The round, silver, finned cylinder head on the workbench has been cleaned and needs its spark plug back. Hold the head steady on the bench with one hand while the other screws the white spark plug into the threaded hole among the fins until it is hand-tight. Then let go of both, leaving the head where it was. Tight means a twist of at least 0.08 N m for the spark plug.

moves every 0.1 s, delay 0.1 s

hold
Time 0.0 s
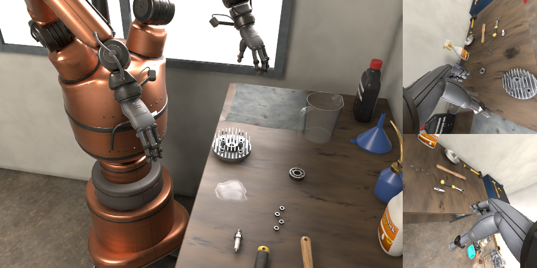C536 R469643432499600500555500416081t513490603i518589604m503590605r489590602e400552486 L539635521500600500445500584080t513510603i518411604m503411605r489410602e494539591

Rm500499500
Ri498500500m500484499r500491501
Ri496500500m500463488r500464495
Ri496500500m501452468r502446473
Ri497500500m502462463r502455456
Rm502482471r502477459
hold
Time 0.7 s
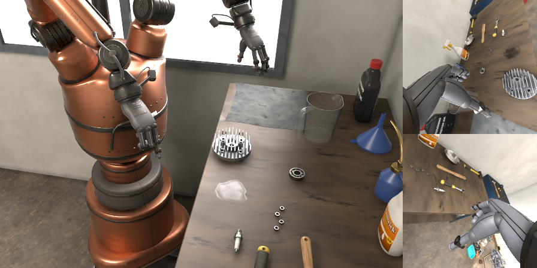C536 R469643432499600500555501416062t513490603i514589604m505539574r491535571e400552486 L539636521500600500445500584080t513510603i518411604m503411605r489410602e494539591

Rm500498494r500500493
Rm500500496r500500497
R500502500 L500502500
R500507500e500507500 L500507500e500507500
R500513500e499514500 L500513500e499515501
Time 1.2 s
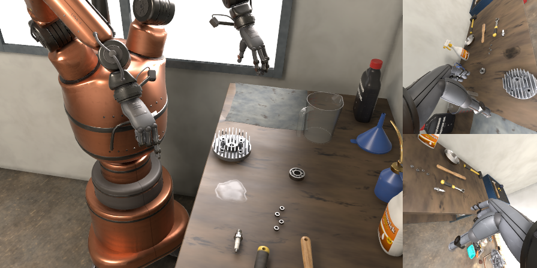C536 R469643432499600500555500416061t513489603i513589604m505537563r491533556e401553486 L539636521500600500445500584080t513510603i518411604m503411605r489410602e494540591

R499519500e499520500 L499519500e499520501
R500523500e501522500 L499524500e501521498
R500526501e503522499 L499526500e502522497
R500524501e502521500 L500524500e501521498
R500521500e500521500 L500521500e500521499
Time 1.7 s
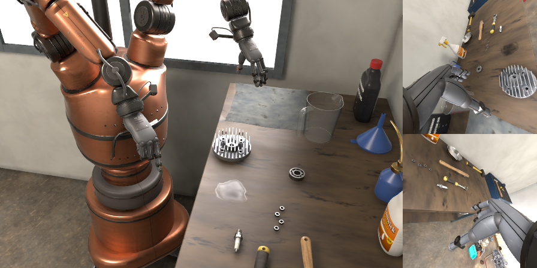C536 R469656432499600500555501416061t513489603i513589604m505537563r491533556e401565486 L539649521500600500445500584080t513510603i518411604m503411605r489410602e495551590

R500519500e499520500 L500519500e500520500
R499519500e500520500 L500519501e500520501
R499520500e500520500 L500519500e500520501
R500519500e499520500 L500519500e499520501
R500520500e500521500 L500520500e500520500
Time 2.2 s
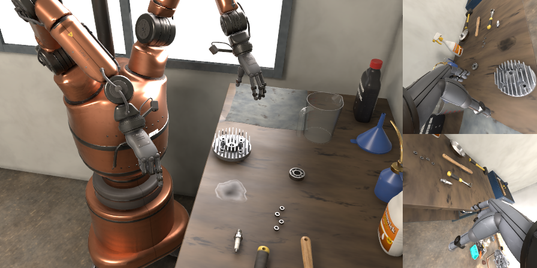C536 R469667432499600500555501416061t513489603i513589604m505537563r491533556e401576486 L539660521500600500445500584080t513510603i518411604m503411605r489410602e495563590

R500519500e500520500 L499519500e499520500
R500519501e500520500 L499519500e500520500
R500517501e499519501 L500517500e499520502
R499512500e497517502 L500512501e497518504
R499505500e497509501 L500505500e498510503
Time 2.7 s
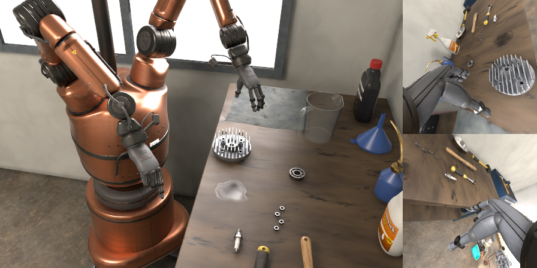C536 R469677432499600500555501416061t513489603i513589604m505537563r491533556e401587486 L539670521500600500445500584080t513510603i518411604m503411605r489410602e494573591

hold
hold
R501501500 L500501501
hold
R501500500t500504501i500496501
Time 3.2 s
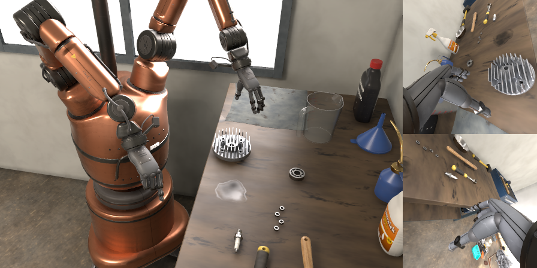C536 R469678432499600500555501416061t513489603i513589604m505537563r491533556e400587486 L539670521500600500445500584080t513510603i518411604m503411605r489410602e494574591

R508501498498497501500t500512501i499489501
R517502494495493503500t500511501i500487501
R525503491492489505500t500513500i500487500
R529504489491487506500t500511500i500488500
R532504489491487506500t500513500i500489500
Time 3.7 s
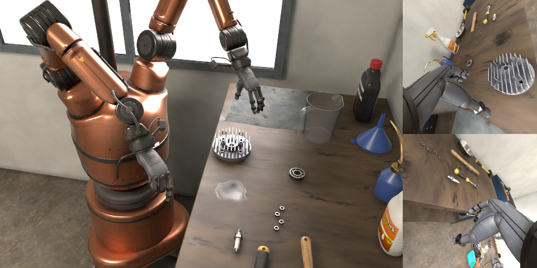C536 R477679429494599491565497424040t513503604i513574605m505537563r491533556e408592483 L539670521500600500445500584080t513510603i518411604m503411605r489410602e494574591

R532504489490487506500t500506500i500495500
R532504489490486506500t500504500i500496500
R531504489490486506500t500503500 L500500500
R531504488490487506500
R531504488490487506500i500496500
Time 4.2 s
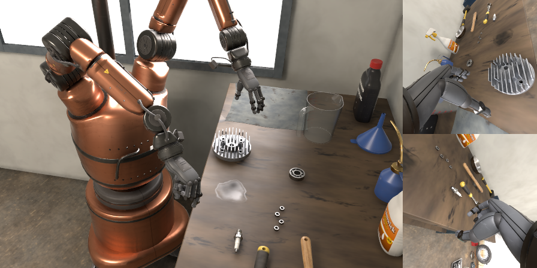C536 R494681422487595472582494444026t513513605i513565605m505537563r491533556e420602480 L539670521500600500445500584080t513510603i518411604m503411605r489410602e494574591

R531505489491486506500t501510498i501488498m500500498r500501498
R530505490491486505500t500501500i499500500m500500499r500501500
R525505491490486505500i500503500
R521505493490487506500m500500501r500500501
R519507493490487506500
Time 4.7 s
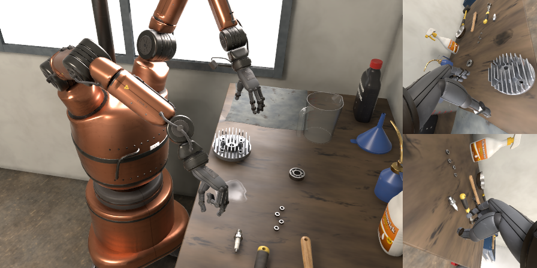C536 R510684416487587452595496468021t513516604i513562605m505537562r491534555e430614478 L539670521500600500445500584080t513510603i518411604m503411605r489410602e494574591

R519509493491488505500i500501500
R520515492495493503500
R520522492
R513523495
R505519498
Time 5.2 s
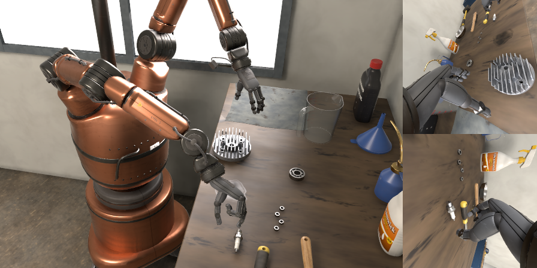C536 R520692412488581443598501481023t513515605i513564605m505537562r491534556e438630477 L539671521500600500445500584080t513510603i518411604m503411605r489410602e494574591

R501510499
hold
hold
R500500501500499500500
hold
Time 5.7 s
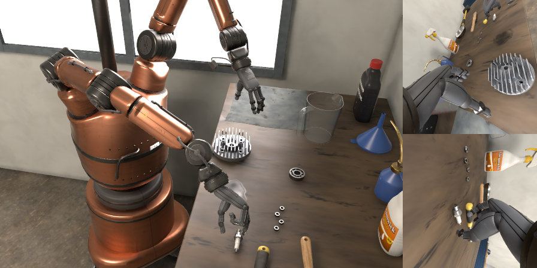C536 R521696411489581443598500481023t513515605i513564605m505537562r491534556e438632477 L539671521500600500445500584080t513510603i518411604m503411605r489410602e494574591

hold
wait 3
R502501501
R504502502500501500500
R505502502
R505502502
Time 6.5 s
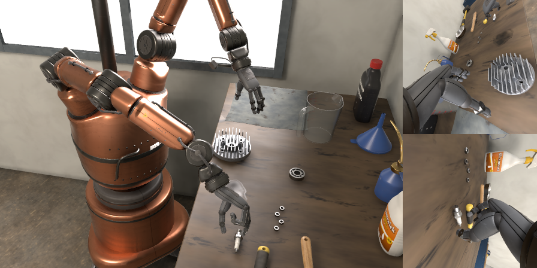C536 R522697412488581443598500481023t513515605i513564605m505537562r491534556e440634478 L539671521500600500445500584080t513510603i518411604m503411605r489410602e494574591

R505502502
R505502502500501500500
R505502502
R504502502
R504503502
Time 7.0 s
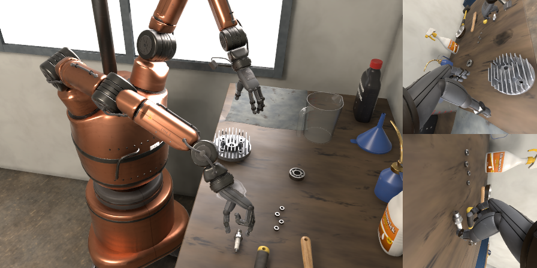C536 R525698413488581443598500480023t513515605i513564605m505537562r491534556e442637480 L539671521500600500445500584080t513510603i518411604m503411605r489410602e494574591

R502504501
R501505500
R500505500
R500505500
R500505500
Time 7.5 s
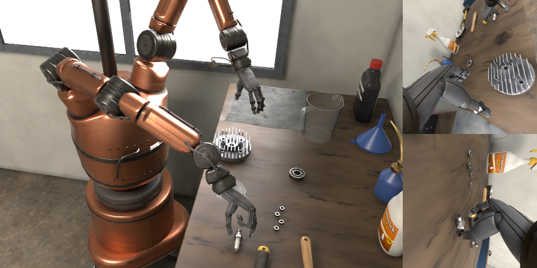C536 R525701413488581443598500480023t513515605i513564605m505537562r491534556e443640480 L539671521500600500445500584080t513510603i518411604m503411605r489410602e494574591

R500505500
R499504500
R499503500
R500502500
R500503500
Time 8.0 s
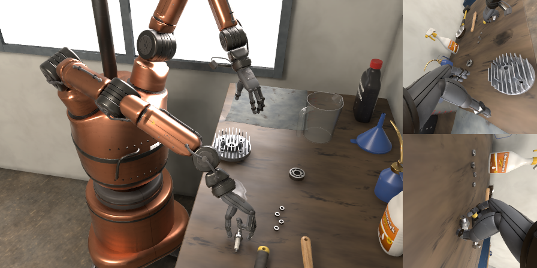C536 R525703413488581443598500480023t513515605i513564605m505537562r491534556e443641480 L539671521500600500445500584080t513510603i518411604m503411605r489410602e494574591

R500504500
R500503500
R500499500
hold
hold
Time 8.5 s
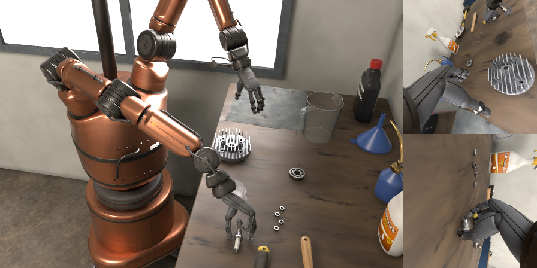C536 R526704413488581443598500480023t512515604i513564605m505537562r491534556e444642481 L539671521500600500445500584080t513510603i518411604m503411605r489410602e494574591

hold
hold
hold
R500499503499501499500t500505500i500496500
R499499505
R499499504t500505500i500496500
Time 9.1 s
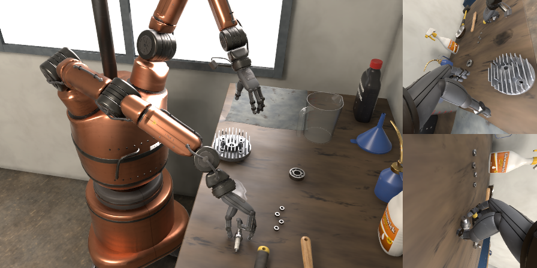C536 R525704414488581442598499479019t513518605i513562605m505537562r491534556e444639481 L539671521500600500445500584080t513510603i518411604m503411605r489410602e494574591

Rt500505500i500496500
Rt500504500i500496500
Rt500504500i500496500
Rt500504500i500496500
R500499501t500504500i500496500
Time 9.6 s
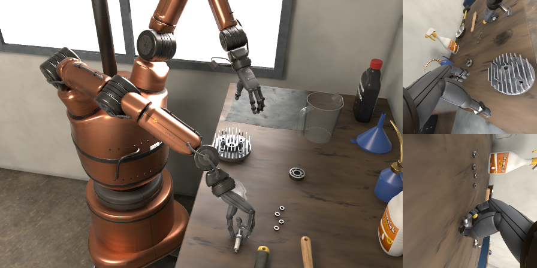C536 R525703414488581442598499479011t513523605i513557605m505537562r491534556e444639481 L539671521500600500445500584080t513510603i518411604m503411605r489410602e494574591

R498499505500503500500t500500499i499500500
R496498511501508500500t500504499i500496499m500500499r500500499
R493497517501513500500t501508497i501492497m500500497r500500497
R491498520500517500500t501510497i502490497
R491499521500518500500m500500497
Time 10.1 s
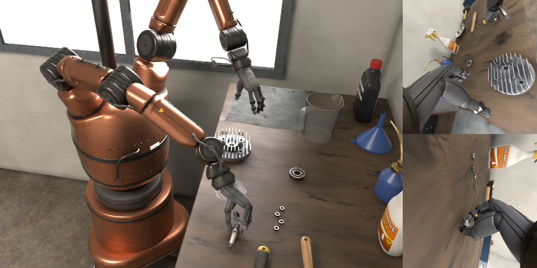C536 R522703421478581445592499462005t513527603i513552604m505537560r491534553e447631486 L539671521500600500445500584080t513510603i518411604m503411605r489410602e494574591

R491499522500519500500t499503500i500498500m500500497r500500498
R490499522500519500500t499499501i499502501r500500498
R490500522500518500500m500500497r500500498
R492501518500515500500t500501500i500499500r500501498
R495501513500510500500m500500499
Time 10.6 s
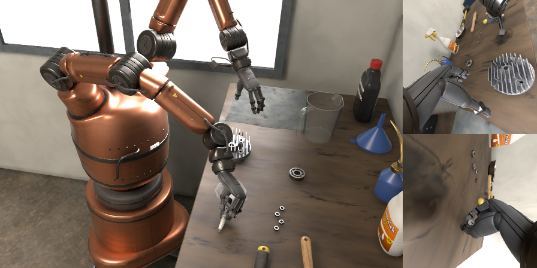C536 R517703432462581455575499434003t513529604i513552604m505537556r491534551e452627494 L539671521500600500445500584080t513510603i518411604m503411605r489410602e494574591

R497500506500505500500
Rt500502500i500498500
hold
hold
hold
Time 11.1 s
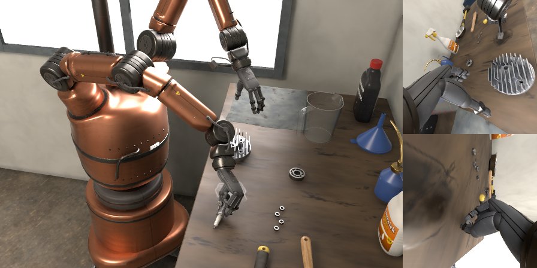C536 R516703434460581457572499431002t513530604i513551605m505537556r491535550e453627495 L539671521500600500445500584080t513510603i518411604m503411605r489410602e494574591

R500500500t500501500i500499500
Rt500499500i500501500
Rt500496500i500504500
Rt500494500i500506500
Rt500487500i500511500m500500502r500499503
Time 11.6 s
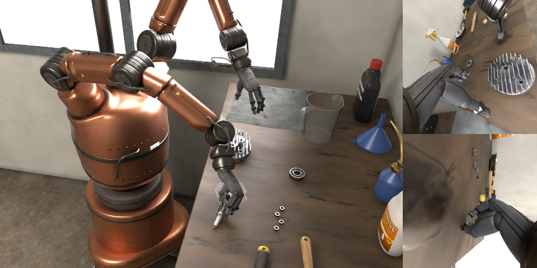C536 R516703434460581457572499431006t513527604i513554605m505537556r491535550e453627495 L539671521500600500445500584080t513510603i518411604m503411605r489410602e494574591

Rr500499504
Rt500491500i500507500m500500505r500499504
Rm500500505r500499503
Rt500498501
hold
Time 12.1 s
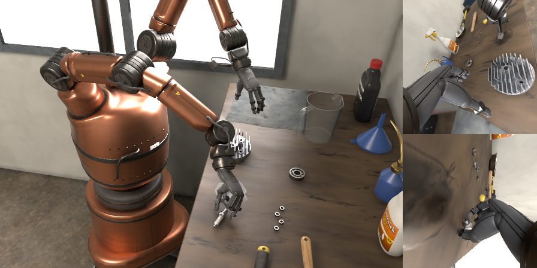C536 R516703434460581457572499431023t512515604i513564605m505537562r491533555e453627495 L539671521500600500445500584080t513510603i518411604m503411605r489410602e494574591

Rr500500501
R500499500501501499500
R498497498507500495500
R497495496512500491500
R495494495514500489500
R495495495513500488500
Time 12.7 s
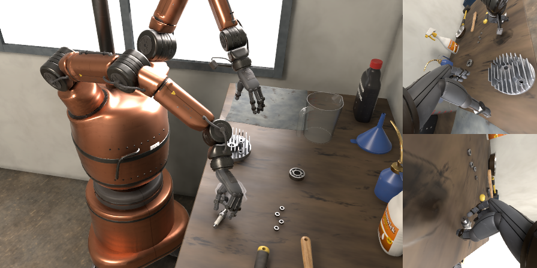C536 R516702433467589467572501431023t513515605i513564605m505537562r491533555e447623490 L539671521500600500445500584080t513510603i518411604m503411605r489410602e494574591

R495497495513500487500
R495498496514500487500
R494499495513500487500
R494499495513500487500
R495499495513500488500
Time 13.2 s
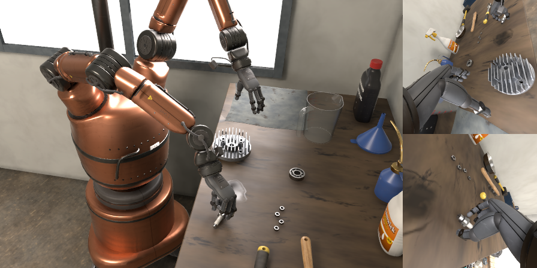C536 R514701431490599490572500431023t513515605i513564605m505537562r491533555e435620479 L539671521500600500445500584080t513510603i518411604m503411605r489410602e494574591

R495500495513500488500
R495500494513500487500
R495500495513500487500
R495501495513500488500
R495501495514500488500
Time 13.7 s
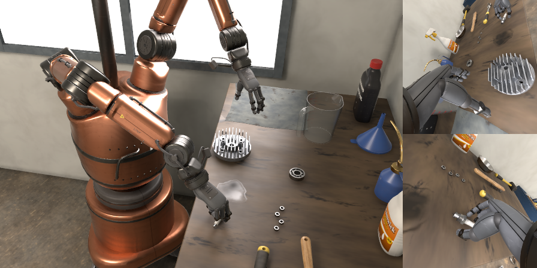C536 R512701429514598515572500431023t513515605i513564605m505537562r491533555e422626468 L539671521500600500445500584080t513510603i518411604m503411605r489410602e494574591

R495501495514500487500
R495501495513500487500
R495501495512500487500
R495501496512500488500
R497501498508500493500
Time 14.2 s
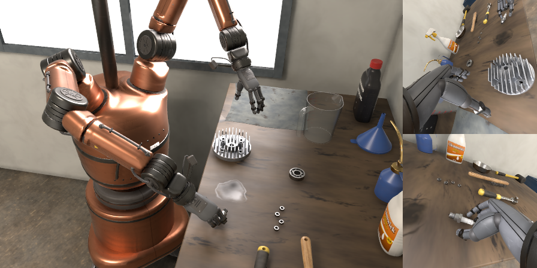C536 R510702427536585538572500431023t513515605i513564605m505537562r491533555e409642461 L539671521500600500445500584080t513510603i518411604m503411605r489410602e494574591

R499500499
hold
hold
Rt500504500i499497501
R499501500500500499500
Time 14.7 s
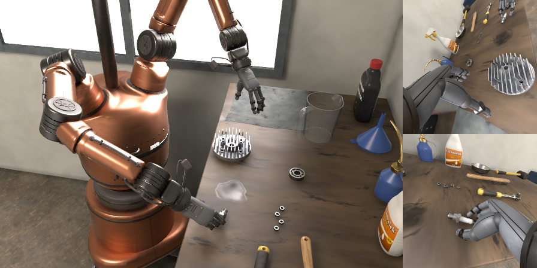C536 R510702427539582542572501431023t513515605i513564605m505537562r491533555e408644460 L539671521500600500445500584080t513510603i518411604m503411605r489410602e494574591

R499502500i500496500
R499502500t500506499i500496499
R500502500t500501500i500498500
R500502501
R500502501t500498500
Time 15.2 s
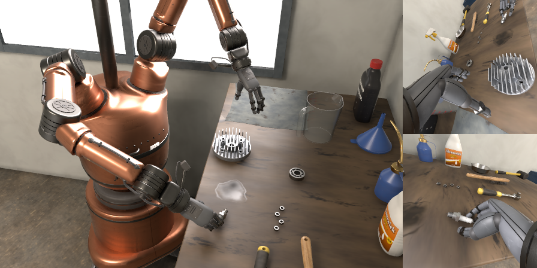C536 R510703427540582542572500431015t513521605i513560605m505537562r491533555e408645460 L539671521500600500445500584080t513510603i518411604m503411605r489410602e494574591

R500502500
R500502500
R500502501
R500500500
hold
Ri500500499
hold
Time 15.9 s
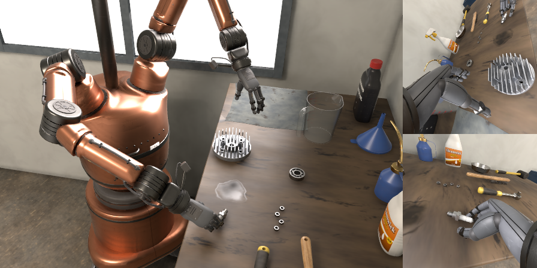C536 R510703427540582542572500431017t513519604i513559605m506537562r491533555e408645460 L539671521500600500445500584080t513510603i518411604m503411605r489410602e494574591

Rt499500500
hold
R500499499499498500500
R502498496499493500500
R503498494500490500500
R503499493500489500500
R502500494499490500500i500500501
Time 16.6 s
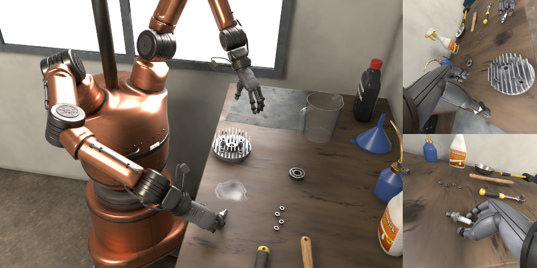C536 R511703425535582545579500439017t512519604i513560605m506537562r491533555e413652462 L539671521500600500445500584080t513510603i518411604m503411605r489410602e494574591

hold
hold
hold
hold
R500500500501500500500t500505500i500493500
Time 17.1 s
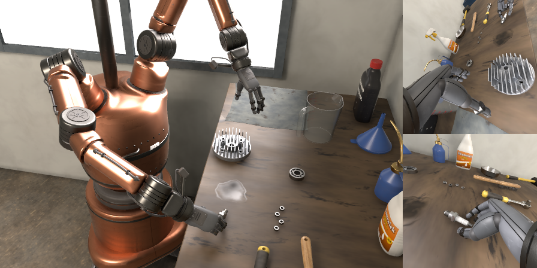C536 R511703424532582547583499445017t512519604i513560606m506537562r491533555e417653463 L539670521500600500445500584080t513510603i518411604m503411605r489410602e494574591

hold
R500499500501500501500i500493499
Rt500504500i500493499
R500500500500500500500t500504500i500494500
hold
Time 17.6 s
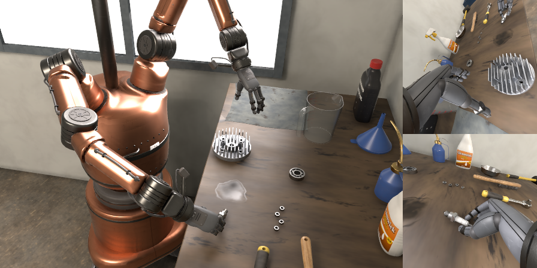C536 R511703424531582548583501445007t512525604i513551605m506537562r491534555e418654464 L539671521500600500445500584080t513510603i518411604m503411605r489410602e494574591

Rt500504500i500495500
Rt500504500i501494500
Rt500504500i501494499
R500499500i501496498
R500495501497500502500t501503499m500500499r500500498
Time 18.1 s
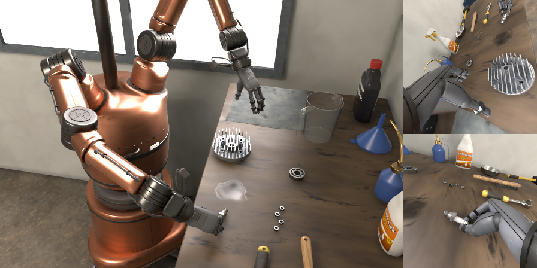C536 R511703424531582548583501445002t512528605i514546606m506537562r491534555e418654464 L539671521500600500445500584080t513510603i518411604m503411605r489410602e494574591

R501491502495500503500i500498499m500500498
R502488503494500504500
R503486506494500504500
R505484508494500504500
R506484510494500504500t500502499i501496499m500500499r500501499
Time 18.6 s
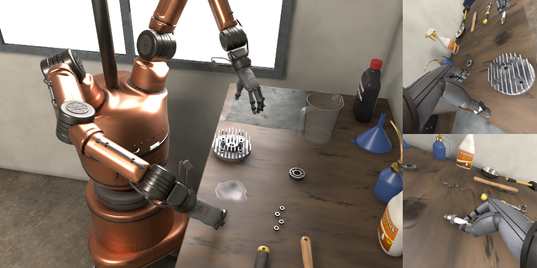C536 R512698425526588540583501445001t513528605i513547606m506537560r491533554e416644463 L539671521500600500445500584080t513510603i518411604m503411605r489410602e494574591

R507485512494500504500
R508487512494500504500
R507485512496500502500
R504483511
R502480509
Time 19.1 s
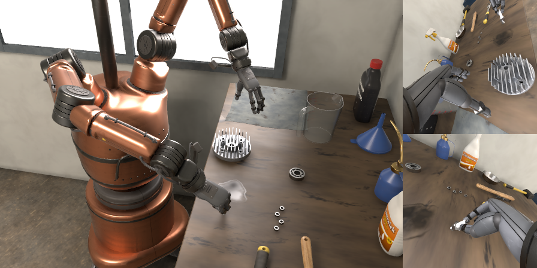C536 R515690431521593532583500445002t513527604i514546606m506537559r491534553e417633464 L539671521500600500445500584080t513510603i518411604m503411605r489410602e494574591

R500478507
R499479506
R498481506
R498485505
R498489502
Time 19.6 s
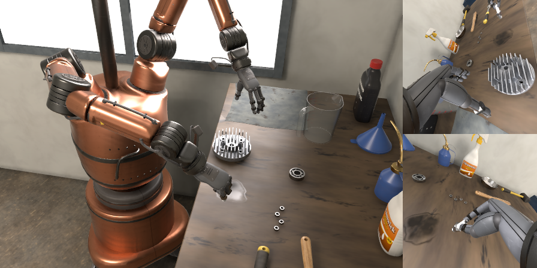C536 R515680435521593532583500444002t513527604i514546606m506537559r491534553e415626466 L539671521500600500445500584080t513510603i518411604m503411605r489410602e494574591

R499495501
R499498500
hold
hold
Rt501505499i500496499
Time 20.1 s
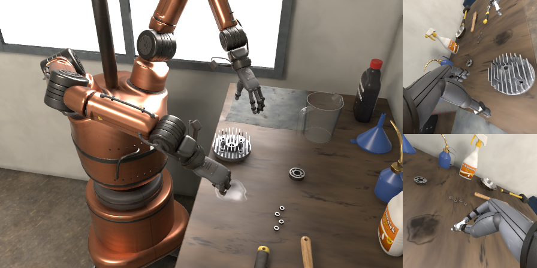C536 R515678435521593532583500445002t513527604i514546606m506537559r491534553e414625466 L539671521500600500445500584080t513510603i518411604m503411605r489410602e494574591

Rt501509498i501492497m500500498r500500499
Rt502513496i502488495m500500497r500500498
hold
Rt501513496i502487495m500500497r500500498
Rr500500498
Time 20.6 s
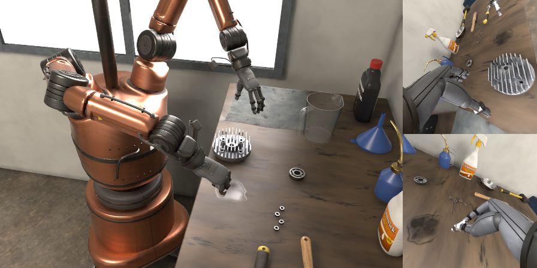C536 R515678435521593532583500445000t513529604i514545605m506537557r491534551e414625466 L539671521500600500445500584080t513510603i518411604m503411605r489410602e494574591

R500499502m500500498 Lt500495501i500505501m500506500r500506500
R502498508499497500500m500500498r500501498e499502499 L498501500499502499500t500489501i500512501m500512500r500512500
R503498516498493500500 L495503500497504498500i500513501m500512500r500512500
R505498524498489500500 L493506500496505498500t500487500i500512500m500512500r500512500
R506496530497487500500m500501499r500501498 L493507500495506497500t500488500i500511500m500512500r500512500
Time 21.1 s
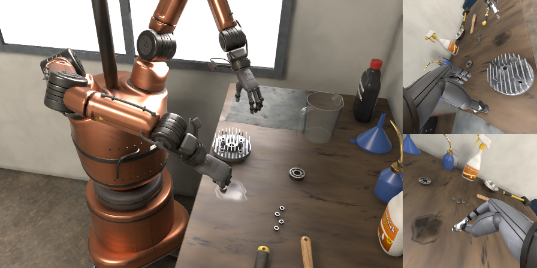C536 R516677440519593531587499451000t513529604i514545606m506537554r491535548e414625465 L537672521502600498449503586065t513500605i518423606m503422605r489421602e494574591

R507497535496485501500 L492508499495507497500t500496500i500501500m500501500r500506500
R508496538496484500500 L491508499494508496500t501484499i500509499m500505499r500505500
R508496539496483500500 L491508499494508496500t500495500i500503500m500502500
R508497538496483500500 L491509500494508497500t501481497i500511499m500507499r500502500
R508497538497483500500 L492509500494508497500t499503500i500499500m500503500
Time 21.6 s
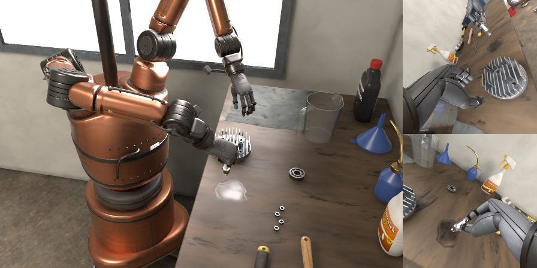C536 R520676459509595528598497478000t513529604i514545606m506538553r491536547e417623467 L533676520507599487462515591040t513485604i518434605m503430605r490431602e497575590

R508497537497484500500 L493508500494508496500m500501500
R508496536496484500500 L493508499494508496500
R507497534496483500500 L493507499494508496500
R506498530496483500500 L494508500494508497500
R505499526496485500500 L494508500495508497500
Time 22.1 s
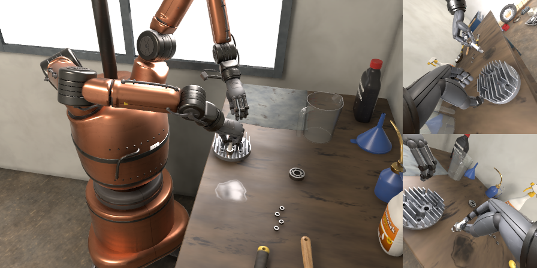C536 R524674478501597523599496510000t513529604i514545606m506538553r491536547e423624470 L529680520511596474478528593043t512488604i518433605m503432605r490431602e502578588

R506500530497488500500e512504505 L492512500496506497500e512507487
R507501535499493500500 L491516499497504497500e514509484
R507503534500497500500 L491518498
R506504529 L494517499
R504504523 L496514500
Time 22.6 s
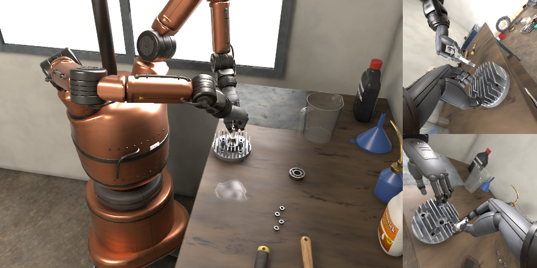C536 R527676495498598520597497525000t513529604i514545606m506538553r491536547e429624473 L525688519512594468487534593043t512488604i518432605m503432605r490431602e509583581

R502503516 L498510500
R501502509 L499505500
L500501500
hold
hold
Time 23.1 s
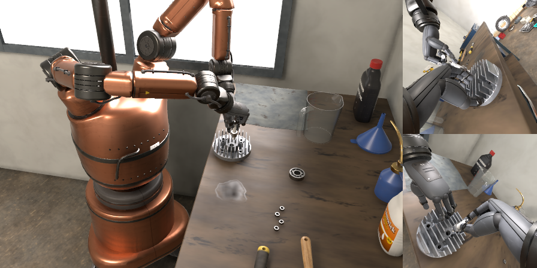C536 R528677501498598520597497525000t513529604i514545606m506538553r491536547e430623474 L524692519512594468486534593043t512488604i518432605m503432605r490431602e511584578

L500501500
L500503500
L500505500
L500505500
L500505500
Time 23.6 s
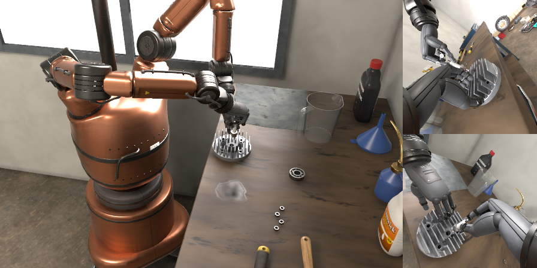C536 R528677501498598520597497525000t513529604i514545606m506538553r491536547e430623474 L524694519512594468486534593043t512488604i518432605m503432605r490431602e513586577

L499505500
L499505501
L500505500
L500505500
Rt502513496 Li500502501m500501501
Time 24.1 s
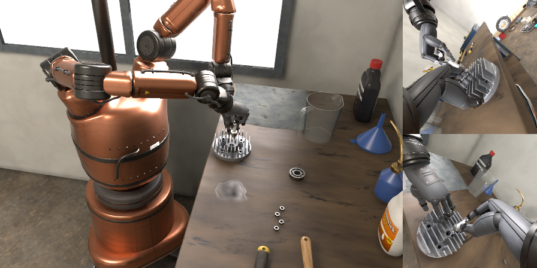C536 R528677501498598520597497525000t513529604i514545606m506538553r491536547e430623474 L524694519512593466487535593044t512488604i517431605m503431605r490431602e513587577

hold
Li501502501m500502501
hold
Li501502500
Li501502500
Li501503500
Lm500502500
R499501499500500499500
R497503499501500496500
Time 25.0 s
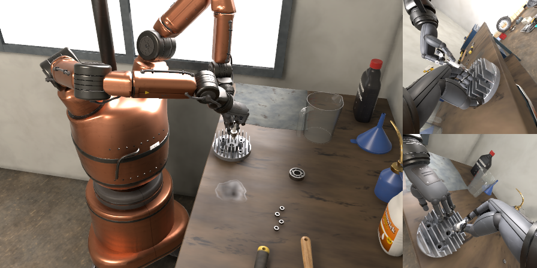C536 R528677501498598520597497525000t513529604i514545606m506538553r491536547e429623474 L524694519513593466487536592044t512488604i518432606m503432605r490431602e513587577

R496504499501500494500
R495504499501500493500
R501500500500500501500 L500500500500500500500m500502500
R503498500
Lm500501500
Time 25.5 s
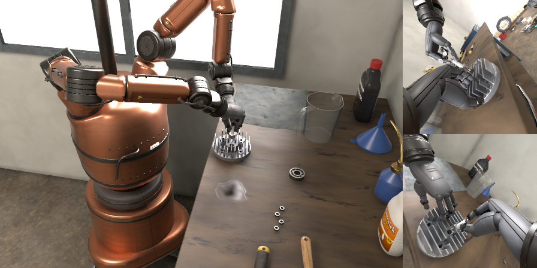C536 R527678501503598520596492525000t513529604i514545606m506538553r491536547e427623472 L524694519513593465487537592042t512488604i518433606m503433605r490431602e514587577

Li499500499m500499500
hold
hold
R498502500501500497500 Lm500499500
R496505500501500494500
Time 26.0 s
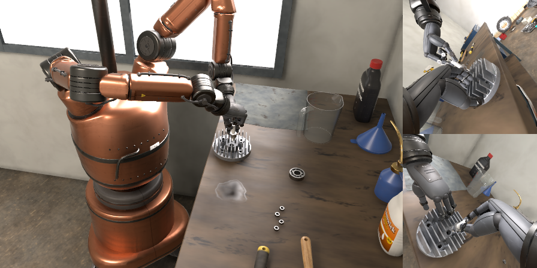C536 R527678501503598521596492525000t513529604i514545606m506538553r491536547e427624472 L524694519513593466487536592043t512488604i518433605m503433605r490431602e513587577

R494506500501500493500
R495506500501500493500 Li500500501
R495506500501500493500
R495506500501500494500
R497503500
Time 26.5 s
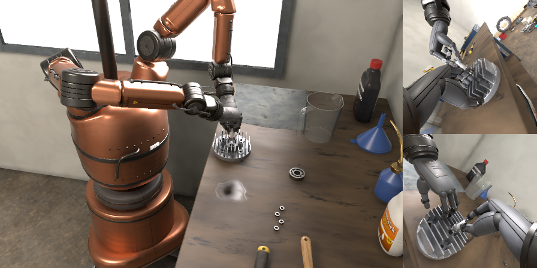C536 R525681501515596522595479525000t513529604i514545606m506538553r491536547e421626468 L525694519513593466487536592043t512488604i517433605m503432605r490431602e513587577

R499501500501500499500 Li500499500
hold
hold
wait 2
R499501500
hold
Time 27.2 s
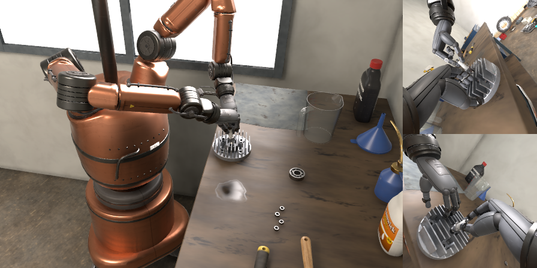C536 R525682501517596523594477524000t513529604i514545606m506538553r491536547e420626468 L524694519513593466487536592043t512488604i517433605m503432605r490431602e513587577

R500501500 Li501499500
R500501500
R500502500
R500502500 Li500498500
hold
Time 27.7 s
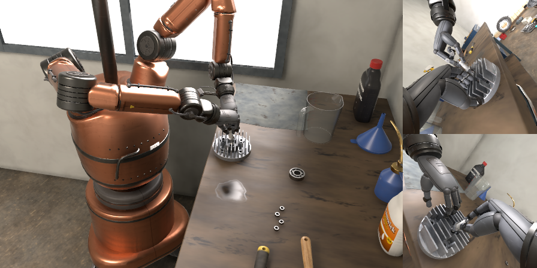C536 R524683501517596523594477524000t513529604i514545606m506538553r491536547e420627467 L525694519513593466486536592043t512488604i518433605m503432605r490431602e513587577

R500501500
R500502500
hold
R500500500 L500500500
hold
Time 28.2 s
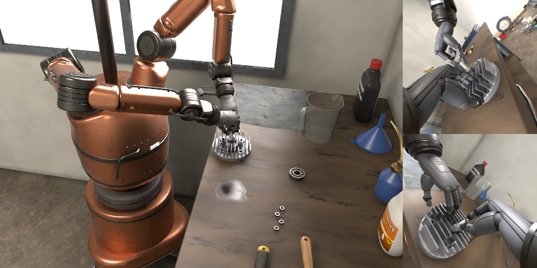C536 R525683501517596523594477524000t513529604i514545606m506538553r491536547e420627467 L524694519513593466487536592043t512488604i517433605m503432605r490431602e513587577

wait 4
R499500500
L500501500i501498500
L500503500
L500504500
L500505500
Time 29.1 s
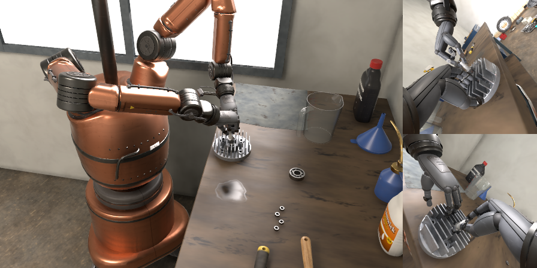C536 R524683501517596523594477524000t513529604i514545606m506538553r491536547e420627467 L525694519513593465487536592044t512488604i518432605m503432605r490431602e514587577

hold
L500505499
Li500500501m500502501
hold
hold
R501500499
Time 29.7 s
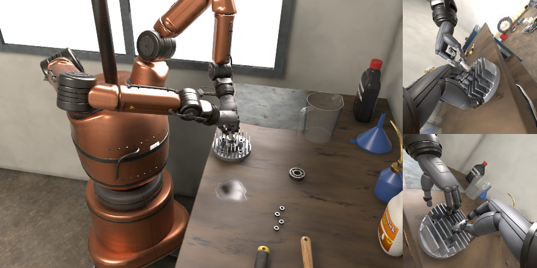C536 R524683501517596523594477524000t513529604i514545606m506538553r491536547e420627467 L524694519513592464487537592044t512488604i518432606m503432605r490431602e514587577

R501499498
R500499498 Lm500502500
R499500498
R499500499
R499500499
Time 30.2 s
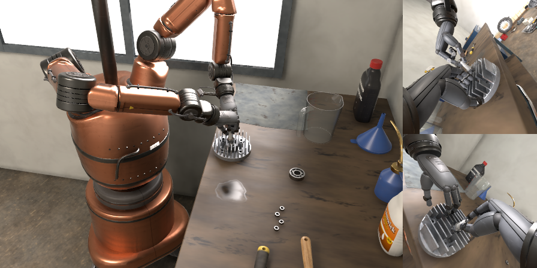C536 R524683501517596523594477524000t513529604i514545606m506538553r491536547e420627467 L524694519513592464487538592043t512488604i518432606m503432605r490431602e514587577

R499500499
hold
R499501499 Li501500500
hold
R501501500499499502500
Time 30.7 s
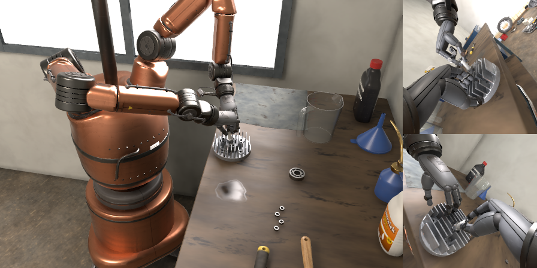C536 R523683500517596523594477524000t513529604i514545606m506538553r491536547e419627467 L525694519513592464487538592043t512488604i518432606m503432605r490431602e514587577

R504501501498499506500
R506501501498500509500 Lm500502500
R507501501498501509500
R506501501498500508500
R506501501498500507500
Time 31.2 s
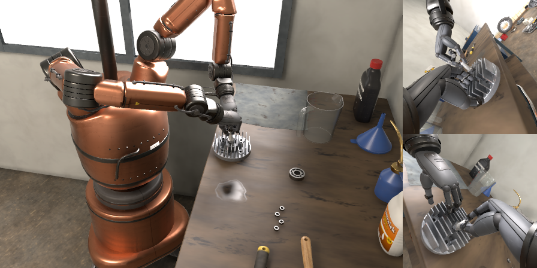C536 R525684501505598520596489525000t513529604i514545606m506538553r491536547e426625471 L525694519513592464487538592043t512488604i518432605m503432605r490431602e514587577

R505501501498500506500
hold
hold
hold
hold
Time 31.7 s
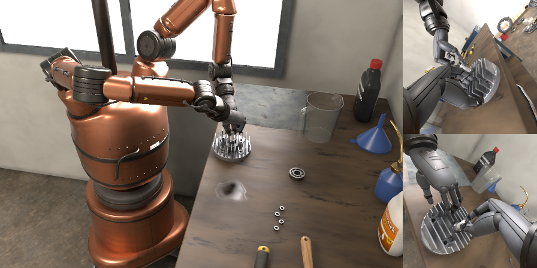C536 R526685501499598518597496526000t513529604i514545606m506538553r491536547e429624473 L525694519513592464487538592043t512488604i518432605m504432605r490431602e514587577

R500501499
R500502499 Li500499500
hold
R501501500
R500501501 Li500501500
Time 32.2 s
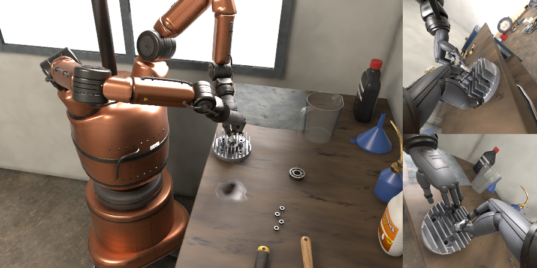C536 R526685501499598518597496526000t513529604i514546606m506538553r491536547e429625473 L525694519513592464487537592045t512488604i518431605m503431605r490431602e514587576

R500501501 Lm500504500
R500502501 Lm500505500
Li500502500
Li500503500m500506500
hold
R500501502 Lm500507499
Li500504500
R500500500500500500500 Lm500508499
hold
Li500504500
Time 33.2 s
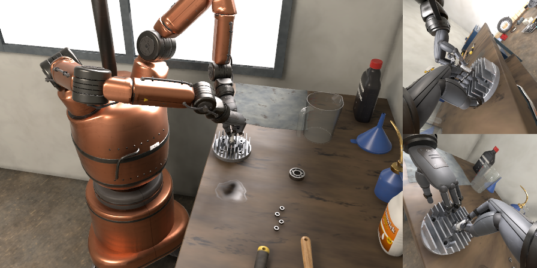C536 R526685500499598518597496525000t513529604i514546606m506538553r491536547e429625473 L525694518513592464487537592044t512488604i518431605m503431605r490431602e514587576

Li500505500
Rt502509497i501491497 Lm500508500
Rt501503499i501497499
Rt500499500i500501500 Li500505500
Rt500496500i500503500
Rt500494500i499506499 Lm501508499
Rt500493500i499509499m500501503r500499504 Li500505500
Rt500498500i499507499m500499505r500497505
Ri500503500m500497505r500498506
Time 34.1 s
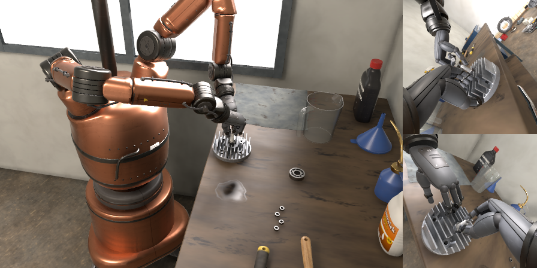C536 R526685501499598518597496525010t513523604i513553605m506538554r491536548e429625473 L525694518513592464487538592044t512488604i518432606m503432605r490431602e514587576

R501500500499500500500m500499505r500499505
R500501501496500500500r500500504
R500501502493500500500m499501503
R500501502492500500500 Li500506499
R500501502492500500500
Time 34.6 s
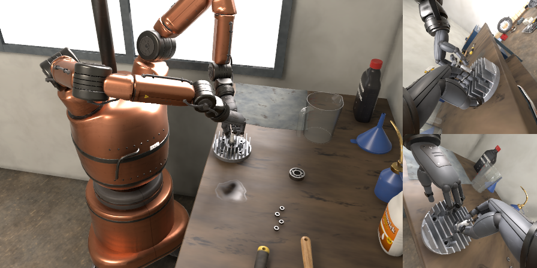C536 R526686501499599511597498526009t513524604i513555605m505537561r491534555e430621475 L525694518513592464487538592044t512488604i518432606m503432605r490431602e514587576

R500501501492500500500m500500501
R500500500493500499500
Rm500500501
R500500500499500500500
hold
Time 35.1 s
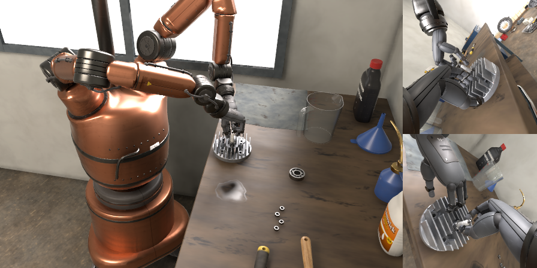C536 R526686501500600500597500526009t513524604i513555605m505537562r491534555e431616478 L525694518513592464487538592043t512488604i518433605m503432605r490431602e514587576

Li500505500
hold
hold
hold
hold
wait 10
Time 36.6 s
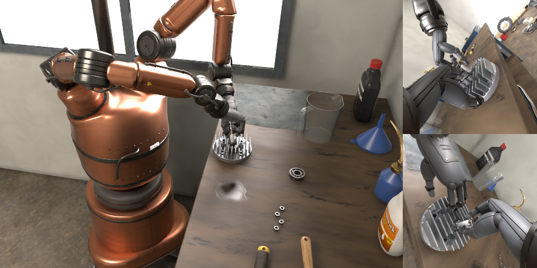C536 R526686501500600500597500526009t513524604i513555605m505537562r491534555e431616478 L525694518513592464487538592043t512488604i518432605m503432605r490431602e514587576

hold
Lm501508498
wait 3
Lm500505500
hold
hold
R502499498 Lm499504501
R504499497499501500500
R503500497 Lm499503501
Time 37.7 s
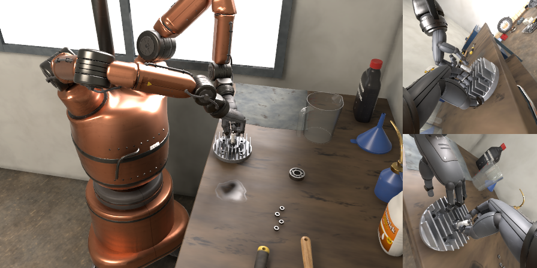C536 R527686500500600500597500525009t513524604i513555605m505537562r491534555e432616478 L525694518513592464487538592042t512489604i517433605m503435605r490431602e514587576

hold
Lm500502501
hold
Lm500501501
Rt500496501i500505501m500500504 Li501504500
Rt500486502i501514502m499503518 Lm500500501
Rt500474501i504527501m499522537
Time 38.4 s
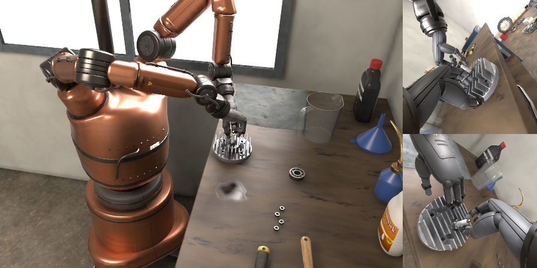C536 R527686500500600499597500525012t513522605i513557606m505536564r491534555e432616478 L525694518513592464487538592042t512488604i518433605m503434605r490431602e514587577

Rt500470498i506528498m499544538 Lm500500501
Rt500477497i504520498m501546526 Lm500500501
Ri504510497m501535508
Rm501518500 Li500504500m500499501
hold
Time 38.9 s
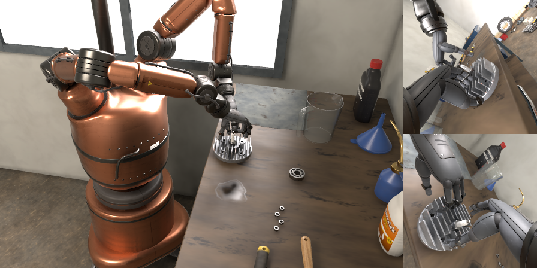C536 R527686500500600499597500525081t512491604i519587605m505584606r491534555e432616478 L525694519513592464487538592042t512488604i518433605m503434605r490431602e514587577

Rt500504501i500494501m500494500
Rt500511501i500484501m500488500 Lm500499501
R500501500t500515501m500488500
R500502500t500513500i500488500m500488500 Li500504499
Rt500511500i500488500m500488500 Lm500499501
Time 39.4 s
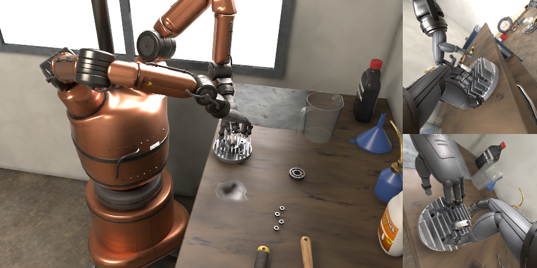C536 R527686500500600499597500525062t513502605i520574605m505577605r491534555e432616478 L525694519513592464487538592043t512488604i518432606m503433605r490431602e514587577

R500501500t500512500i500488500m500488500
R500501500501499500500t500513500i500488500m500488500
Rt500511500i500489500m500488500
R500502499t500510500i500495500m500495500
Rt500503500i500496500m500495500
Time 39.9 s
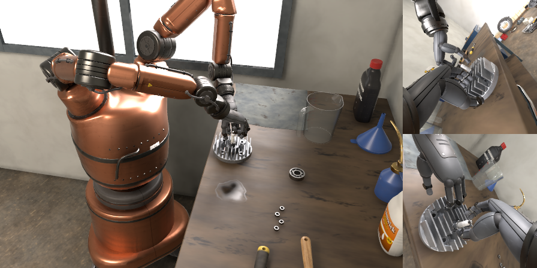C536 R527687500500600500597500526028t513518605i520558605m505559605r491534555e432617478 L525694519513592464487537592044t512488604i518432605m503432605r490431602e514587576

R500502500t500504500m500497500
R500502500t500502499i500497499m500497499
Rt501507498i499495499m500496499r500500499
R500501499t500502500i500499500m500499500r500500501 Li499505500
R500501499500499500500t500506499i500498500m500497500r500500499 Lm501501500
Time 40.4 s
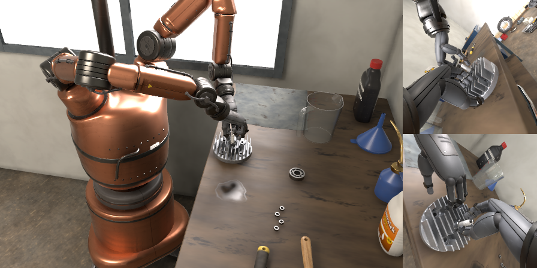C536 R527688500500600500597500526017t513525604i520553605m505555605r491534555e432617478 L525694519513592464487537592044t512488604i518432605m503431605r490431602e514587576

R501501500500493499500t500498501i500503501m500501501r500500501
R501500500500488499500 Lm501502500
R500500499500486500500i500502500
R500500500500485500500t500498500
R501500500500485500500 Li500505500m500503500
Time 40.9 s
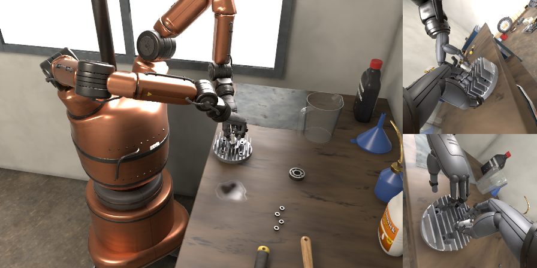C536 R527688500501600500590499543019t513524604i520555605m505555606r491534556e431626474 L525694519513592464487537592044t512488604i517432605m504431605r490431602e514587576

R501500500500485500500
R500501500499485500500
R500501500499486500500 Li501506500
R500500500500491501500 Lm500504500
hold
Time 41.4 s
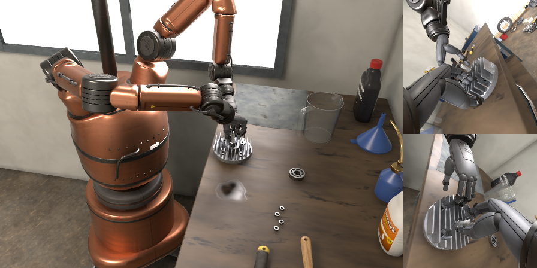C536 R527688500501600500576499565019t513523604i520555605m505555606r491534556e434633474 L525694518513592464487538592044t512488604i517432605m504431605r490431602e514587576

hold
Rt500505500i500496500m500494499
Li500506500
Ri500496500m500495500
Rt500504500i500496500m500496500 Lm500503500
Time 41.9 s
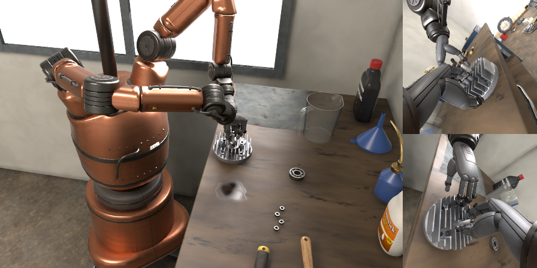C536 R527688500500600500575500566012t513527604i520552605m505550605r491534556e434633474 L525694518513592464487538592043t512488604i518433605m504432605r490431602e514587576

Rt500499500i500496500m500496500 Li500505500
Ri500496500m500495500
Ri500495500m500495500
Ri500495500m500495500
Ri500495500m500501500
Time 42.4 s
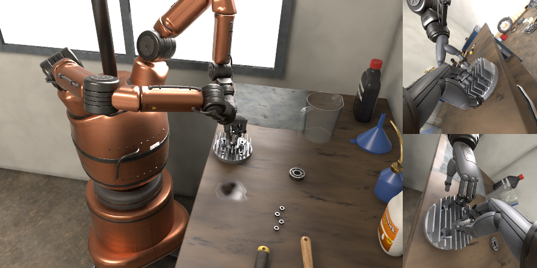C536 R527688500500600500575500566007t513526604i520546605m505545606r491534556e434633474 L525694518513592464487538592043t512488604i518433606m503432605r490431602e514587576

Rt500503500i500500499m500498499
Rt500508498i499499499m500497498r500500498
hold
Rt500507498i499498499m500496498r500500497
Rt500508498i499497499m500495498 Li501505500
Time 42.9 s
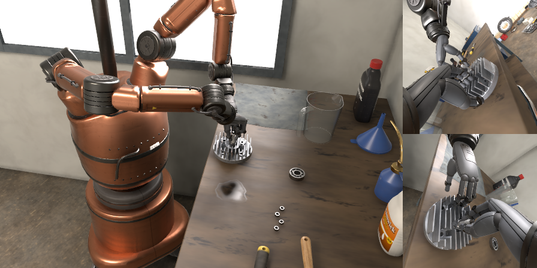C536 R527688500500600500575500566004t513528604i519544605m506545605r491534552e434633474 L525694518513592464487538592043t512488604i518433606m504432605r490431602e514587576

Ri499496498m500494497r500500498
Rt500509497r500500498 Lm500503499
Rm499494497r500500498
R501500499500503500500i500498499r500500498
R501500499500518500500
R501500499500533500500m499495497r500501498e491457507 Li500505499
R500500500500539500500
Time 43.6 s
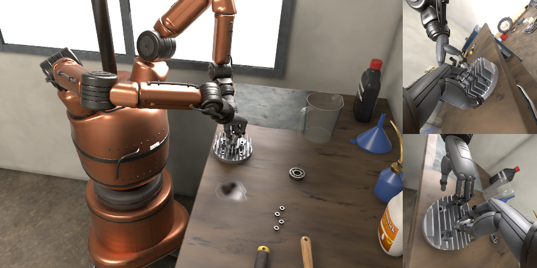C536 R527688499500600500589500545003t512528604i519544604m505545605r491534550e432624475 L525694518513592464487538592043t512488604i518432606m503433605r490431602e514587576

R500500500500538500500 Lm500501500
R500500500501536500500t502508498r500501498 Lm500501501
R500500500501535500500 Li500506500
R500499500501535500500t503509497i499497499m500494497
R500499500501536500500t503510497i499496499m500493497r500501499 Lm500500501
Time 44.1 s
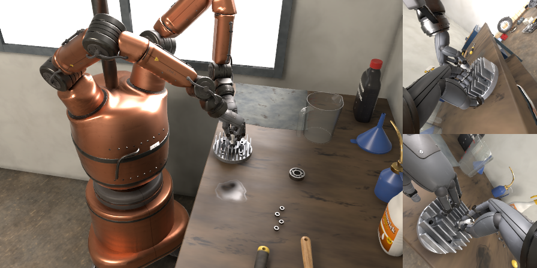C536 R527689499500600500598500479002t511529604i520544604m505545605r491536547e439597501 L525694518513592464487538592043t512488604i518432605m503434605r490431602e514587576

R501499500501541500500t503511496m500492496 Lm500500501
R501499500500546500500i499495498e519498549
R501499500500534500500
R501499500500514500500 Lm500499501
hold
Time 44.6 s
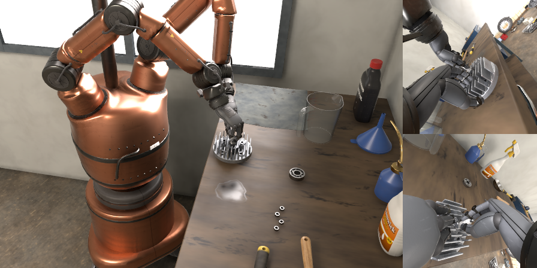C536 R527688499501600501569500428002t512529604i520543604m505545605r491536547e447595521 L525694519513592464487538592043t512488604i518432605m503433605r490431602e514587576

Li499506499
R500499501
Li499506500m500499502
Rt502507498i499498499m500495497
R501500501500499500500t500501500i500499500m500499500 Lm500498502
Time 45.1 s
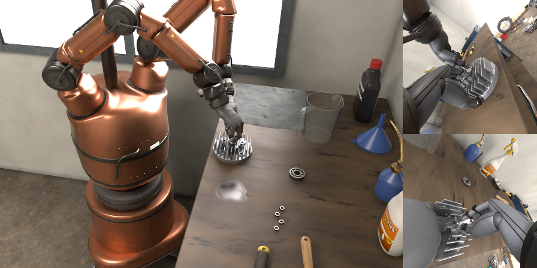C536 R527688499501600500569500428002t512530604i520544604m505545605r491536547e447595521 L525694519513592464487538592043t512488604i517433605m503433605r490431602e514587577

R501499501500490500500t500498500i500502500m500502500
R500500501500471500500t500496500i500503500m500504500 Lm501498501
R500501501500458501500t500494500i501509500m500509499r500499501
R500501501500459501500t501495500i500510500m500510499r500499504 Li501505499
R500501499500463500500t501498500i500507500
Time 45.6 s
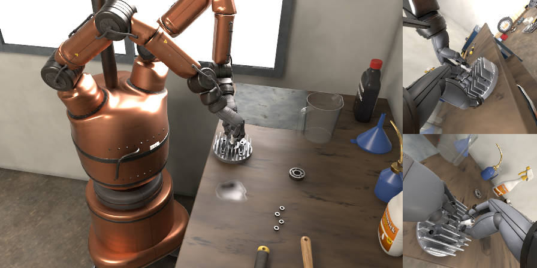C536 R527688500499600500596501471016t511524604i520551605m505553605r491536548e441596505 L525694519513592464487538592043t512488604i517433606m504432606r490431602e514587577

R500501499499464499500m500503500r500500505
R500501499499464499500t501500501i500501501m500499501r500499504
R500500499500464500500r500499504
R500500499500462500500r500499503
R500499500500458500500
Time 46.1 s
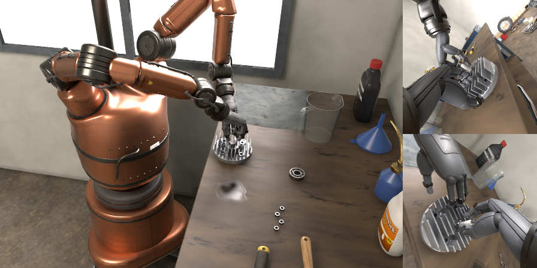C536 R527688499500600500593500538019t513523605i520555606m505555606r491534554e432620476 L525694519513592464487538592044t512488604i518433605m504431606r490431602e514587576

R500499501500464500500 Lm499501500
R500500501500481499500
hold
hold
Li501505500m500502500
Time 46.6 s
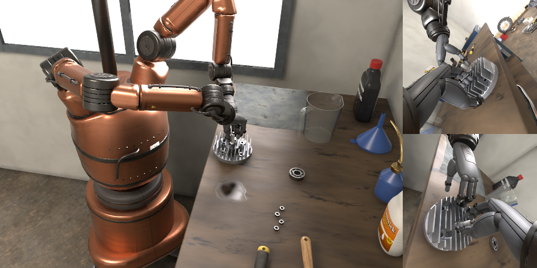C536 R527688500501600501575499566019t513523605i520555606m505555606r491534555e434631474 L525694518513592464487538592044t512488604i517432605m503431605r490431602e514587576

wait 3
R501500500 Lm500503500
Li500505501
hold
hold
Rt500506500i500494500m500494500 Li500506500
Lm500503499
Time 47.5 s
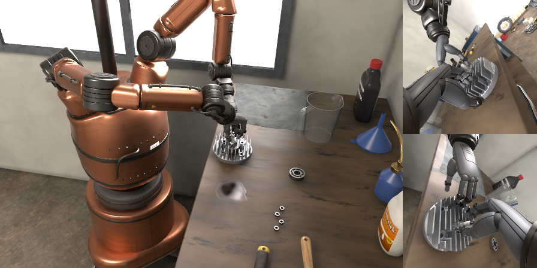C536 R527688500501600500575499566017t513524605i520554606m505554606r491534555e434631474 L525694519513592464487538592044t512488604i518432606m503432606r490431602e514587577

Ri500494500m500494500
Rt500500499i500493499m500494499 Li500506499
Ri500494499m500494499
Ri500494500m500494500
Rt500504500i499499500m500499500
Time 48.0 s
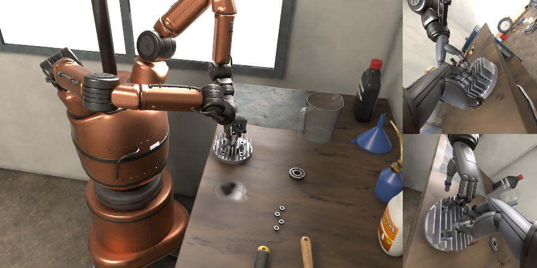C536 R527688500501600500575499566007t513526604i520544605m505545606r491534555e434631474 L525694518513592464487538592043t512488604i518432605m503433605r490431602e514587576

Rt500510498i499498499m500498498r500500499 Lm500501500
Ri499498498r500500498 Lm500500501
Rt500511497i500499498m500496498
R501500500500508500500t500512497i500499499m500493498r500500498 Li500507499
R501500500500525500500t500513496i499498498m499492497r500500498
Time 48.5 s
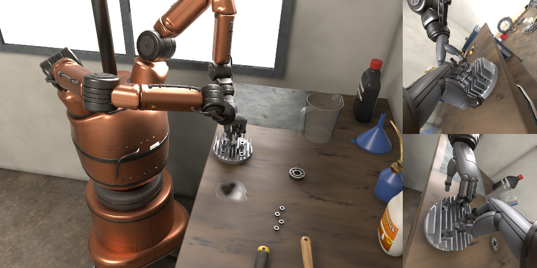C536 R527688500501600500578499562002t513529604i519541604m506546605r491534553e434630474 L525694518513592464487538592043t512488604i518432605m503434605r490431602e514587576

R501500501500537500500r500500498e494456511
R501500501500539500500m499491496r500500498 Lm500499501
R501501500501536500500t501512496r500500498 Lm501499501
R501501500502535500500t501513496i500499500m500490495r500500498
R500500500502536501500t501514495i500498499r500501498
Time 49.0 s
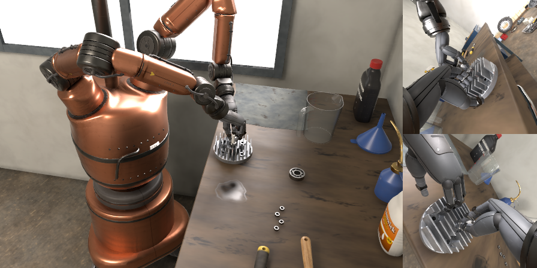C536 R527688500500600500600500500000t513530604i518540604m505546606r491534550e436604490 L525694519513592464487538592043t512488604i518433605m503433605r490431602e514587576

R500500500501536501500t502516494m499488494r500501498 Li500506500m500498501
R501500500500538500500i500497499m499487493r500501498e520481560
R501500499500544500500i500499500r500501498 Li500505500m500498501
R501500499500543500500t501516494m498488494 Lm500499501
R501500500500526500500
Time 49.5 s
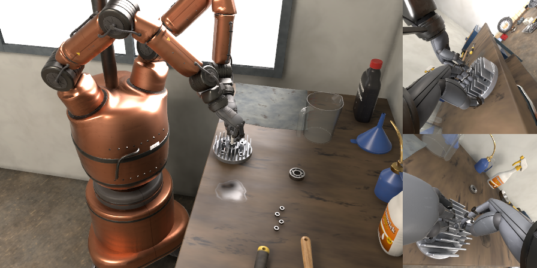C536 R527688499501600500574500433000t513530604i519538603m508547606r491536547e446595518 L525694519513592464487538592043t512488604i517433605m503432606r490431602e514587576

Rm496487493
Rt502515494i500501500
Rt501511496i500503501m496488493 Li501505500
Rt501507498i500502501m498492496 Lm500501500
R500500501500499500500t500502499i500499500m500498499
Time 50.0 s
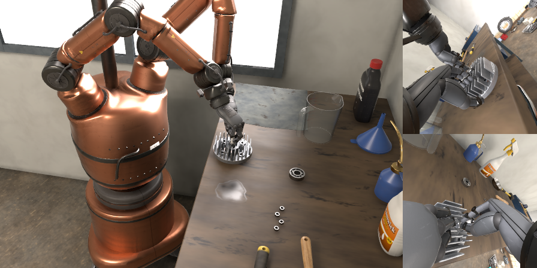C536 R527688499501600500569499427000t513531604i519541604m504546606r491536547e447595520 L525694519513592464487538592044t512488604i518433605m504431606r490431602e514587576

R500500500500491500500t499498500i500500499m503502500
R500500501500473501500t499496500i500502499m502504500
R500500501500459501500t499493500i501509500m502509499r500500501
R499501500500459500500t499492500i501513501m500509499r500499504
R499501499500463500500t500496500m499506499r500498505 Lm500502500
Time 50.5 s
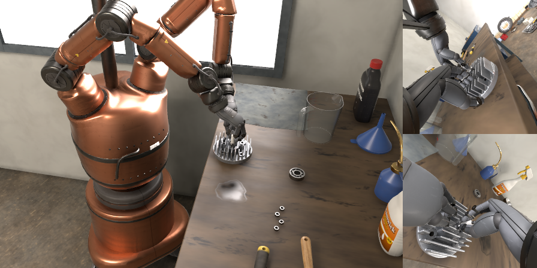C536 R527688499500600500595500470014t513524604i520547604m508555605r491536548e441596506 L525694519513592464487538592044t512488604i518433605m504431606r490431602e514587576

R500501499500464500500t500499500i500507501m498501500r500498506
R500500498500464500500i500504501 Li500505500
R500500498500464500500m499498500r500500503
R500499499500463499500r500500502
R501499500500460499500
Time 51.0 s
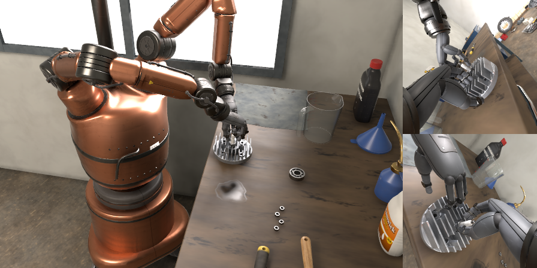C536 R527688499500600500593500536019t513523604i520555605m506555605r491534554e432620477 L525694519513592464487538592044t512488604i518432605m504431606r490431602e514587576

R500500500500463499500 Lm499503499
R500501501500478500500
hold
Lm500502500
hold
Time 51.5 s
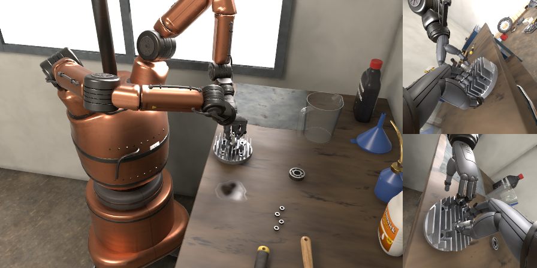C536 R527688499500600501575500566019t513523604i520555605m506555605r491534555e434632475 L525694518513592464487538592043t512488604i518432605m503433605r490431602e514587576

Rt500504500i500496500m500495500
hold
Rt500504500i500495500m500495500
Rt500502500i500495500m500495500 Lm501501500
Rt500499500i500495500m500495500 Lm501501501
Ri500495500m500495500
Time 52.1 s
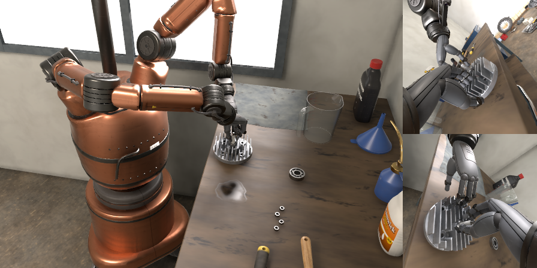C536 R527688499500600500575500566010t513526605i520549605m506549605r491534555e434631475 L525694518513592464487538592043t512488604i518432605m503433605r490431602e514587576

Ri500495500m499494500
Rt500501500i500496500m499497500 Li499506500
Rt500508498i499498499m499497498
Rt501512497i499497498m500496497r500500497
R500500499500505500500t501508498i499499499m500498498
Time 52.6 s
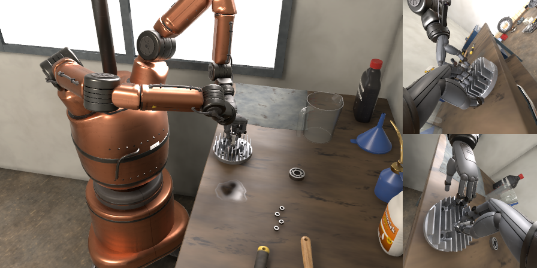C536 R527688499500600500575500566005t513526604i520543605m505544605r491534555e435631475 L525694519513592464487538592043t512488604i518432606m503432605r490431602e514587576

R501500499500521500500t500507498i500499499m500496498 Li500506499
R501500500500535500500m499494498r500500498e490460507 Lm501501500
R501500501500539500500t500508498i500498499m499493497r500500498
R501500501501537500500t500509498r500500498
R500500500501535500500t501510497i499498499m500492496r500500498 Li500506500
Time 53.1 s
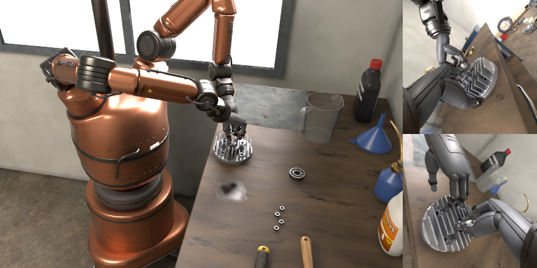C536 R527689499500600500598500522002t513528604i519541603m505545606r491534551e433611483 L525694518513592464487538592043t512488604i518432605m504432605r490431602e514587576

R500500500501536500500t501512496i499498499r500501498
R500499500501536500500t501513495i499497499m500490495r500501498e521465563
R501499501501536500500t501514495m499489494r500501498
R501499500500542500500
R501499500500545500500i499497499r500501499
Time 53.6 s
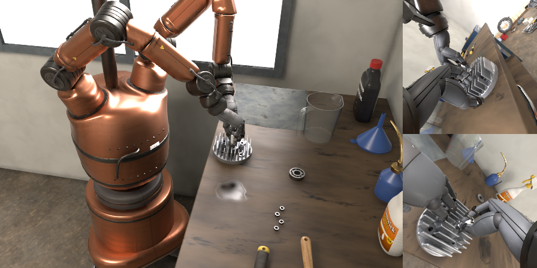C536 R527689499500600501590500456001t513530604i519540603m506546606r491535548e444595514 L525694519513592464487538592043t512488604i518433605m504433605r490431602e514587577

R501499501500531500500t501514495i499496499m499488494r500501499
hold
hold
hold
Lm500501500
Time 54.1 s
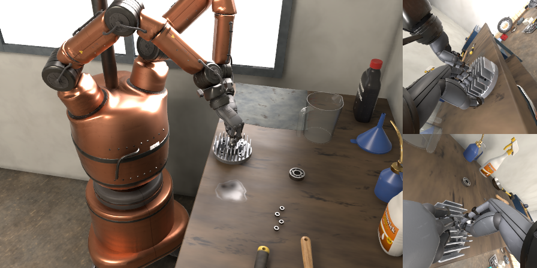C536 R527688498501600500569500427000t513530604i518538603m504545606r491536547e447595521 L525694518513592464487538592043t512488604i518433605m504432605r490431602e514587576

hold
Rt500507498i500499500m501493497 Lm499501500
R500500501500498500500t500501500i500499500m500499500 L500503501
R500500501500486500500t500498500i500502500m500502500e494498487
R500500500500467501500t500496500i500504500m499504500
R499500500500458501500t500492500i501509500m499509499r500499502
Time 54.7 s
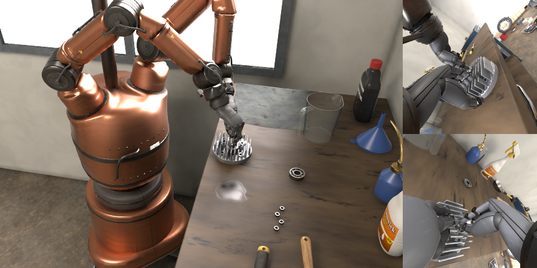C536 R527688499500600500579500439002t513529604i518539604m504548607r491536547e444595514 L525694519513593464487537592043t512488604i518433605m503433605r490431602e514587577

R498501499500461500500t500493500i502513501m501509498r500499504 L500503500
R499501499500464499500t500497500i501512501m501506499r500499504 Li500505499
R500501499499465499500i501509501m502501499r500499505
R500500498499464500500i500504501m501499500r500499504
R499500498500464500500t500501500i500502501r500499504 Lm500500501
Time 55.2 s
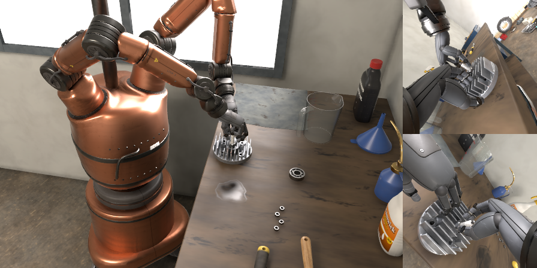C536 R527689499500600499600500506019t513523604i520554605m505556605r491534552e434609484 L525694519513593465487537592043t512488604i517433605m503433605r490431602e514587577

R499499499500462500500 Li500504500
R500499500500460500500 Lm501499501
R500499500500466499500 L500503501
R500500500500481499500 Li500503500
hold
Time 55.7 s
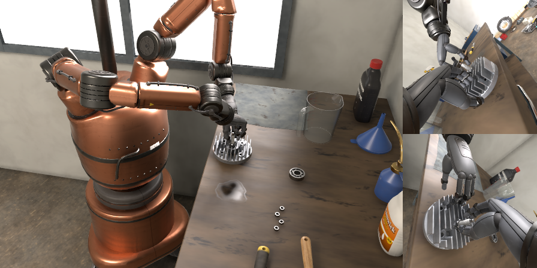C536 R526688498500600501576499565019t513524604i520555605m505555605r491534555e434632474 L525694519513593465487537592043t512488604i518433605m503433605r490431602e514587577

Lm500499500
hold
Rt500504500i500495500m500496500
Li500503500
Ri500494500m500496500
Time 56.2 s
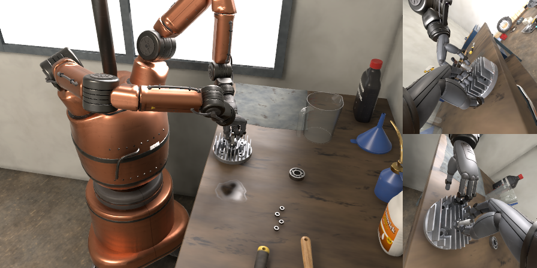C536 R526688499500600500575499566014t513526604i520552606m505552605r491534555e434632474 L525694519513593465487537592043t512488604i517433605m504432605r490431602e514587577

Rt500504500i500494500m500495500
Ri500494500 Lm500501500
Rt500499500i500494500m500495500
Ri500495499m500495500
Rm500495500
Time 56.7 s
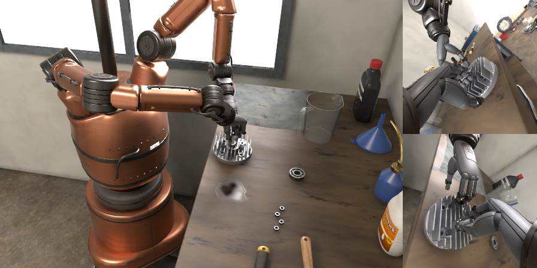C536 R526688499500600500575499566006t513526604i520544606m505546606r491534555e434632474 L525694519513593465487537592044t512488604i517433605m503432605r490431602e514587577

Rt500503499m500499499 Li500503500
Rt501510498i499496499m500497498r500500499
Rt501516495i498493497m500495496r500500497
hold
R501500500500508500500t500511497i498494498 Lm500502499
R501500500500525500500m499494497r500500498
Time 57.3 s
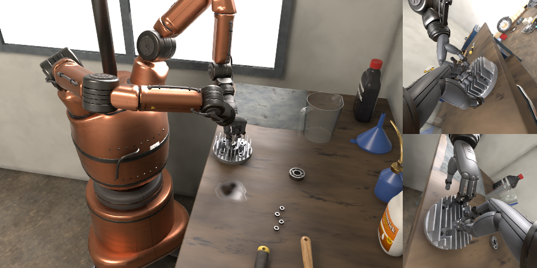C536 R526688498500600500578500562002t513529604i520541605m506546605r491534552e433630474 L525694519513593465487537592044t512488604i517432605m503432605r490431602e514587577

R500500500500537500500r500500498e492456510
R500500501500539500500r500500498 Lm500501500
R500500501501537500500
R500500501501535500500t504511496m499492496r500501498
R500500500501535500500i499497499e519458558 Li501504500
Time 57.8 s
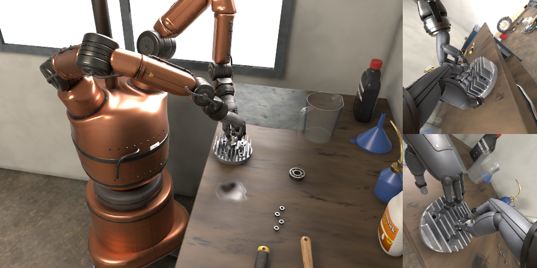C536 R527689499500600500600500500000t510530604i519539604m505546605r491534550e435604490 L525694519513593465487537592043t512488604i517432605m503433605r490431602e514587577

R500500500501536500500t505513496m500491496r500501498
R500500500501538500500t505514495i499495498m500490495r500501498 Lm500500501
R500499501501544501500
R501499501500543501500t505515494i498494497m499488494r500501499e518501538
R501499501500526500500r500501499
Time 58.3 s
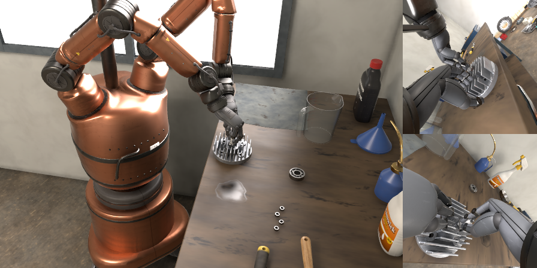C536 R526688498500600500574500433000t511530604i520538604m505547605r491535547e446595518 L525694519513593465487537592043t512488604i518433605m504433605r490431602e514587577

R500500501500509500500
R500500501500502500500t505515495i499496498 L499503500
Rt505511497i499498499m499489495 Li500503500
Lm499499501
Rt503508498i499499500m499492497
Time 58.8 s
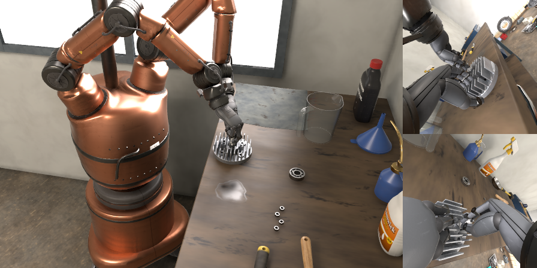C536 R526688498500600500568500427000t511531604i519539604m506547606r491536547e447595520 L525694519513593465487537592043t512488604i518433605m503433605r490431602e514587577

R500500501500498500500t501502499i500499500m499498499
R500500500500491500500t500499500i500501500m500501500 Lm500499500
R500500500500473500500t500496500i501505501m500504500
R500501500500459501500t500493500i501507500m501507500r500500501
R499501499500459501500t501491500i502515501m500508499r500499504 Li500503500
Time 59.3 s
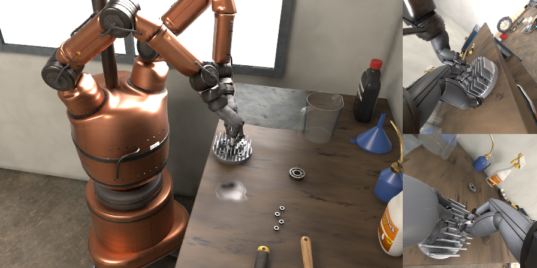C536 R527689499500600500590500456007t511527604i519541605m506551606r491536547e443595511 L525694519513593465487537592043t512488604i518432605m503432605r490431602e514587577

R499500499500463500500t501496500i501515499m500505499
R500500499500465499500t501499500i500510500m499502499r500499504 Lm501499500
R500501499500466499500t501502500r500499504 Lm501500500
R500500499499466500500m500499500r500499504
R500500499499463500500r500499504
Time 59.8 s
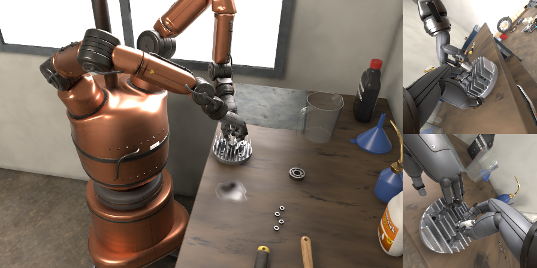C536 R526689499500600500598501520019t512524604i520555605m505556605r491534553e432613481 L524694519513593465487537592044t512488604i518432605m504432605r490431602e514587577

R500499500500461500500
R500499500500462499500
R501500501500475499500 Lm499501500
R500501501500490500500
R500500501
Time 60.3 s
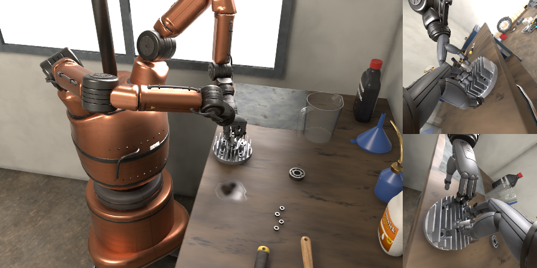C536 R526689499500600501575499566018t513524604i520555605m506555605r491534555e434632474 L524694519513593465487537592044t512488604i518432606m503432605r490431602e514587577

Li500503499
Rt500504500i500496500m500495500
hold
Rt500504500i500495500m500495500 Li500504500
Rt500499500i500495500m500495500
Ri500495500m500495500 Lm501501500
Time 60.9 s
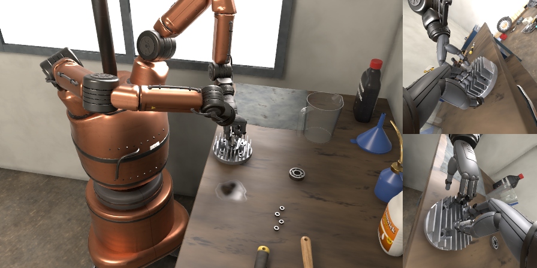C536 R526688499500600500575500566011t513527604i520550605m506550605r491534555e434632474 L525694519513593465487537592043t512488604i517432605m503432605r490431602e514587576

Ri500495500m500495500 Li501503500
Ri500495500m500495500 Lm501502500
Ri500496500m500499500
Rt500506499i499499499m499498498r500500499
Rt501509498i499499498m499497497r500500497
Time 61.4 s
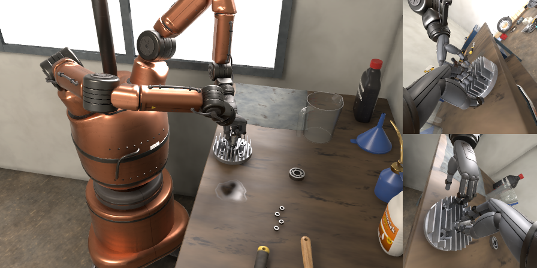C536 R526688499500600500575500566007t513525604i520544606m506545606r491534555e434632474 L525694519513593465487537592043t512488604i518432605m504432605r490431602e514587577

R500500500500503500500 Li500503500
R500499500500518500500i500498499m500496498
R501499500500533500500t500508498i500497500m500495499r500500498e490463505
R501500501500538500500t500510497i499496499m500494498r500500498
R501500501501538500500t501511497r500500498 Li499503501
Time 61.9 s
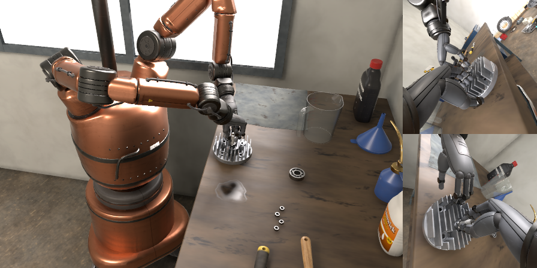C536 R527689498500600500593500538003t512528604i520542604m505545605r491534552e432618478 L525694518513593465487537592043t512488604i518433605m504432605r490431602e514587576

R500500501501536500500m499493497r500500498
R500500501501535500500t502512496r500500498e517454556 Lm499502500
R500500501501536500500t502513496i499497499m499491496r500501498
R501499501501537500500t502515495m499490495r500501498e520475560
R501499501500541500500t502514495
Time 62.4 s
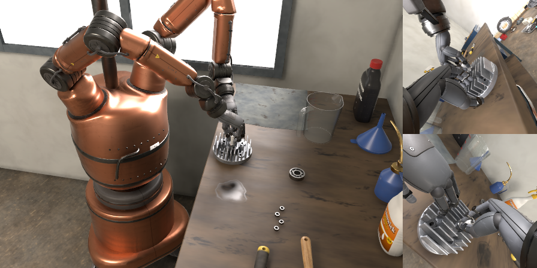C536 R527689498500600500596500472001t512530604i519541604m505546606r491534549e441596506 L524694519513593465487537592042t512488604i517433606m503433605r490431602e514587577

R501500500500546500500t502514495i499496499m500488494r500501498 Li500502499m501500500
R501500500500534500500i499495498 Li501502499
R501500501t501513495r500501499
R501500502500503501500i500496498m496489494 Lm500499500
R500500502t500513495i500498499m496490495 Lm500499501
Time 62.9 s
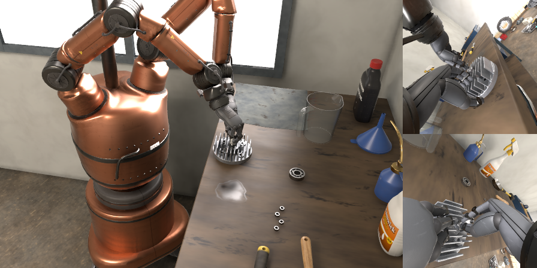C536 R527689498501600500569500427001t513529604i518540604m508546606r491536547e447595519 L525694519513593465487537592042t512488604i518433605m504434605r490431602e514587577

Rt500514495m497488494
Rt501512496m499489494 Lm500499501
R500500500500499500500t500505499i500499500m500495498
R501500501500496500500t500499500i500501500m499500500 Lm500498501
R500500501500481500500t500497500i500503500m500503500 Li500502500
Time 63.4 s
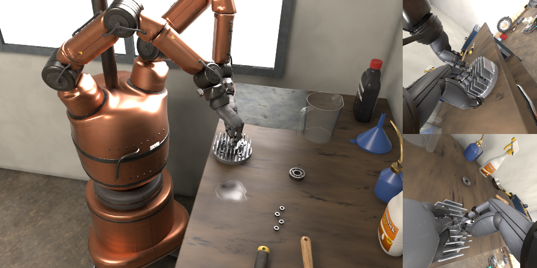C536 R527688498500600500570500428001t513530604i519539604m505546606r491536547e447595519 L525694519513593465487537592043t512488604i518433605m504433605r490431602e514587577

R500500501500463500500t500495500i501506501m500505500
R499501500500458500500t500492500i501512501m500509499r500499503
R499501499500461500500t500496500i501511501r500498505
R499500499500465500500i500509501m500505499r500498506
R499500499500466500500m500501500r500499505
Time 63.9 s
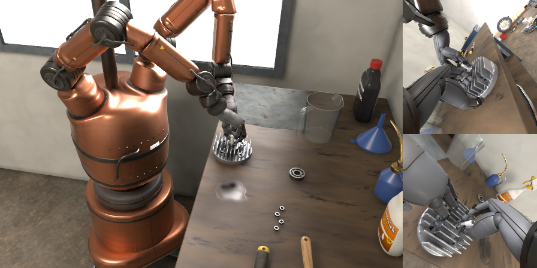C536 R527689499500600500599500484018t513523604i520551605m505556606r491534550e437601494 L525694519513593465487537592043t512488604i518433605m504432605r490431602e514587577

R500500499500465500500m500499500r500500504
R500500498499465500500i500501500m500499500 Lm499500500
R500499499499462499500i500501500
R500499500500459499500r500500501 Li500502501
R499500500500469500500
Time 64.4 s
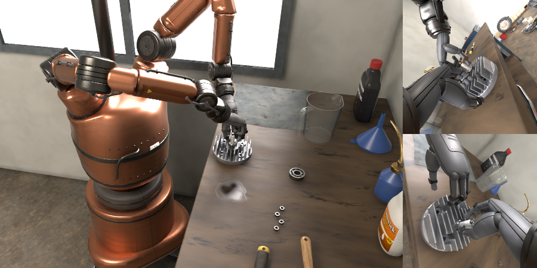C536 R526688498500600500587500549019t513523604i520554605m505555606r491534555e432628474 L524694519513593465487537592044t512488604i517432605m503431605r490431602e514587577

R500500501500485500500 Lm500501500
Lm501501500
R500500500
hold
Li501503499
L500502501
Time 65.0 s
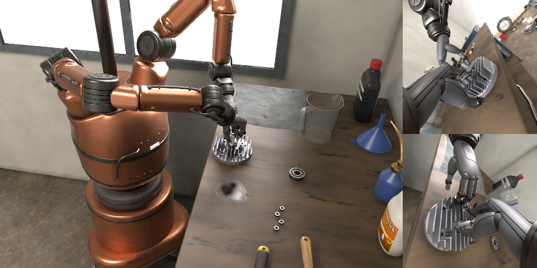C536 R526688499500600500575500566019t513523604i520555605m505555605r491534556e434632474 L525694519513593465487537592044t512488604i518431606m503432605r490431602e514587577

L500499501i500504499
L499497500
L499497496
L499498494i500499500
L499499494i500498500
L499500496
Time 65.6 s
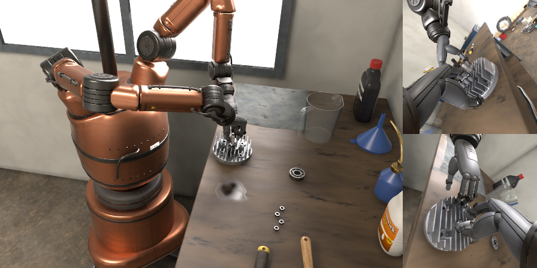C536 R526688499500600500575500566019t513523604i520555605m505555605r491534556e434632474 L524693517513593466487536592042t512488604i518435605m504432605r490431602e513586576

L499501498i500498500
hold
hold
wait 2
L500502500
L500503500
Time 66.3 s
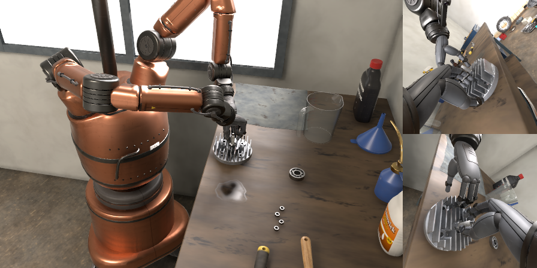C536 R526688499500600500575500566019t513523604i520555605m505555605r491534556e434632474 L524694516513593466487536592043t512488604i518432605m504432605r490431602e513587575

hold
L500502501
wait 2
Ri500499500m500498500
R500500499t500504501i500495500m500494500
R501500497
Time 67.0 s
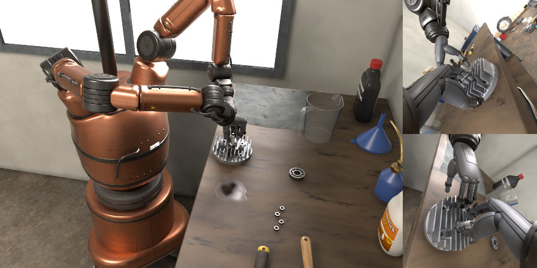C536 R526688498500600500575500566017t513524604i520553605m505553606r491534556e434632474 L524694516513593465487536592044t512488604i518432605m504432605r490431602e514587575

Ri500495500m500494500 Lm499501500
R500500499500503500500t500505500i500495500m500494500 Li500501501
R500500500500518500500t500506500i500495500m500494500
R500499500500534500500t500501500i500495500m500494500e489463504
R500499501500539500500i500494500
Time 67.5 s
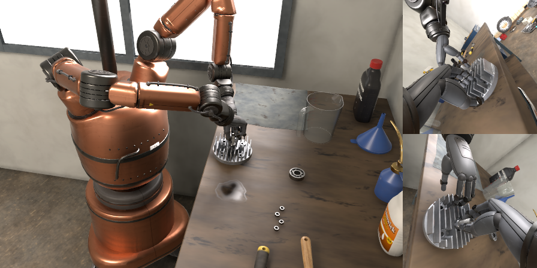C536 R526689497500600500590500544005t513528605i520546606m506545606r491534556e431624475 L524694516513593465487536592043t512488604i518432606m503433605r490431602e514587575

R500500502501537500500t500508498i499498499m500497498 Li500502500
R499500501501536500500t501515495i499496498m499495496r500500498 Lm501500500
R499500501501535500500t503522492i498495496m499492494
R500499501501535500500t504520492m499490494r500500497e521462562
R500499501500536500500t505520493i498493496m499487494
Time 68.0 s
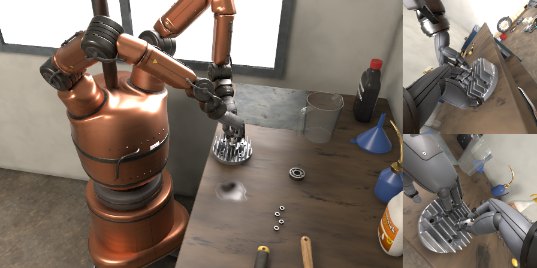C536 R526689497500600501598500478002t511531604i520544605m506546606r491534554e438598499 L524694516513593465487537592044t512488604i518432606m504432605r490431602e514587575

R500498501500541500500r500500498e520486555
R501498502500546500500m498487494r500500498 Li500502499
R501498502500534500500
R501498502500514500500r500500498
hold
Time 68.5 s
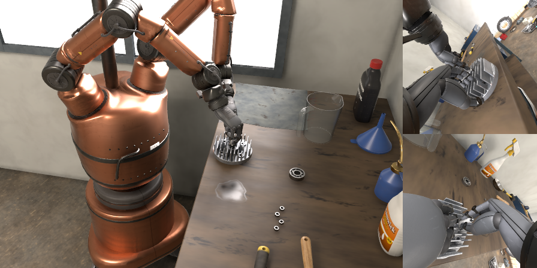C536 R526689497500600500569500427002t513531605i520545605m507546607r491534551e446595518 L524694516513593465487537592043t512488604i518432605m504433605r490431602e514587575

Rm498486493r500501498
hold
Lm499499501
Ri498488495m502499500r500501498
R500499499t502511496i498492497m501502501r500500499 Li500502501
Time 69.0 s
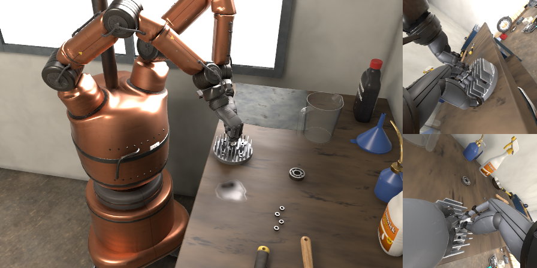C536 R526689498500600500569500427000t513533605i520546606m503536602r491535549e446595518 L524694516513593465487536592044t512488604i518432605m503432605r490431602e514587575

R500499499500498500500t500502499i499498499m500501500r500499500 Lm500501500
R500499499500491500500t500497500i499502500m499500499r500499501
R500500499500473500500t499495500i499503500m498502499r500500501
R500501500500460500500t500493500i499506499m498507500r500500501
R500501500500459500500t499492500i499509499m498516502r500500504
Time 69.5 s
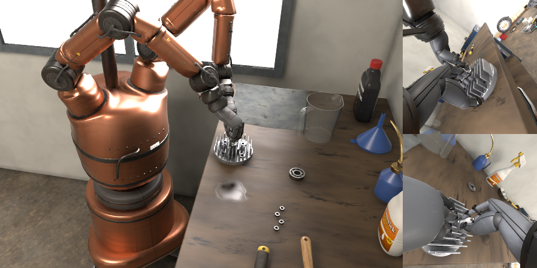C536 R526689498500600500590500456002t513529604i520550606m502539602r491535549e442595509 L524694516513593465487537592043t512488604i518432606m503432605r490431602e514587575

R501501500499463500500i500509499m501520503r500499505
R502500500499465500500i500504500m503519503r500499505
R501501500499465500500t500499500i501500500m504507502
R500500499500465500500m502499501r500500502 Li500502499
R500499500500463500500i500498500
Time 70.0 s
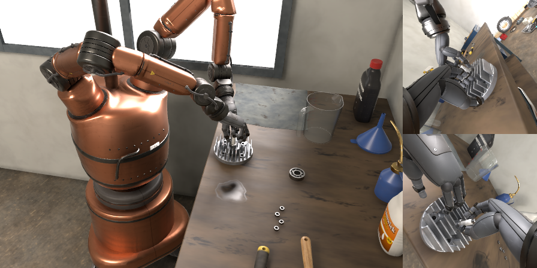C536 R527689498499600500598501521021t513524604i520556605m505558605r492533555e433614480 L524694516513593465487537592043t512488604i517433606m503432605r490431602e514587575

R501499500500461499500m500497500
R501500501500462499500
R500500501500475499500
R500500501500490500500
R500500500499498500500
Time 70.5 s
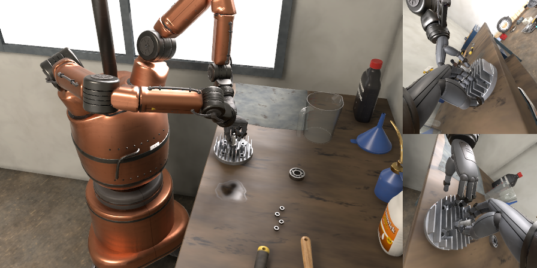C536 R527689498500600501575499566019t513524604i520555605m505555605r491534555e434633474 L524694516513593465487537592043t512488604i518433605m503433605r490431602e514587575

hold
hold
Rt500505500i500496500m500495500
Li500501501m501500501
Ri500496500m500495500
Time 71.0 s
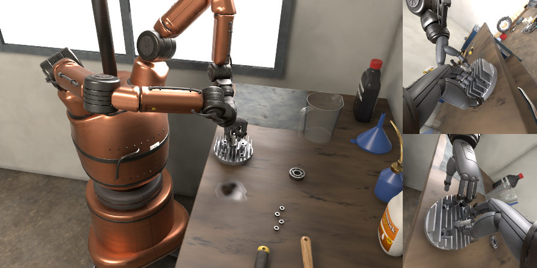C536 R527689498500600500575500566013t513527604i520552605m505552605r491534555e434632474 L524694516513593465487536592043t512488604i518433605m503432605r490431602e514587575

Rt500504500i500496500m500495500
Rt500499500i500496500m500495500
Rt500499500i500496500m500495500
Ri500495500m500495500 Li500500499
Ri500495500m500497500 Li500500499
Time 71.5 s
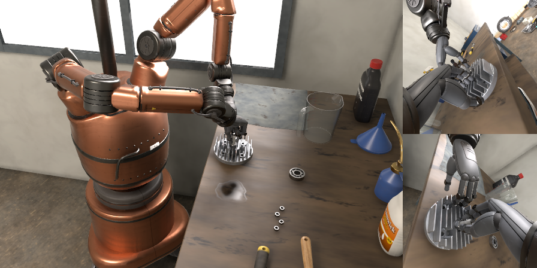C536 R527689498500600500575500566007t513526605i520547605m505546606r491534555e434632474 L524694516513593465487537592043t512488604i518433606m504432606r490431602e514587575

Ri500495500m500500499
Rt500506498i500499499m500497498 Lm500500499
Rt501510497i499499498m500495497r500500498
Rt501510497i499499498
R500499500500503500500t501510497i499498498m500494497r500500497 Li500499501m499501500
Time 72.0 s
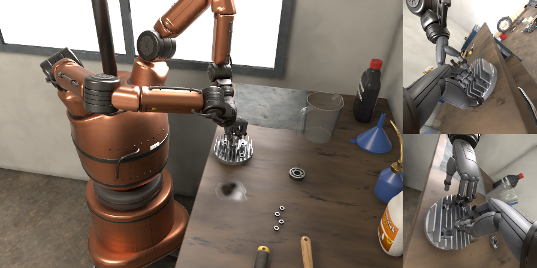C536 R527689498500600500575500566004t513528604i520544604m505545605r491534554e434632474 L524694516513593465487536592043t512488604i518433605m504432605r490431602e514587575

R500499500500518500500t501511497i499497499m499493497
R500499500500533500500r500500498e490464504
R500499501500539500500r500500498
R500500501501538500500i499496499r500500498
R500500501501536500500t501511496m500492496r500500498
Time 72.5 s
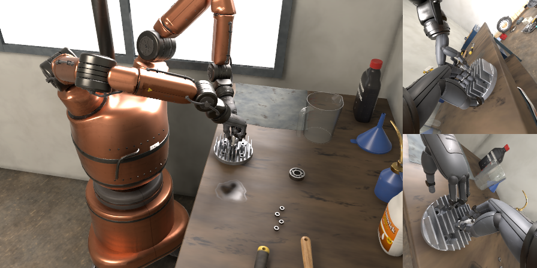C536 R527689498500600499598500517003t513529604i519544604m504545606r492534551e433612481 L524694516513593465487536592044t512488604i518432606m503432605r490431602e514587575

R500500501501535500500t501513495i499495498m500491495r500501498 Li500501500
R500500501501535500500t501515495m500490495r500501498e520464559 Lm501500501
R500499501501536500500r500501498
R500499501501541500500m500490494
R501499501500546500500m500489494r500501499
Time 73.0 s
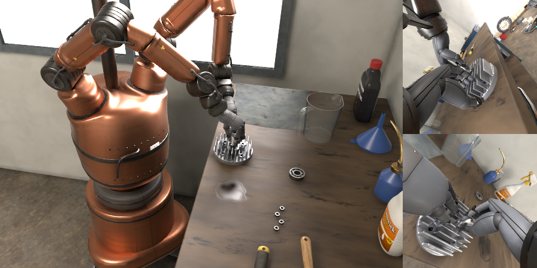C536 R527689497500600501587500451002t512530604i519543604m505546606r491535548e443595511 L524694516513593465487536592043t512488604i518432606m504432605r490431602e514587575

R501499501500534500500 Li500501500
R501499501500514500500
hold
hold
hold
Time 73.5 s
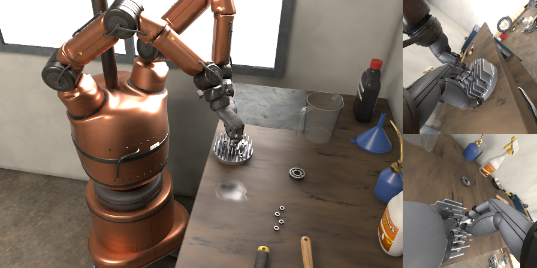C536 R527689497501600500569500427002t512530604i519543604m506546606r491536547e447596518 L524694516513593465487537592043t512488604i518432606m504432605r490431602e514587575

hold
Rt501509497i500498499m499493496
Rt500502500i500499500m500499500 Lm499500500
Rt500498500i500502500m500502500
Rt500496500i500504500m500504500
Rt500493499i500509500m500509499r500500501 Li500501499
Rt500494500i500511501m500509499r500499504
Rt501498500i500508501m499506499r500498505
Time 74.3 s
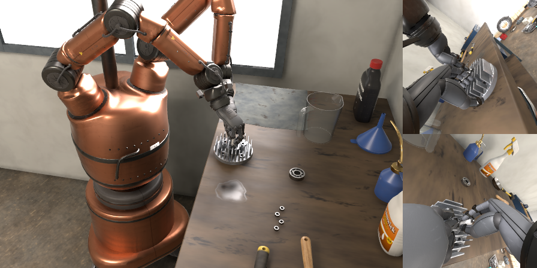C536 R527689498501600500569500427013t512525604i520548604m506553606r491536548e447596518 L524694516513593465487536592043t512488604i518432605m503432605r490431602e514587575

Rm499501500r500498506 Li500501500
R499500500500492500500
R500500500500473500500r500500503 Lm501500500
R500500499500459500500m500499500
R499501499499459500500
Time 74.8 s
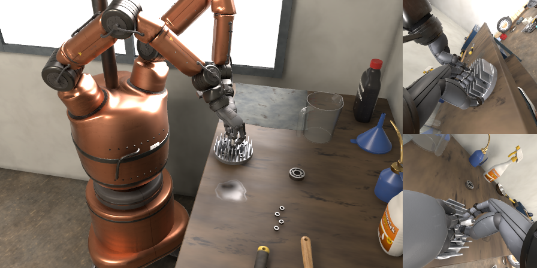C536 R527689498500600500585500448019t513524604i520554605m505556605r492534555e443596510 L524694516513593465487536592043t512488604i518433605m503432605r490431602e514587575

R499500499499462500500 Li500500501m500501501
R500500500500464500500 Lm500501501
R500499499500465500500
R500500499500465500500
R501499499500463499500
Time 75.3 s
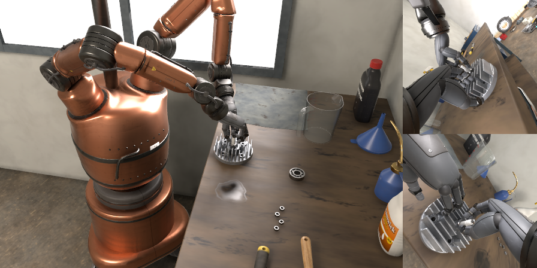C536 R527689498499600500599501514018t513524604i520554605m505555605r491534555e433614480 L524694516513593465487537592043t512488604i518433606m504432606r490431602e514587575

R501499500500460499500 Lm500501500
R500499500499461499500
R500500501500475499500
R500500501
Li500499500
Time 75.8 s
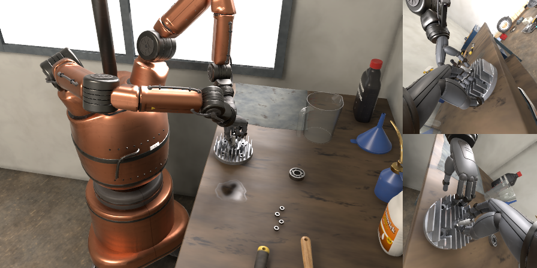C536 R527689498501600501575499566018t513524604i520554605m505555605r491534555e434633474 L524694516513593465487537592043t512488604i518433606m504432605r490431602e514587575

hold
Rt500504500i500496500m500495500
Li500500499m500501500
Rt500504500i500496500m500495500
Rt500504500i500495500m500494500
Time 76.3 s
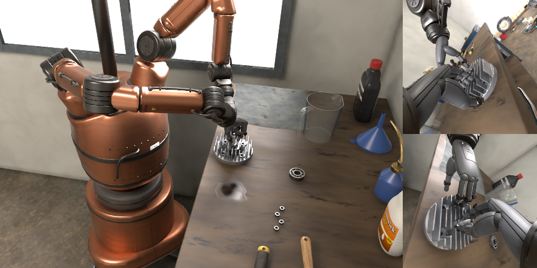C536 R527689498501600501575499566011t513527604i520551605m505551605r491534555e434633474 L524694516513593465487537592043t512488604i518432605m503432605r490431602e514587575

Rt500499500m500494500
Ri500495500m500494500
Ri500495500m500495500 Li500500501
Ri500495500m500499499
Rt500504499i500499499m500497498
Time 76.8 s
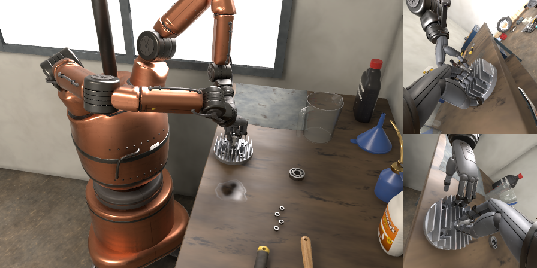C536 R527689498501600501575499566007t513526605i520545606m506545606r491534555e434633474 L524694516513593465487536592044t512488604i518432605m504432605r490431602e514587575

Rt500509498i499498498m499496497r500500498
R500500500500504501500t500510497m499495497
R500500500500519501500t501510497i499497498m499494497r500500497
R500499500500535500500t501511496i499496498m500494497e490461505 Li500501499
R500499501500539500500t501510497i499495498m500495498r500500498
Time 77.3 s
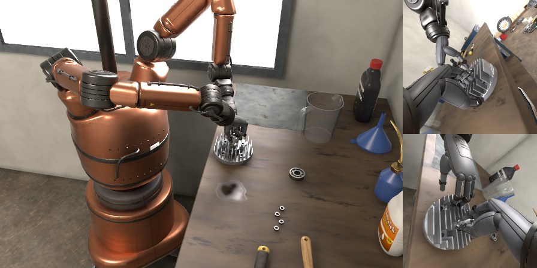C536 R527689498500600500590500543003t512529604i519544604m505544605r492534552e432624475 L524694516513593465487537592043t512488604i518432606m503432605r490431602e514587575

R500500501500537500500r500500498
R500500501501536500500t502512496i499495498m499493496r500500498
R499500501501535500500t503514495i499495498m499492496r500500498e517453554
R499499501501535500500t503515495i499494498r500501498 Li500499501
R500499501501537500500t503514495r500501498
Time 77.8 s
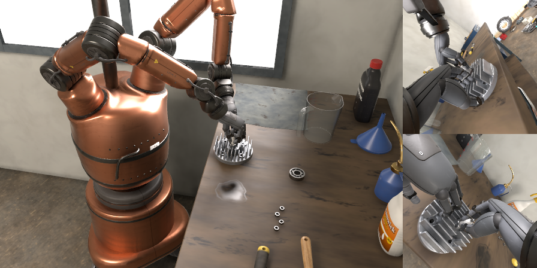C536 R527689498500600501597500477001t512530603i520544604m504544605r492534550e439598499 L524694516513593465487536592043t512488604i518433605m503433605r490431602e514587575

R501499501500542500500r500501498e520488554
R501499501500546500500t503514495i498493497m501491495
R501498501499531500500
R501499501499513500500i497491496m500494497r500501499
Ri497492497
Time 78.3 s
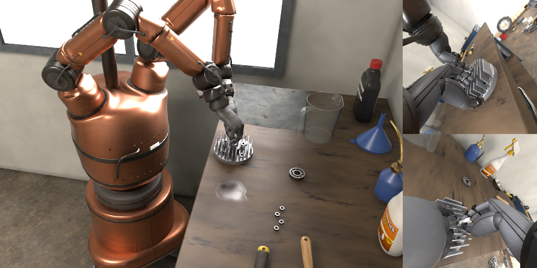C536 R527689497501600500569499427000t513531603i521545605m506542604r491535548e446596518 L524694516513593465487537592043t512488604i518432606m503433605r490431602e514587575

Li500501499
R500499501t502508498m500497499
hold
R500498501
R499498501
Rt502509496i498490496 Li500500501m500500501
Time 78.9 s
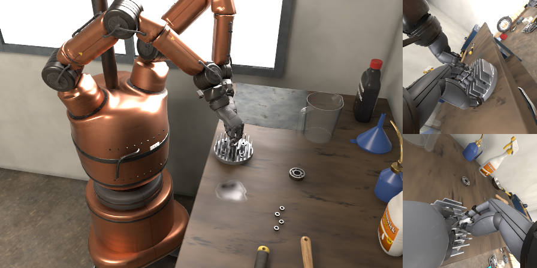C536 R527689498501600500568500427000t512531604i520546605m505541605r491536547e447596518 L524694516513593465487536592043t512488604i518433605m503433605r490431602e514587575

Rt502511496m500496498
Rt502512495i497489495
Rt502513495i497488495m500495497
Rt501507498i498494498m500497499 Lm500499500
Rt500501500i500499500m500499500
Rt500498500i500502500m500502500 Li500500499
Rt500496500i500504500m500504500
Rt500492500i501510500m500514500r500499502 Lm500499501
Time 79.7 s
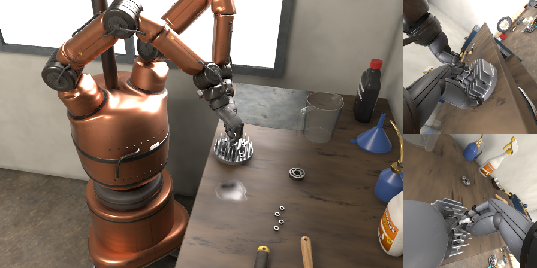C536 R527689498501600500568499427002t512530604i521547606m505542605r491536547e446596518 L524694516513593465487536592043t512488604i518432605m503432605r490431602e514587575

Ri500509499m500515500r500499504
Rt500496501i499507499m500515500r500498505
Ri499501500m501505500r500499505 Li500500501
R500500499500490501500m501499500r500499504
R500500500500470501500r500500503
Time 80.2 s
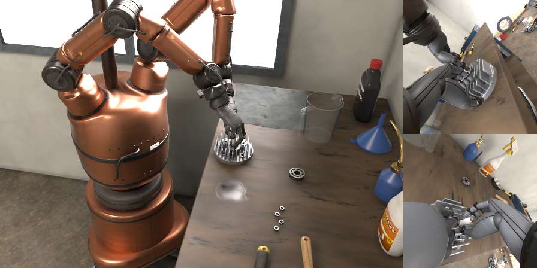C536 R527688498500600500570500428021t512523605i520556605m505558605r492534552e446595517 L524694516513593465487536592044t512488604i518432605m503432605r490431602e514587575

R500501500500458500500r500500502
R500501499500459500500 Lm500501500
R501500499500463500500r500500501 L500502500
R501500500500465499500
R500500500500465499500
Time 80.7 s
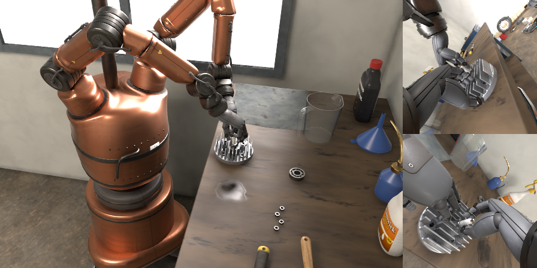C536 R527689498499600500599501489019t512524605i520555606m506555605r492534555e436604490 L524694516513593465487537592044t512488604i518432606m503432605r490431602e514587575

R500500499499464500500 Li500500499
R501499499499462500500
R501499501500460500500 Lm501501500
R500500501500463499500
R500500501500477499500 Li500500501m501502500
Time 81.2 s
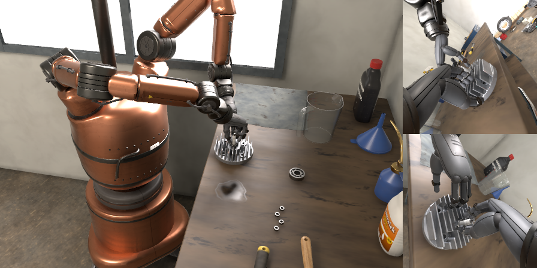C536 R527688498500600500583500556019t512524605i520555606m506555605r492534555e434631474 L524694516513593465487536592044t512488604i518433605m503432605r490431602e514587575

Lm500502500
hold
hold
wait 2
Lm500502500
hold
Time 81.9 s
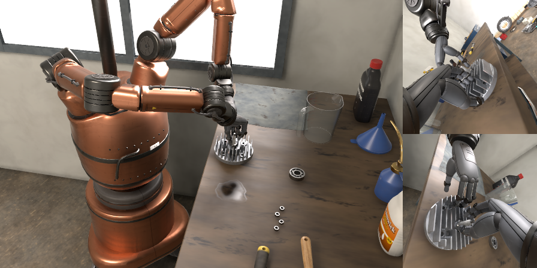C536 R527688498500600500575500566019t512524605i520555606m506555605r492534555e435632475 L524694516513593465487537592044t512488604i517432606m504432605r490431602e514587575

hold
R501500499t500506500i500494500m500496501 Li500501499
R502500499
R501500499t500506500i500493500m500495500 Lm500503500
R500500500500503500500t500502500i500493500m500494500
R500500500500518500500t500501499i500493499m500494499
R500500500500533500500i500494499m500494499e490463504 Li500499501
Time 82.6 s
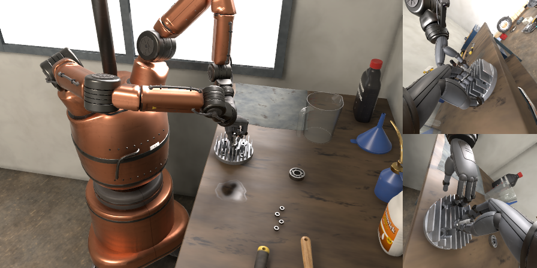C536 R528689498500600500582500557007t513528605i521546606m506548606r492534555e434629475 L524694516513593465487537592043t512488604i517433605m503432605r490431602e514587575

R500499501500539500500i499498499m500494499
R500500501501538500500t501506498i499497499m500499499
R499500501501536500500t502513497i498496498m499497498r500500498e510450541 L500501502
R499499500501535500500t502518494i498493497m499495496
R499499500501535500500t503518494i498493497m499492496r500500497
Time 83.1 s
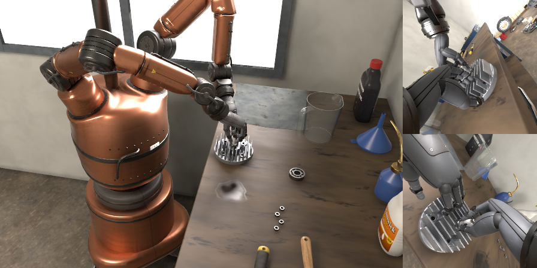C536 R527689498500600500600500492002t511530604i520543605m505546605r492534554e436603492 L524694516513593465487536592044t512488604i517432606m503432605r490431602e513587576

R500499500501536500500t503516494i498492497
R500498500500542500500t504513496i498493498r500500498
R500498500500547500500t504515494i498493497m499490495r500500498e520496546 L499502501
R500498500500534500500r500500498
R500499500500514500500r500500498
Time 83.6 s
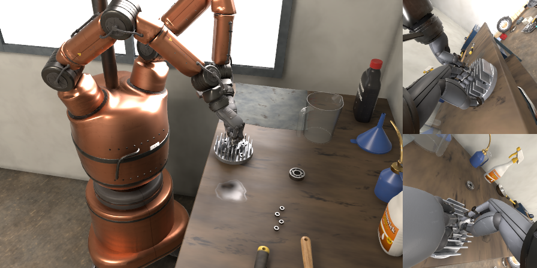C536 R527689498500600500571500429001t511531604i520543605m505546605r492534551e446596517 L524694517513593465487537592044t512488604i517432606m503432605r490431602e514587576

Rt504511496i499495498m500493496r500500498
Rt504510497m500494497r500501498
Rr500501498 Li500501499
Rm500494497 Lm500504499
hold
R500498500r500501499
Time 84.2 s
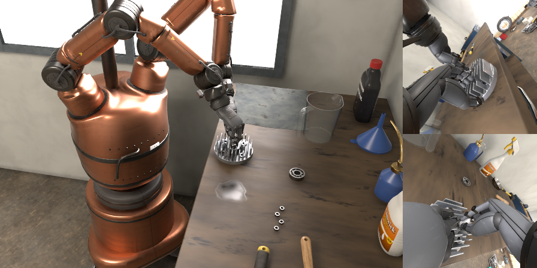C536 R527689498500600500569500427002t512530604i521543605m505546605r492535548e447596517 L524694517513593465487537592043t512488604i517433605m503433605r490431602e514587576

Li500500501
Lm500503500
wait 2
Rt502507498i499497499m500497498
Rt500501500i500499500m500499500
Rt500498500i500502500m500502500
Rt500496500i500504500m500504500 Li501500500m500502500
Rt500493500i500510500m500508500r500499501
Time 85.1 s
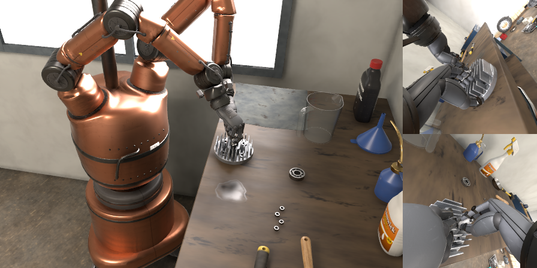C536 R527688498500600500569500427006t512528604i521545605m505548605r491536547e447596517 L524694517513593465487537592043t512488604i517432606m503433605r490431602e514587576

Rt501493500i500512500m500508500r500499504
Rt501497500i499508500r500498505
Ri499503500m500502500r500498505
R500500500500492500500r500499504 Lm501501501
R500500500500473500500r500500503 Li499500499
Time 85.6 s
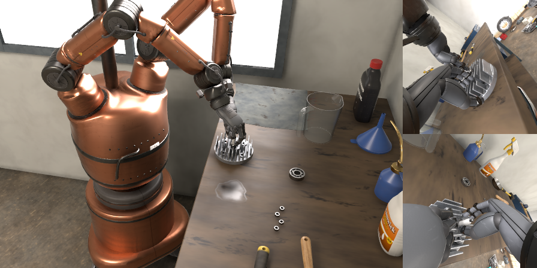C536 R527688498500600500572500431019t512523604i520555605m505555605r492533553e446596516 L524694517513593465487537592043t512488604i518432606m503433605r490431602e514587576

R500500500500459500500m501500500
R500501500500458500500
R500500500499462500500r500500501
R500500500499465500500
R501500500500465500500 Li500500501
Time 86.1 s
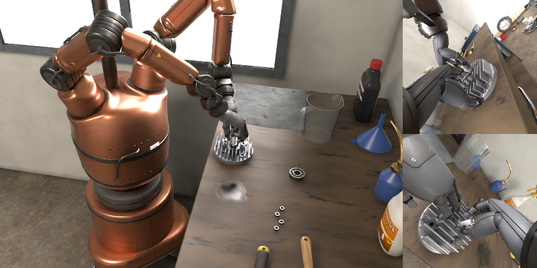C536 R527689498499600500600501495019t513524604i520555605m506555605r492534555e436603491 L524694517513593465487537592043t512488604i517432605m504432606r490431602e514587576

R501500500500465500500
R500499499500463499500 Lm500502500
R500499500500459499500
R500500501500462499500
R500500501500476499500
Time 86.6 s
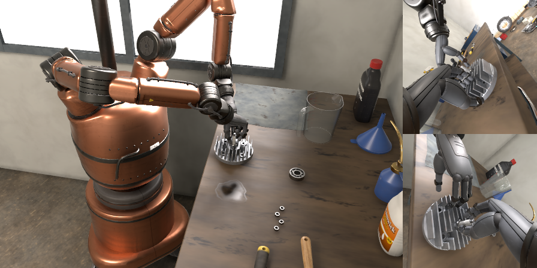C536 R527688498500600501580499560019t513524604i520555605m506555605r492534555e434630474 L524694517513593465487537592043t512488604i517432606m504432605r490431602e514587576

hold
hold
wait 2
Lm500502499
R501500501
R501501501
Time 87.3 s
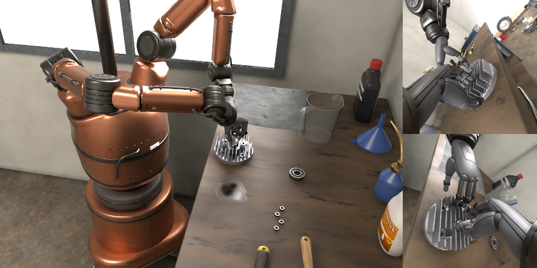C536 R528688498501600501575499566019t513524604i520555605m506555605r492534555e435632475 L524694517513593465487537592043t512488604i517432606m503432605r490431602e514587576

hold
Lm500501500
hold
Rt500501500i500498500m500499500 Li501501499
R500500499t500505500i500494500m500495500
R499500498
R499499498t500505500i500494500m500495500 Li500501500m500501501
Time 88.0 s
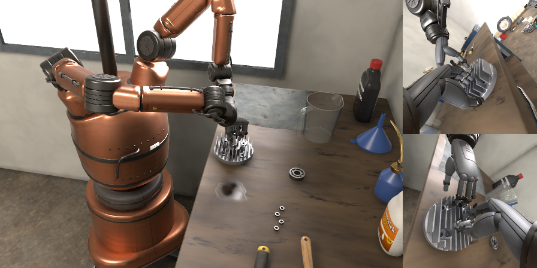C536 R528689498501600501575499566012t513526605i520551606m506551605r492534555e435633475 L524694517513593465487536592043t512488604i518433605m503432605r490431602e514587576

Rt500499500i500494500m500495500
R500500500500511500500i500494500m500495500 Li499500501
R500500500500528500500i500494500m500495500e490473500
R500499500500538500500m500495500
R500500501500538500500t500505499i499497499m499498499
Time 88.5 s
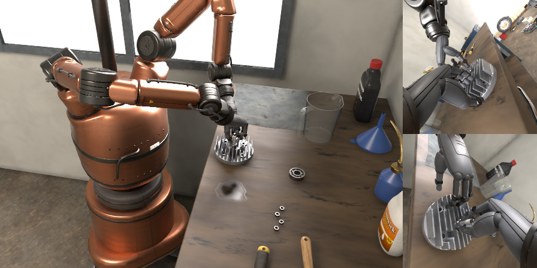C536 R528689498500600500593500536007t513526605i520544606m506546606r492534555e432621476 L524694517513593465487536592043t512488604i517432606m503432605r490431602e514587576

R499500501501536500500t501511497i498496498m499496497r500500498
R499500500501536500500t501517495i498494497m499494496
R499499500501536500500t502516494i498494496m499492495r500500497
R500499500501536500500t502515495i499494497m499490495e520470559 Li500500499m500502500
R500499499501539500500t501511496r500500498
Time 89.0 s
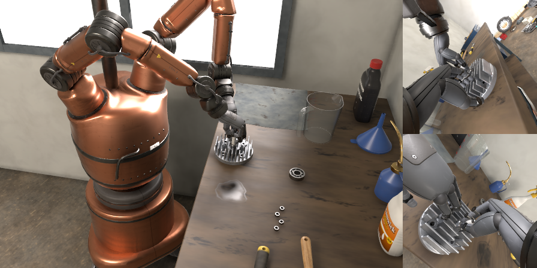C536 R527689498500600500596500471000t513531603i519539603m504547605r492534553e440597503 L524694517513593465487537592044t512488604i517432606m503432606r490431602e514587576

R500499499500545500500t501512496i499496499r500500498 Li501500499
R500499500500540500500t500507498i499498500m501491496r500500498
R500499500500522500500t500509497i499498499r500500498 Li500500501
R500499500t500511496i499497498m500490495r500500498
Rt500510497i499498499m499491496r500501498
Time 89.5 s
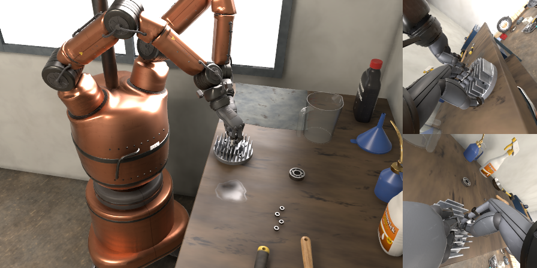C536 R527689498500600500569500427000t513531604i519538603m506547606r492534550e447596518 L524694517513593465487537592043t512488604i518432605m503432605r490431602e514587576

Rt500508498i500499500m499492496r500501498 Lm500502500
Rt500504499m500495498r500500499
Rt500501500i500499500m500499500r500499501
Rt500498500i500502500m500502500 Li500500499m500503500
Rt500496500i500505500m500504500
Rt500493500i502514502m500508499r500500502
Rt500493500i502514501m500508499r500500504
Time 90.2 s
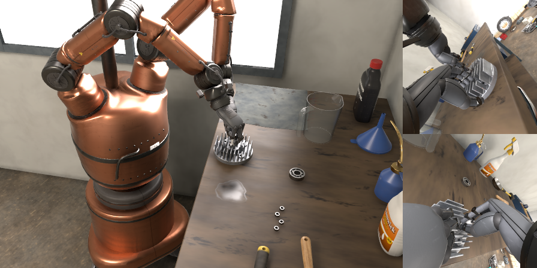C536 R527689498500600500569500427005t513528604i519541604m506550606r492533550e447596518 L524694517513593465487537592043t512488604i518432605m503432605r490431602e514587576

Rt500497500i501512501m500504499r500500504 Lm501503500
Rr500500504
R500500500500491500500
R500500500500471500500 Li500500501
R499500499500458500500
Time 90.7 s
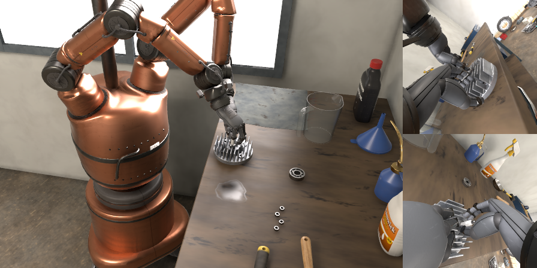C536 R528689498500600500576500435019t513523604i520555605m506556605r492533555e445595514 L524694517513593465487537592044t512488604i518432605m504432605r490431602e514587576

R498500499500458500500r500500501
R499500500500463500500 Lm500503500
R500500499499465500500
R500499499499465499500
R500499499500465499500
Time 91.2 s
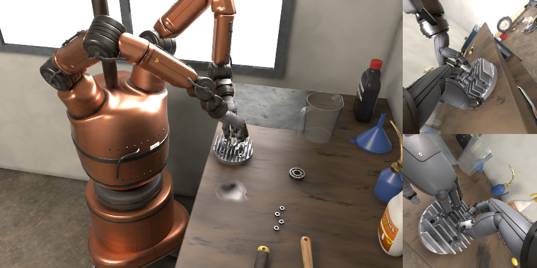C536 R527689498499600500600501503019t513523604i520555605m506556605r492533556e434609485 L524694517513593465487537592043t512488604i518432606m504432605r490431602e514587576

R500499499500462500500
R500499499500459500500 Li500500499
R500499500500462499500
R500500501500478499500
R500500501
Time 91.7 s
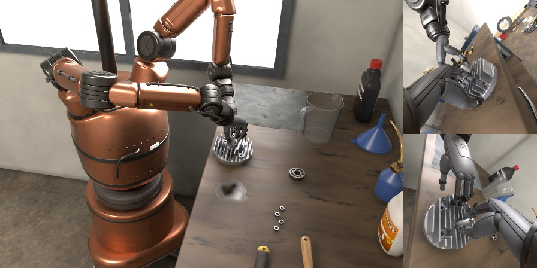C536 R527689498500600501577499564019t513524604i520555605m506556605r492533556e434632474 L524694517513593465487537592043t512488604i518432605m504433605r490431602e514587576

Lm500502500
hold
Rt500505500i500496500m499495500 Li500500501
hold
Ri500495500
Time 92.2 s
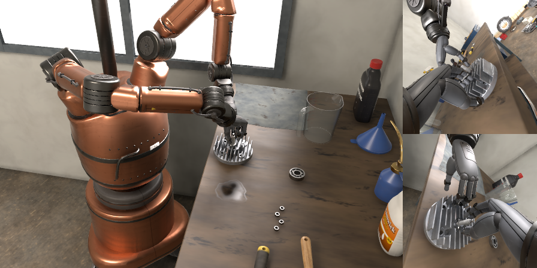C536 R527689498500600501575499566014t513526604i520553605m505552605r492533556e434632474 L524694517513593465487537592043t512488604i518432605m504433605r490431602e514587576

Rt500504500i500495500m500495500
Rt500499500i500495500m500495500
Ri500495500
Ri500495500m500495500
Ri500495500m500495500 Li500501499
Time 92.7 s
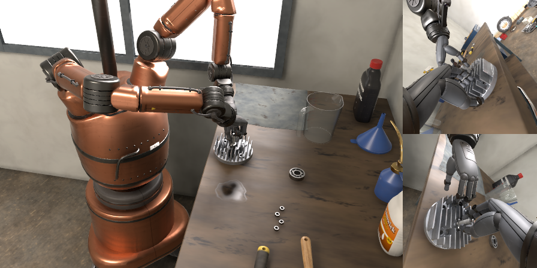C536 R527689498500600501575499566007t513526605i520546606m505546605r492533556e434632474 L524694517513593465487537592043t512488604i518432606m503433605r490431602e514587576

Rt500502500i499498500m500500499 Lm499502500
Rt501509498i499497498m500498498r500500499
Rt501515496i498495497m500496497r500500497
Rt501512496
R500499500500505500500i498494498m500495498 Li500499501
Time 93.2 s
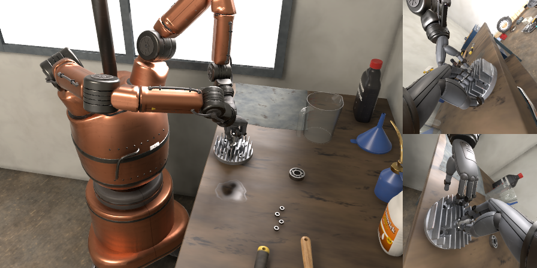C536 R527689498500600501575499566003t513529604i520545605m505545605r492533553e434632474 L524694517513593465487536592043t512488604i518433605m503433605r490431602e514587576

R501499501500521500500t501511497m499494498r500500498 Lm501501501
R500500500500535500500m499494497r500500498e493452511
R500500500500539500500t501512496i499493497r500500498
R500500500501539500500 L500502501
R499500501501537500500t503512496m500494497r500500498
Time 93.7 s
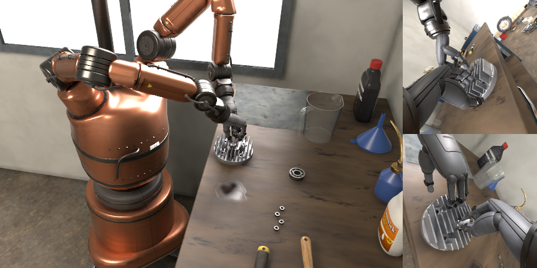C536 R527689498500600500599500514001t510530604i520543605m505545605r492533551e434609484 L524694517513593465487537592044t512488604i518432606m503432606r490431602e514587576

R499500501501536500500t505514495m500493497
R499500501501536500500t505515495i498494498m500491496r500501498
R500500501501537501500r500501498
R501500501500542501500t505514495e522495565 Lm500502500
R501499501500547500500i498493497m499490495r500501499
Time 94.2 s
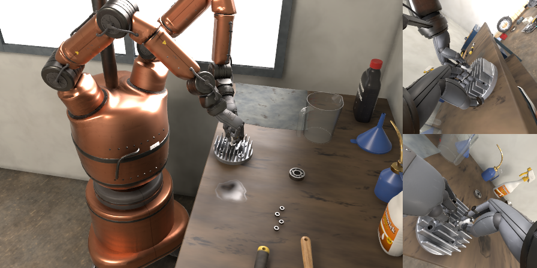C536 R526689497500600501584501446001t510531604i520543605m505545605r492534548e446594521 L524694517513593465487537592043t512488604i518432606m503432606r490431602e514587576

R501499501500534500500
R501499501500515500500
R500500501t506515495r500501499
hold
Rt506513496i498495498m500492496 Lm501501500
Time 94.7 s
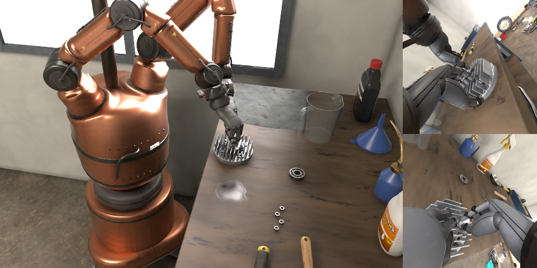C536 R527689497501600500564500423000t511531604i521542605m505545605r492536547e449595530 L524694517513593465487537592043t512488604i518432606m503433605r490431602e514587576

Rt502505498i499498499m500497498
Rt500499500i500501500m500501500r500499501
Rt499497500i500502500m500503500
Rt500495500i500504500m500505500
Rt501492500i501512500m500509499r500499503
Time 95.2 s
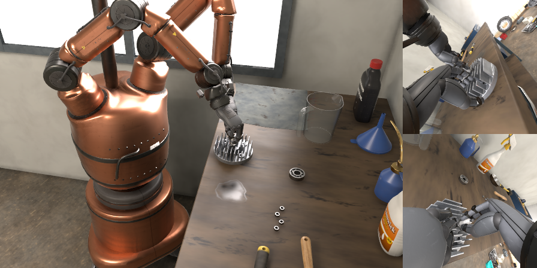C536 R527689498501600501564500423006t510528604i521545605m505548606r492535548e449595530 L524694517513593465486537592043t512488604i518432606m504433605r490431602e514587576

Rt502495500i500511500m500509499r500499505 Li500501499
Rt502498500i499507500m500505500 Lm500501500
R500500499500498500500r500500505
R500500499499481500500
R500501500499460501500
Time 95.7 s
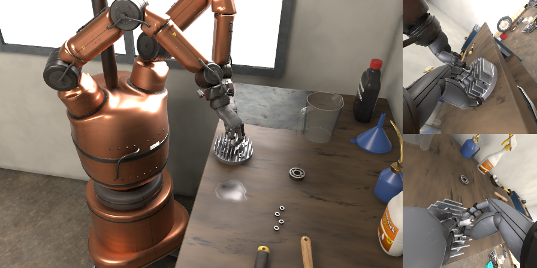C536 R527689498500600500572500431019t512524604i520555605m505555605r492534554e448595527 L524694517513593465487537592043t512488604i518433605m504432605r490431602e514587576

R499501500500454500500r500500501
R500500499500459500500
R500500500500463500500 Li500499501
R501499500500464499500
R501498499500464499500
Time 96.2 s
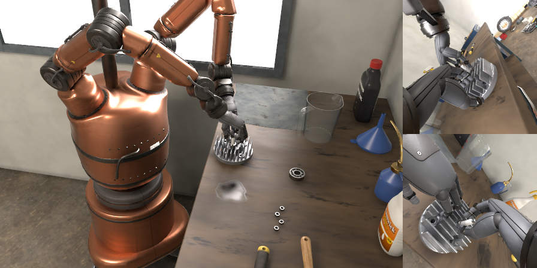C536 R527689498500600500600500500019t512524604i520555605m505555605r492534555e436603491 L524694517513593465487536592044t512488604i518432605m504432605r490431602e514587576

R500498499500463500500
R500499499500460500500 Li500501500m500502501
R501499500500456500500e505561480
R500500501500461499500
R500500501500478499500
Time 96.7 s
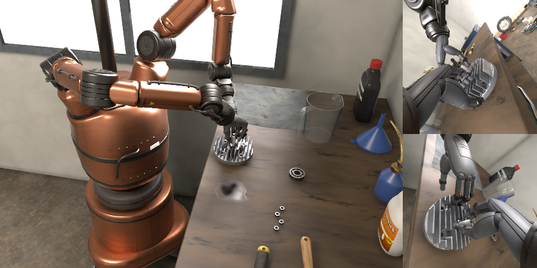C536 R527689498500600501575500567019t512524604i520555605m505555605r492534555e435633474 L524694517513593465487537592044t512488604i518432606m504432606r490431602e514587576

L499502501m499502500
R500499501
hold
Rt500504500i500496500m500495500 Lm500503499
hold
Ri500496500m500495500
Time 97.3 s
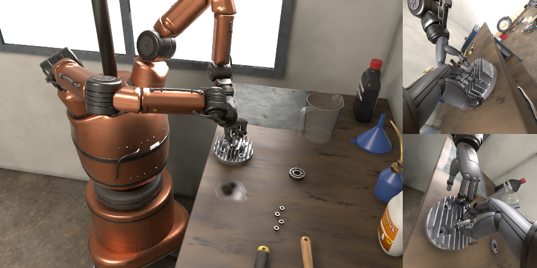C536 R527689498500600500570499571016t512525604i520553605m505553605r492534555e435634475 L524694517513593465487537592044t512488604i518432606m503432605r490431602e514587576

Rt500503500i500495500m500495500 Lm501503500
Rt500499500m500495500
Ri500495500m500495500
Ri500495500m500495500
Ri500495500m500495500
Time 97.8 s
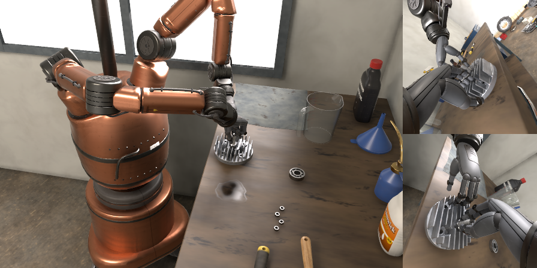C536 R527689498500600500570500571008t512526604i520547605m505546605r492534555e435634475 L524694517513593465487537592043t512488604i518432606m503432605r490431602e514587576

Rt500503500i499499500m500499499 Li500500499
Rt501508498i499499498m500497497r500500499
Ri499499498r500500497
hold
R500500501500507500500t501508498i499497499m499496498 Li500500501
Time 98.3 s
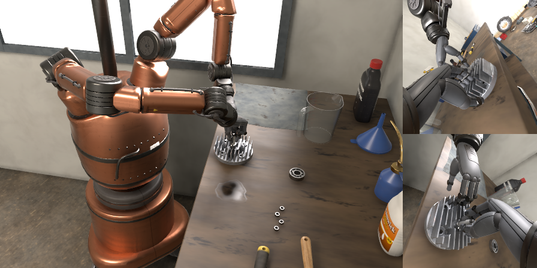C536 R527689498500600500570500571004t513528604i520544604m506545605r492534553e435634475 L524694517513593465487537592043t512488604i518433605m503432605r490431602e514587576

R501500501500524500500t501509497m499495498r500500498
R500500501500538500500t501510497r500500498e490451509
R500500501500540500500i499496499m500495498r500500498
R500500501501539500500t501511496m500494497r500500498
R500500501501538500500t502513496i499495498m500493497r500500498
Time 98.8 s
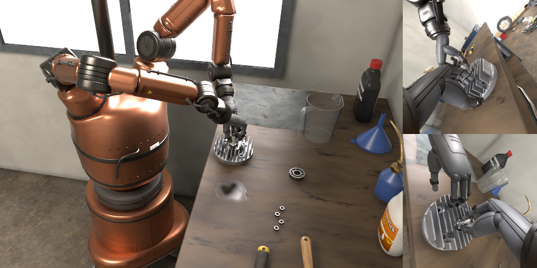C536 R527689498500600499597500525003t512528604i519543604m505544605r492534550e434610483 L524694517513593465487537592043t512488604i518432606m503433605r490431602e514587576

R500501501501536500500t502515495i499495498m499492496r500501498 L500502501
R500500501501536500500r500501498
R500500500501536500500 Li500500499
R501500500500542501500r500501499 L499502501
R501499500500549501500
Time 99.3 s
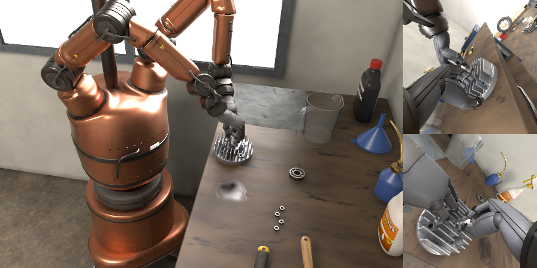C536 R527689498500600501590500457002t512529604i519543604m504544605r492535548e446594520 L524694517513593465487537592043t512488604i518433605m503433605r490431602e514587576

R501499500499538500500
R501499501499517500500
Li500500501m500502500
hold
Rt502512496
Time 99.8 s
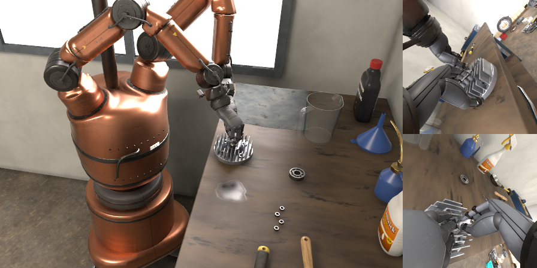C536 R527689498500600500564500423002t512530604i519543605m504545605r492536547e450596532 L524694517513593465487537592043t512488604i518432605m503432605r490431602e514587576

Rt501506498i500498499m500497498
Rt500499500i500501500m500501500
Rt500497500i500503500m500503500
Rt500495500i500505500m500504500
Rt501493500i500510500m500509500r500499503
Rt501496501m501508500r500498505 Li500500499
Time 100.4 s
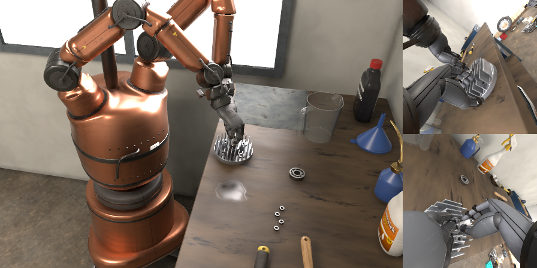C536 R527689498500600500564500423012t512525604i519548605m504549605r492536548e450596532 L524694517513593465487537592043t512488604i518432606m503432605r490431602e514587576

Rt501499501i500506501r500498505
Rm501502500r500499505
R500500499500484500500
R500501499500462500500r500500503
R499501499500455500500
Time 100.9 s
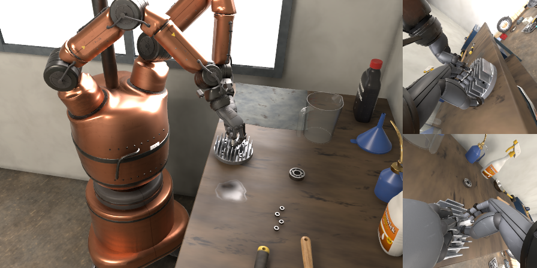C536 R527689498500600501582501443019t513524605i519554606m505555605r492534554e447595524 L524694517513593465487537592044t512488604i518432605m503432605r490431602e514587576

R499500500499459500500
R500499500499463499500i500501500 Li500500501m501502501
R501499500500465499500
R501499499500465500500
R500499499500465500500
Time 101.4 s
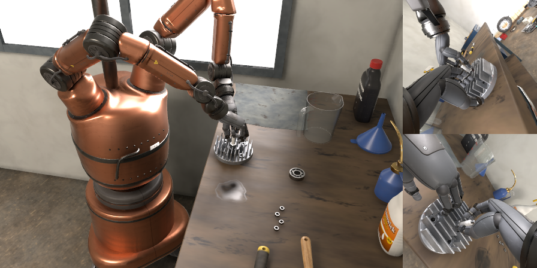C536 R528689498500600500599500510019t513524605i520555606m505555605r492534555e435607487 L524694517513593465487537592043t512488604i518432606m504432606r490431602e514587576

R500499499500462500500
R501499500500457500500
R500500501500458500500 Lm500502500
R500500501501472499500
hold
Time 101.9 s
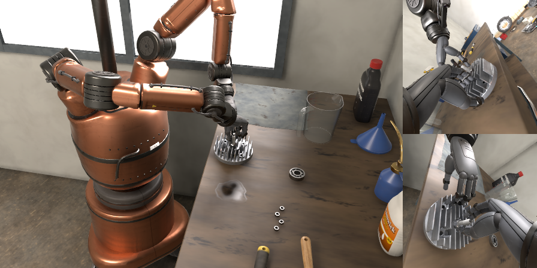C536 R527689498500600501572499570019t513524605i520555606m505555605r492534555e436632475 L524694517513593465487537592043t512488604i518432606m504432606r490431602e514587576

hold
hold
R500500501t500506500i500494500m500495500
Lm499502499
Rt500506500i500494500m500495500
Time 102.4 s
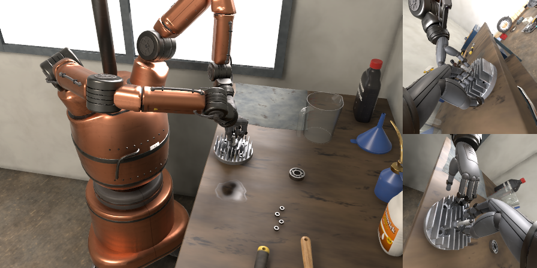C536 R527689498500600501571499571013t513526605i520551606m505552605r492534555e436633475 L524694517513593465487537592044t512488604i518432606m504432605r490431602e514587576

Rt500501500i500494500m500495500
Rt500500499i500494500m500495500 Lm500502500
Ri500494500m500495500
Ri500495499m500495500
Rt500504499i500497499m500499499 Li500501499
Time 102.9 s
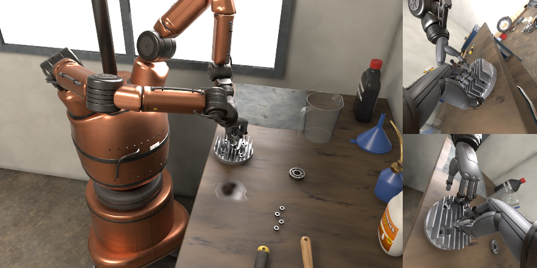C536 R527689498500600501571499571006t512526605i520544606m505545605r492534555e436633475 L524694517513593465487536592043t512488604i518432606m503432605r490431602e514587576

Rt501511497i499495498m500497498r500500499
Rt502517495i498494497m500496497r500500497
R500500500500503500500m500495497
R500499500499519500500t502516495i498493497m499494497
R500499500499536500500r500500498e489453507 Li500499501m501502501
R500500500500542500500r500500498
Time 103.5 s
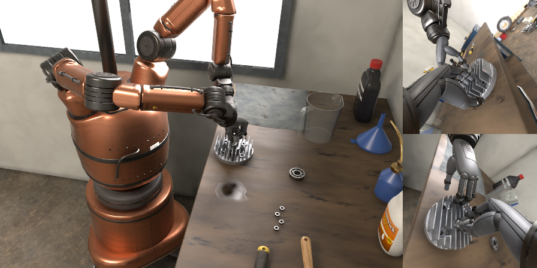C536 R527689498500600500583500556002t512530604i520543605m505545605r492534553e433623476 L524694517513593465487536592043t512488604i518433605m503433605r490431602e514587576

R500500500501540500500t502512496i499494497m500495497r500500498
R500500501501536500500t503511497i499494498r500500498
R500500501501535500500t503513495i498493497m500494497r500500498
R500500501501535500500t504515494m500492496r500501498 Lm501501500
R500500501501536500500t504516494i497493497r500501498
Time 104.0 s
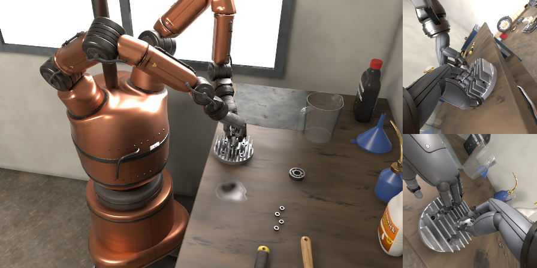C536 R527689498500600500599500489001t511530604i520542605m504546605r492534550e441597504 L524694517513593465487537592043t512488604i518432606m503433605r490431602e514587576

R500500500501539500500
R500500500500546500500t504515495i498492497r500501499
R500499501500544500500r500501499
R501499501499526500500 Lm500501500
hold
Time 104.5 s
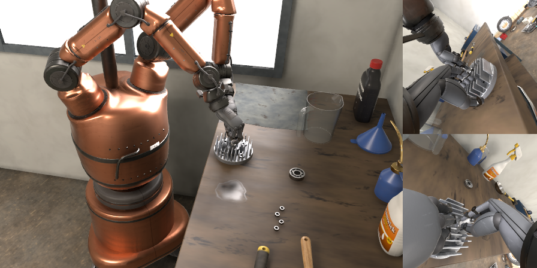C536 R527689498501600500566500425001t511530604i520542605m505546605r492535547e451596536 L524694517513593465487537592044t512488604i518432606m504432605r490431602e514587576

Rt504514495i498493497r500501499 Li500501499m499502500
R500499502t504513495i498494497
Rt503508498i499496499m500495498
R500499501t500501500i500499500m500499500r500499501
Rt500498500i500502500m500502500r500499501 Li500500501
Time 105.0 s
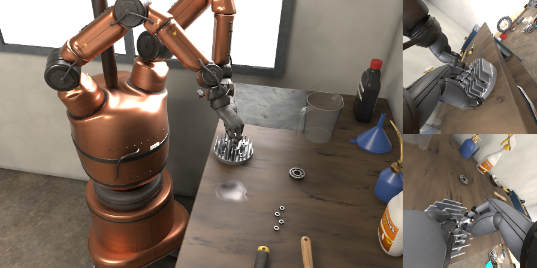C536 R527689498501600500564499423002t511530604i521543606m505546605r492536546e451597537 L524694517513593465487536592043t512488604i518433605m503432605r490431602e514587576

Rt500496500i500504500m500504500
Rt500492499i500510499m500508499r500500501
Rt501493500i500511498m500508499r500499504 Lm500502501
Rt501497500i499513498m500505500 Lm500502501
Ri500507500r500499505
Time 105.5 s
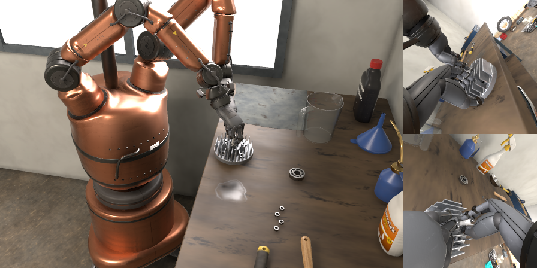C536 R527689498501600500564499423017t511523604i520550605m505554605r492535549e451597536 L524694517513593465487537592043t512488604i518432606m503432605r490431602e514587576

R500500500500492500500r500499504
R500501499500470501500t501501500r500499504
R500502499500455501500i500499500
R500501498500455500500
R500499499500459499500e475513419
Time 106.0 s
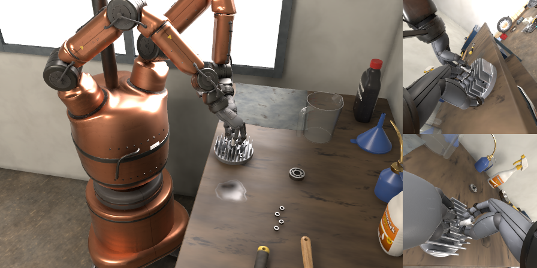C536 R527690498499600500591501460019t513524604i520555605m505555605r492533555e444595514 L524694517513593465487537592043t512488604i518433606m503432606r490431602e514587576

R501499499500461499500e474526421 Lm501502499
R501499499500462500500
R501499499500462500500e482550438
R501499498500459500500
R501499500500454500500
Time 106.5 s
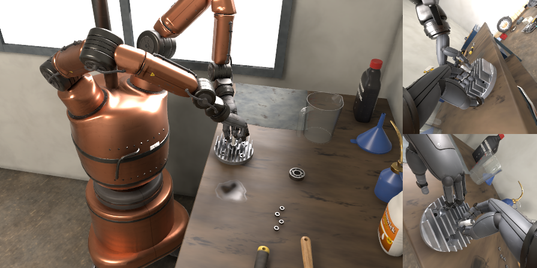C536 R528689498499600499595501531019t513524604i520555605m505555605r492533555e434616480 L524694517513593465487537592043t512488604i518433606m504433605r490431602e514587576

R500500499501458499500 Li500500499
R500500500501476499500
hold
Lm500501501
hold
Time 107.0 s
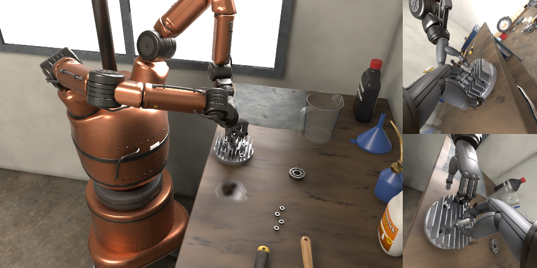C536 R528689498500600500571499571019t513524604i520555605m505555605r492533555e437630477 L524694517513593465487536592043t512488604i518433605m504432605r490431602e514587576

R500500500t500504500i500495500m500495500 Li500500501
hold
Rt500504500m500495500
Rt500504500i500495500m500495500
Rt500499500i500495500m500495500
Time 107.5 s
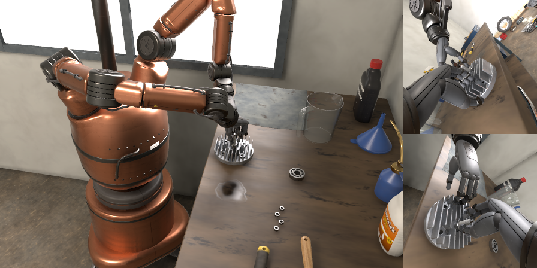C536 R528689498500600500571500571010t513527604i520550605m505550605r492533555e437630477 L524694517513593465487537592043t512488604i518433606m504432605r490431602e514587576

Ri500495500m500495500
Ri500495500m500495500
Rt500503500i499499500m500499500
Rt501509498i499497499m500497498r500500499
Rt501514496i498496498m500496497r500500497 Lm499502500
R500500500500507500500i499495498m500495497
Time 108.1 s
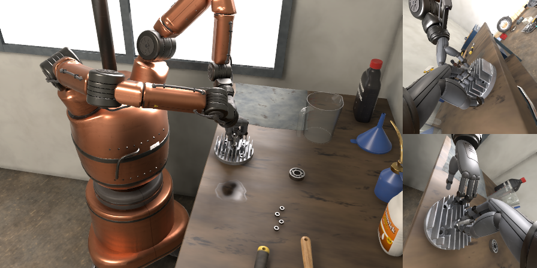C536 R528689498500600500571500571005t513528604i520545605m505545605r492533555e437630477 L524694517513593465487537592043t512488604i518433606m504432605r490431602e514587576

R500500500500526500500t501513496i499494497m499494497
R500500500500541500500r500500498 Lm500502500
R499500500500542500500r500500498
R499500501501538500500t503514495m500494497r500500498
R500500501501536500500t504515495i498494498m500493496r500500498
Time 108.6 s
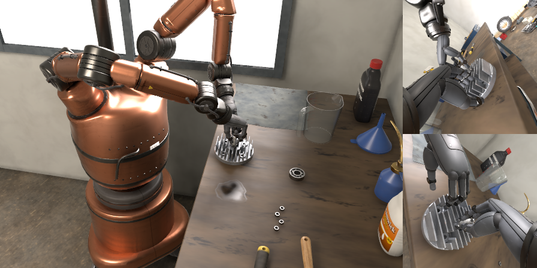C536 R527689498500600499597500522001t511530604i520543604m504544605r492533551e435607487 L524694517513593465487536592043t512488604i518433606m503432605r490431602e514587576

R500500501501536500500t504516495m500492496r500500498 Lm501502500
R499500501501536500500r500501498 Li500500499
R500499501501536500500t504515495i498493497r500501498
R500500501500543501500
R500499501500549501500e523511576
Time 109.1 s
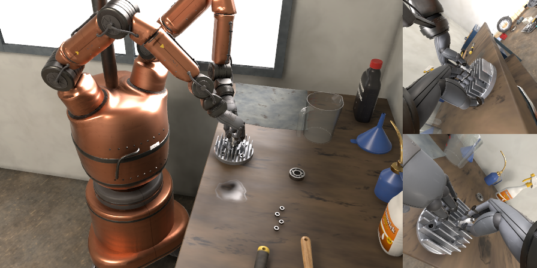C536 R527690497500600501590501456001t511531604i520544605m505545605r492534548e448594527 L524694517513593465487536592043t512488604i518433605m503432605r490431602e514587576

R501499502499536500500
R501499501499515499500t505514495i497492497m500490495r500501499
hold
Li500500501
Lm500502501
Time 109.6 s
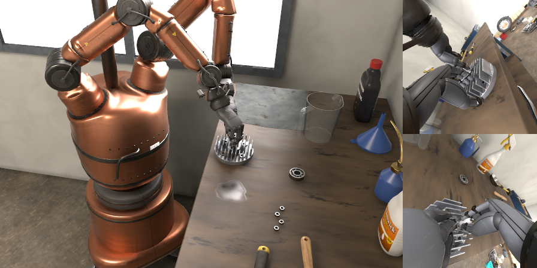C536 R527689497501600500564499423001t511531604i520544605m505545606r492535547e452598540 L524694517513593465487536592043t512488604i518433605m504432605r490431602e514587576

hold
Rt503509497i499495498m499494497
Rt501501500i500499500m500499500
R500499501t500498500i500502500m500502500
Rt500496500i500504500m501504500
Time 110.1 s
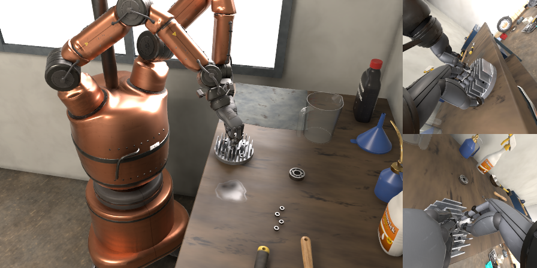C536 R527689497501600500564499423003t511530604i521545606m505546606r492535547e452598540 L524694517513593465487537592043t512488604i518433606m503433605r490431602e514587576

Rt501492500i500509500m500510499r500500501
Ri500511500m500510499r500499504 Lm500501500
Rt501496500i499508499m500507499
Rt501499500i499503500m500502500r500499505
R500500499500492501500t501501500m500499500r500499505
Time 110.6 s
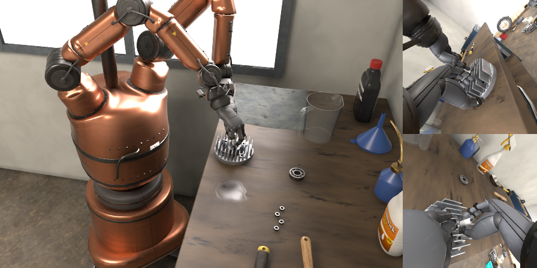C536 R527689498501600500564499423021t512523604i520556605m506556605r492534551e452598540 L524694517513593465487537592043t512488604i518433606m503432605r490431602e514587576

R500501499500470501500
R500501500500454500500r500500503
R500500499500453500500
R501499499500457500500e473513412
R501498499500459499500e474527418
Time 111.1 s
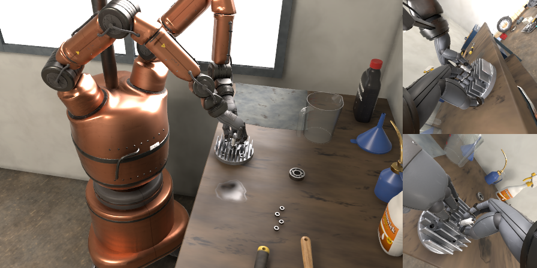C536 R527690498499600500598501483019t512524604i520555606m505555605r492534555e442597506 L524694517513593465487537592043t512488604i518433606m503432605r490431602e514587576

R501498500500459499500
R501498500500459499500
R501498499500456500500
R501499499500452500500
R500500500501464499500
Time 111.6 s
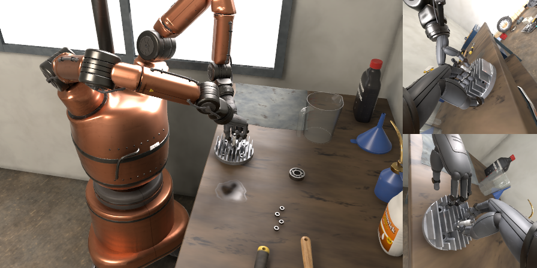C536 R528689498500600499580501560019t512524604i520555606m505555605r492534555e435624478 L524694517513593465487537592043t512488604i518433606m503432605r490431602e514587576

R500500501501484499500
R500499501500496500500
hold
Rt500502500i500497500m500498500 Lm501502500
Rt500504500i500494500m500495500
hold
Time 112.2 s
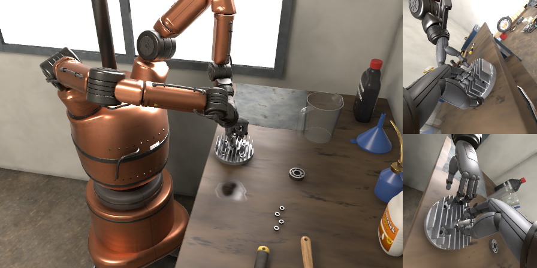C536 R528689498500600500571499571017t512525604i520554606m505554605r492534555e437628477 L524694517513593465487537592043t512488604i518433606m503432605r490431602e514587576

Rt500504500i500494499m500495500 Lm500503500
Rt500499500i500494500m500495500 Li500500499
Ri500494500m500495500
Ri500495500m500495500
Ri500495499m500495500
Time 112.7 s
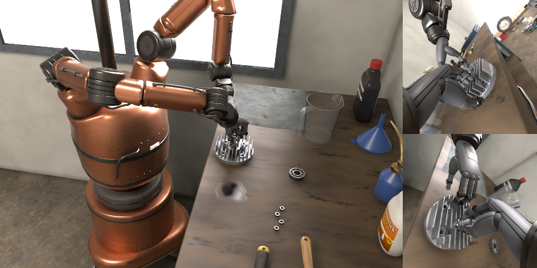C536 R528689498500600500571500571008t512526604i520545606m505547605r492534555e437628477 L524694517513593465487537592043t512488604i518433605m504432605r490431602e514587576

Rt501503499i500498499m500499499
Rt501508498i499496498m500498498r500500499
Rt501511497i499496498m499497497r500500497
R500499500500515500500t501511497i498495498m499496498
R500500500500535500500t501511497i498494498
R500500501500544500500r500500498
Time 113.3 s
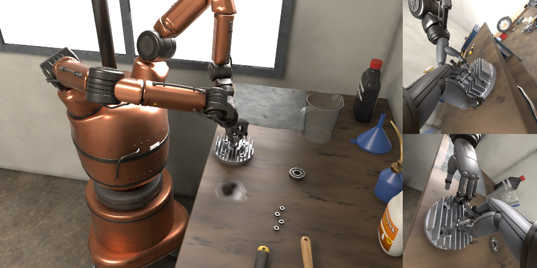C536 R528689498500600500581500559003t512528604i520543605m505544604r492534553e434621478 L524694517513593465487537592043t512488604i518433605m503432605r490431602e514587576

R500500501501542500500m500496498r500500498
R500500501501538500500t503511496i499493497r500500498
R499500501501538500500t504513496m500494497r500500498
R499500501501539500500t504515495i498492497m500493497r500500498
R500500501500539500500i498493497r500500498e525482581
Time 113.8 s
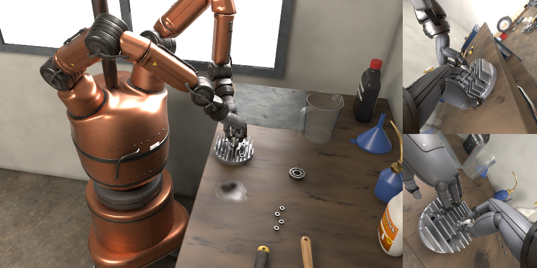C536 R527689498500600501599500486002t511529604i520541605m505545604r492534550e442596508 L524694517513593465487537592043t512488604i518433605m503433605r490431602e514587576

R500500501500544501500t504515495i497492497m499492496r500501498
R501500501500550501500m499491496
R501499502499538500500
R501499502499517499500
Ri498491496r500501499
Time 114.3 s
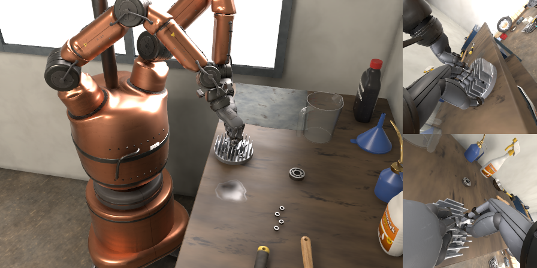C536 R527689498501600500565500424002t511529604i519542605m504545605r492535548e452598539 L524694517513593465487537592043t512488604i518433605m503433605r490431602e514587576

Rt504514495m500492496 Lm500501500
R500499501500500501500t504513496i499492497m500493497
hold
Rt503508498i499495498m500496498
Rt500502499i499499499m500499499 Lm500500501
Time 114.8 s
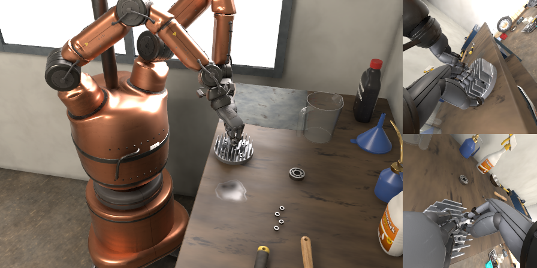C536 R527689498500600500564500423001t511529604i520541605m504544605r492536547e452598540 L524694517513593465487536592043t512488604i518433605m503433605r490431602e514587576

Rt500498500i499502500m500502500
Rt500496500i499504500m500504500
Rt500493500i499508500m500508500r500500501
Rt501493500i499512499m500510499r500499504
Rt501498500i500511500m501507500r500498505 Lm500500501
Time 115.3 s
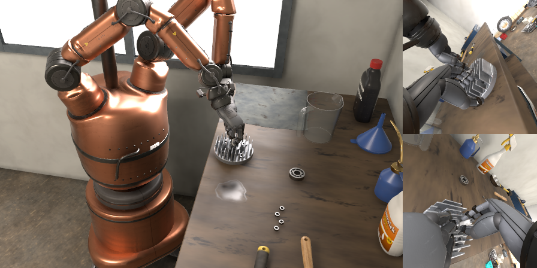C536 R527689498500600500564500423015t511523604i519549605m504552605r492536548e452598540 L524694517513593465487537592043t512488604i518433605m503433605r490431602e514587576

Ri501507500m501503500r500498506
R500500500500493500500t501502500i501502500
R500501499500473500500i501500500r500500503
R499502499500456501500r500500502
R499501499500453500500 Lm501501500
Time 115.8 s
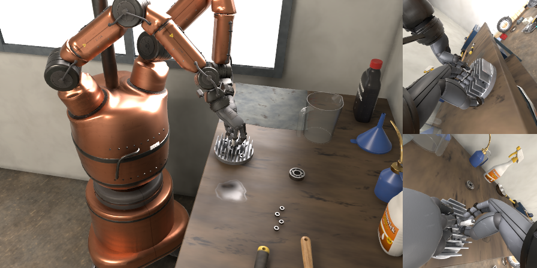C536 R527690498499600500587501450019t512524604i520555605m505555605r492534555e448595526 L524694518513593465487537592043t512488604i518433605m503432606r490431602e514587576

R500499500500456499500e474510414
R501499500499458499500e474525417
R501499500499458500500e476540424
R501499499500458500500
R500498499501455500500
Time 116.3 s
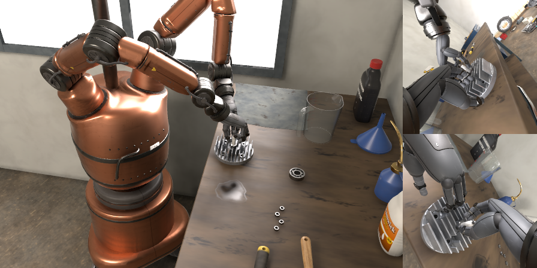C536 R528690499499600499596501528019t512524604i520555605m505555605r492534555e435610485 L524694517513593465487537592044t512488604i518433605m504432605r490431602e514587576

R500499499501451500500 Lm500501500
R500500499501463499500
R500500500501484499500
R499499501500496500500
Lm499502500
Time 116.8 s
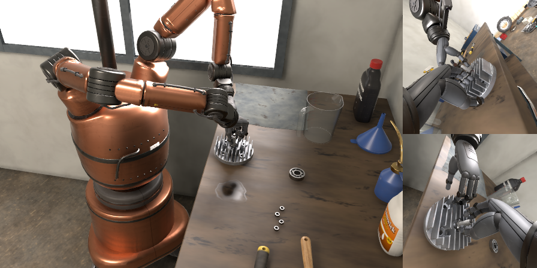C536 R528689498500600501570499571019t512524604i520555605m505555605r492534555e437628477 L524694517513593465487536592044t512488604i518433605m504431605r490431602e514587576

Rt500501500i500499500m500498500
Rt500504500i500496500m500495500
hold
Ri500496500m500495500
Rt500498500i500496500m500495500 Lm500503501
Ri500496500m500495500
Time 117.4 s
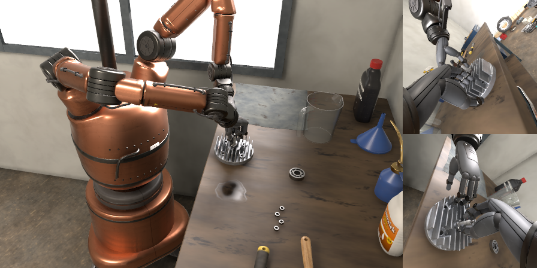C536 R527689498500600501570499571012t512526604i520551605m505550605r492534555e437628478 L524694517513593465487536592044t512488604i518433605m503432605r490431602e514587576

Ri500496500m500495500
Ri500496500m500495500 Lm501503500
Ri500496500m500496500
Ri500495500m500499500
Rt501502500i499499500m500498499
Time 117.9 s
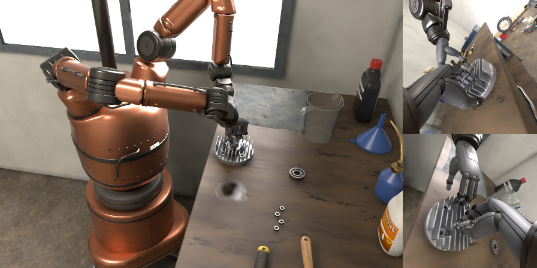C536 R528689498500600501570499571008t512524604i520545605m505544606r492534555e437628478 L524694517513593465487537592043t512488604i518433605m503432606r490431602e514587576

Rt501507499i499499499m500496498r500500499
R500500500500501500500t501509498i499499499r500500497
R500500500499516500500m499496498
R501500500499537500500i500498499m499495497
R500500500500545500500t500508498m499494497r500500498
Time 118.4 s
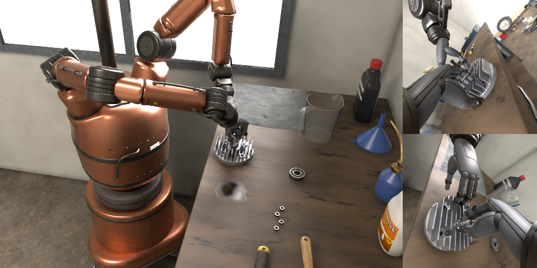C536 R528689498500600500582500558005t513526604i519543605m505544606r492534553e435620479 L524694517513593465487537592043t512488604i518433605m504432605r490431602e514587576

R500500501501542499500t501509498i499497499m499493497r500500498
R500500500501538500500t502511497m499492496r500500498 Lm500503499
R500500500501537500500t503513496i499497499r500500498
R500500501501538500500t503514495i499496498m500491495r500500498
R500499501500540500500t503515495i499494498m500491495r500500498 Lm500503500
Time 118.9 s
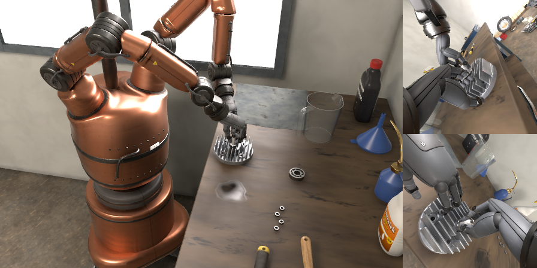C536 R528690498500600501599500486002t512528604i519542604m504543605r492534550e443596509 L524694517513593465487536592043t512488604i518433605m503433605r490431602e514587576

R500500500500546501500m500490495r500501498e526498586
R501499500500550500500
R501498501499536500500t503514495
R501498503499515500500
R501499501t503513496i498496498r500501499 Lm500501501
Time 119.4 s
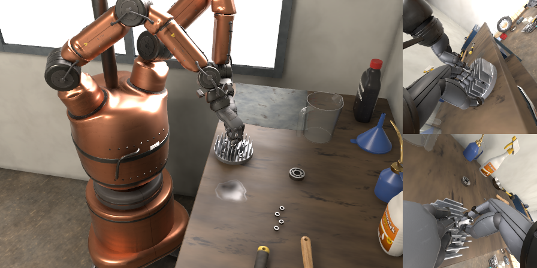C536 R527689497500600500565500424003t512528604i520542605m508544606r492535548e452598541 L524694517513593465487537592043t512488604i518433605m503434605r490431602e514587576

Rt504511497m497490495
Rt504509497i499497498
Rt503507498i499498499m498493496 Lm500500501
R500499501t500502499i500499500m500499499
Rt499499500i500501500m501502500 Lm501499501
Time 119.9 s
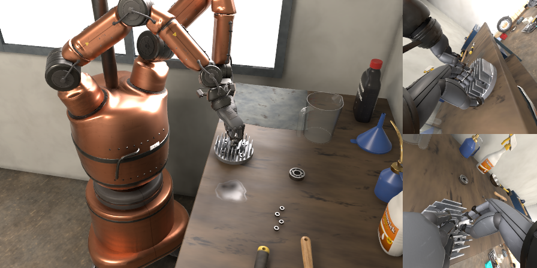C536 R527689497500600500564500423003t512527604i520543605m506543606r492536547e452599541 L524694517513593465487537592042t512488604i518433605m503434605r490431602e514587576

Rt499497500i500503500m501504500
Rt500495500i501506500m501507500r500499501
Rt501493500i501512500m501514499r500499504
Rt501498500i500510500m499513498r500498505 Lm500499501
Rt501501500i500506500m498506499r500498505
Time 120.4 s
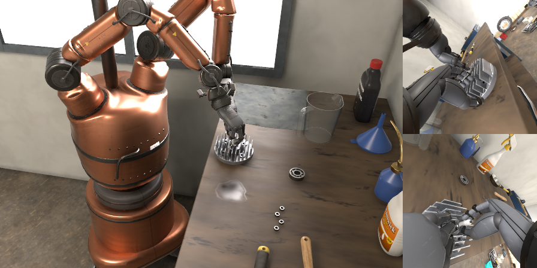C536 R528689498500600500564500423018t512522604i521551605m508554606r492535549e452598541 L524694517513593465486537592043t512488604i518433605m504433605r490431602e514587576

R500500499500495500500m498499500r500499505
R500501499500475500500
R499502500500456501500
R499501500500453500500
R500499500500456499500
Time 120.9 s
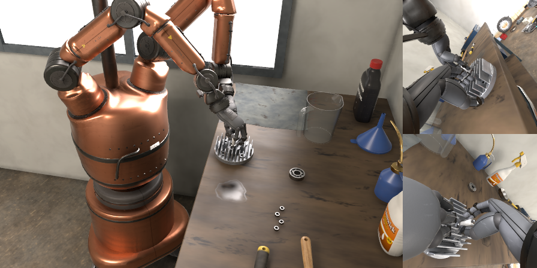C536 R527690498499600500590501457019t513523604i520555605m506555605r492533555e446595518 L524694517513593465487537592043t512488604i518433605m504432606r490431602e514587576

R501498500500458499500r500500501e473523416
R501498499499458500500
R500499501500458500500
R500499500500455500500 Lm500501500
R500499499500450500500
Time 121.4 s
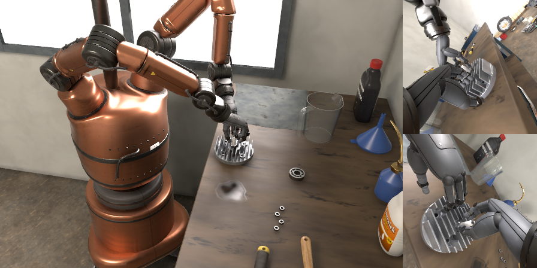C536 R528689498499600499594501534019t513524604i520555605m506555605r492533556e435616481 L524694517513593465487537592044t512488604i518433605m504431606r490431602e514587576

R499499499501462499500
R499500500501482499500 Lm500501500
hold
R500500501500500500500 Lm500502500
Rt500501501i500499501m500497500
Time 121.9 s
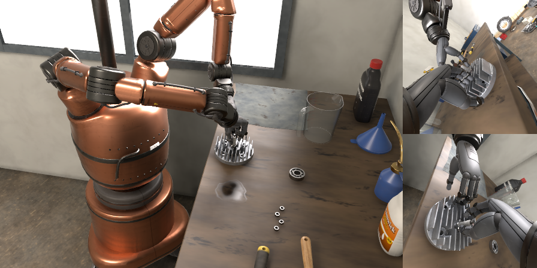C536 R527689498501600500570499571019t513524604i520555605m506555605r492533556e437628478 L524694517513593465487536592044t512488604i518433605m503431605r490431602e514587576

R500500500t500504501i500497501m500495500
R500499499i500496500m500495500
Rt500506500i500494500m500494500 Lm500503500
R500500499t500501500i500494500m500494500
Rt500501499i499495500m500494500
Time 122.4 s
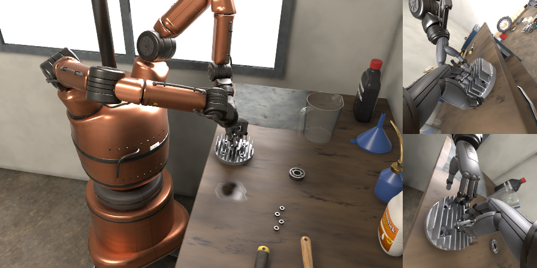C536 R527689498500600500570499571009t513527605i521549606m506548606r492533556e437628478 L524694517513593465487536592044t512488604i518433605m503431605r490431602e514587576

Ri499494500m500494500
Rt500504499i499498499m500499499
Rt500509498i499497499m499498498r500501499 Lm500504499
Rt501511497i499498498m499497497r500500497
R500500500500516500500
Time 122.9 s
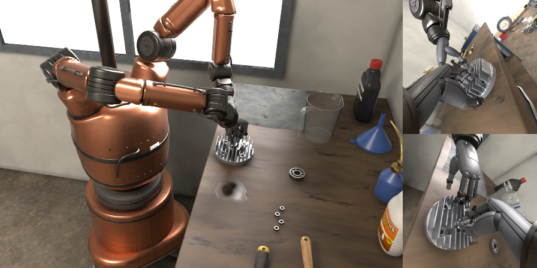C536 R527689498500600500570500571004t513529604i519545605m505546605r492534555e437628478 L524694517513593465487536592043t512488604i518433605m503432605r490431602e514587576

R501500501500537500500t501510497i500496498m500496498 Lm500504500
R500499501500545500500t501511497i499495498m500495498r500500498
R500500501501543500500r500500498
R500500501501541500500t501513496i499494498m499493497r500500498 Lm501503500
R499500500501540500500t502515494m499492496r500500498
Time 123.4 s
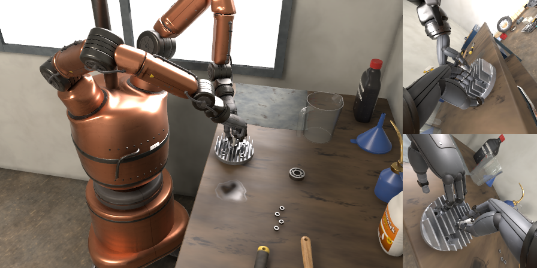C536 R528690498500600500600500505003t512530604i519544605m505546605r492534551e438602494 L524694517513593465487536592043t512488604i518433605m503433605r490431602e514587576

R499500500501539500500t502516494i499493497r500500498
R500500500500540500500r500500498
R500500500500545501500t502514495m500491495r500501498e525501584 Lm500502501
R501499500500549501500
R501498501499534500500
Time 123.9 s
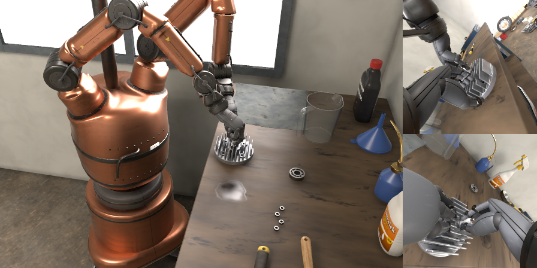C536 R527690497500600501573501431002t512531604i520544604m505546605r492534548e451597536 L524694517513593465487537592043t512488604i518433605m503432605r490431602e514587576

hold
R500499500500503500500t502512496i498495498m499492496r500501499
Rt502509497i498496498m499493497
Lm501502500
Ri498495498r500501499
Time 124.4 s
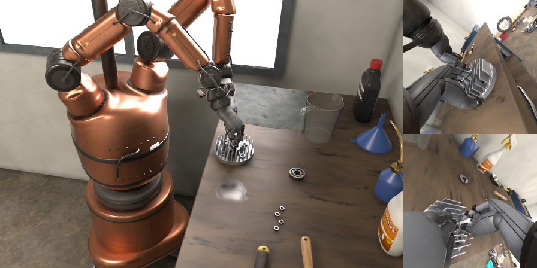C536 R527690497500600500564500423002t512531604i520544605m505546605r492535547e452599541 L524694517513593465487537592043t512488604i518433605m503432606r490431602e514587576

Rt503510497
hold
hold
hold
Rt501506498i499497499m500496498 Lm500502500
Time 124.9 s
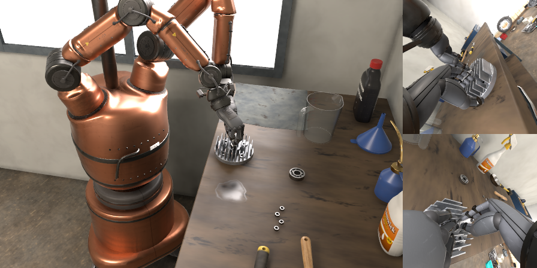C536 R527690497500600500564500423003t512530604i519545605m504546606r492536547e452599541 L524694517513593465487537592043t512488604i518433605m504432605r490431602e514587576

Rt500501500i500499500m500499500
Rt500498500i500502500m500502500
Rt500496500i500504500m500504500
R499499500t500493500i501509500m500509500r500499502
Ri500509500m500509499r500499504
Rt500497500i500506500m501505500r500499504
Rr500499505 Lm500502500
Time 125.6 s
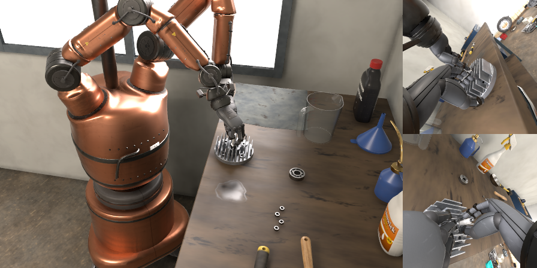C536 R527689497500600500564500423019t512523605i520554605m505555605r492535550e452598541 L524694517513593465487537592043t512488604i518433605m504432605r490431602e514587576

R500500500500489500500r500499505
R500501500500468501500
R500501499500454500500 Lm499503500
R500500498500453499500r500500501
R500498499499457499500e473511413
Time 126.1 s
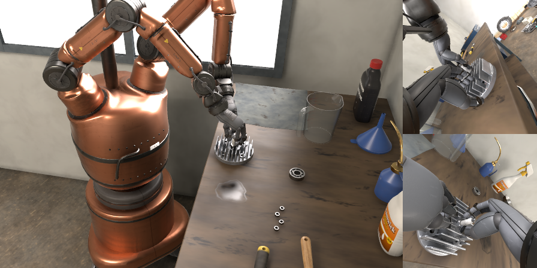C536 R527690498499600501595501470019t512524604i520555605m505555606r492534555e445595515 L524694517513593465487537592043t512488604i518433605m503433605r490431602e514587576

R501498500499459499500e475525421
R501498500500459500500
R501499499500458500500 Lm501502500
R501499498500453500500
R500499499501451500500
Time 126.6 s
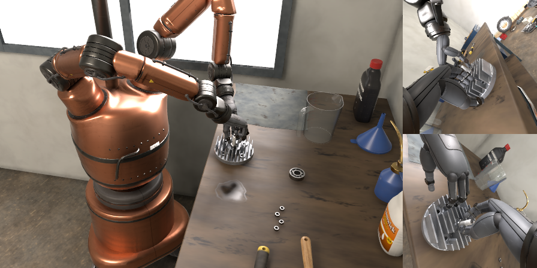C536 R528689498499600499588501548019t512524604i520555605m505555606r492534555e435618480 L524694517513593465487537592043t512488604i518433605m503433605r490431602e514587576

R499499500501468499500
R500500501501488499500
L499502501
hold
R500500500
hold
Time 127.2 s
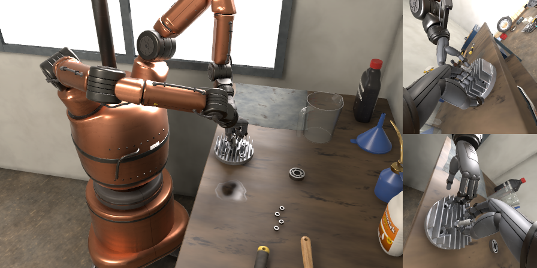C536 R527689498501600501570499571019t512524604i520555605m505555606r492534555e437627478 L524694517513593465487537592043t512488604i518433605m503432605r490431602e514587576

Rt500505500i500496500m500494499
hold
Rm500494500
Rt500505500i500496500m500495500
Rt500501500i500496500m500496500
Rt500499500i500496500m500495500
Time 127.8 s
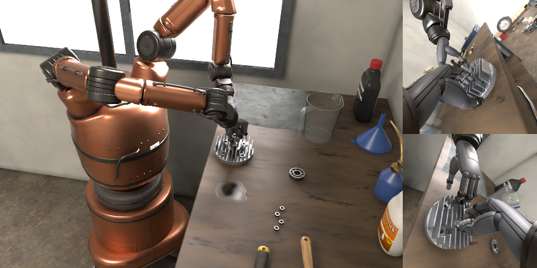C536 R527689498500600501570499571007t512528605i520549605m505547605r492534555e437627478 L524694517513593465487537592043t512488604i518433605m503432605r490431602e514587576

Ri500495500m500495500
Ri500496500m499500500
Ri500495500m500501499
R499500500t501505499i500499500m500497499
Rt501509497i499498498m500494498r500500499
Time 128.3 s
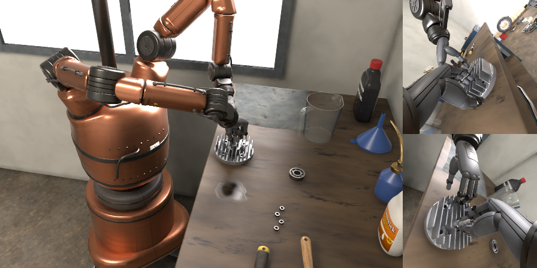C536 R527689498500600501570499571005t512527605i520544606m505546605r492534555e437627478 L524694517513593465487537592043t512488604i518433605m504432605r490431602e514587576

Rt501510497i499498498r500500497
R500500500500512500500t501511497i499496498m499494497
R500500500499533501500t501512496m499493496
R500500501500545501500r500500498
R499500501501544499500t501512496i499495498m500492496r500500498
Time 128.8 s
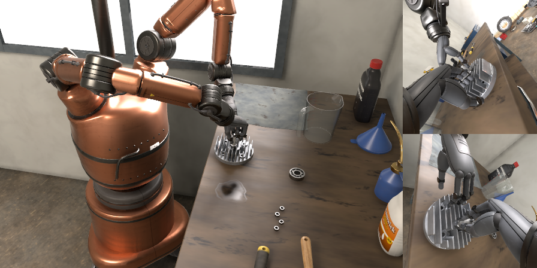C536 R527689498499600500593501538002t512529604i520544605m505544605r492534552e435614482 L524694517513593465487537592043t512488604i518433605m503432605r490431602e514587576

R499500501501541499500t502514495m500491496r500500498
R499500501501540500500t502515494i498494497m499490495r500500498 Lm500502500
R500500502501541501500r500500498e526469582
R500500502500542501500r500500498
R500500501500547501500t503515495r500501498 Lm500502501
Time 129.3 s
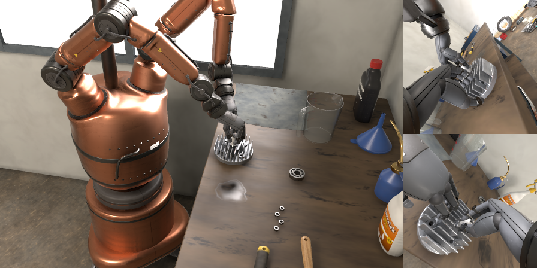C536 R527690498500600501593501462002t512530604i519544604m504544605r492534549e446594519 L524694517513593465487537592043t512488604i518433605m503433605r490431602e514587576

R500499501500549500500e523513579
R501498501499534500500
R501498501499514500500
R501499501t502515495i499494498r499501499 Lm500501500
hold
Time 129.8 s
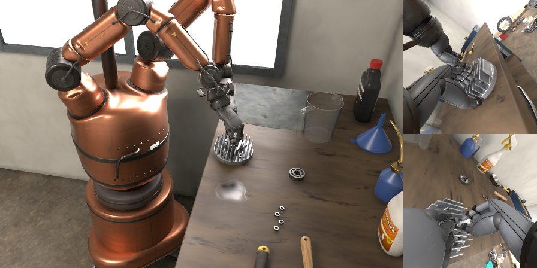C536 R527690497500600500564500423002t512530604i519544605m504544606r492535547e452598541 L524694517513593465487537592043t512488604i518433605m503433605r490431602e514587576

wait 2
Rt501508498i499496499m500494497
Rt500501500i500499500m500499500 Lm500500501
Rt500498500i500502500m500502500
Rt500496500i500504500m500504500
Rt501493499i500510500m500510499r500499502
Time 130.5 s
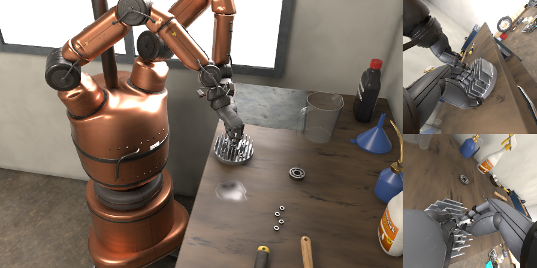C536 R527689498500600500564500423005t511529605i520546605m504546606r491536547e452598541 L524694517513593465487537592043t512488604i518433605m503433605r490431602e514587576

Rt501494500m500510499r501498505
Rt501497500m501508499r501498506
Ri500502500m501502500r501498505
R500500499500490500500r500500504
R499501499500468500500r500500503
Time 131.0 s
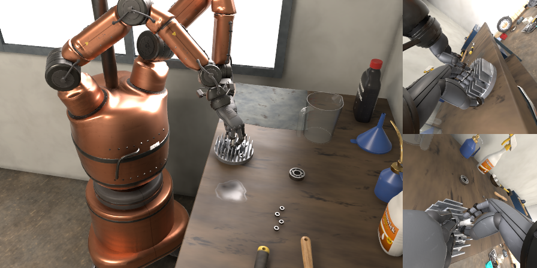C536 R527689498500600500566500425020t512523604i520555605m505556605r492533553e452597539 L524694517513593465487537592043t512488604i518433605m503432605r490431602e514587576

R499501499500454500500 Lm501501500
R499500499500454500500
R500499499499457500500e473512413
R501498500499458499500e474527418
R501498499500458499500
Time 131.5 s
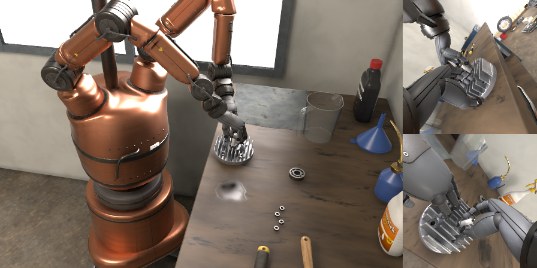C536 R527690498499600499600501492019t513523604i520555605m505555605r492534555e439600498 L524694517513593465487537592043t512488604i518433605m504432605r490431602e514587576

R500498499500458500500e482552437
R500498498500454500500
R500499499501451500500
R500500498501468499500 Lm500502500
R500500500501488499500
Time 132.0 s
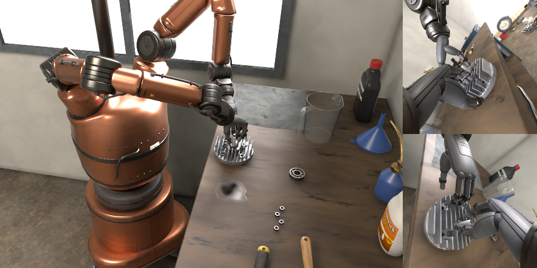C536 R527689498500600500574500568019t513523604i520555605m505555605r492534555e436626477 L524694517513593465487537592044t512488604i518433605m504432605r490431602e514587576

hold
hold
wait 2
R500500501 Lm499503500
hold
R501500501
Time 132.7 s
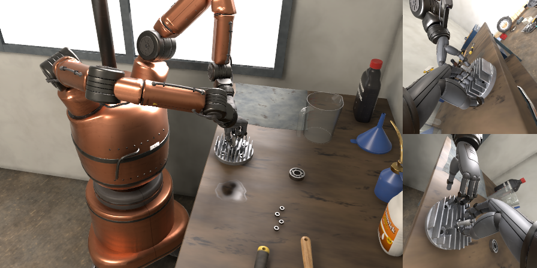C536 R527689498501600501570499571019t513523604i520555605m505555605r492534555e437627477 L524694517513593465487537592044t512488604i518433605m503432605r490431602e514587576

hold
hold
hold
R500500499t500505500i500495500m500495500 Lm501503500
Lm501504500
R500500499i500495500m500495500
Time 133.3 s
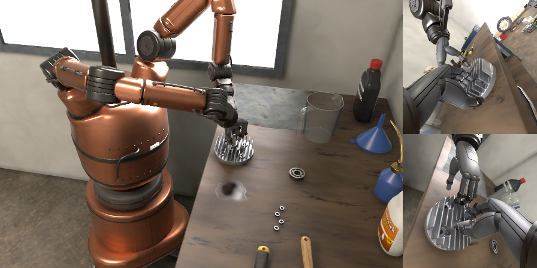C536 R527689498501600501570499571015t513525604i520553606m505553606r492534555e437627478 L524694517513593465487537592044t512488604i518433605m503432605r490431602e514587576

Rt500504500i500494500m500494500
Rt500499500i500495500m500495500
Ri500494500m500494500
Ri500494500m500494500
Rt500507498i500497498m500498498
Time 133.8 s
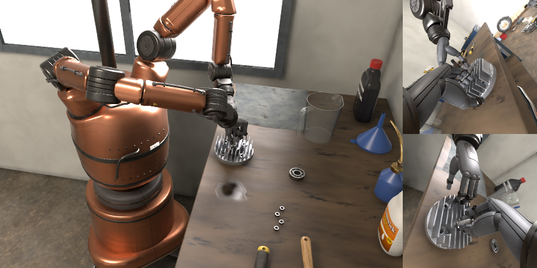C536 R527689498501600501570499571006t513527605i520545606m505545606r492534555e437627478 L524694517513593465487537592043t512488604i518433605m503432605r490431602e514587576

Rt501514496i499495497m500496496r500500498
R499500500499516501500t502519494i498494496m500494495
R500500501500537501500t502517494r500500497
R500499501500546500500
R499500502501543500500r500500498
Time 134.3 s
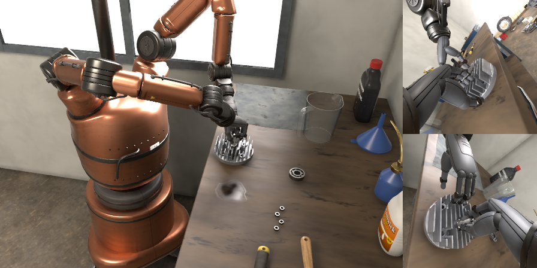C536 R527689497500600500591500542002t512530604i520544605m506545605r492534553e435613483 L524694517513593465487537592043t512488604i518433605m503433605r490431602e514587576

R500500502501540500500r500500498
R500500501501540500500t503515495r500500498 Lm500503501
R500500501500541500500e525472582
R500500501500543500500r500500498 Lm500502501
R501499501500548500500
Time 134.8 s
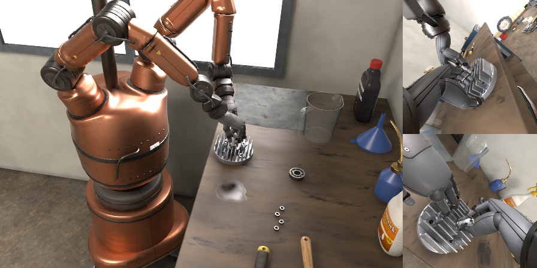C536 R527690497500600501594501467002t512530604i520544605m506546605r492534550e446594520 L524694517513593465487537592043t512488604i518433605m503434605r490431602e514587576

R502498501500548500500 Lm501501500
R502498502499530500500m498492496r500501498
R501498501499510500500
Lm500501500
R500499500500500500500
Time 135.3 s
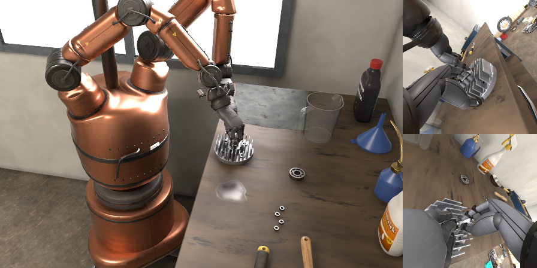C536 R527689498500600500564500423001t512531604i520544605m504545605r492535547e452598541 L524694517513593465487537592043t512488604i518433605m504433605r490431602e514587576

Rt503515495i498491497m501495498r499501500
Rt502509497i499494498m500497499r500501500 Lm500501501
Rt500501500i500499500m500499500r501500500 Lm500501501
R501499501t500498500i500502500m499502500r501499500
Rt500496500i499504500m500504500r500499500
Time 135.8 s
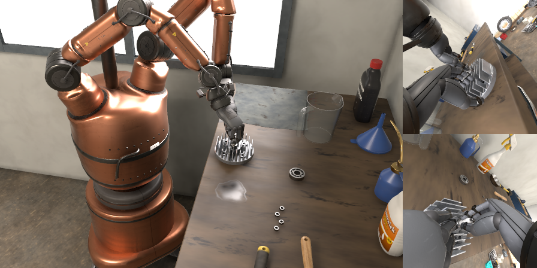C536 R527689497500600500564500423001t512531604i521546605m504543604r492535547e452598541 L524694517513593465487537592043t512488604i518433605m503433605r490431602e514587576

Rt500493500i500508500m500509500r500499501
Rt500493500i500509499m501511500r499499504 Lm500501500
Rt500496500i499507499m501511500r500500506
Ri499503500m501505501r500500506
R500500499500492500500m501501501r500500504
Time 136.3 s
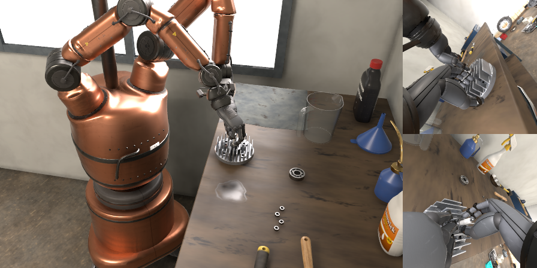C536 R527689498500600500564500423019t512524604i520555605m505555604r492534552e452598541 L524694517513593465487537592043t512488604i518433605m503432605r490431602e514587576

R500501499500470500500r500500503
R499502499500454501500
R499500499500454500500
R501499499500457499500
R502499500500459499500e475526418
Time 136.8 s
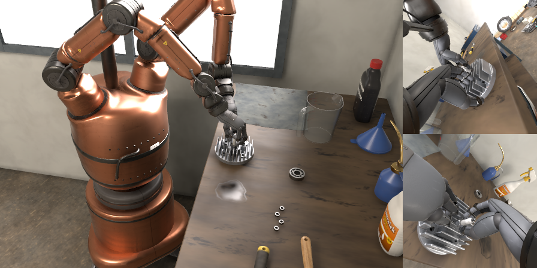C536 R527690498499600500597501476019t512524604i520555605m505555605r492534555e442597506 L524694517513593465487537592043t512488604i518433605m503432605r490431602e514587576

R501498499500459499500
R501499501500458500500 Lm501502500
R500499499500453500500
R500500499500450500500
R500500500501466499500
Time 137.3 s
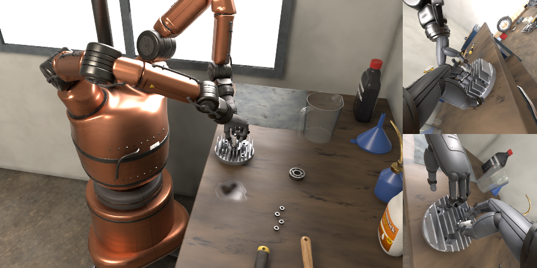C536 R528689498499600500584501554019t512524604i520555605m505555605r492534555e436625478 L524694517513593465487537592043t512488604i518433605m504432605r490431602e514587576

R500500502501486499500 Lm500502500
R499499501
Lm500503500
hold
hold
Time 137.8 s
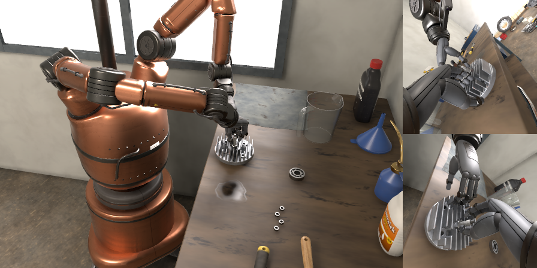C536 R528689498501600501570499571019t512524604i520555605m505555605r492534555e437628477 L524694517513593465487537592043t512488604i518433605m504432605r490431602e514587576

R501500500t500504500i500495500m500495500
hold
R501500500m500495500
Rt500499500i500495500m500495500
Ri500495500m500495500
Ri500495500m500495500 Lm499504500
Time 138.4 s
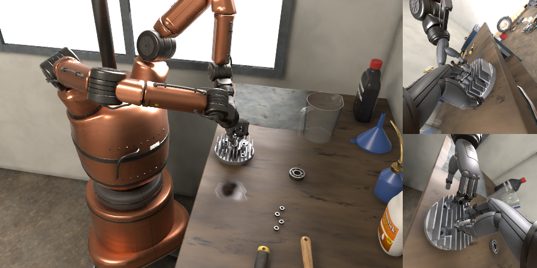C536 R528689498501600501570499571011t512526604i520549605m505549605r492534555e438628478 L524694517513593465487537592043t512488604i518433605m504432605r490431602e514587576

Ri500494500m500495500
Rt500501500i500497500m500499500
R499499499t501507499i500497499m500498499r500500499
Rt501513496i499496497m499495497r500500497
Rt502515495i499495497m499494496
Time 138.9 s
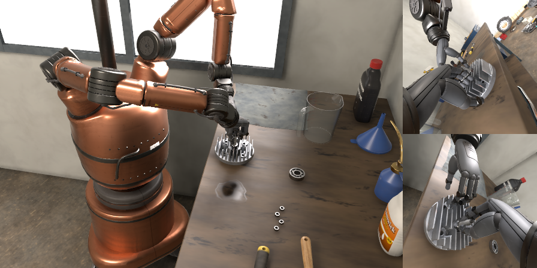C536 R528689498501600501570499571005t513527604i520544605m506545605r492534555e437628478 L524694517513593465487537592043t512488604i518433605m503432605r490431602e514587576

Ri498494497m499493496
Ri498493497m500492496r500500498 Lm501503500
Rt501512496r500500498
Rt501513496r500500498
Rr500500498 Lm501503501
R500500500500511500500t501514495r500500498
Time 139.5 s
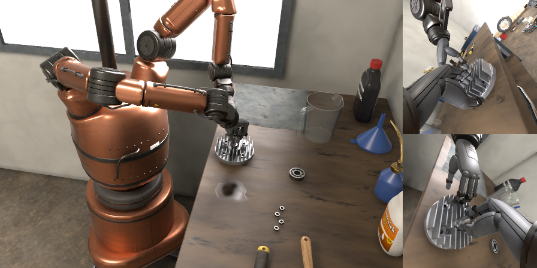C536 R528689498501600501570499571002t513529604i520544605m506544605r492534551e437628478 L524694517513593465487537592043t512488604i518433605m503432605r490431602e514587576

R500500500500532501500m498492496r500500498
R499500500500544501500
R499500500500542500500t501515495r500501498
R500500500501539500500 Lm500503500
R500500500501538500500
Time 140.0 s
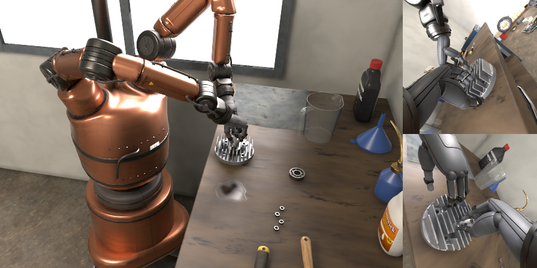C536 R528690498500600500598500517002t512530604i520543604m504544605r492535548e437604491 L524694517513593465487537592043t512488604i518433605m504432606r490431602e514587576

R499500500501539500500 Lm500503499
R500500500500540500500m500491495r499501499e525480580
R500499500500527500500
R501499500500511500500
hold
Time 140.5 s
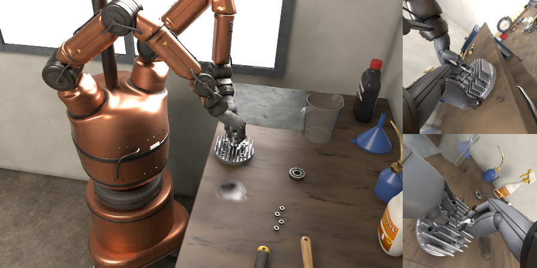C536 R528690497500600500591500459002t512530604i520543605m504544605r491536547e446594520 L524694517513593465487537592043t512488604i518433605m503432605r490431602e514587576

R500499500 L499502500
hold
L499499500
L499497500
L501496497
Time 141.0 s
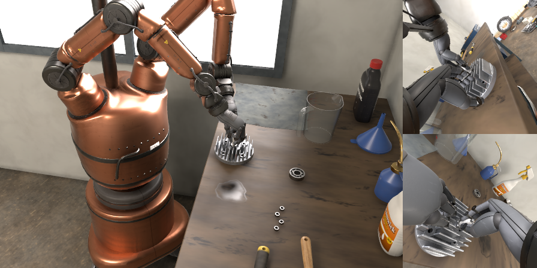C536 R528690497500600500591500458002t512530604i520543604m505544605r491536547e446594521 L524694517513593466486536592042t512488604i518433605m504434605r490431602e513586576

L503496493m500498500
L504499492
L503502495
hold
hold
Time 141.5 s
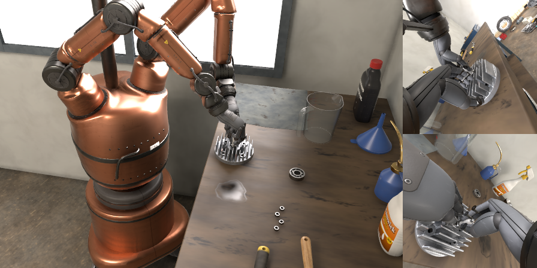C536 R528690497500600500591500458002t512530604i520543604m505544605r491536547e446594521 L526693515513593466487536592043t512488604i518433605m504433605r490431602e513587575

L500500500
L500502500
L500505500
L500506500
L500507501i500500501
L500506500m500500501
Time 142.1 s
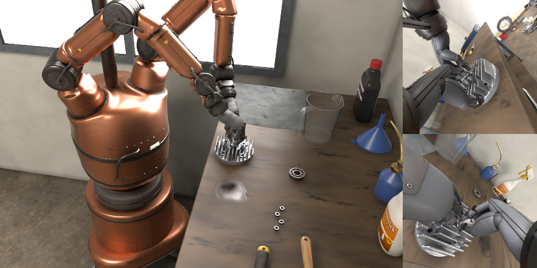C536 R528690497500600500591500458002t512530604i520543605m504544605r491536547e447595521 L526694514513593465487537592043t512488604i518432605m504432604r490431602e514588574

L500505500
hold
Li500502500
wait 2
R500499501 L499504502i500502500
R500499503 L498504505i500503500m500500501
R499499505t501511496i499494498m500492496 L498504507
R498499507t501513495m500491495 L498504508m500502501
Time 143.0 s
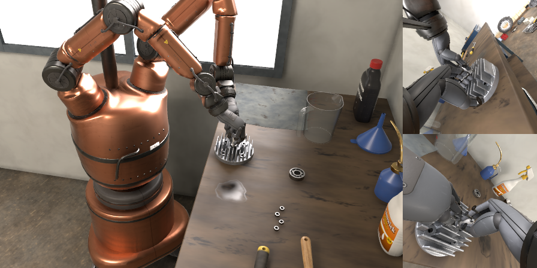C536 R527690498500600500591500458002t512530604i520543605m504544605r491536547e446594522 L525694515513592464487537592046t512488604i518430605m503430605r490431602e514588575

R498499508 L497504508i500505500m500503501
R498500509 L497504508m500504500
R499500509t501514495i497493497 L498504507i500506500m500505500
R499500507 L498504506m500506500
R499500505 Li500506500
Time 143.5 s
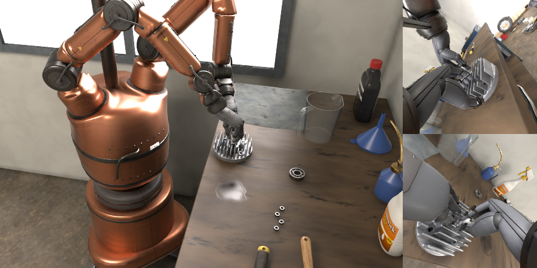C536 R527689501500600500591500458002t512530604i520544605m505545605r491536547e446593525 L525694519513592464487537592045t512488604i517431605m503430606r490431602e514587577

Lm501506500
hold
Lm501506499
R500500500500500500500
Lm501507499
Li500506499
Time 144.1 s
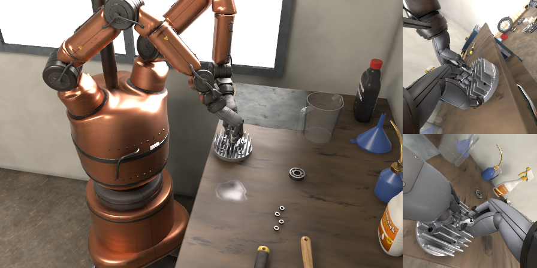C536 R526690501500600500591500458002t512530604i519544605m505545605r491536547e447593525 L525694519513592464487538592044t512488604i518432606m503431606r490431602e514587577

R500499501
Rt501512496i499494498m500492496 Lm500506499
Rt500505498i500497499m500497498 Lm500506499
Rt500499500i500501500m500501500
Rt500497500i500503500m500503500
Rt500496500i500505500m500505500
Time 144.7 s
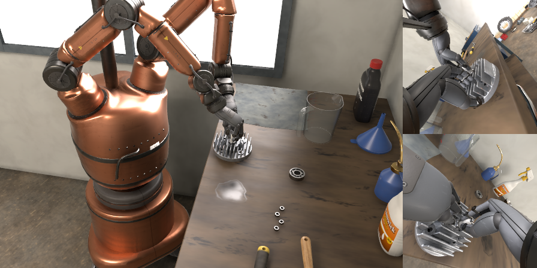C536 R527690501500600500591500458004t512528604i520545605m505545605r491536547e446593525 L525694519513592464487538592043t512489604i517433605m503433605r490431602e514587577

Rt500493500i500511500m500510500r500499503
Rt500495500m500508500r500499504 Li500504500
Rt501499500i500506500r500499504
R500500500500499500500r500499505
R500501501500486500500r501499505
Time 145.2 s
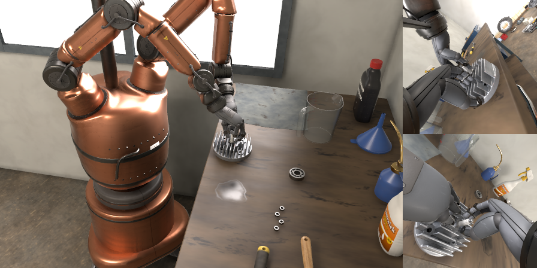C536 R526689501500600500591500458020t512523604i520555605m506555605r491535550e446593525 L524694519513592464487537592043t512489604i517433605m503433605r490431602e514587577

R500502501500471501500 Lm501504499
R499501498500463500500e477519419
R500499497500462499500r500500501e476531422 Li501503501m501504500
R501499499500460500500
R502498499500459500500 Lm500502500
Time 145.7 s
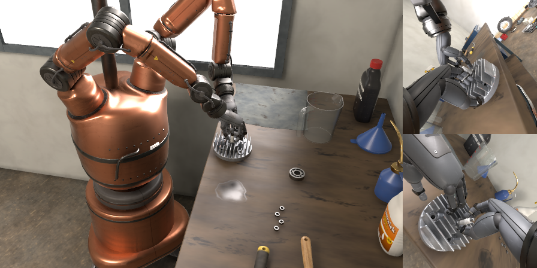C536 R526690502499600500599501514019t513524604i520555605m506555605r492534555e436606488 L524694519513592464487537592042t512489604i518433605m504434605r490431602e514587577

R501498497500468499500
R501499498500484499500 Lm499502500
hold
Lm499501500
R500501500 Li500503499m499500500
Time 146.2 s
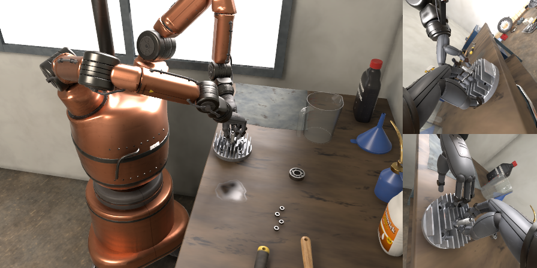C536 R527689501500600500587500549019t513524604i520555605m506555605r492534555e434618479 L524694519513592464487538592042t512488604i518432606m504434605r490431602e514587577

Lm500500501
Lm500500501
Lm500500501
R500501500 Lm500500501
Li500504500m500499501
hold
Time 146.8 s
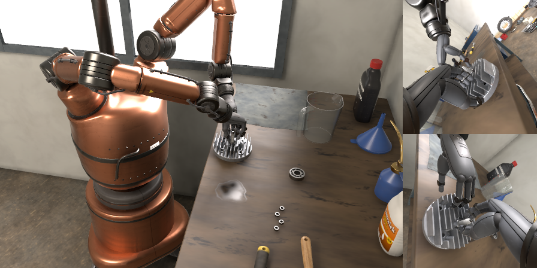C536 R527689501500600500587500549019t513524604i520555605m506555605r492534555e434618479 L524694519513592464487537592043t512488604i518432605m503433605r490431602e514587577

hold
Rt500504500i500495500m500495500
hold
Rm500495500 Lm500499501
Rt500503501i500495500m500495500 Lm500499502
Rt500503500i500495500m500495500 Li500505499
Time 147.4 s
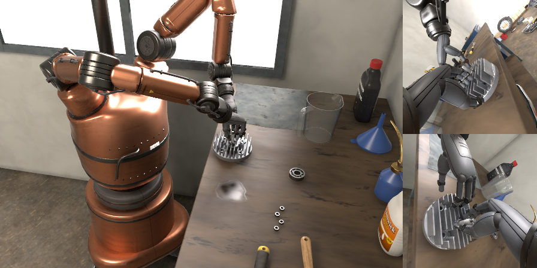C536 R527689501500600500587500549010t513527604i520550605m506550605r492534555e434618479 L524694519513592464487537592044t512488604i518431605m503433605r490431602e514587577

Rt500504500i500495500m500495500 Li500506499
R501500500t500499500i500494500m500494500
Rt500502500i500498500m500499500
Rt501508497i499497498m499497498r500500499 Li500504500
Rt501516494i499496497m499496496r500500497 Lm501500501
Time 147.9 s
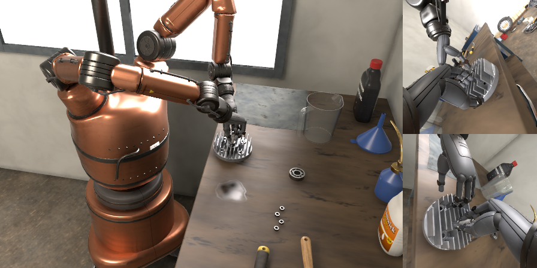C536 R527689501500600500587500549005t513527605i520544606m506545606r492534555e434618479 L524694519513592464487537592043t512488604i518433605m503432606r490431602e514587577

Rt502519493i499494497m499493496
Rt501512496i499497499m500496498
R501499500501507500500t501513496i499496499m500495498r500500498 Li500503500
R501500501501518500500t502514495i498495498m500494497r500500498
R500500501500526500500t502516494i499494497m500493496r500500498 L498505501
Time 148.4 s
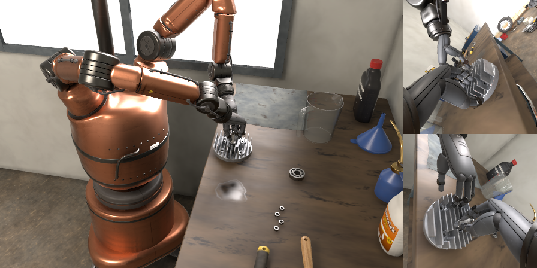C536 R527690501500600500591500542002t512530604i520544605m505545605r492534552e434614481 L525694519513592464487537592043t512488604i518433605m503432606r490431602e514587577

R500500501500529500500r500500498 Lm501500500
R500500501501529500500r500500498 L498505501
R500500501501529500500m499492496r500500498
R500500501500529500500 L498505500i500503501m500501500
R500499501500529501500 L497505500m500502500
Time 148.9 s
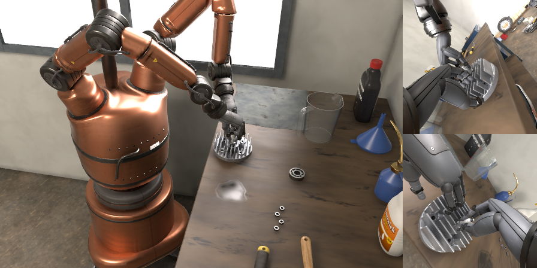C536 R526690501500600500600500490002t511531604i520543604m506546605r492534549e442595509 L524694519513592464486537592044t512488604i517433605m504431606r490431602e514587577

R501499500500523500500t504516494r500501499
R501499500500512500500
Li501504500
Lm500503499
Rt506515494m499490495r500501499
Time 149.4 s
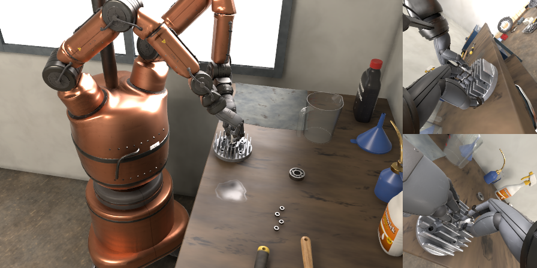C536 R526690501500600500593500464002t511531604i520543604m506547605r492535548e446593522 L524694519513592464486538592044t512488604i517432606m504431606r490431602e514587577

hold
R501499501500501500500 Li502504499
R501499501500509500500 Lm499502500
R501499501501517500500
R501499501500520500500 L498504501m499501501
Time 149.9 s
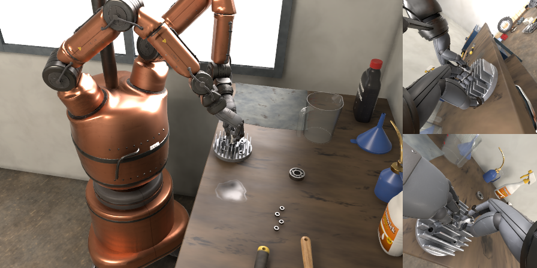C536 R526690501500600500590500456002t511531604i520543604m506547605r492536547e448594529 L524694519513592464487538592043t512488604i518432605m503433604r490431602e514587577

R501499501500519500500
R501499501500512500500 Li500504500
R501499500500505500500t507516494i498497499m498489494 Lm501501501
R500499500
R500499500t504513496i499499500m499490495
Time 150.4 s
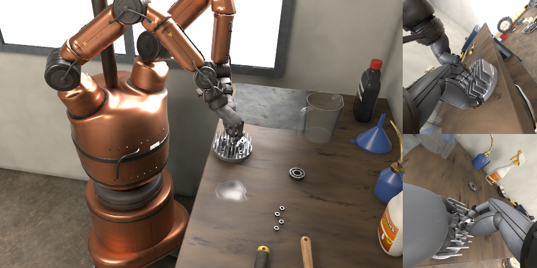C536 R527690501500600500578500437001t514531604i519543604m505547605r492536547e450596538 L523694519513592464487537592043t512488604i519433605m503433605r490431602e514587577

Rt502513495i499497499m499489494 Li499503500
Rt502514495 Lm501500501
Rt501515494i499495498m499488493
R500499499m500488494 Li499503500
Li499503500m501501501
Rt500509497i500499500m500490496
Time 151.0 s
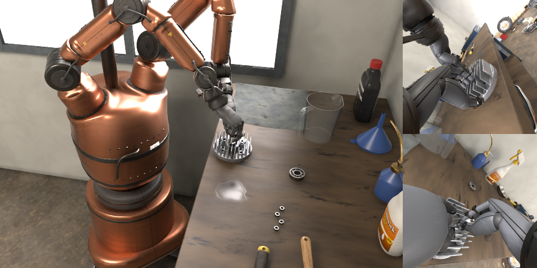C536 R527690501500600500578500437000t514532604i519543604m504547605r492536547e450596538 L523694519513593464487537592043t512488604i518433605m503432605r490431602e514587577

Rt500510497i500498500 Li499503500
Rm502493496
Rt500505498i499498499m500496498
Rt499500499i499499499m499499499
Rt499498499i500501499m498501499
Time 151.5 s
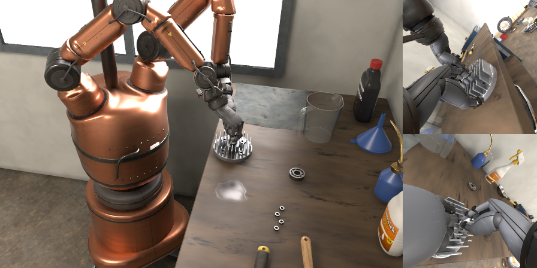C536 R527689501500600500578500437001t515531604i520544605m504545605r492536547e450595538 L523694519513592464487537592044t512488604i517433605m503431606r490431602e514587577

Rt499496500i500504500m499504500 Lm501502500
Rt499493500i500510500m499508499r500499502
Rt499493501i500511500m501510500r500499504 Lm501503500
Rt499496501i500508500m502507500r500499504
R500500499i500503501m502503501r500499505
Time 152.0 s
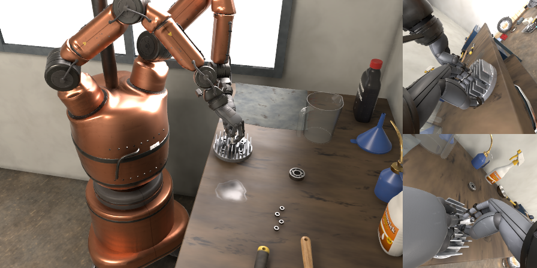C536 R527689501500600500578500437018t514524604i520554605m503555605r492535550e450595538 L523694519513592464487537592044t512488604i517433605m504431605r490431602e514587577

R500501499500490500500t499500500r500499505
R500502499500472500500m501499500
R499502498500460500500 Lm500504500
R500500498500457500500r500500501e476508412
R501499498500458500500e475522415
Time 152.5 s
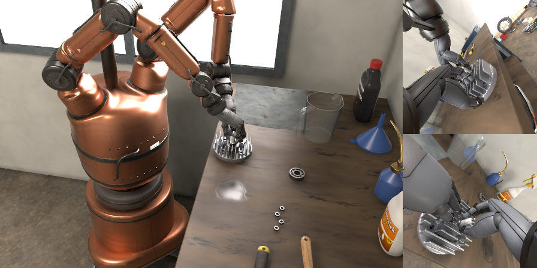C536 R526691501499600500599501484018t513524604i520555606m505555605r492534555e443595510 L523694519513592464487537592043t512488604i517433605m504432605r490431602e514587577

R501498498500458500500
R501499499500459499500e482546435
R501499497500472499500 Li501502500
R501499499501489499500
hold
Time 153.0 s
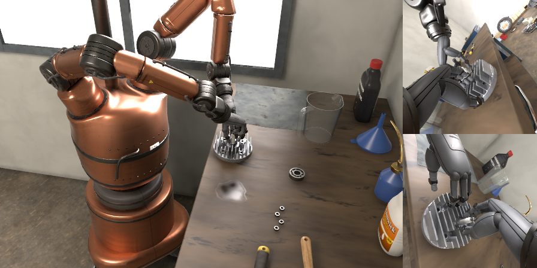C536 R527690500500600500592500539018t513524604i520555606m505555605r492534555e435611484 L523694519513592464487537592043t512488604i518433605m504432605r490431602e514587577

hold
Lm500504500
Li500501500
hold
R500501500
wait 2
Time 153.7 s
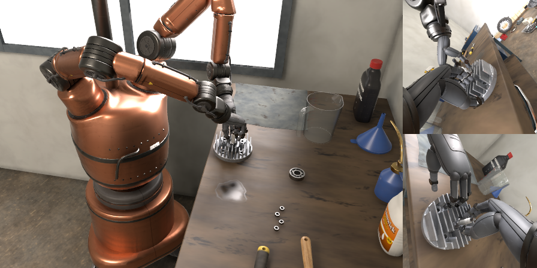C536 R527690500501600500592499539018t513524604i520555606m505555605r492534555e435611484 L523694519513592464487537592043t512488604i518433605m504432605r490431602e514587577

Lm500505500
hold
R501500501t500504500i500494500m500495500
hold
R501501501t500504500i500493499m500495500
Rt500504500i500493499m500495500 Lm500505499
Rt500504500i500494500m500495500
Rt500499500m500495500
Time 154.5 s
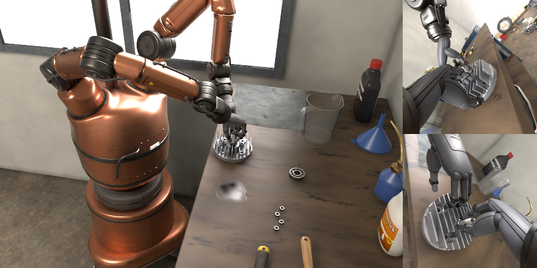C536 R527690501501600500592499539007t513528604i520547605m505549605r492534555e435611484 L523694519513592464487537592043t512488604i518433605m503432605r490431602e514587577

R500502500i500501500m500495500
R500503500t500504499i499497499m500499499 Li500501500
R500504500t500507499m500499499r500500498 Lm500505500
R500504500
R500504500r500500497
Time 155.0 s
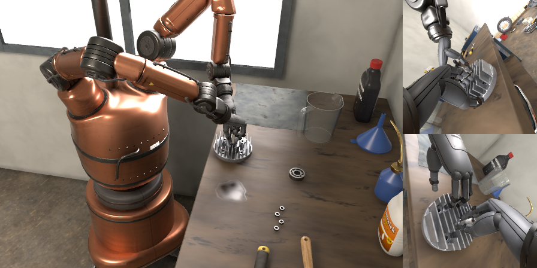C536 R527691501501600500592499539005t512528605i520545606m505546605r492534554e436612484 L523694519513593464487537592043t512488604i517433605m503432605r490431602e514587577

Lm500505500
Rt501505498 Li501500500
hold
Rr500501499
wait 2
Rt501509498i499496499m500497499 Li499500500
R500505499t502515495i499494497m499495497r500500499
R500506499t502518493i498492496m499493496r500500498
R500507500t502518493
R500507500500503501500t502518493i497491496r500500498
R500507500500510501500m500494498r500501498
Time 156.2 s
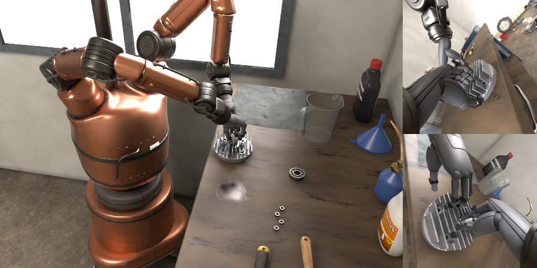C536 R527691501501600501592499538003t512529604i520544605m505545604r492535549e436611484 L523694519513593464487537592043t512488604i517432605m503432605r490431602e514587577

R500507500500517501500t503518494i498492497
R500507499500520501500 Lm501505500
R500507499500521501500
R499507499500521501500
R499507499501521501500 Lm501506500
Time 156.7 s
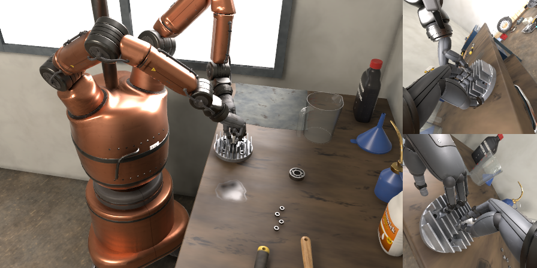C536 R528691501501600500600499507002t511529604i520542605m505546605r492536548e441599500 L523694519513593464487537592044t512488604i517432605m503432605r490431602e514587577

R499508499501521501500t506518493i499495498m500492496r499501499
R499508499501521501500
R499507499501521501500 Lm501506500
R499507499500518501500
R500508500500510502500
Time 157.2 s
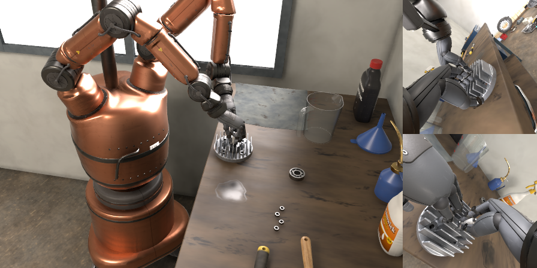C536 R527691501502600500595499470001t509530604i520541604m507547605r491537547e447595522 L523694519513593464487537592044t512488604i517432605m503432605r490431602e514587577

Rt509518494i498497499
R499508499501501501500 Lm501507500
hold
hold
Rt511518493
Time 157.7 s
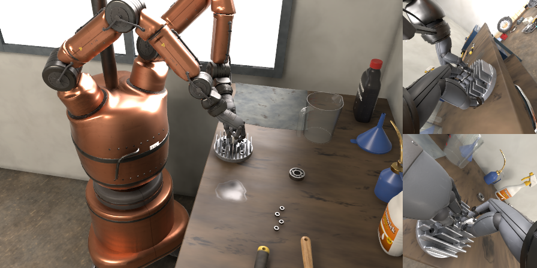C536 R528691501502600500594498465002t509530604i519541604m506547605r491537547e448595524 L523694519513592464487537592044t512488604i517432605m503432606r490431602e514587577

R499510499 Lm501507499
R499511499
R499512499t505517494i498495498 Lm501508499
R499513499501503502500
R499513499501508502500
R498513499500512502500
R498513499500514502500
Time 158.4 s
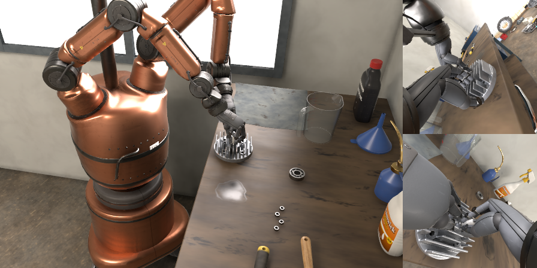C536 R528692501502600500590498456001t506529604i518540604m506546604r491537547e450596530 L523694519513592464487537592044t512488604i517432605m504432605r490431602e514587577

R498513499501515502500
R498513499501515502500 Lm500508499
R498513499501512501500
R498513499501507501500
hold
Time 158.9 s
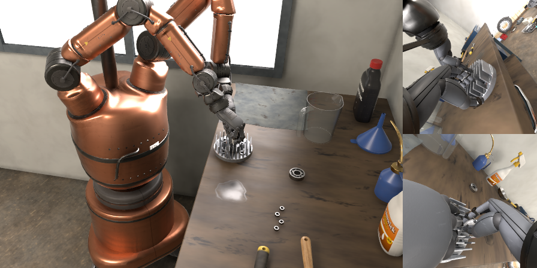C536 R528692501502600499579498438000t504530604i518538603m507546604r491537547e452599541 L523694519513592464487537592044t512488604i517432605m504432605r490431602e514587577

hold
Rt509514496i500499499m498494499
Rt509512497m498495499 Lm500508498
Rt509511497i501501500
R498512499t509509498m499496500
Ri501502501m500497500
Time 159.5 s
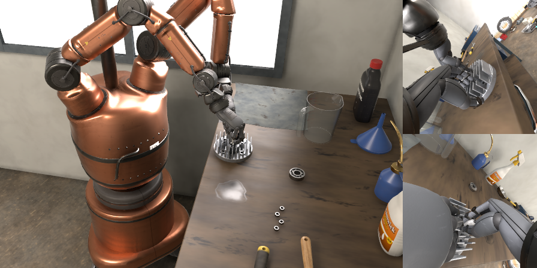C536 R528692501502600500578498438000t505529604i519538603m505546603r491537547e452599542 L523694519513593464487537592043t512488604i517432605m503433604r490431602e514587577

Rt508508498
Rt508508499r501499501 Lm501507500
Lm501506500
Rt508507499
R498512500r500500501 Lm501506500
hold
R498509500t505504500m500499501
R498502500t501501500i500501500m500499500 Lm501505500
R498496499t500498500i500502500m500501500r500500499
R499494499t500496500i500503500m500503500 Lm500505501
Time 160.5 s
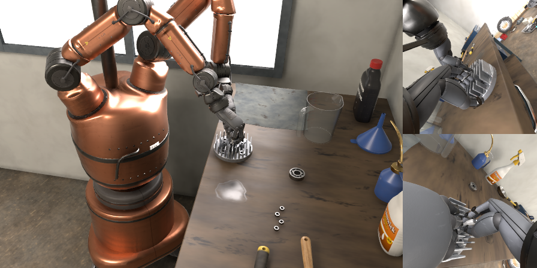C536 R527691501501600500578500438002t505529604i519540604m505547605r492536548e452598541 L523694519513592464487537592043t512488604i517432605m504434605r490431602e514587577

R500494500500498500500t501492500i501510500m500508499r500499501
R500496500500491500500t504491500i501515500m500513500r500499504 Lm499504501
R501498499500485501500t505494501i500517501m500509501r500498505
R501498498500482501500t505497500i500511501r500499505
R500497499501482500500t504500500i500505501m500501501r500499504
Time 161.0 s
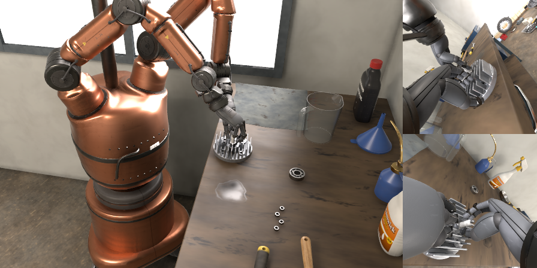C536 R527689501499600500587501450025t509520604i520556604m505558605r492534552e449594531 L523694519513592464487537592043t512488604i517432605m503433605r490431602e514587577

R500497500501483500500 L500505501m500503500
R500498500500483500500r500500502
R501498499500482500500
R500498499500482500500 Lm501503501
R500497499500483500500
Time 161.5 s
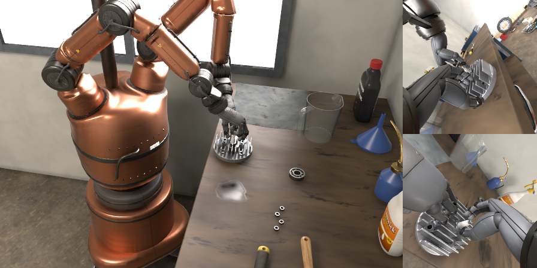C536 R527688501499600500598501482027t512520604i520559605m505559605r492534555e442594511 L523694519513592464487537592043t512488604i517432605m503432605r490431602e514587577

R501498500500483501500
R501498499501482501500
R500498499501482500500
R500498499500483500500
R501498500500486500500
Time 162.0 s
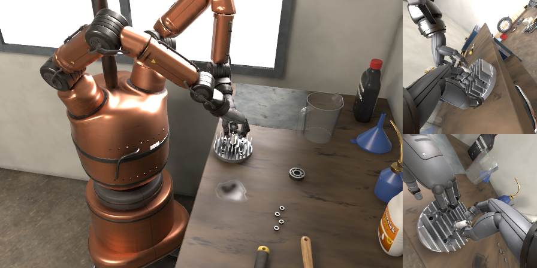C536 R527686500499600500599501515027t512520604i520559605m505559605r492534555e437602494 L523694519513592464487537592043t512488604i517432605m504432605r490431602e514587577

R501499500501492500500
hold
Lm500505500
R500501500
Ri500501501
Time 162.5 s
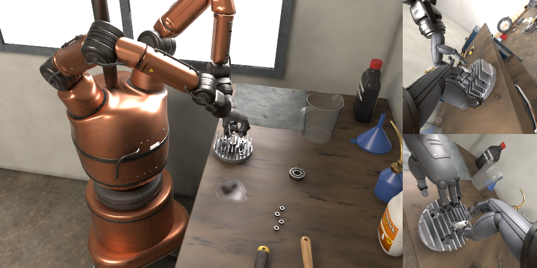C536 R528686500499600501597501525026t512520604i520559605m505559605r492534555e436604490 L523694519513592464487537592044t512488604i517432605m504432605r490431602e514587577

Rt500495502i499507502m499495497
Rt500484502i497517502m499482484
Rt501475500i497525499m499480470
Rt501475498i495523497m500483465
Ri495514497m500495475
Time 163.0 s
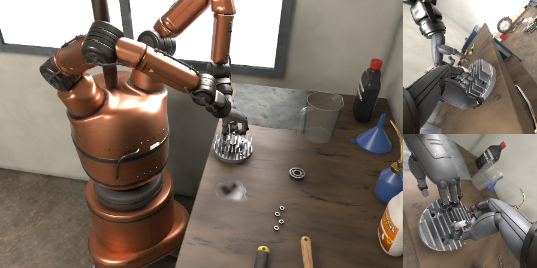C536 R527686500499600501597501525050t513498605i517583606m504538578r492534555e436604490 L523694519513592464487537592044t512488604i517432605m503432605r490431602e514587577

Rt500491498i496506498m501500487
Rm501500493 Lm500506500
hold
R500500500501500500500t500509501i500492501
R500501499504500501500t500511501i500489501
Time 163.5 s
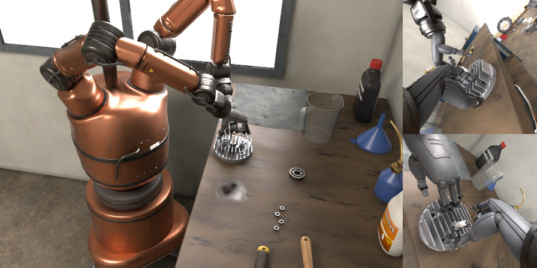C536 R527686500499600501597501525058t513491604i513587604m505537562r492534555e436604490 L523694519513592464487537592044t512488604i517432605m503432605r490431602e514587577

R500501498507500502500t500513501i500488501
R500501498508500502500t500512500i500487500
R500501498508500502500t500512500i500487500
R500502498508500502500t500512500i500488500
R501501498508500502500t500511500i500488500
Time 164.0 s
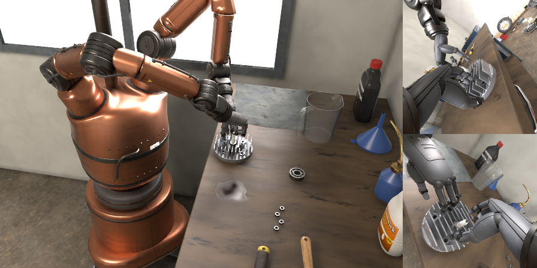C536 R527687500495599515597501525029t513510605i513567605m505536562r492534555e435611484 L523694519513592464487537592044t512488604i517432605m503432605r490431602e514587577

R500501498508500502500t500510500i500489500
R500501499507500501500t500508500i500495500
Rt500502500i500495500 Lm501507499
R500501499t500504500
R500502499t500502499
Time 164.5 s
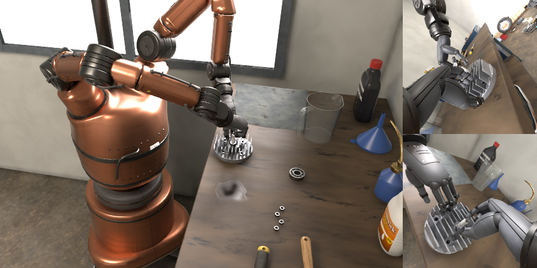C536 R527687499494597525597500525014t513520605i513556605m506536562r492534555e435615481 L523694519513592464487537592043t512488604i517432605m503432605r490431602e514587577

Rt500506499i500494499m500500498r500500498
R500501500t500501500i500499500m499500500r500499500
R500501500t500505499i500495499m500500499r500500499 Lm500506500
R500502500t500500501i500503500m500500501r500500501
hold
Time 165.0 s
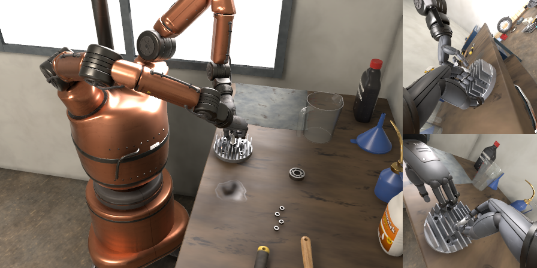C536 R527688499494597525597500525007t513525604i513552605m505536561r492534555e435616481 L523694519513592464487537592043t512488604i517432605m503432605r490431602e514587577

R501501500m500500501
R501501500t500499500
Li501500500
Lm500506501
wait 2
R500501501t500502500 Li499500500
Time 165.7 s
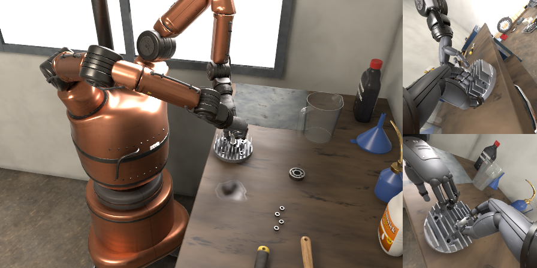C536 R527688499494597525597500525010t513523605i513556605m505536562r492534555e435616481 L523694519513592464487537592043t512488604i518432605m503432605r490431602e514587577

R500504501t500507498i500496499m500500499r500500499
R500506501t500502500i500501500m499500500r500500501
R500506501501499501500t500505499i500497499m500500499r500500499
R500505501i500497499m500500497r500500498 Lm501506500
R500504500500500500500
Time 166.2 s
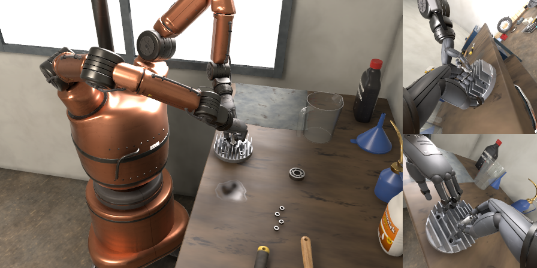C536 R527691500493596525597500526004t513528604i513553604m505537561r492534555e436618481 L523694519513592464487537592043t512488604i517432605m503432606r490431602e514587577

R500504500t499497501i499502501m500500501r500500501
Rt500499500i500503501
R500503500t500502499i500500501m500500501r500501500
Ri500499500m500500498r500500498 Lm500506499
Rt500503499
R500503500t500504500i500499500m500500497r500500498
Rm500500497r500500498
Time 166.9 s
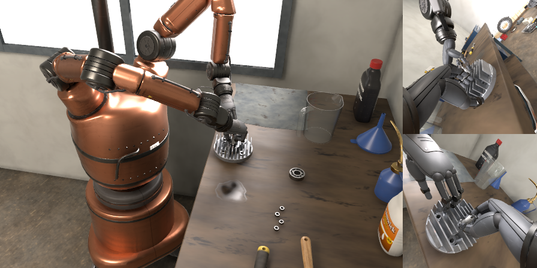C536 R527691500493597525597500526002t513529604i513551604m505536559r492534553e436618481 L523694519513592464487537592043t512488604i517432605m503432605r490431602e514587577

Rt500507499i500496499r500500498
R500504499t501511496i501491497m500500497r500500498
R500505500t501511496r500500498
R500506499t501512496i502489497m500500497r500500498 Lm501506500
Rr500500498
Rm500501498r500501498
Ri501489496
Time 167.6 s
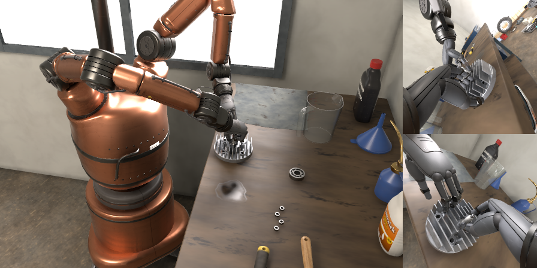C536 R527691500494597525597500526001t514530604i514551605m505537554r492534549e436618481 L523694519513592464487537592043t512488604i517432605m503432605r490431602e514587577

R499507500
R499507500500503501500
R499507500500510501500r500501499
R499506499500516501500
R499506499500518501500
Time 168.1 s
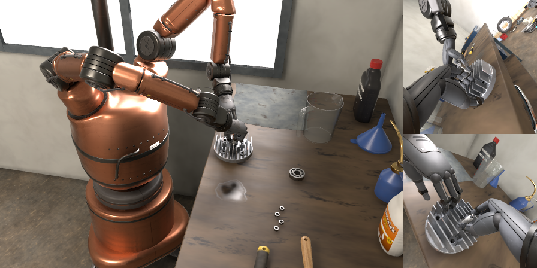C536 R527691500496597526599500516001t512531604i514551605m505538553r492536548e435614483 L523694519513592464487537592043t512488604i517432605m504432605r490431602e514587577

R499506499500519501500
R499506500500519500500
R499506500500519500500
R499506500500519501500
R499506500500519501500t504511496i501489496
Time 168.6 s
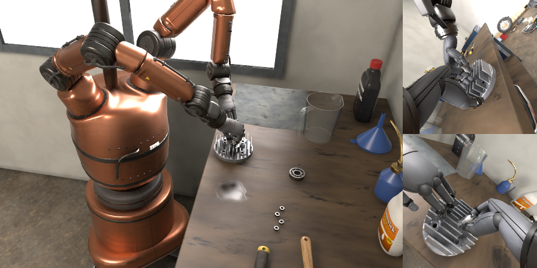C536 R527692500505597526598500482000t511532603i514551605m505538553r492536547e438602494 L523694519513592464487537592044t512488604i517432605m503432605r490431602e514587577

R498506499500519501500
R499506499500516500500
R499506499500509500500
Rt507511497
hold
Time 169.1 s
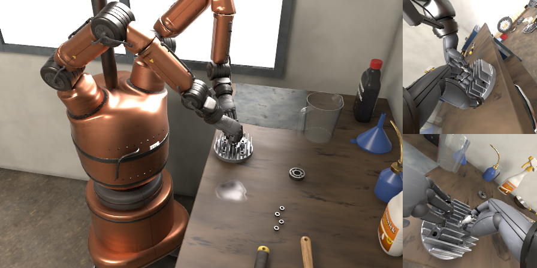C536 R527692500511597523591499458000t510532603i514551605m505538553r492536547e442596506 L523694519513592464487537592044t512488604i517432605m503432605r490431602e514587577

R500506499500501501500 Lm500507500
R500506499
hold
R500505499t504507498i500493498 Lm501508500
R500503499t501501500i500499500
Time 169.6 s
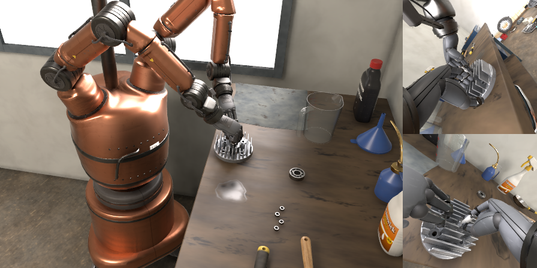C536 R527692500511597523591500458000t511532603i514551605m505538553r492536547e442596506 L523694519513592464487537592044t512488604i517432605m503431606r490431602e514587577

R500501500t500498500i500502500 Lm501508499
R500500500t500496500i500504500 Lm501508499
R500497500t500491500i500507500m500500501r500499501
R500493500t501489501i499508501m500499505r500499504 Lm501508499
R500491500i499503500m500499506
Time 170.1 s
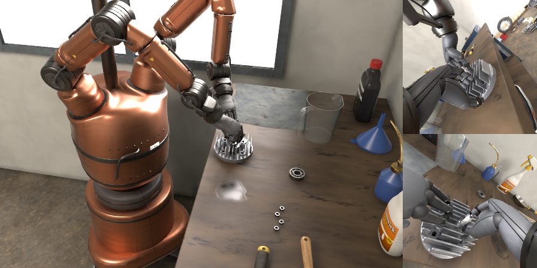C536 R527690500511597523591500458010t511525604i514558605m505537554r492535548e441595507 L523694519513592464487537592043t512488604i517432605m503432605r490431602e514587577

Rt502495501i499501500m500499506r500499505
Rm500500505r500499505
Rm500500503
Lm501507500
R500497500t500491500i500510500m500500501r500500501 L500503501t501505500i500496500m501502500r500496500
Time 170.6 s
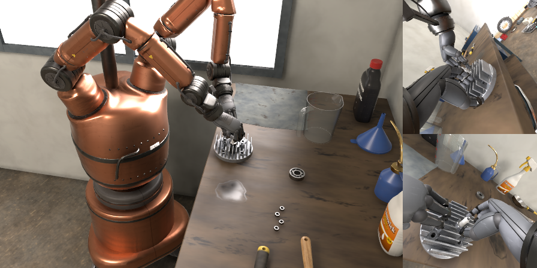C536 R527689500511597523591500458015t513520605i513559605m505536561r492534555e441595507 L523694519513592464487537592043t512488604i517432605m504433605r490431602e514587577

R500492500t500487500i500513500 L500498501m501501500
R500485500 L499491501m501500500
R500476500 L499480500t500502500m500498500
R497468498 L501472502m499495500
R492463494 L506466505m499495500
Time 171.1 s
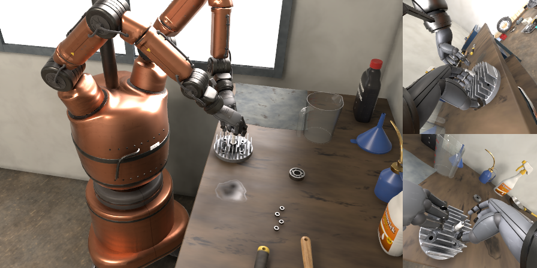C536 R526679499511597523591500458034t512507605i513571605m505536562r492534555e436590509 L524687520513593466487536592050t513493604i517429605m504432605r490428602e507581583

R486462488 L511465509
R479466482 L517468514
R475472479 L520472517
R476478481 L518477516
R481482484 L515482513
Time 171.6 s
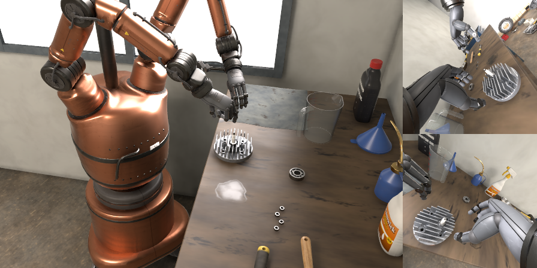C536 R516662491511597523591500458035t513507605i513571605m505536562r492534555e421582505 L532671527513593466487536593052t513493604i517428605m504428605r490428602e494574596

R486486488 L511487510
R491491492 L507491507
R495496496 L503496503
hold
hold
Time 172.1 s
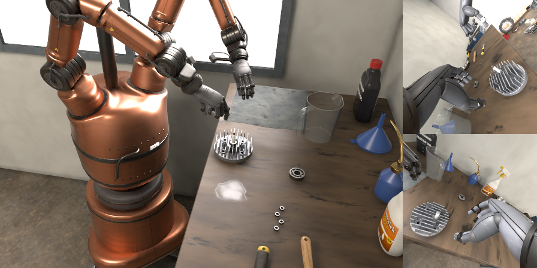C536 R511658487511597523591500458035t513507605i513571605m505536562r492534555e416580504 L536667530513593466487535593052t513493604i517428605m504428605r490428602e491573598

L500500500
hold
hold
hold
hold
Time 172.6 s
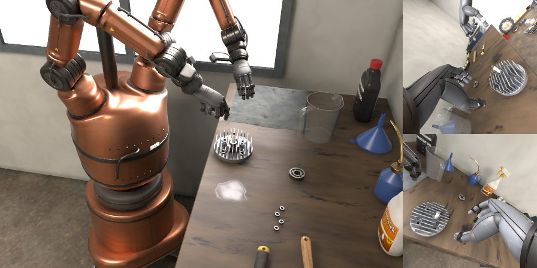C536 R511658487511597523591500458035t513507605i513571605m505536562r492534555e416580504 L536667530513593466487535593052t513493604i517428605m504428605r490428602e491573598

hold
hold
hold
hold
hold
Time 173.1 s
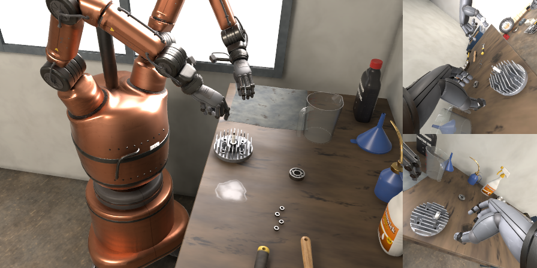C536 R511658487511597523591500458035t513507605i513571605m505536562r492534555e416580504 L536667530513593466487535593052t513493604i517428605m504428605r490428602e491573598

done
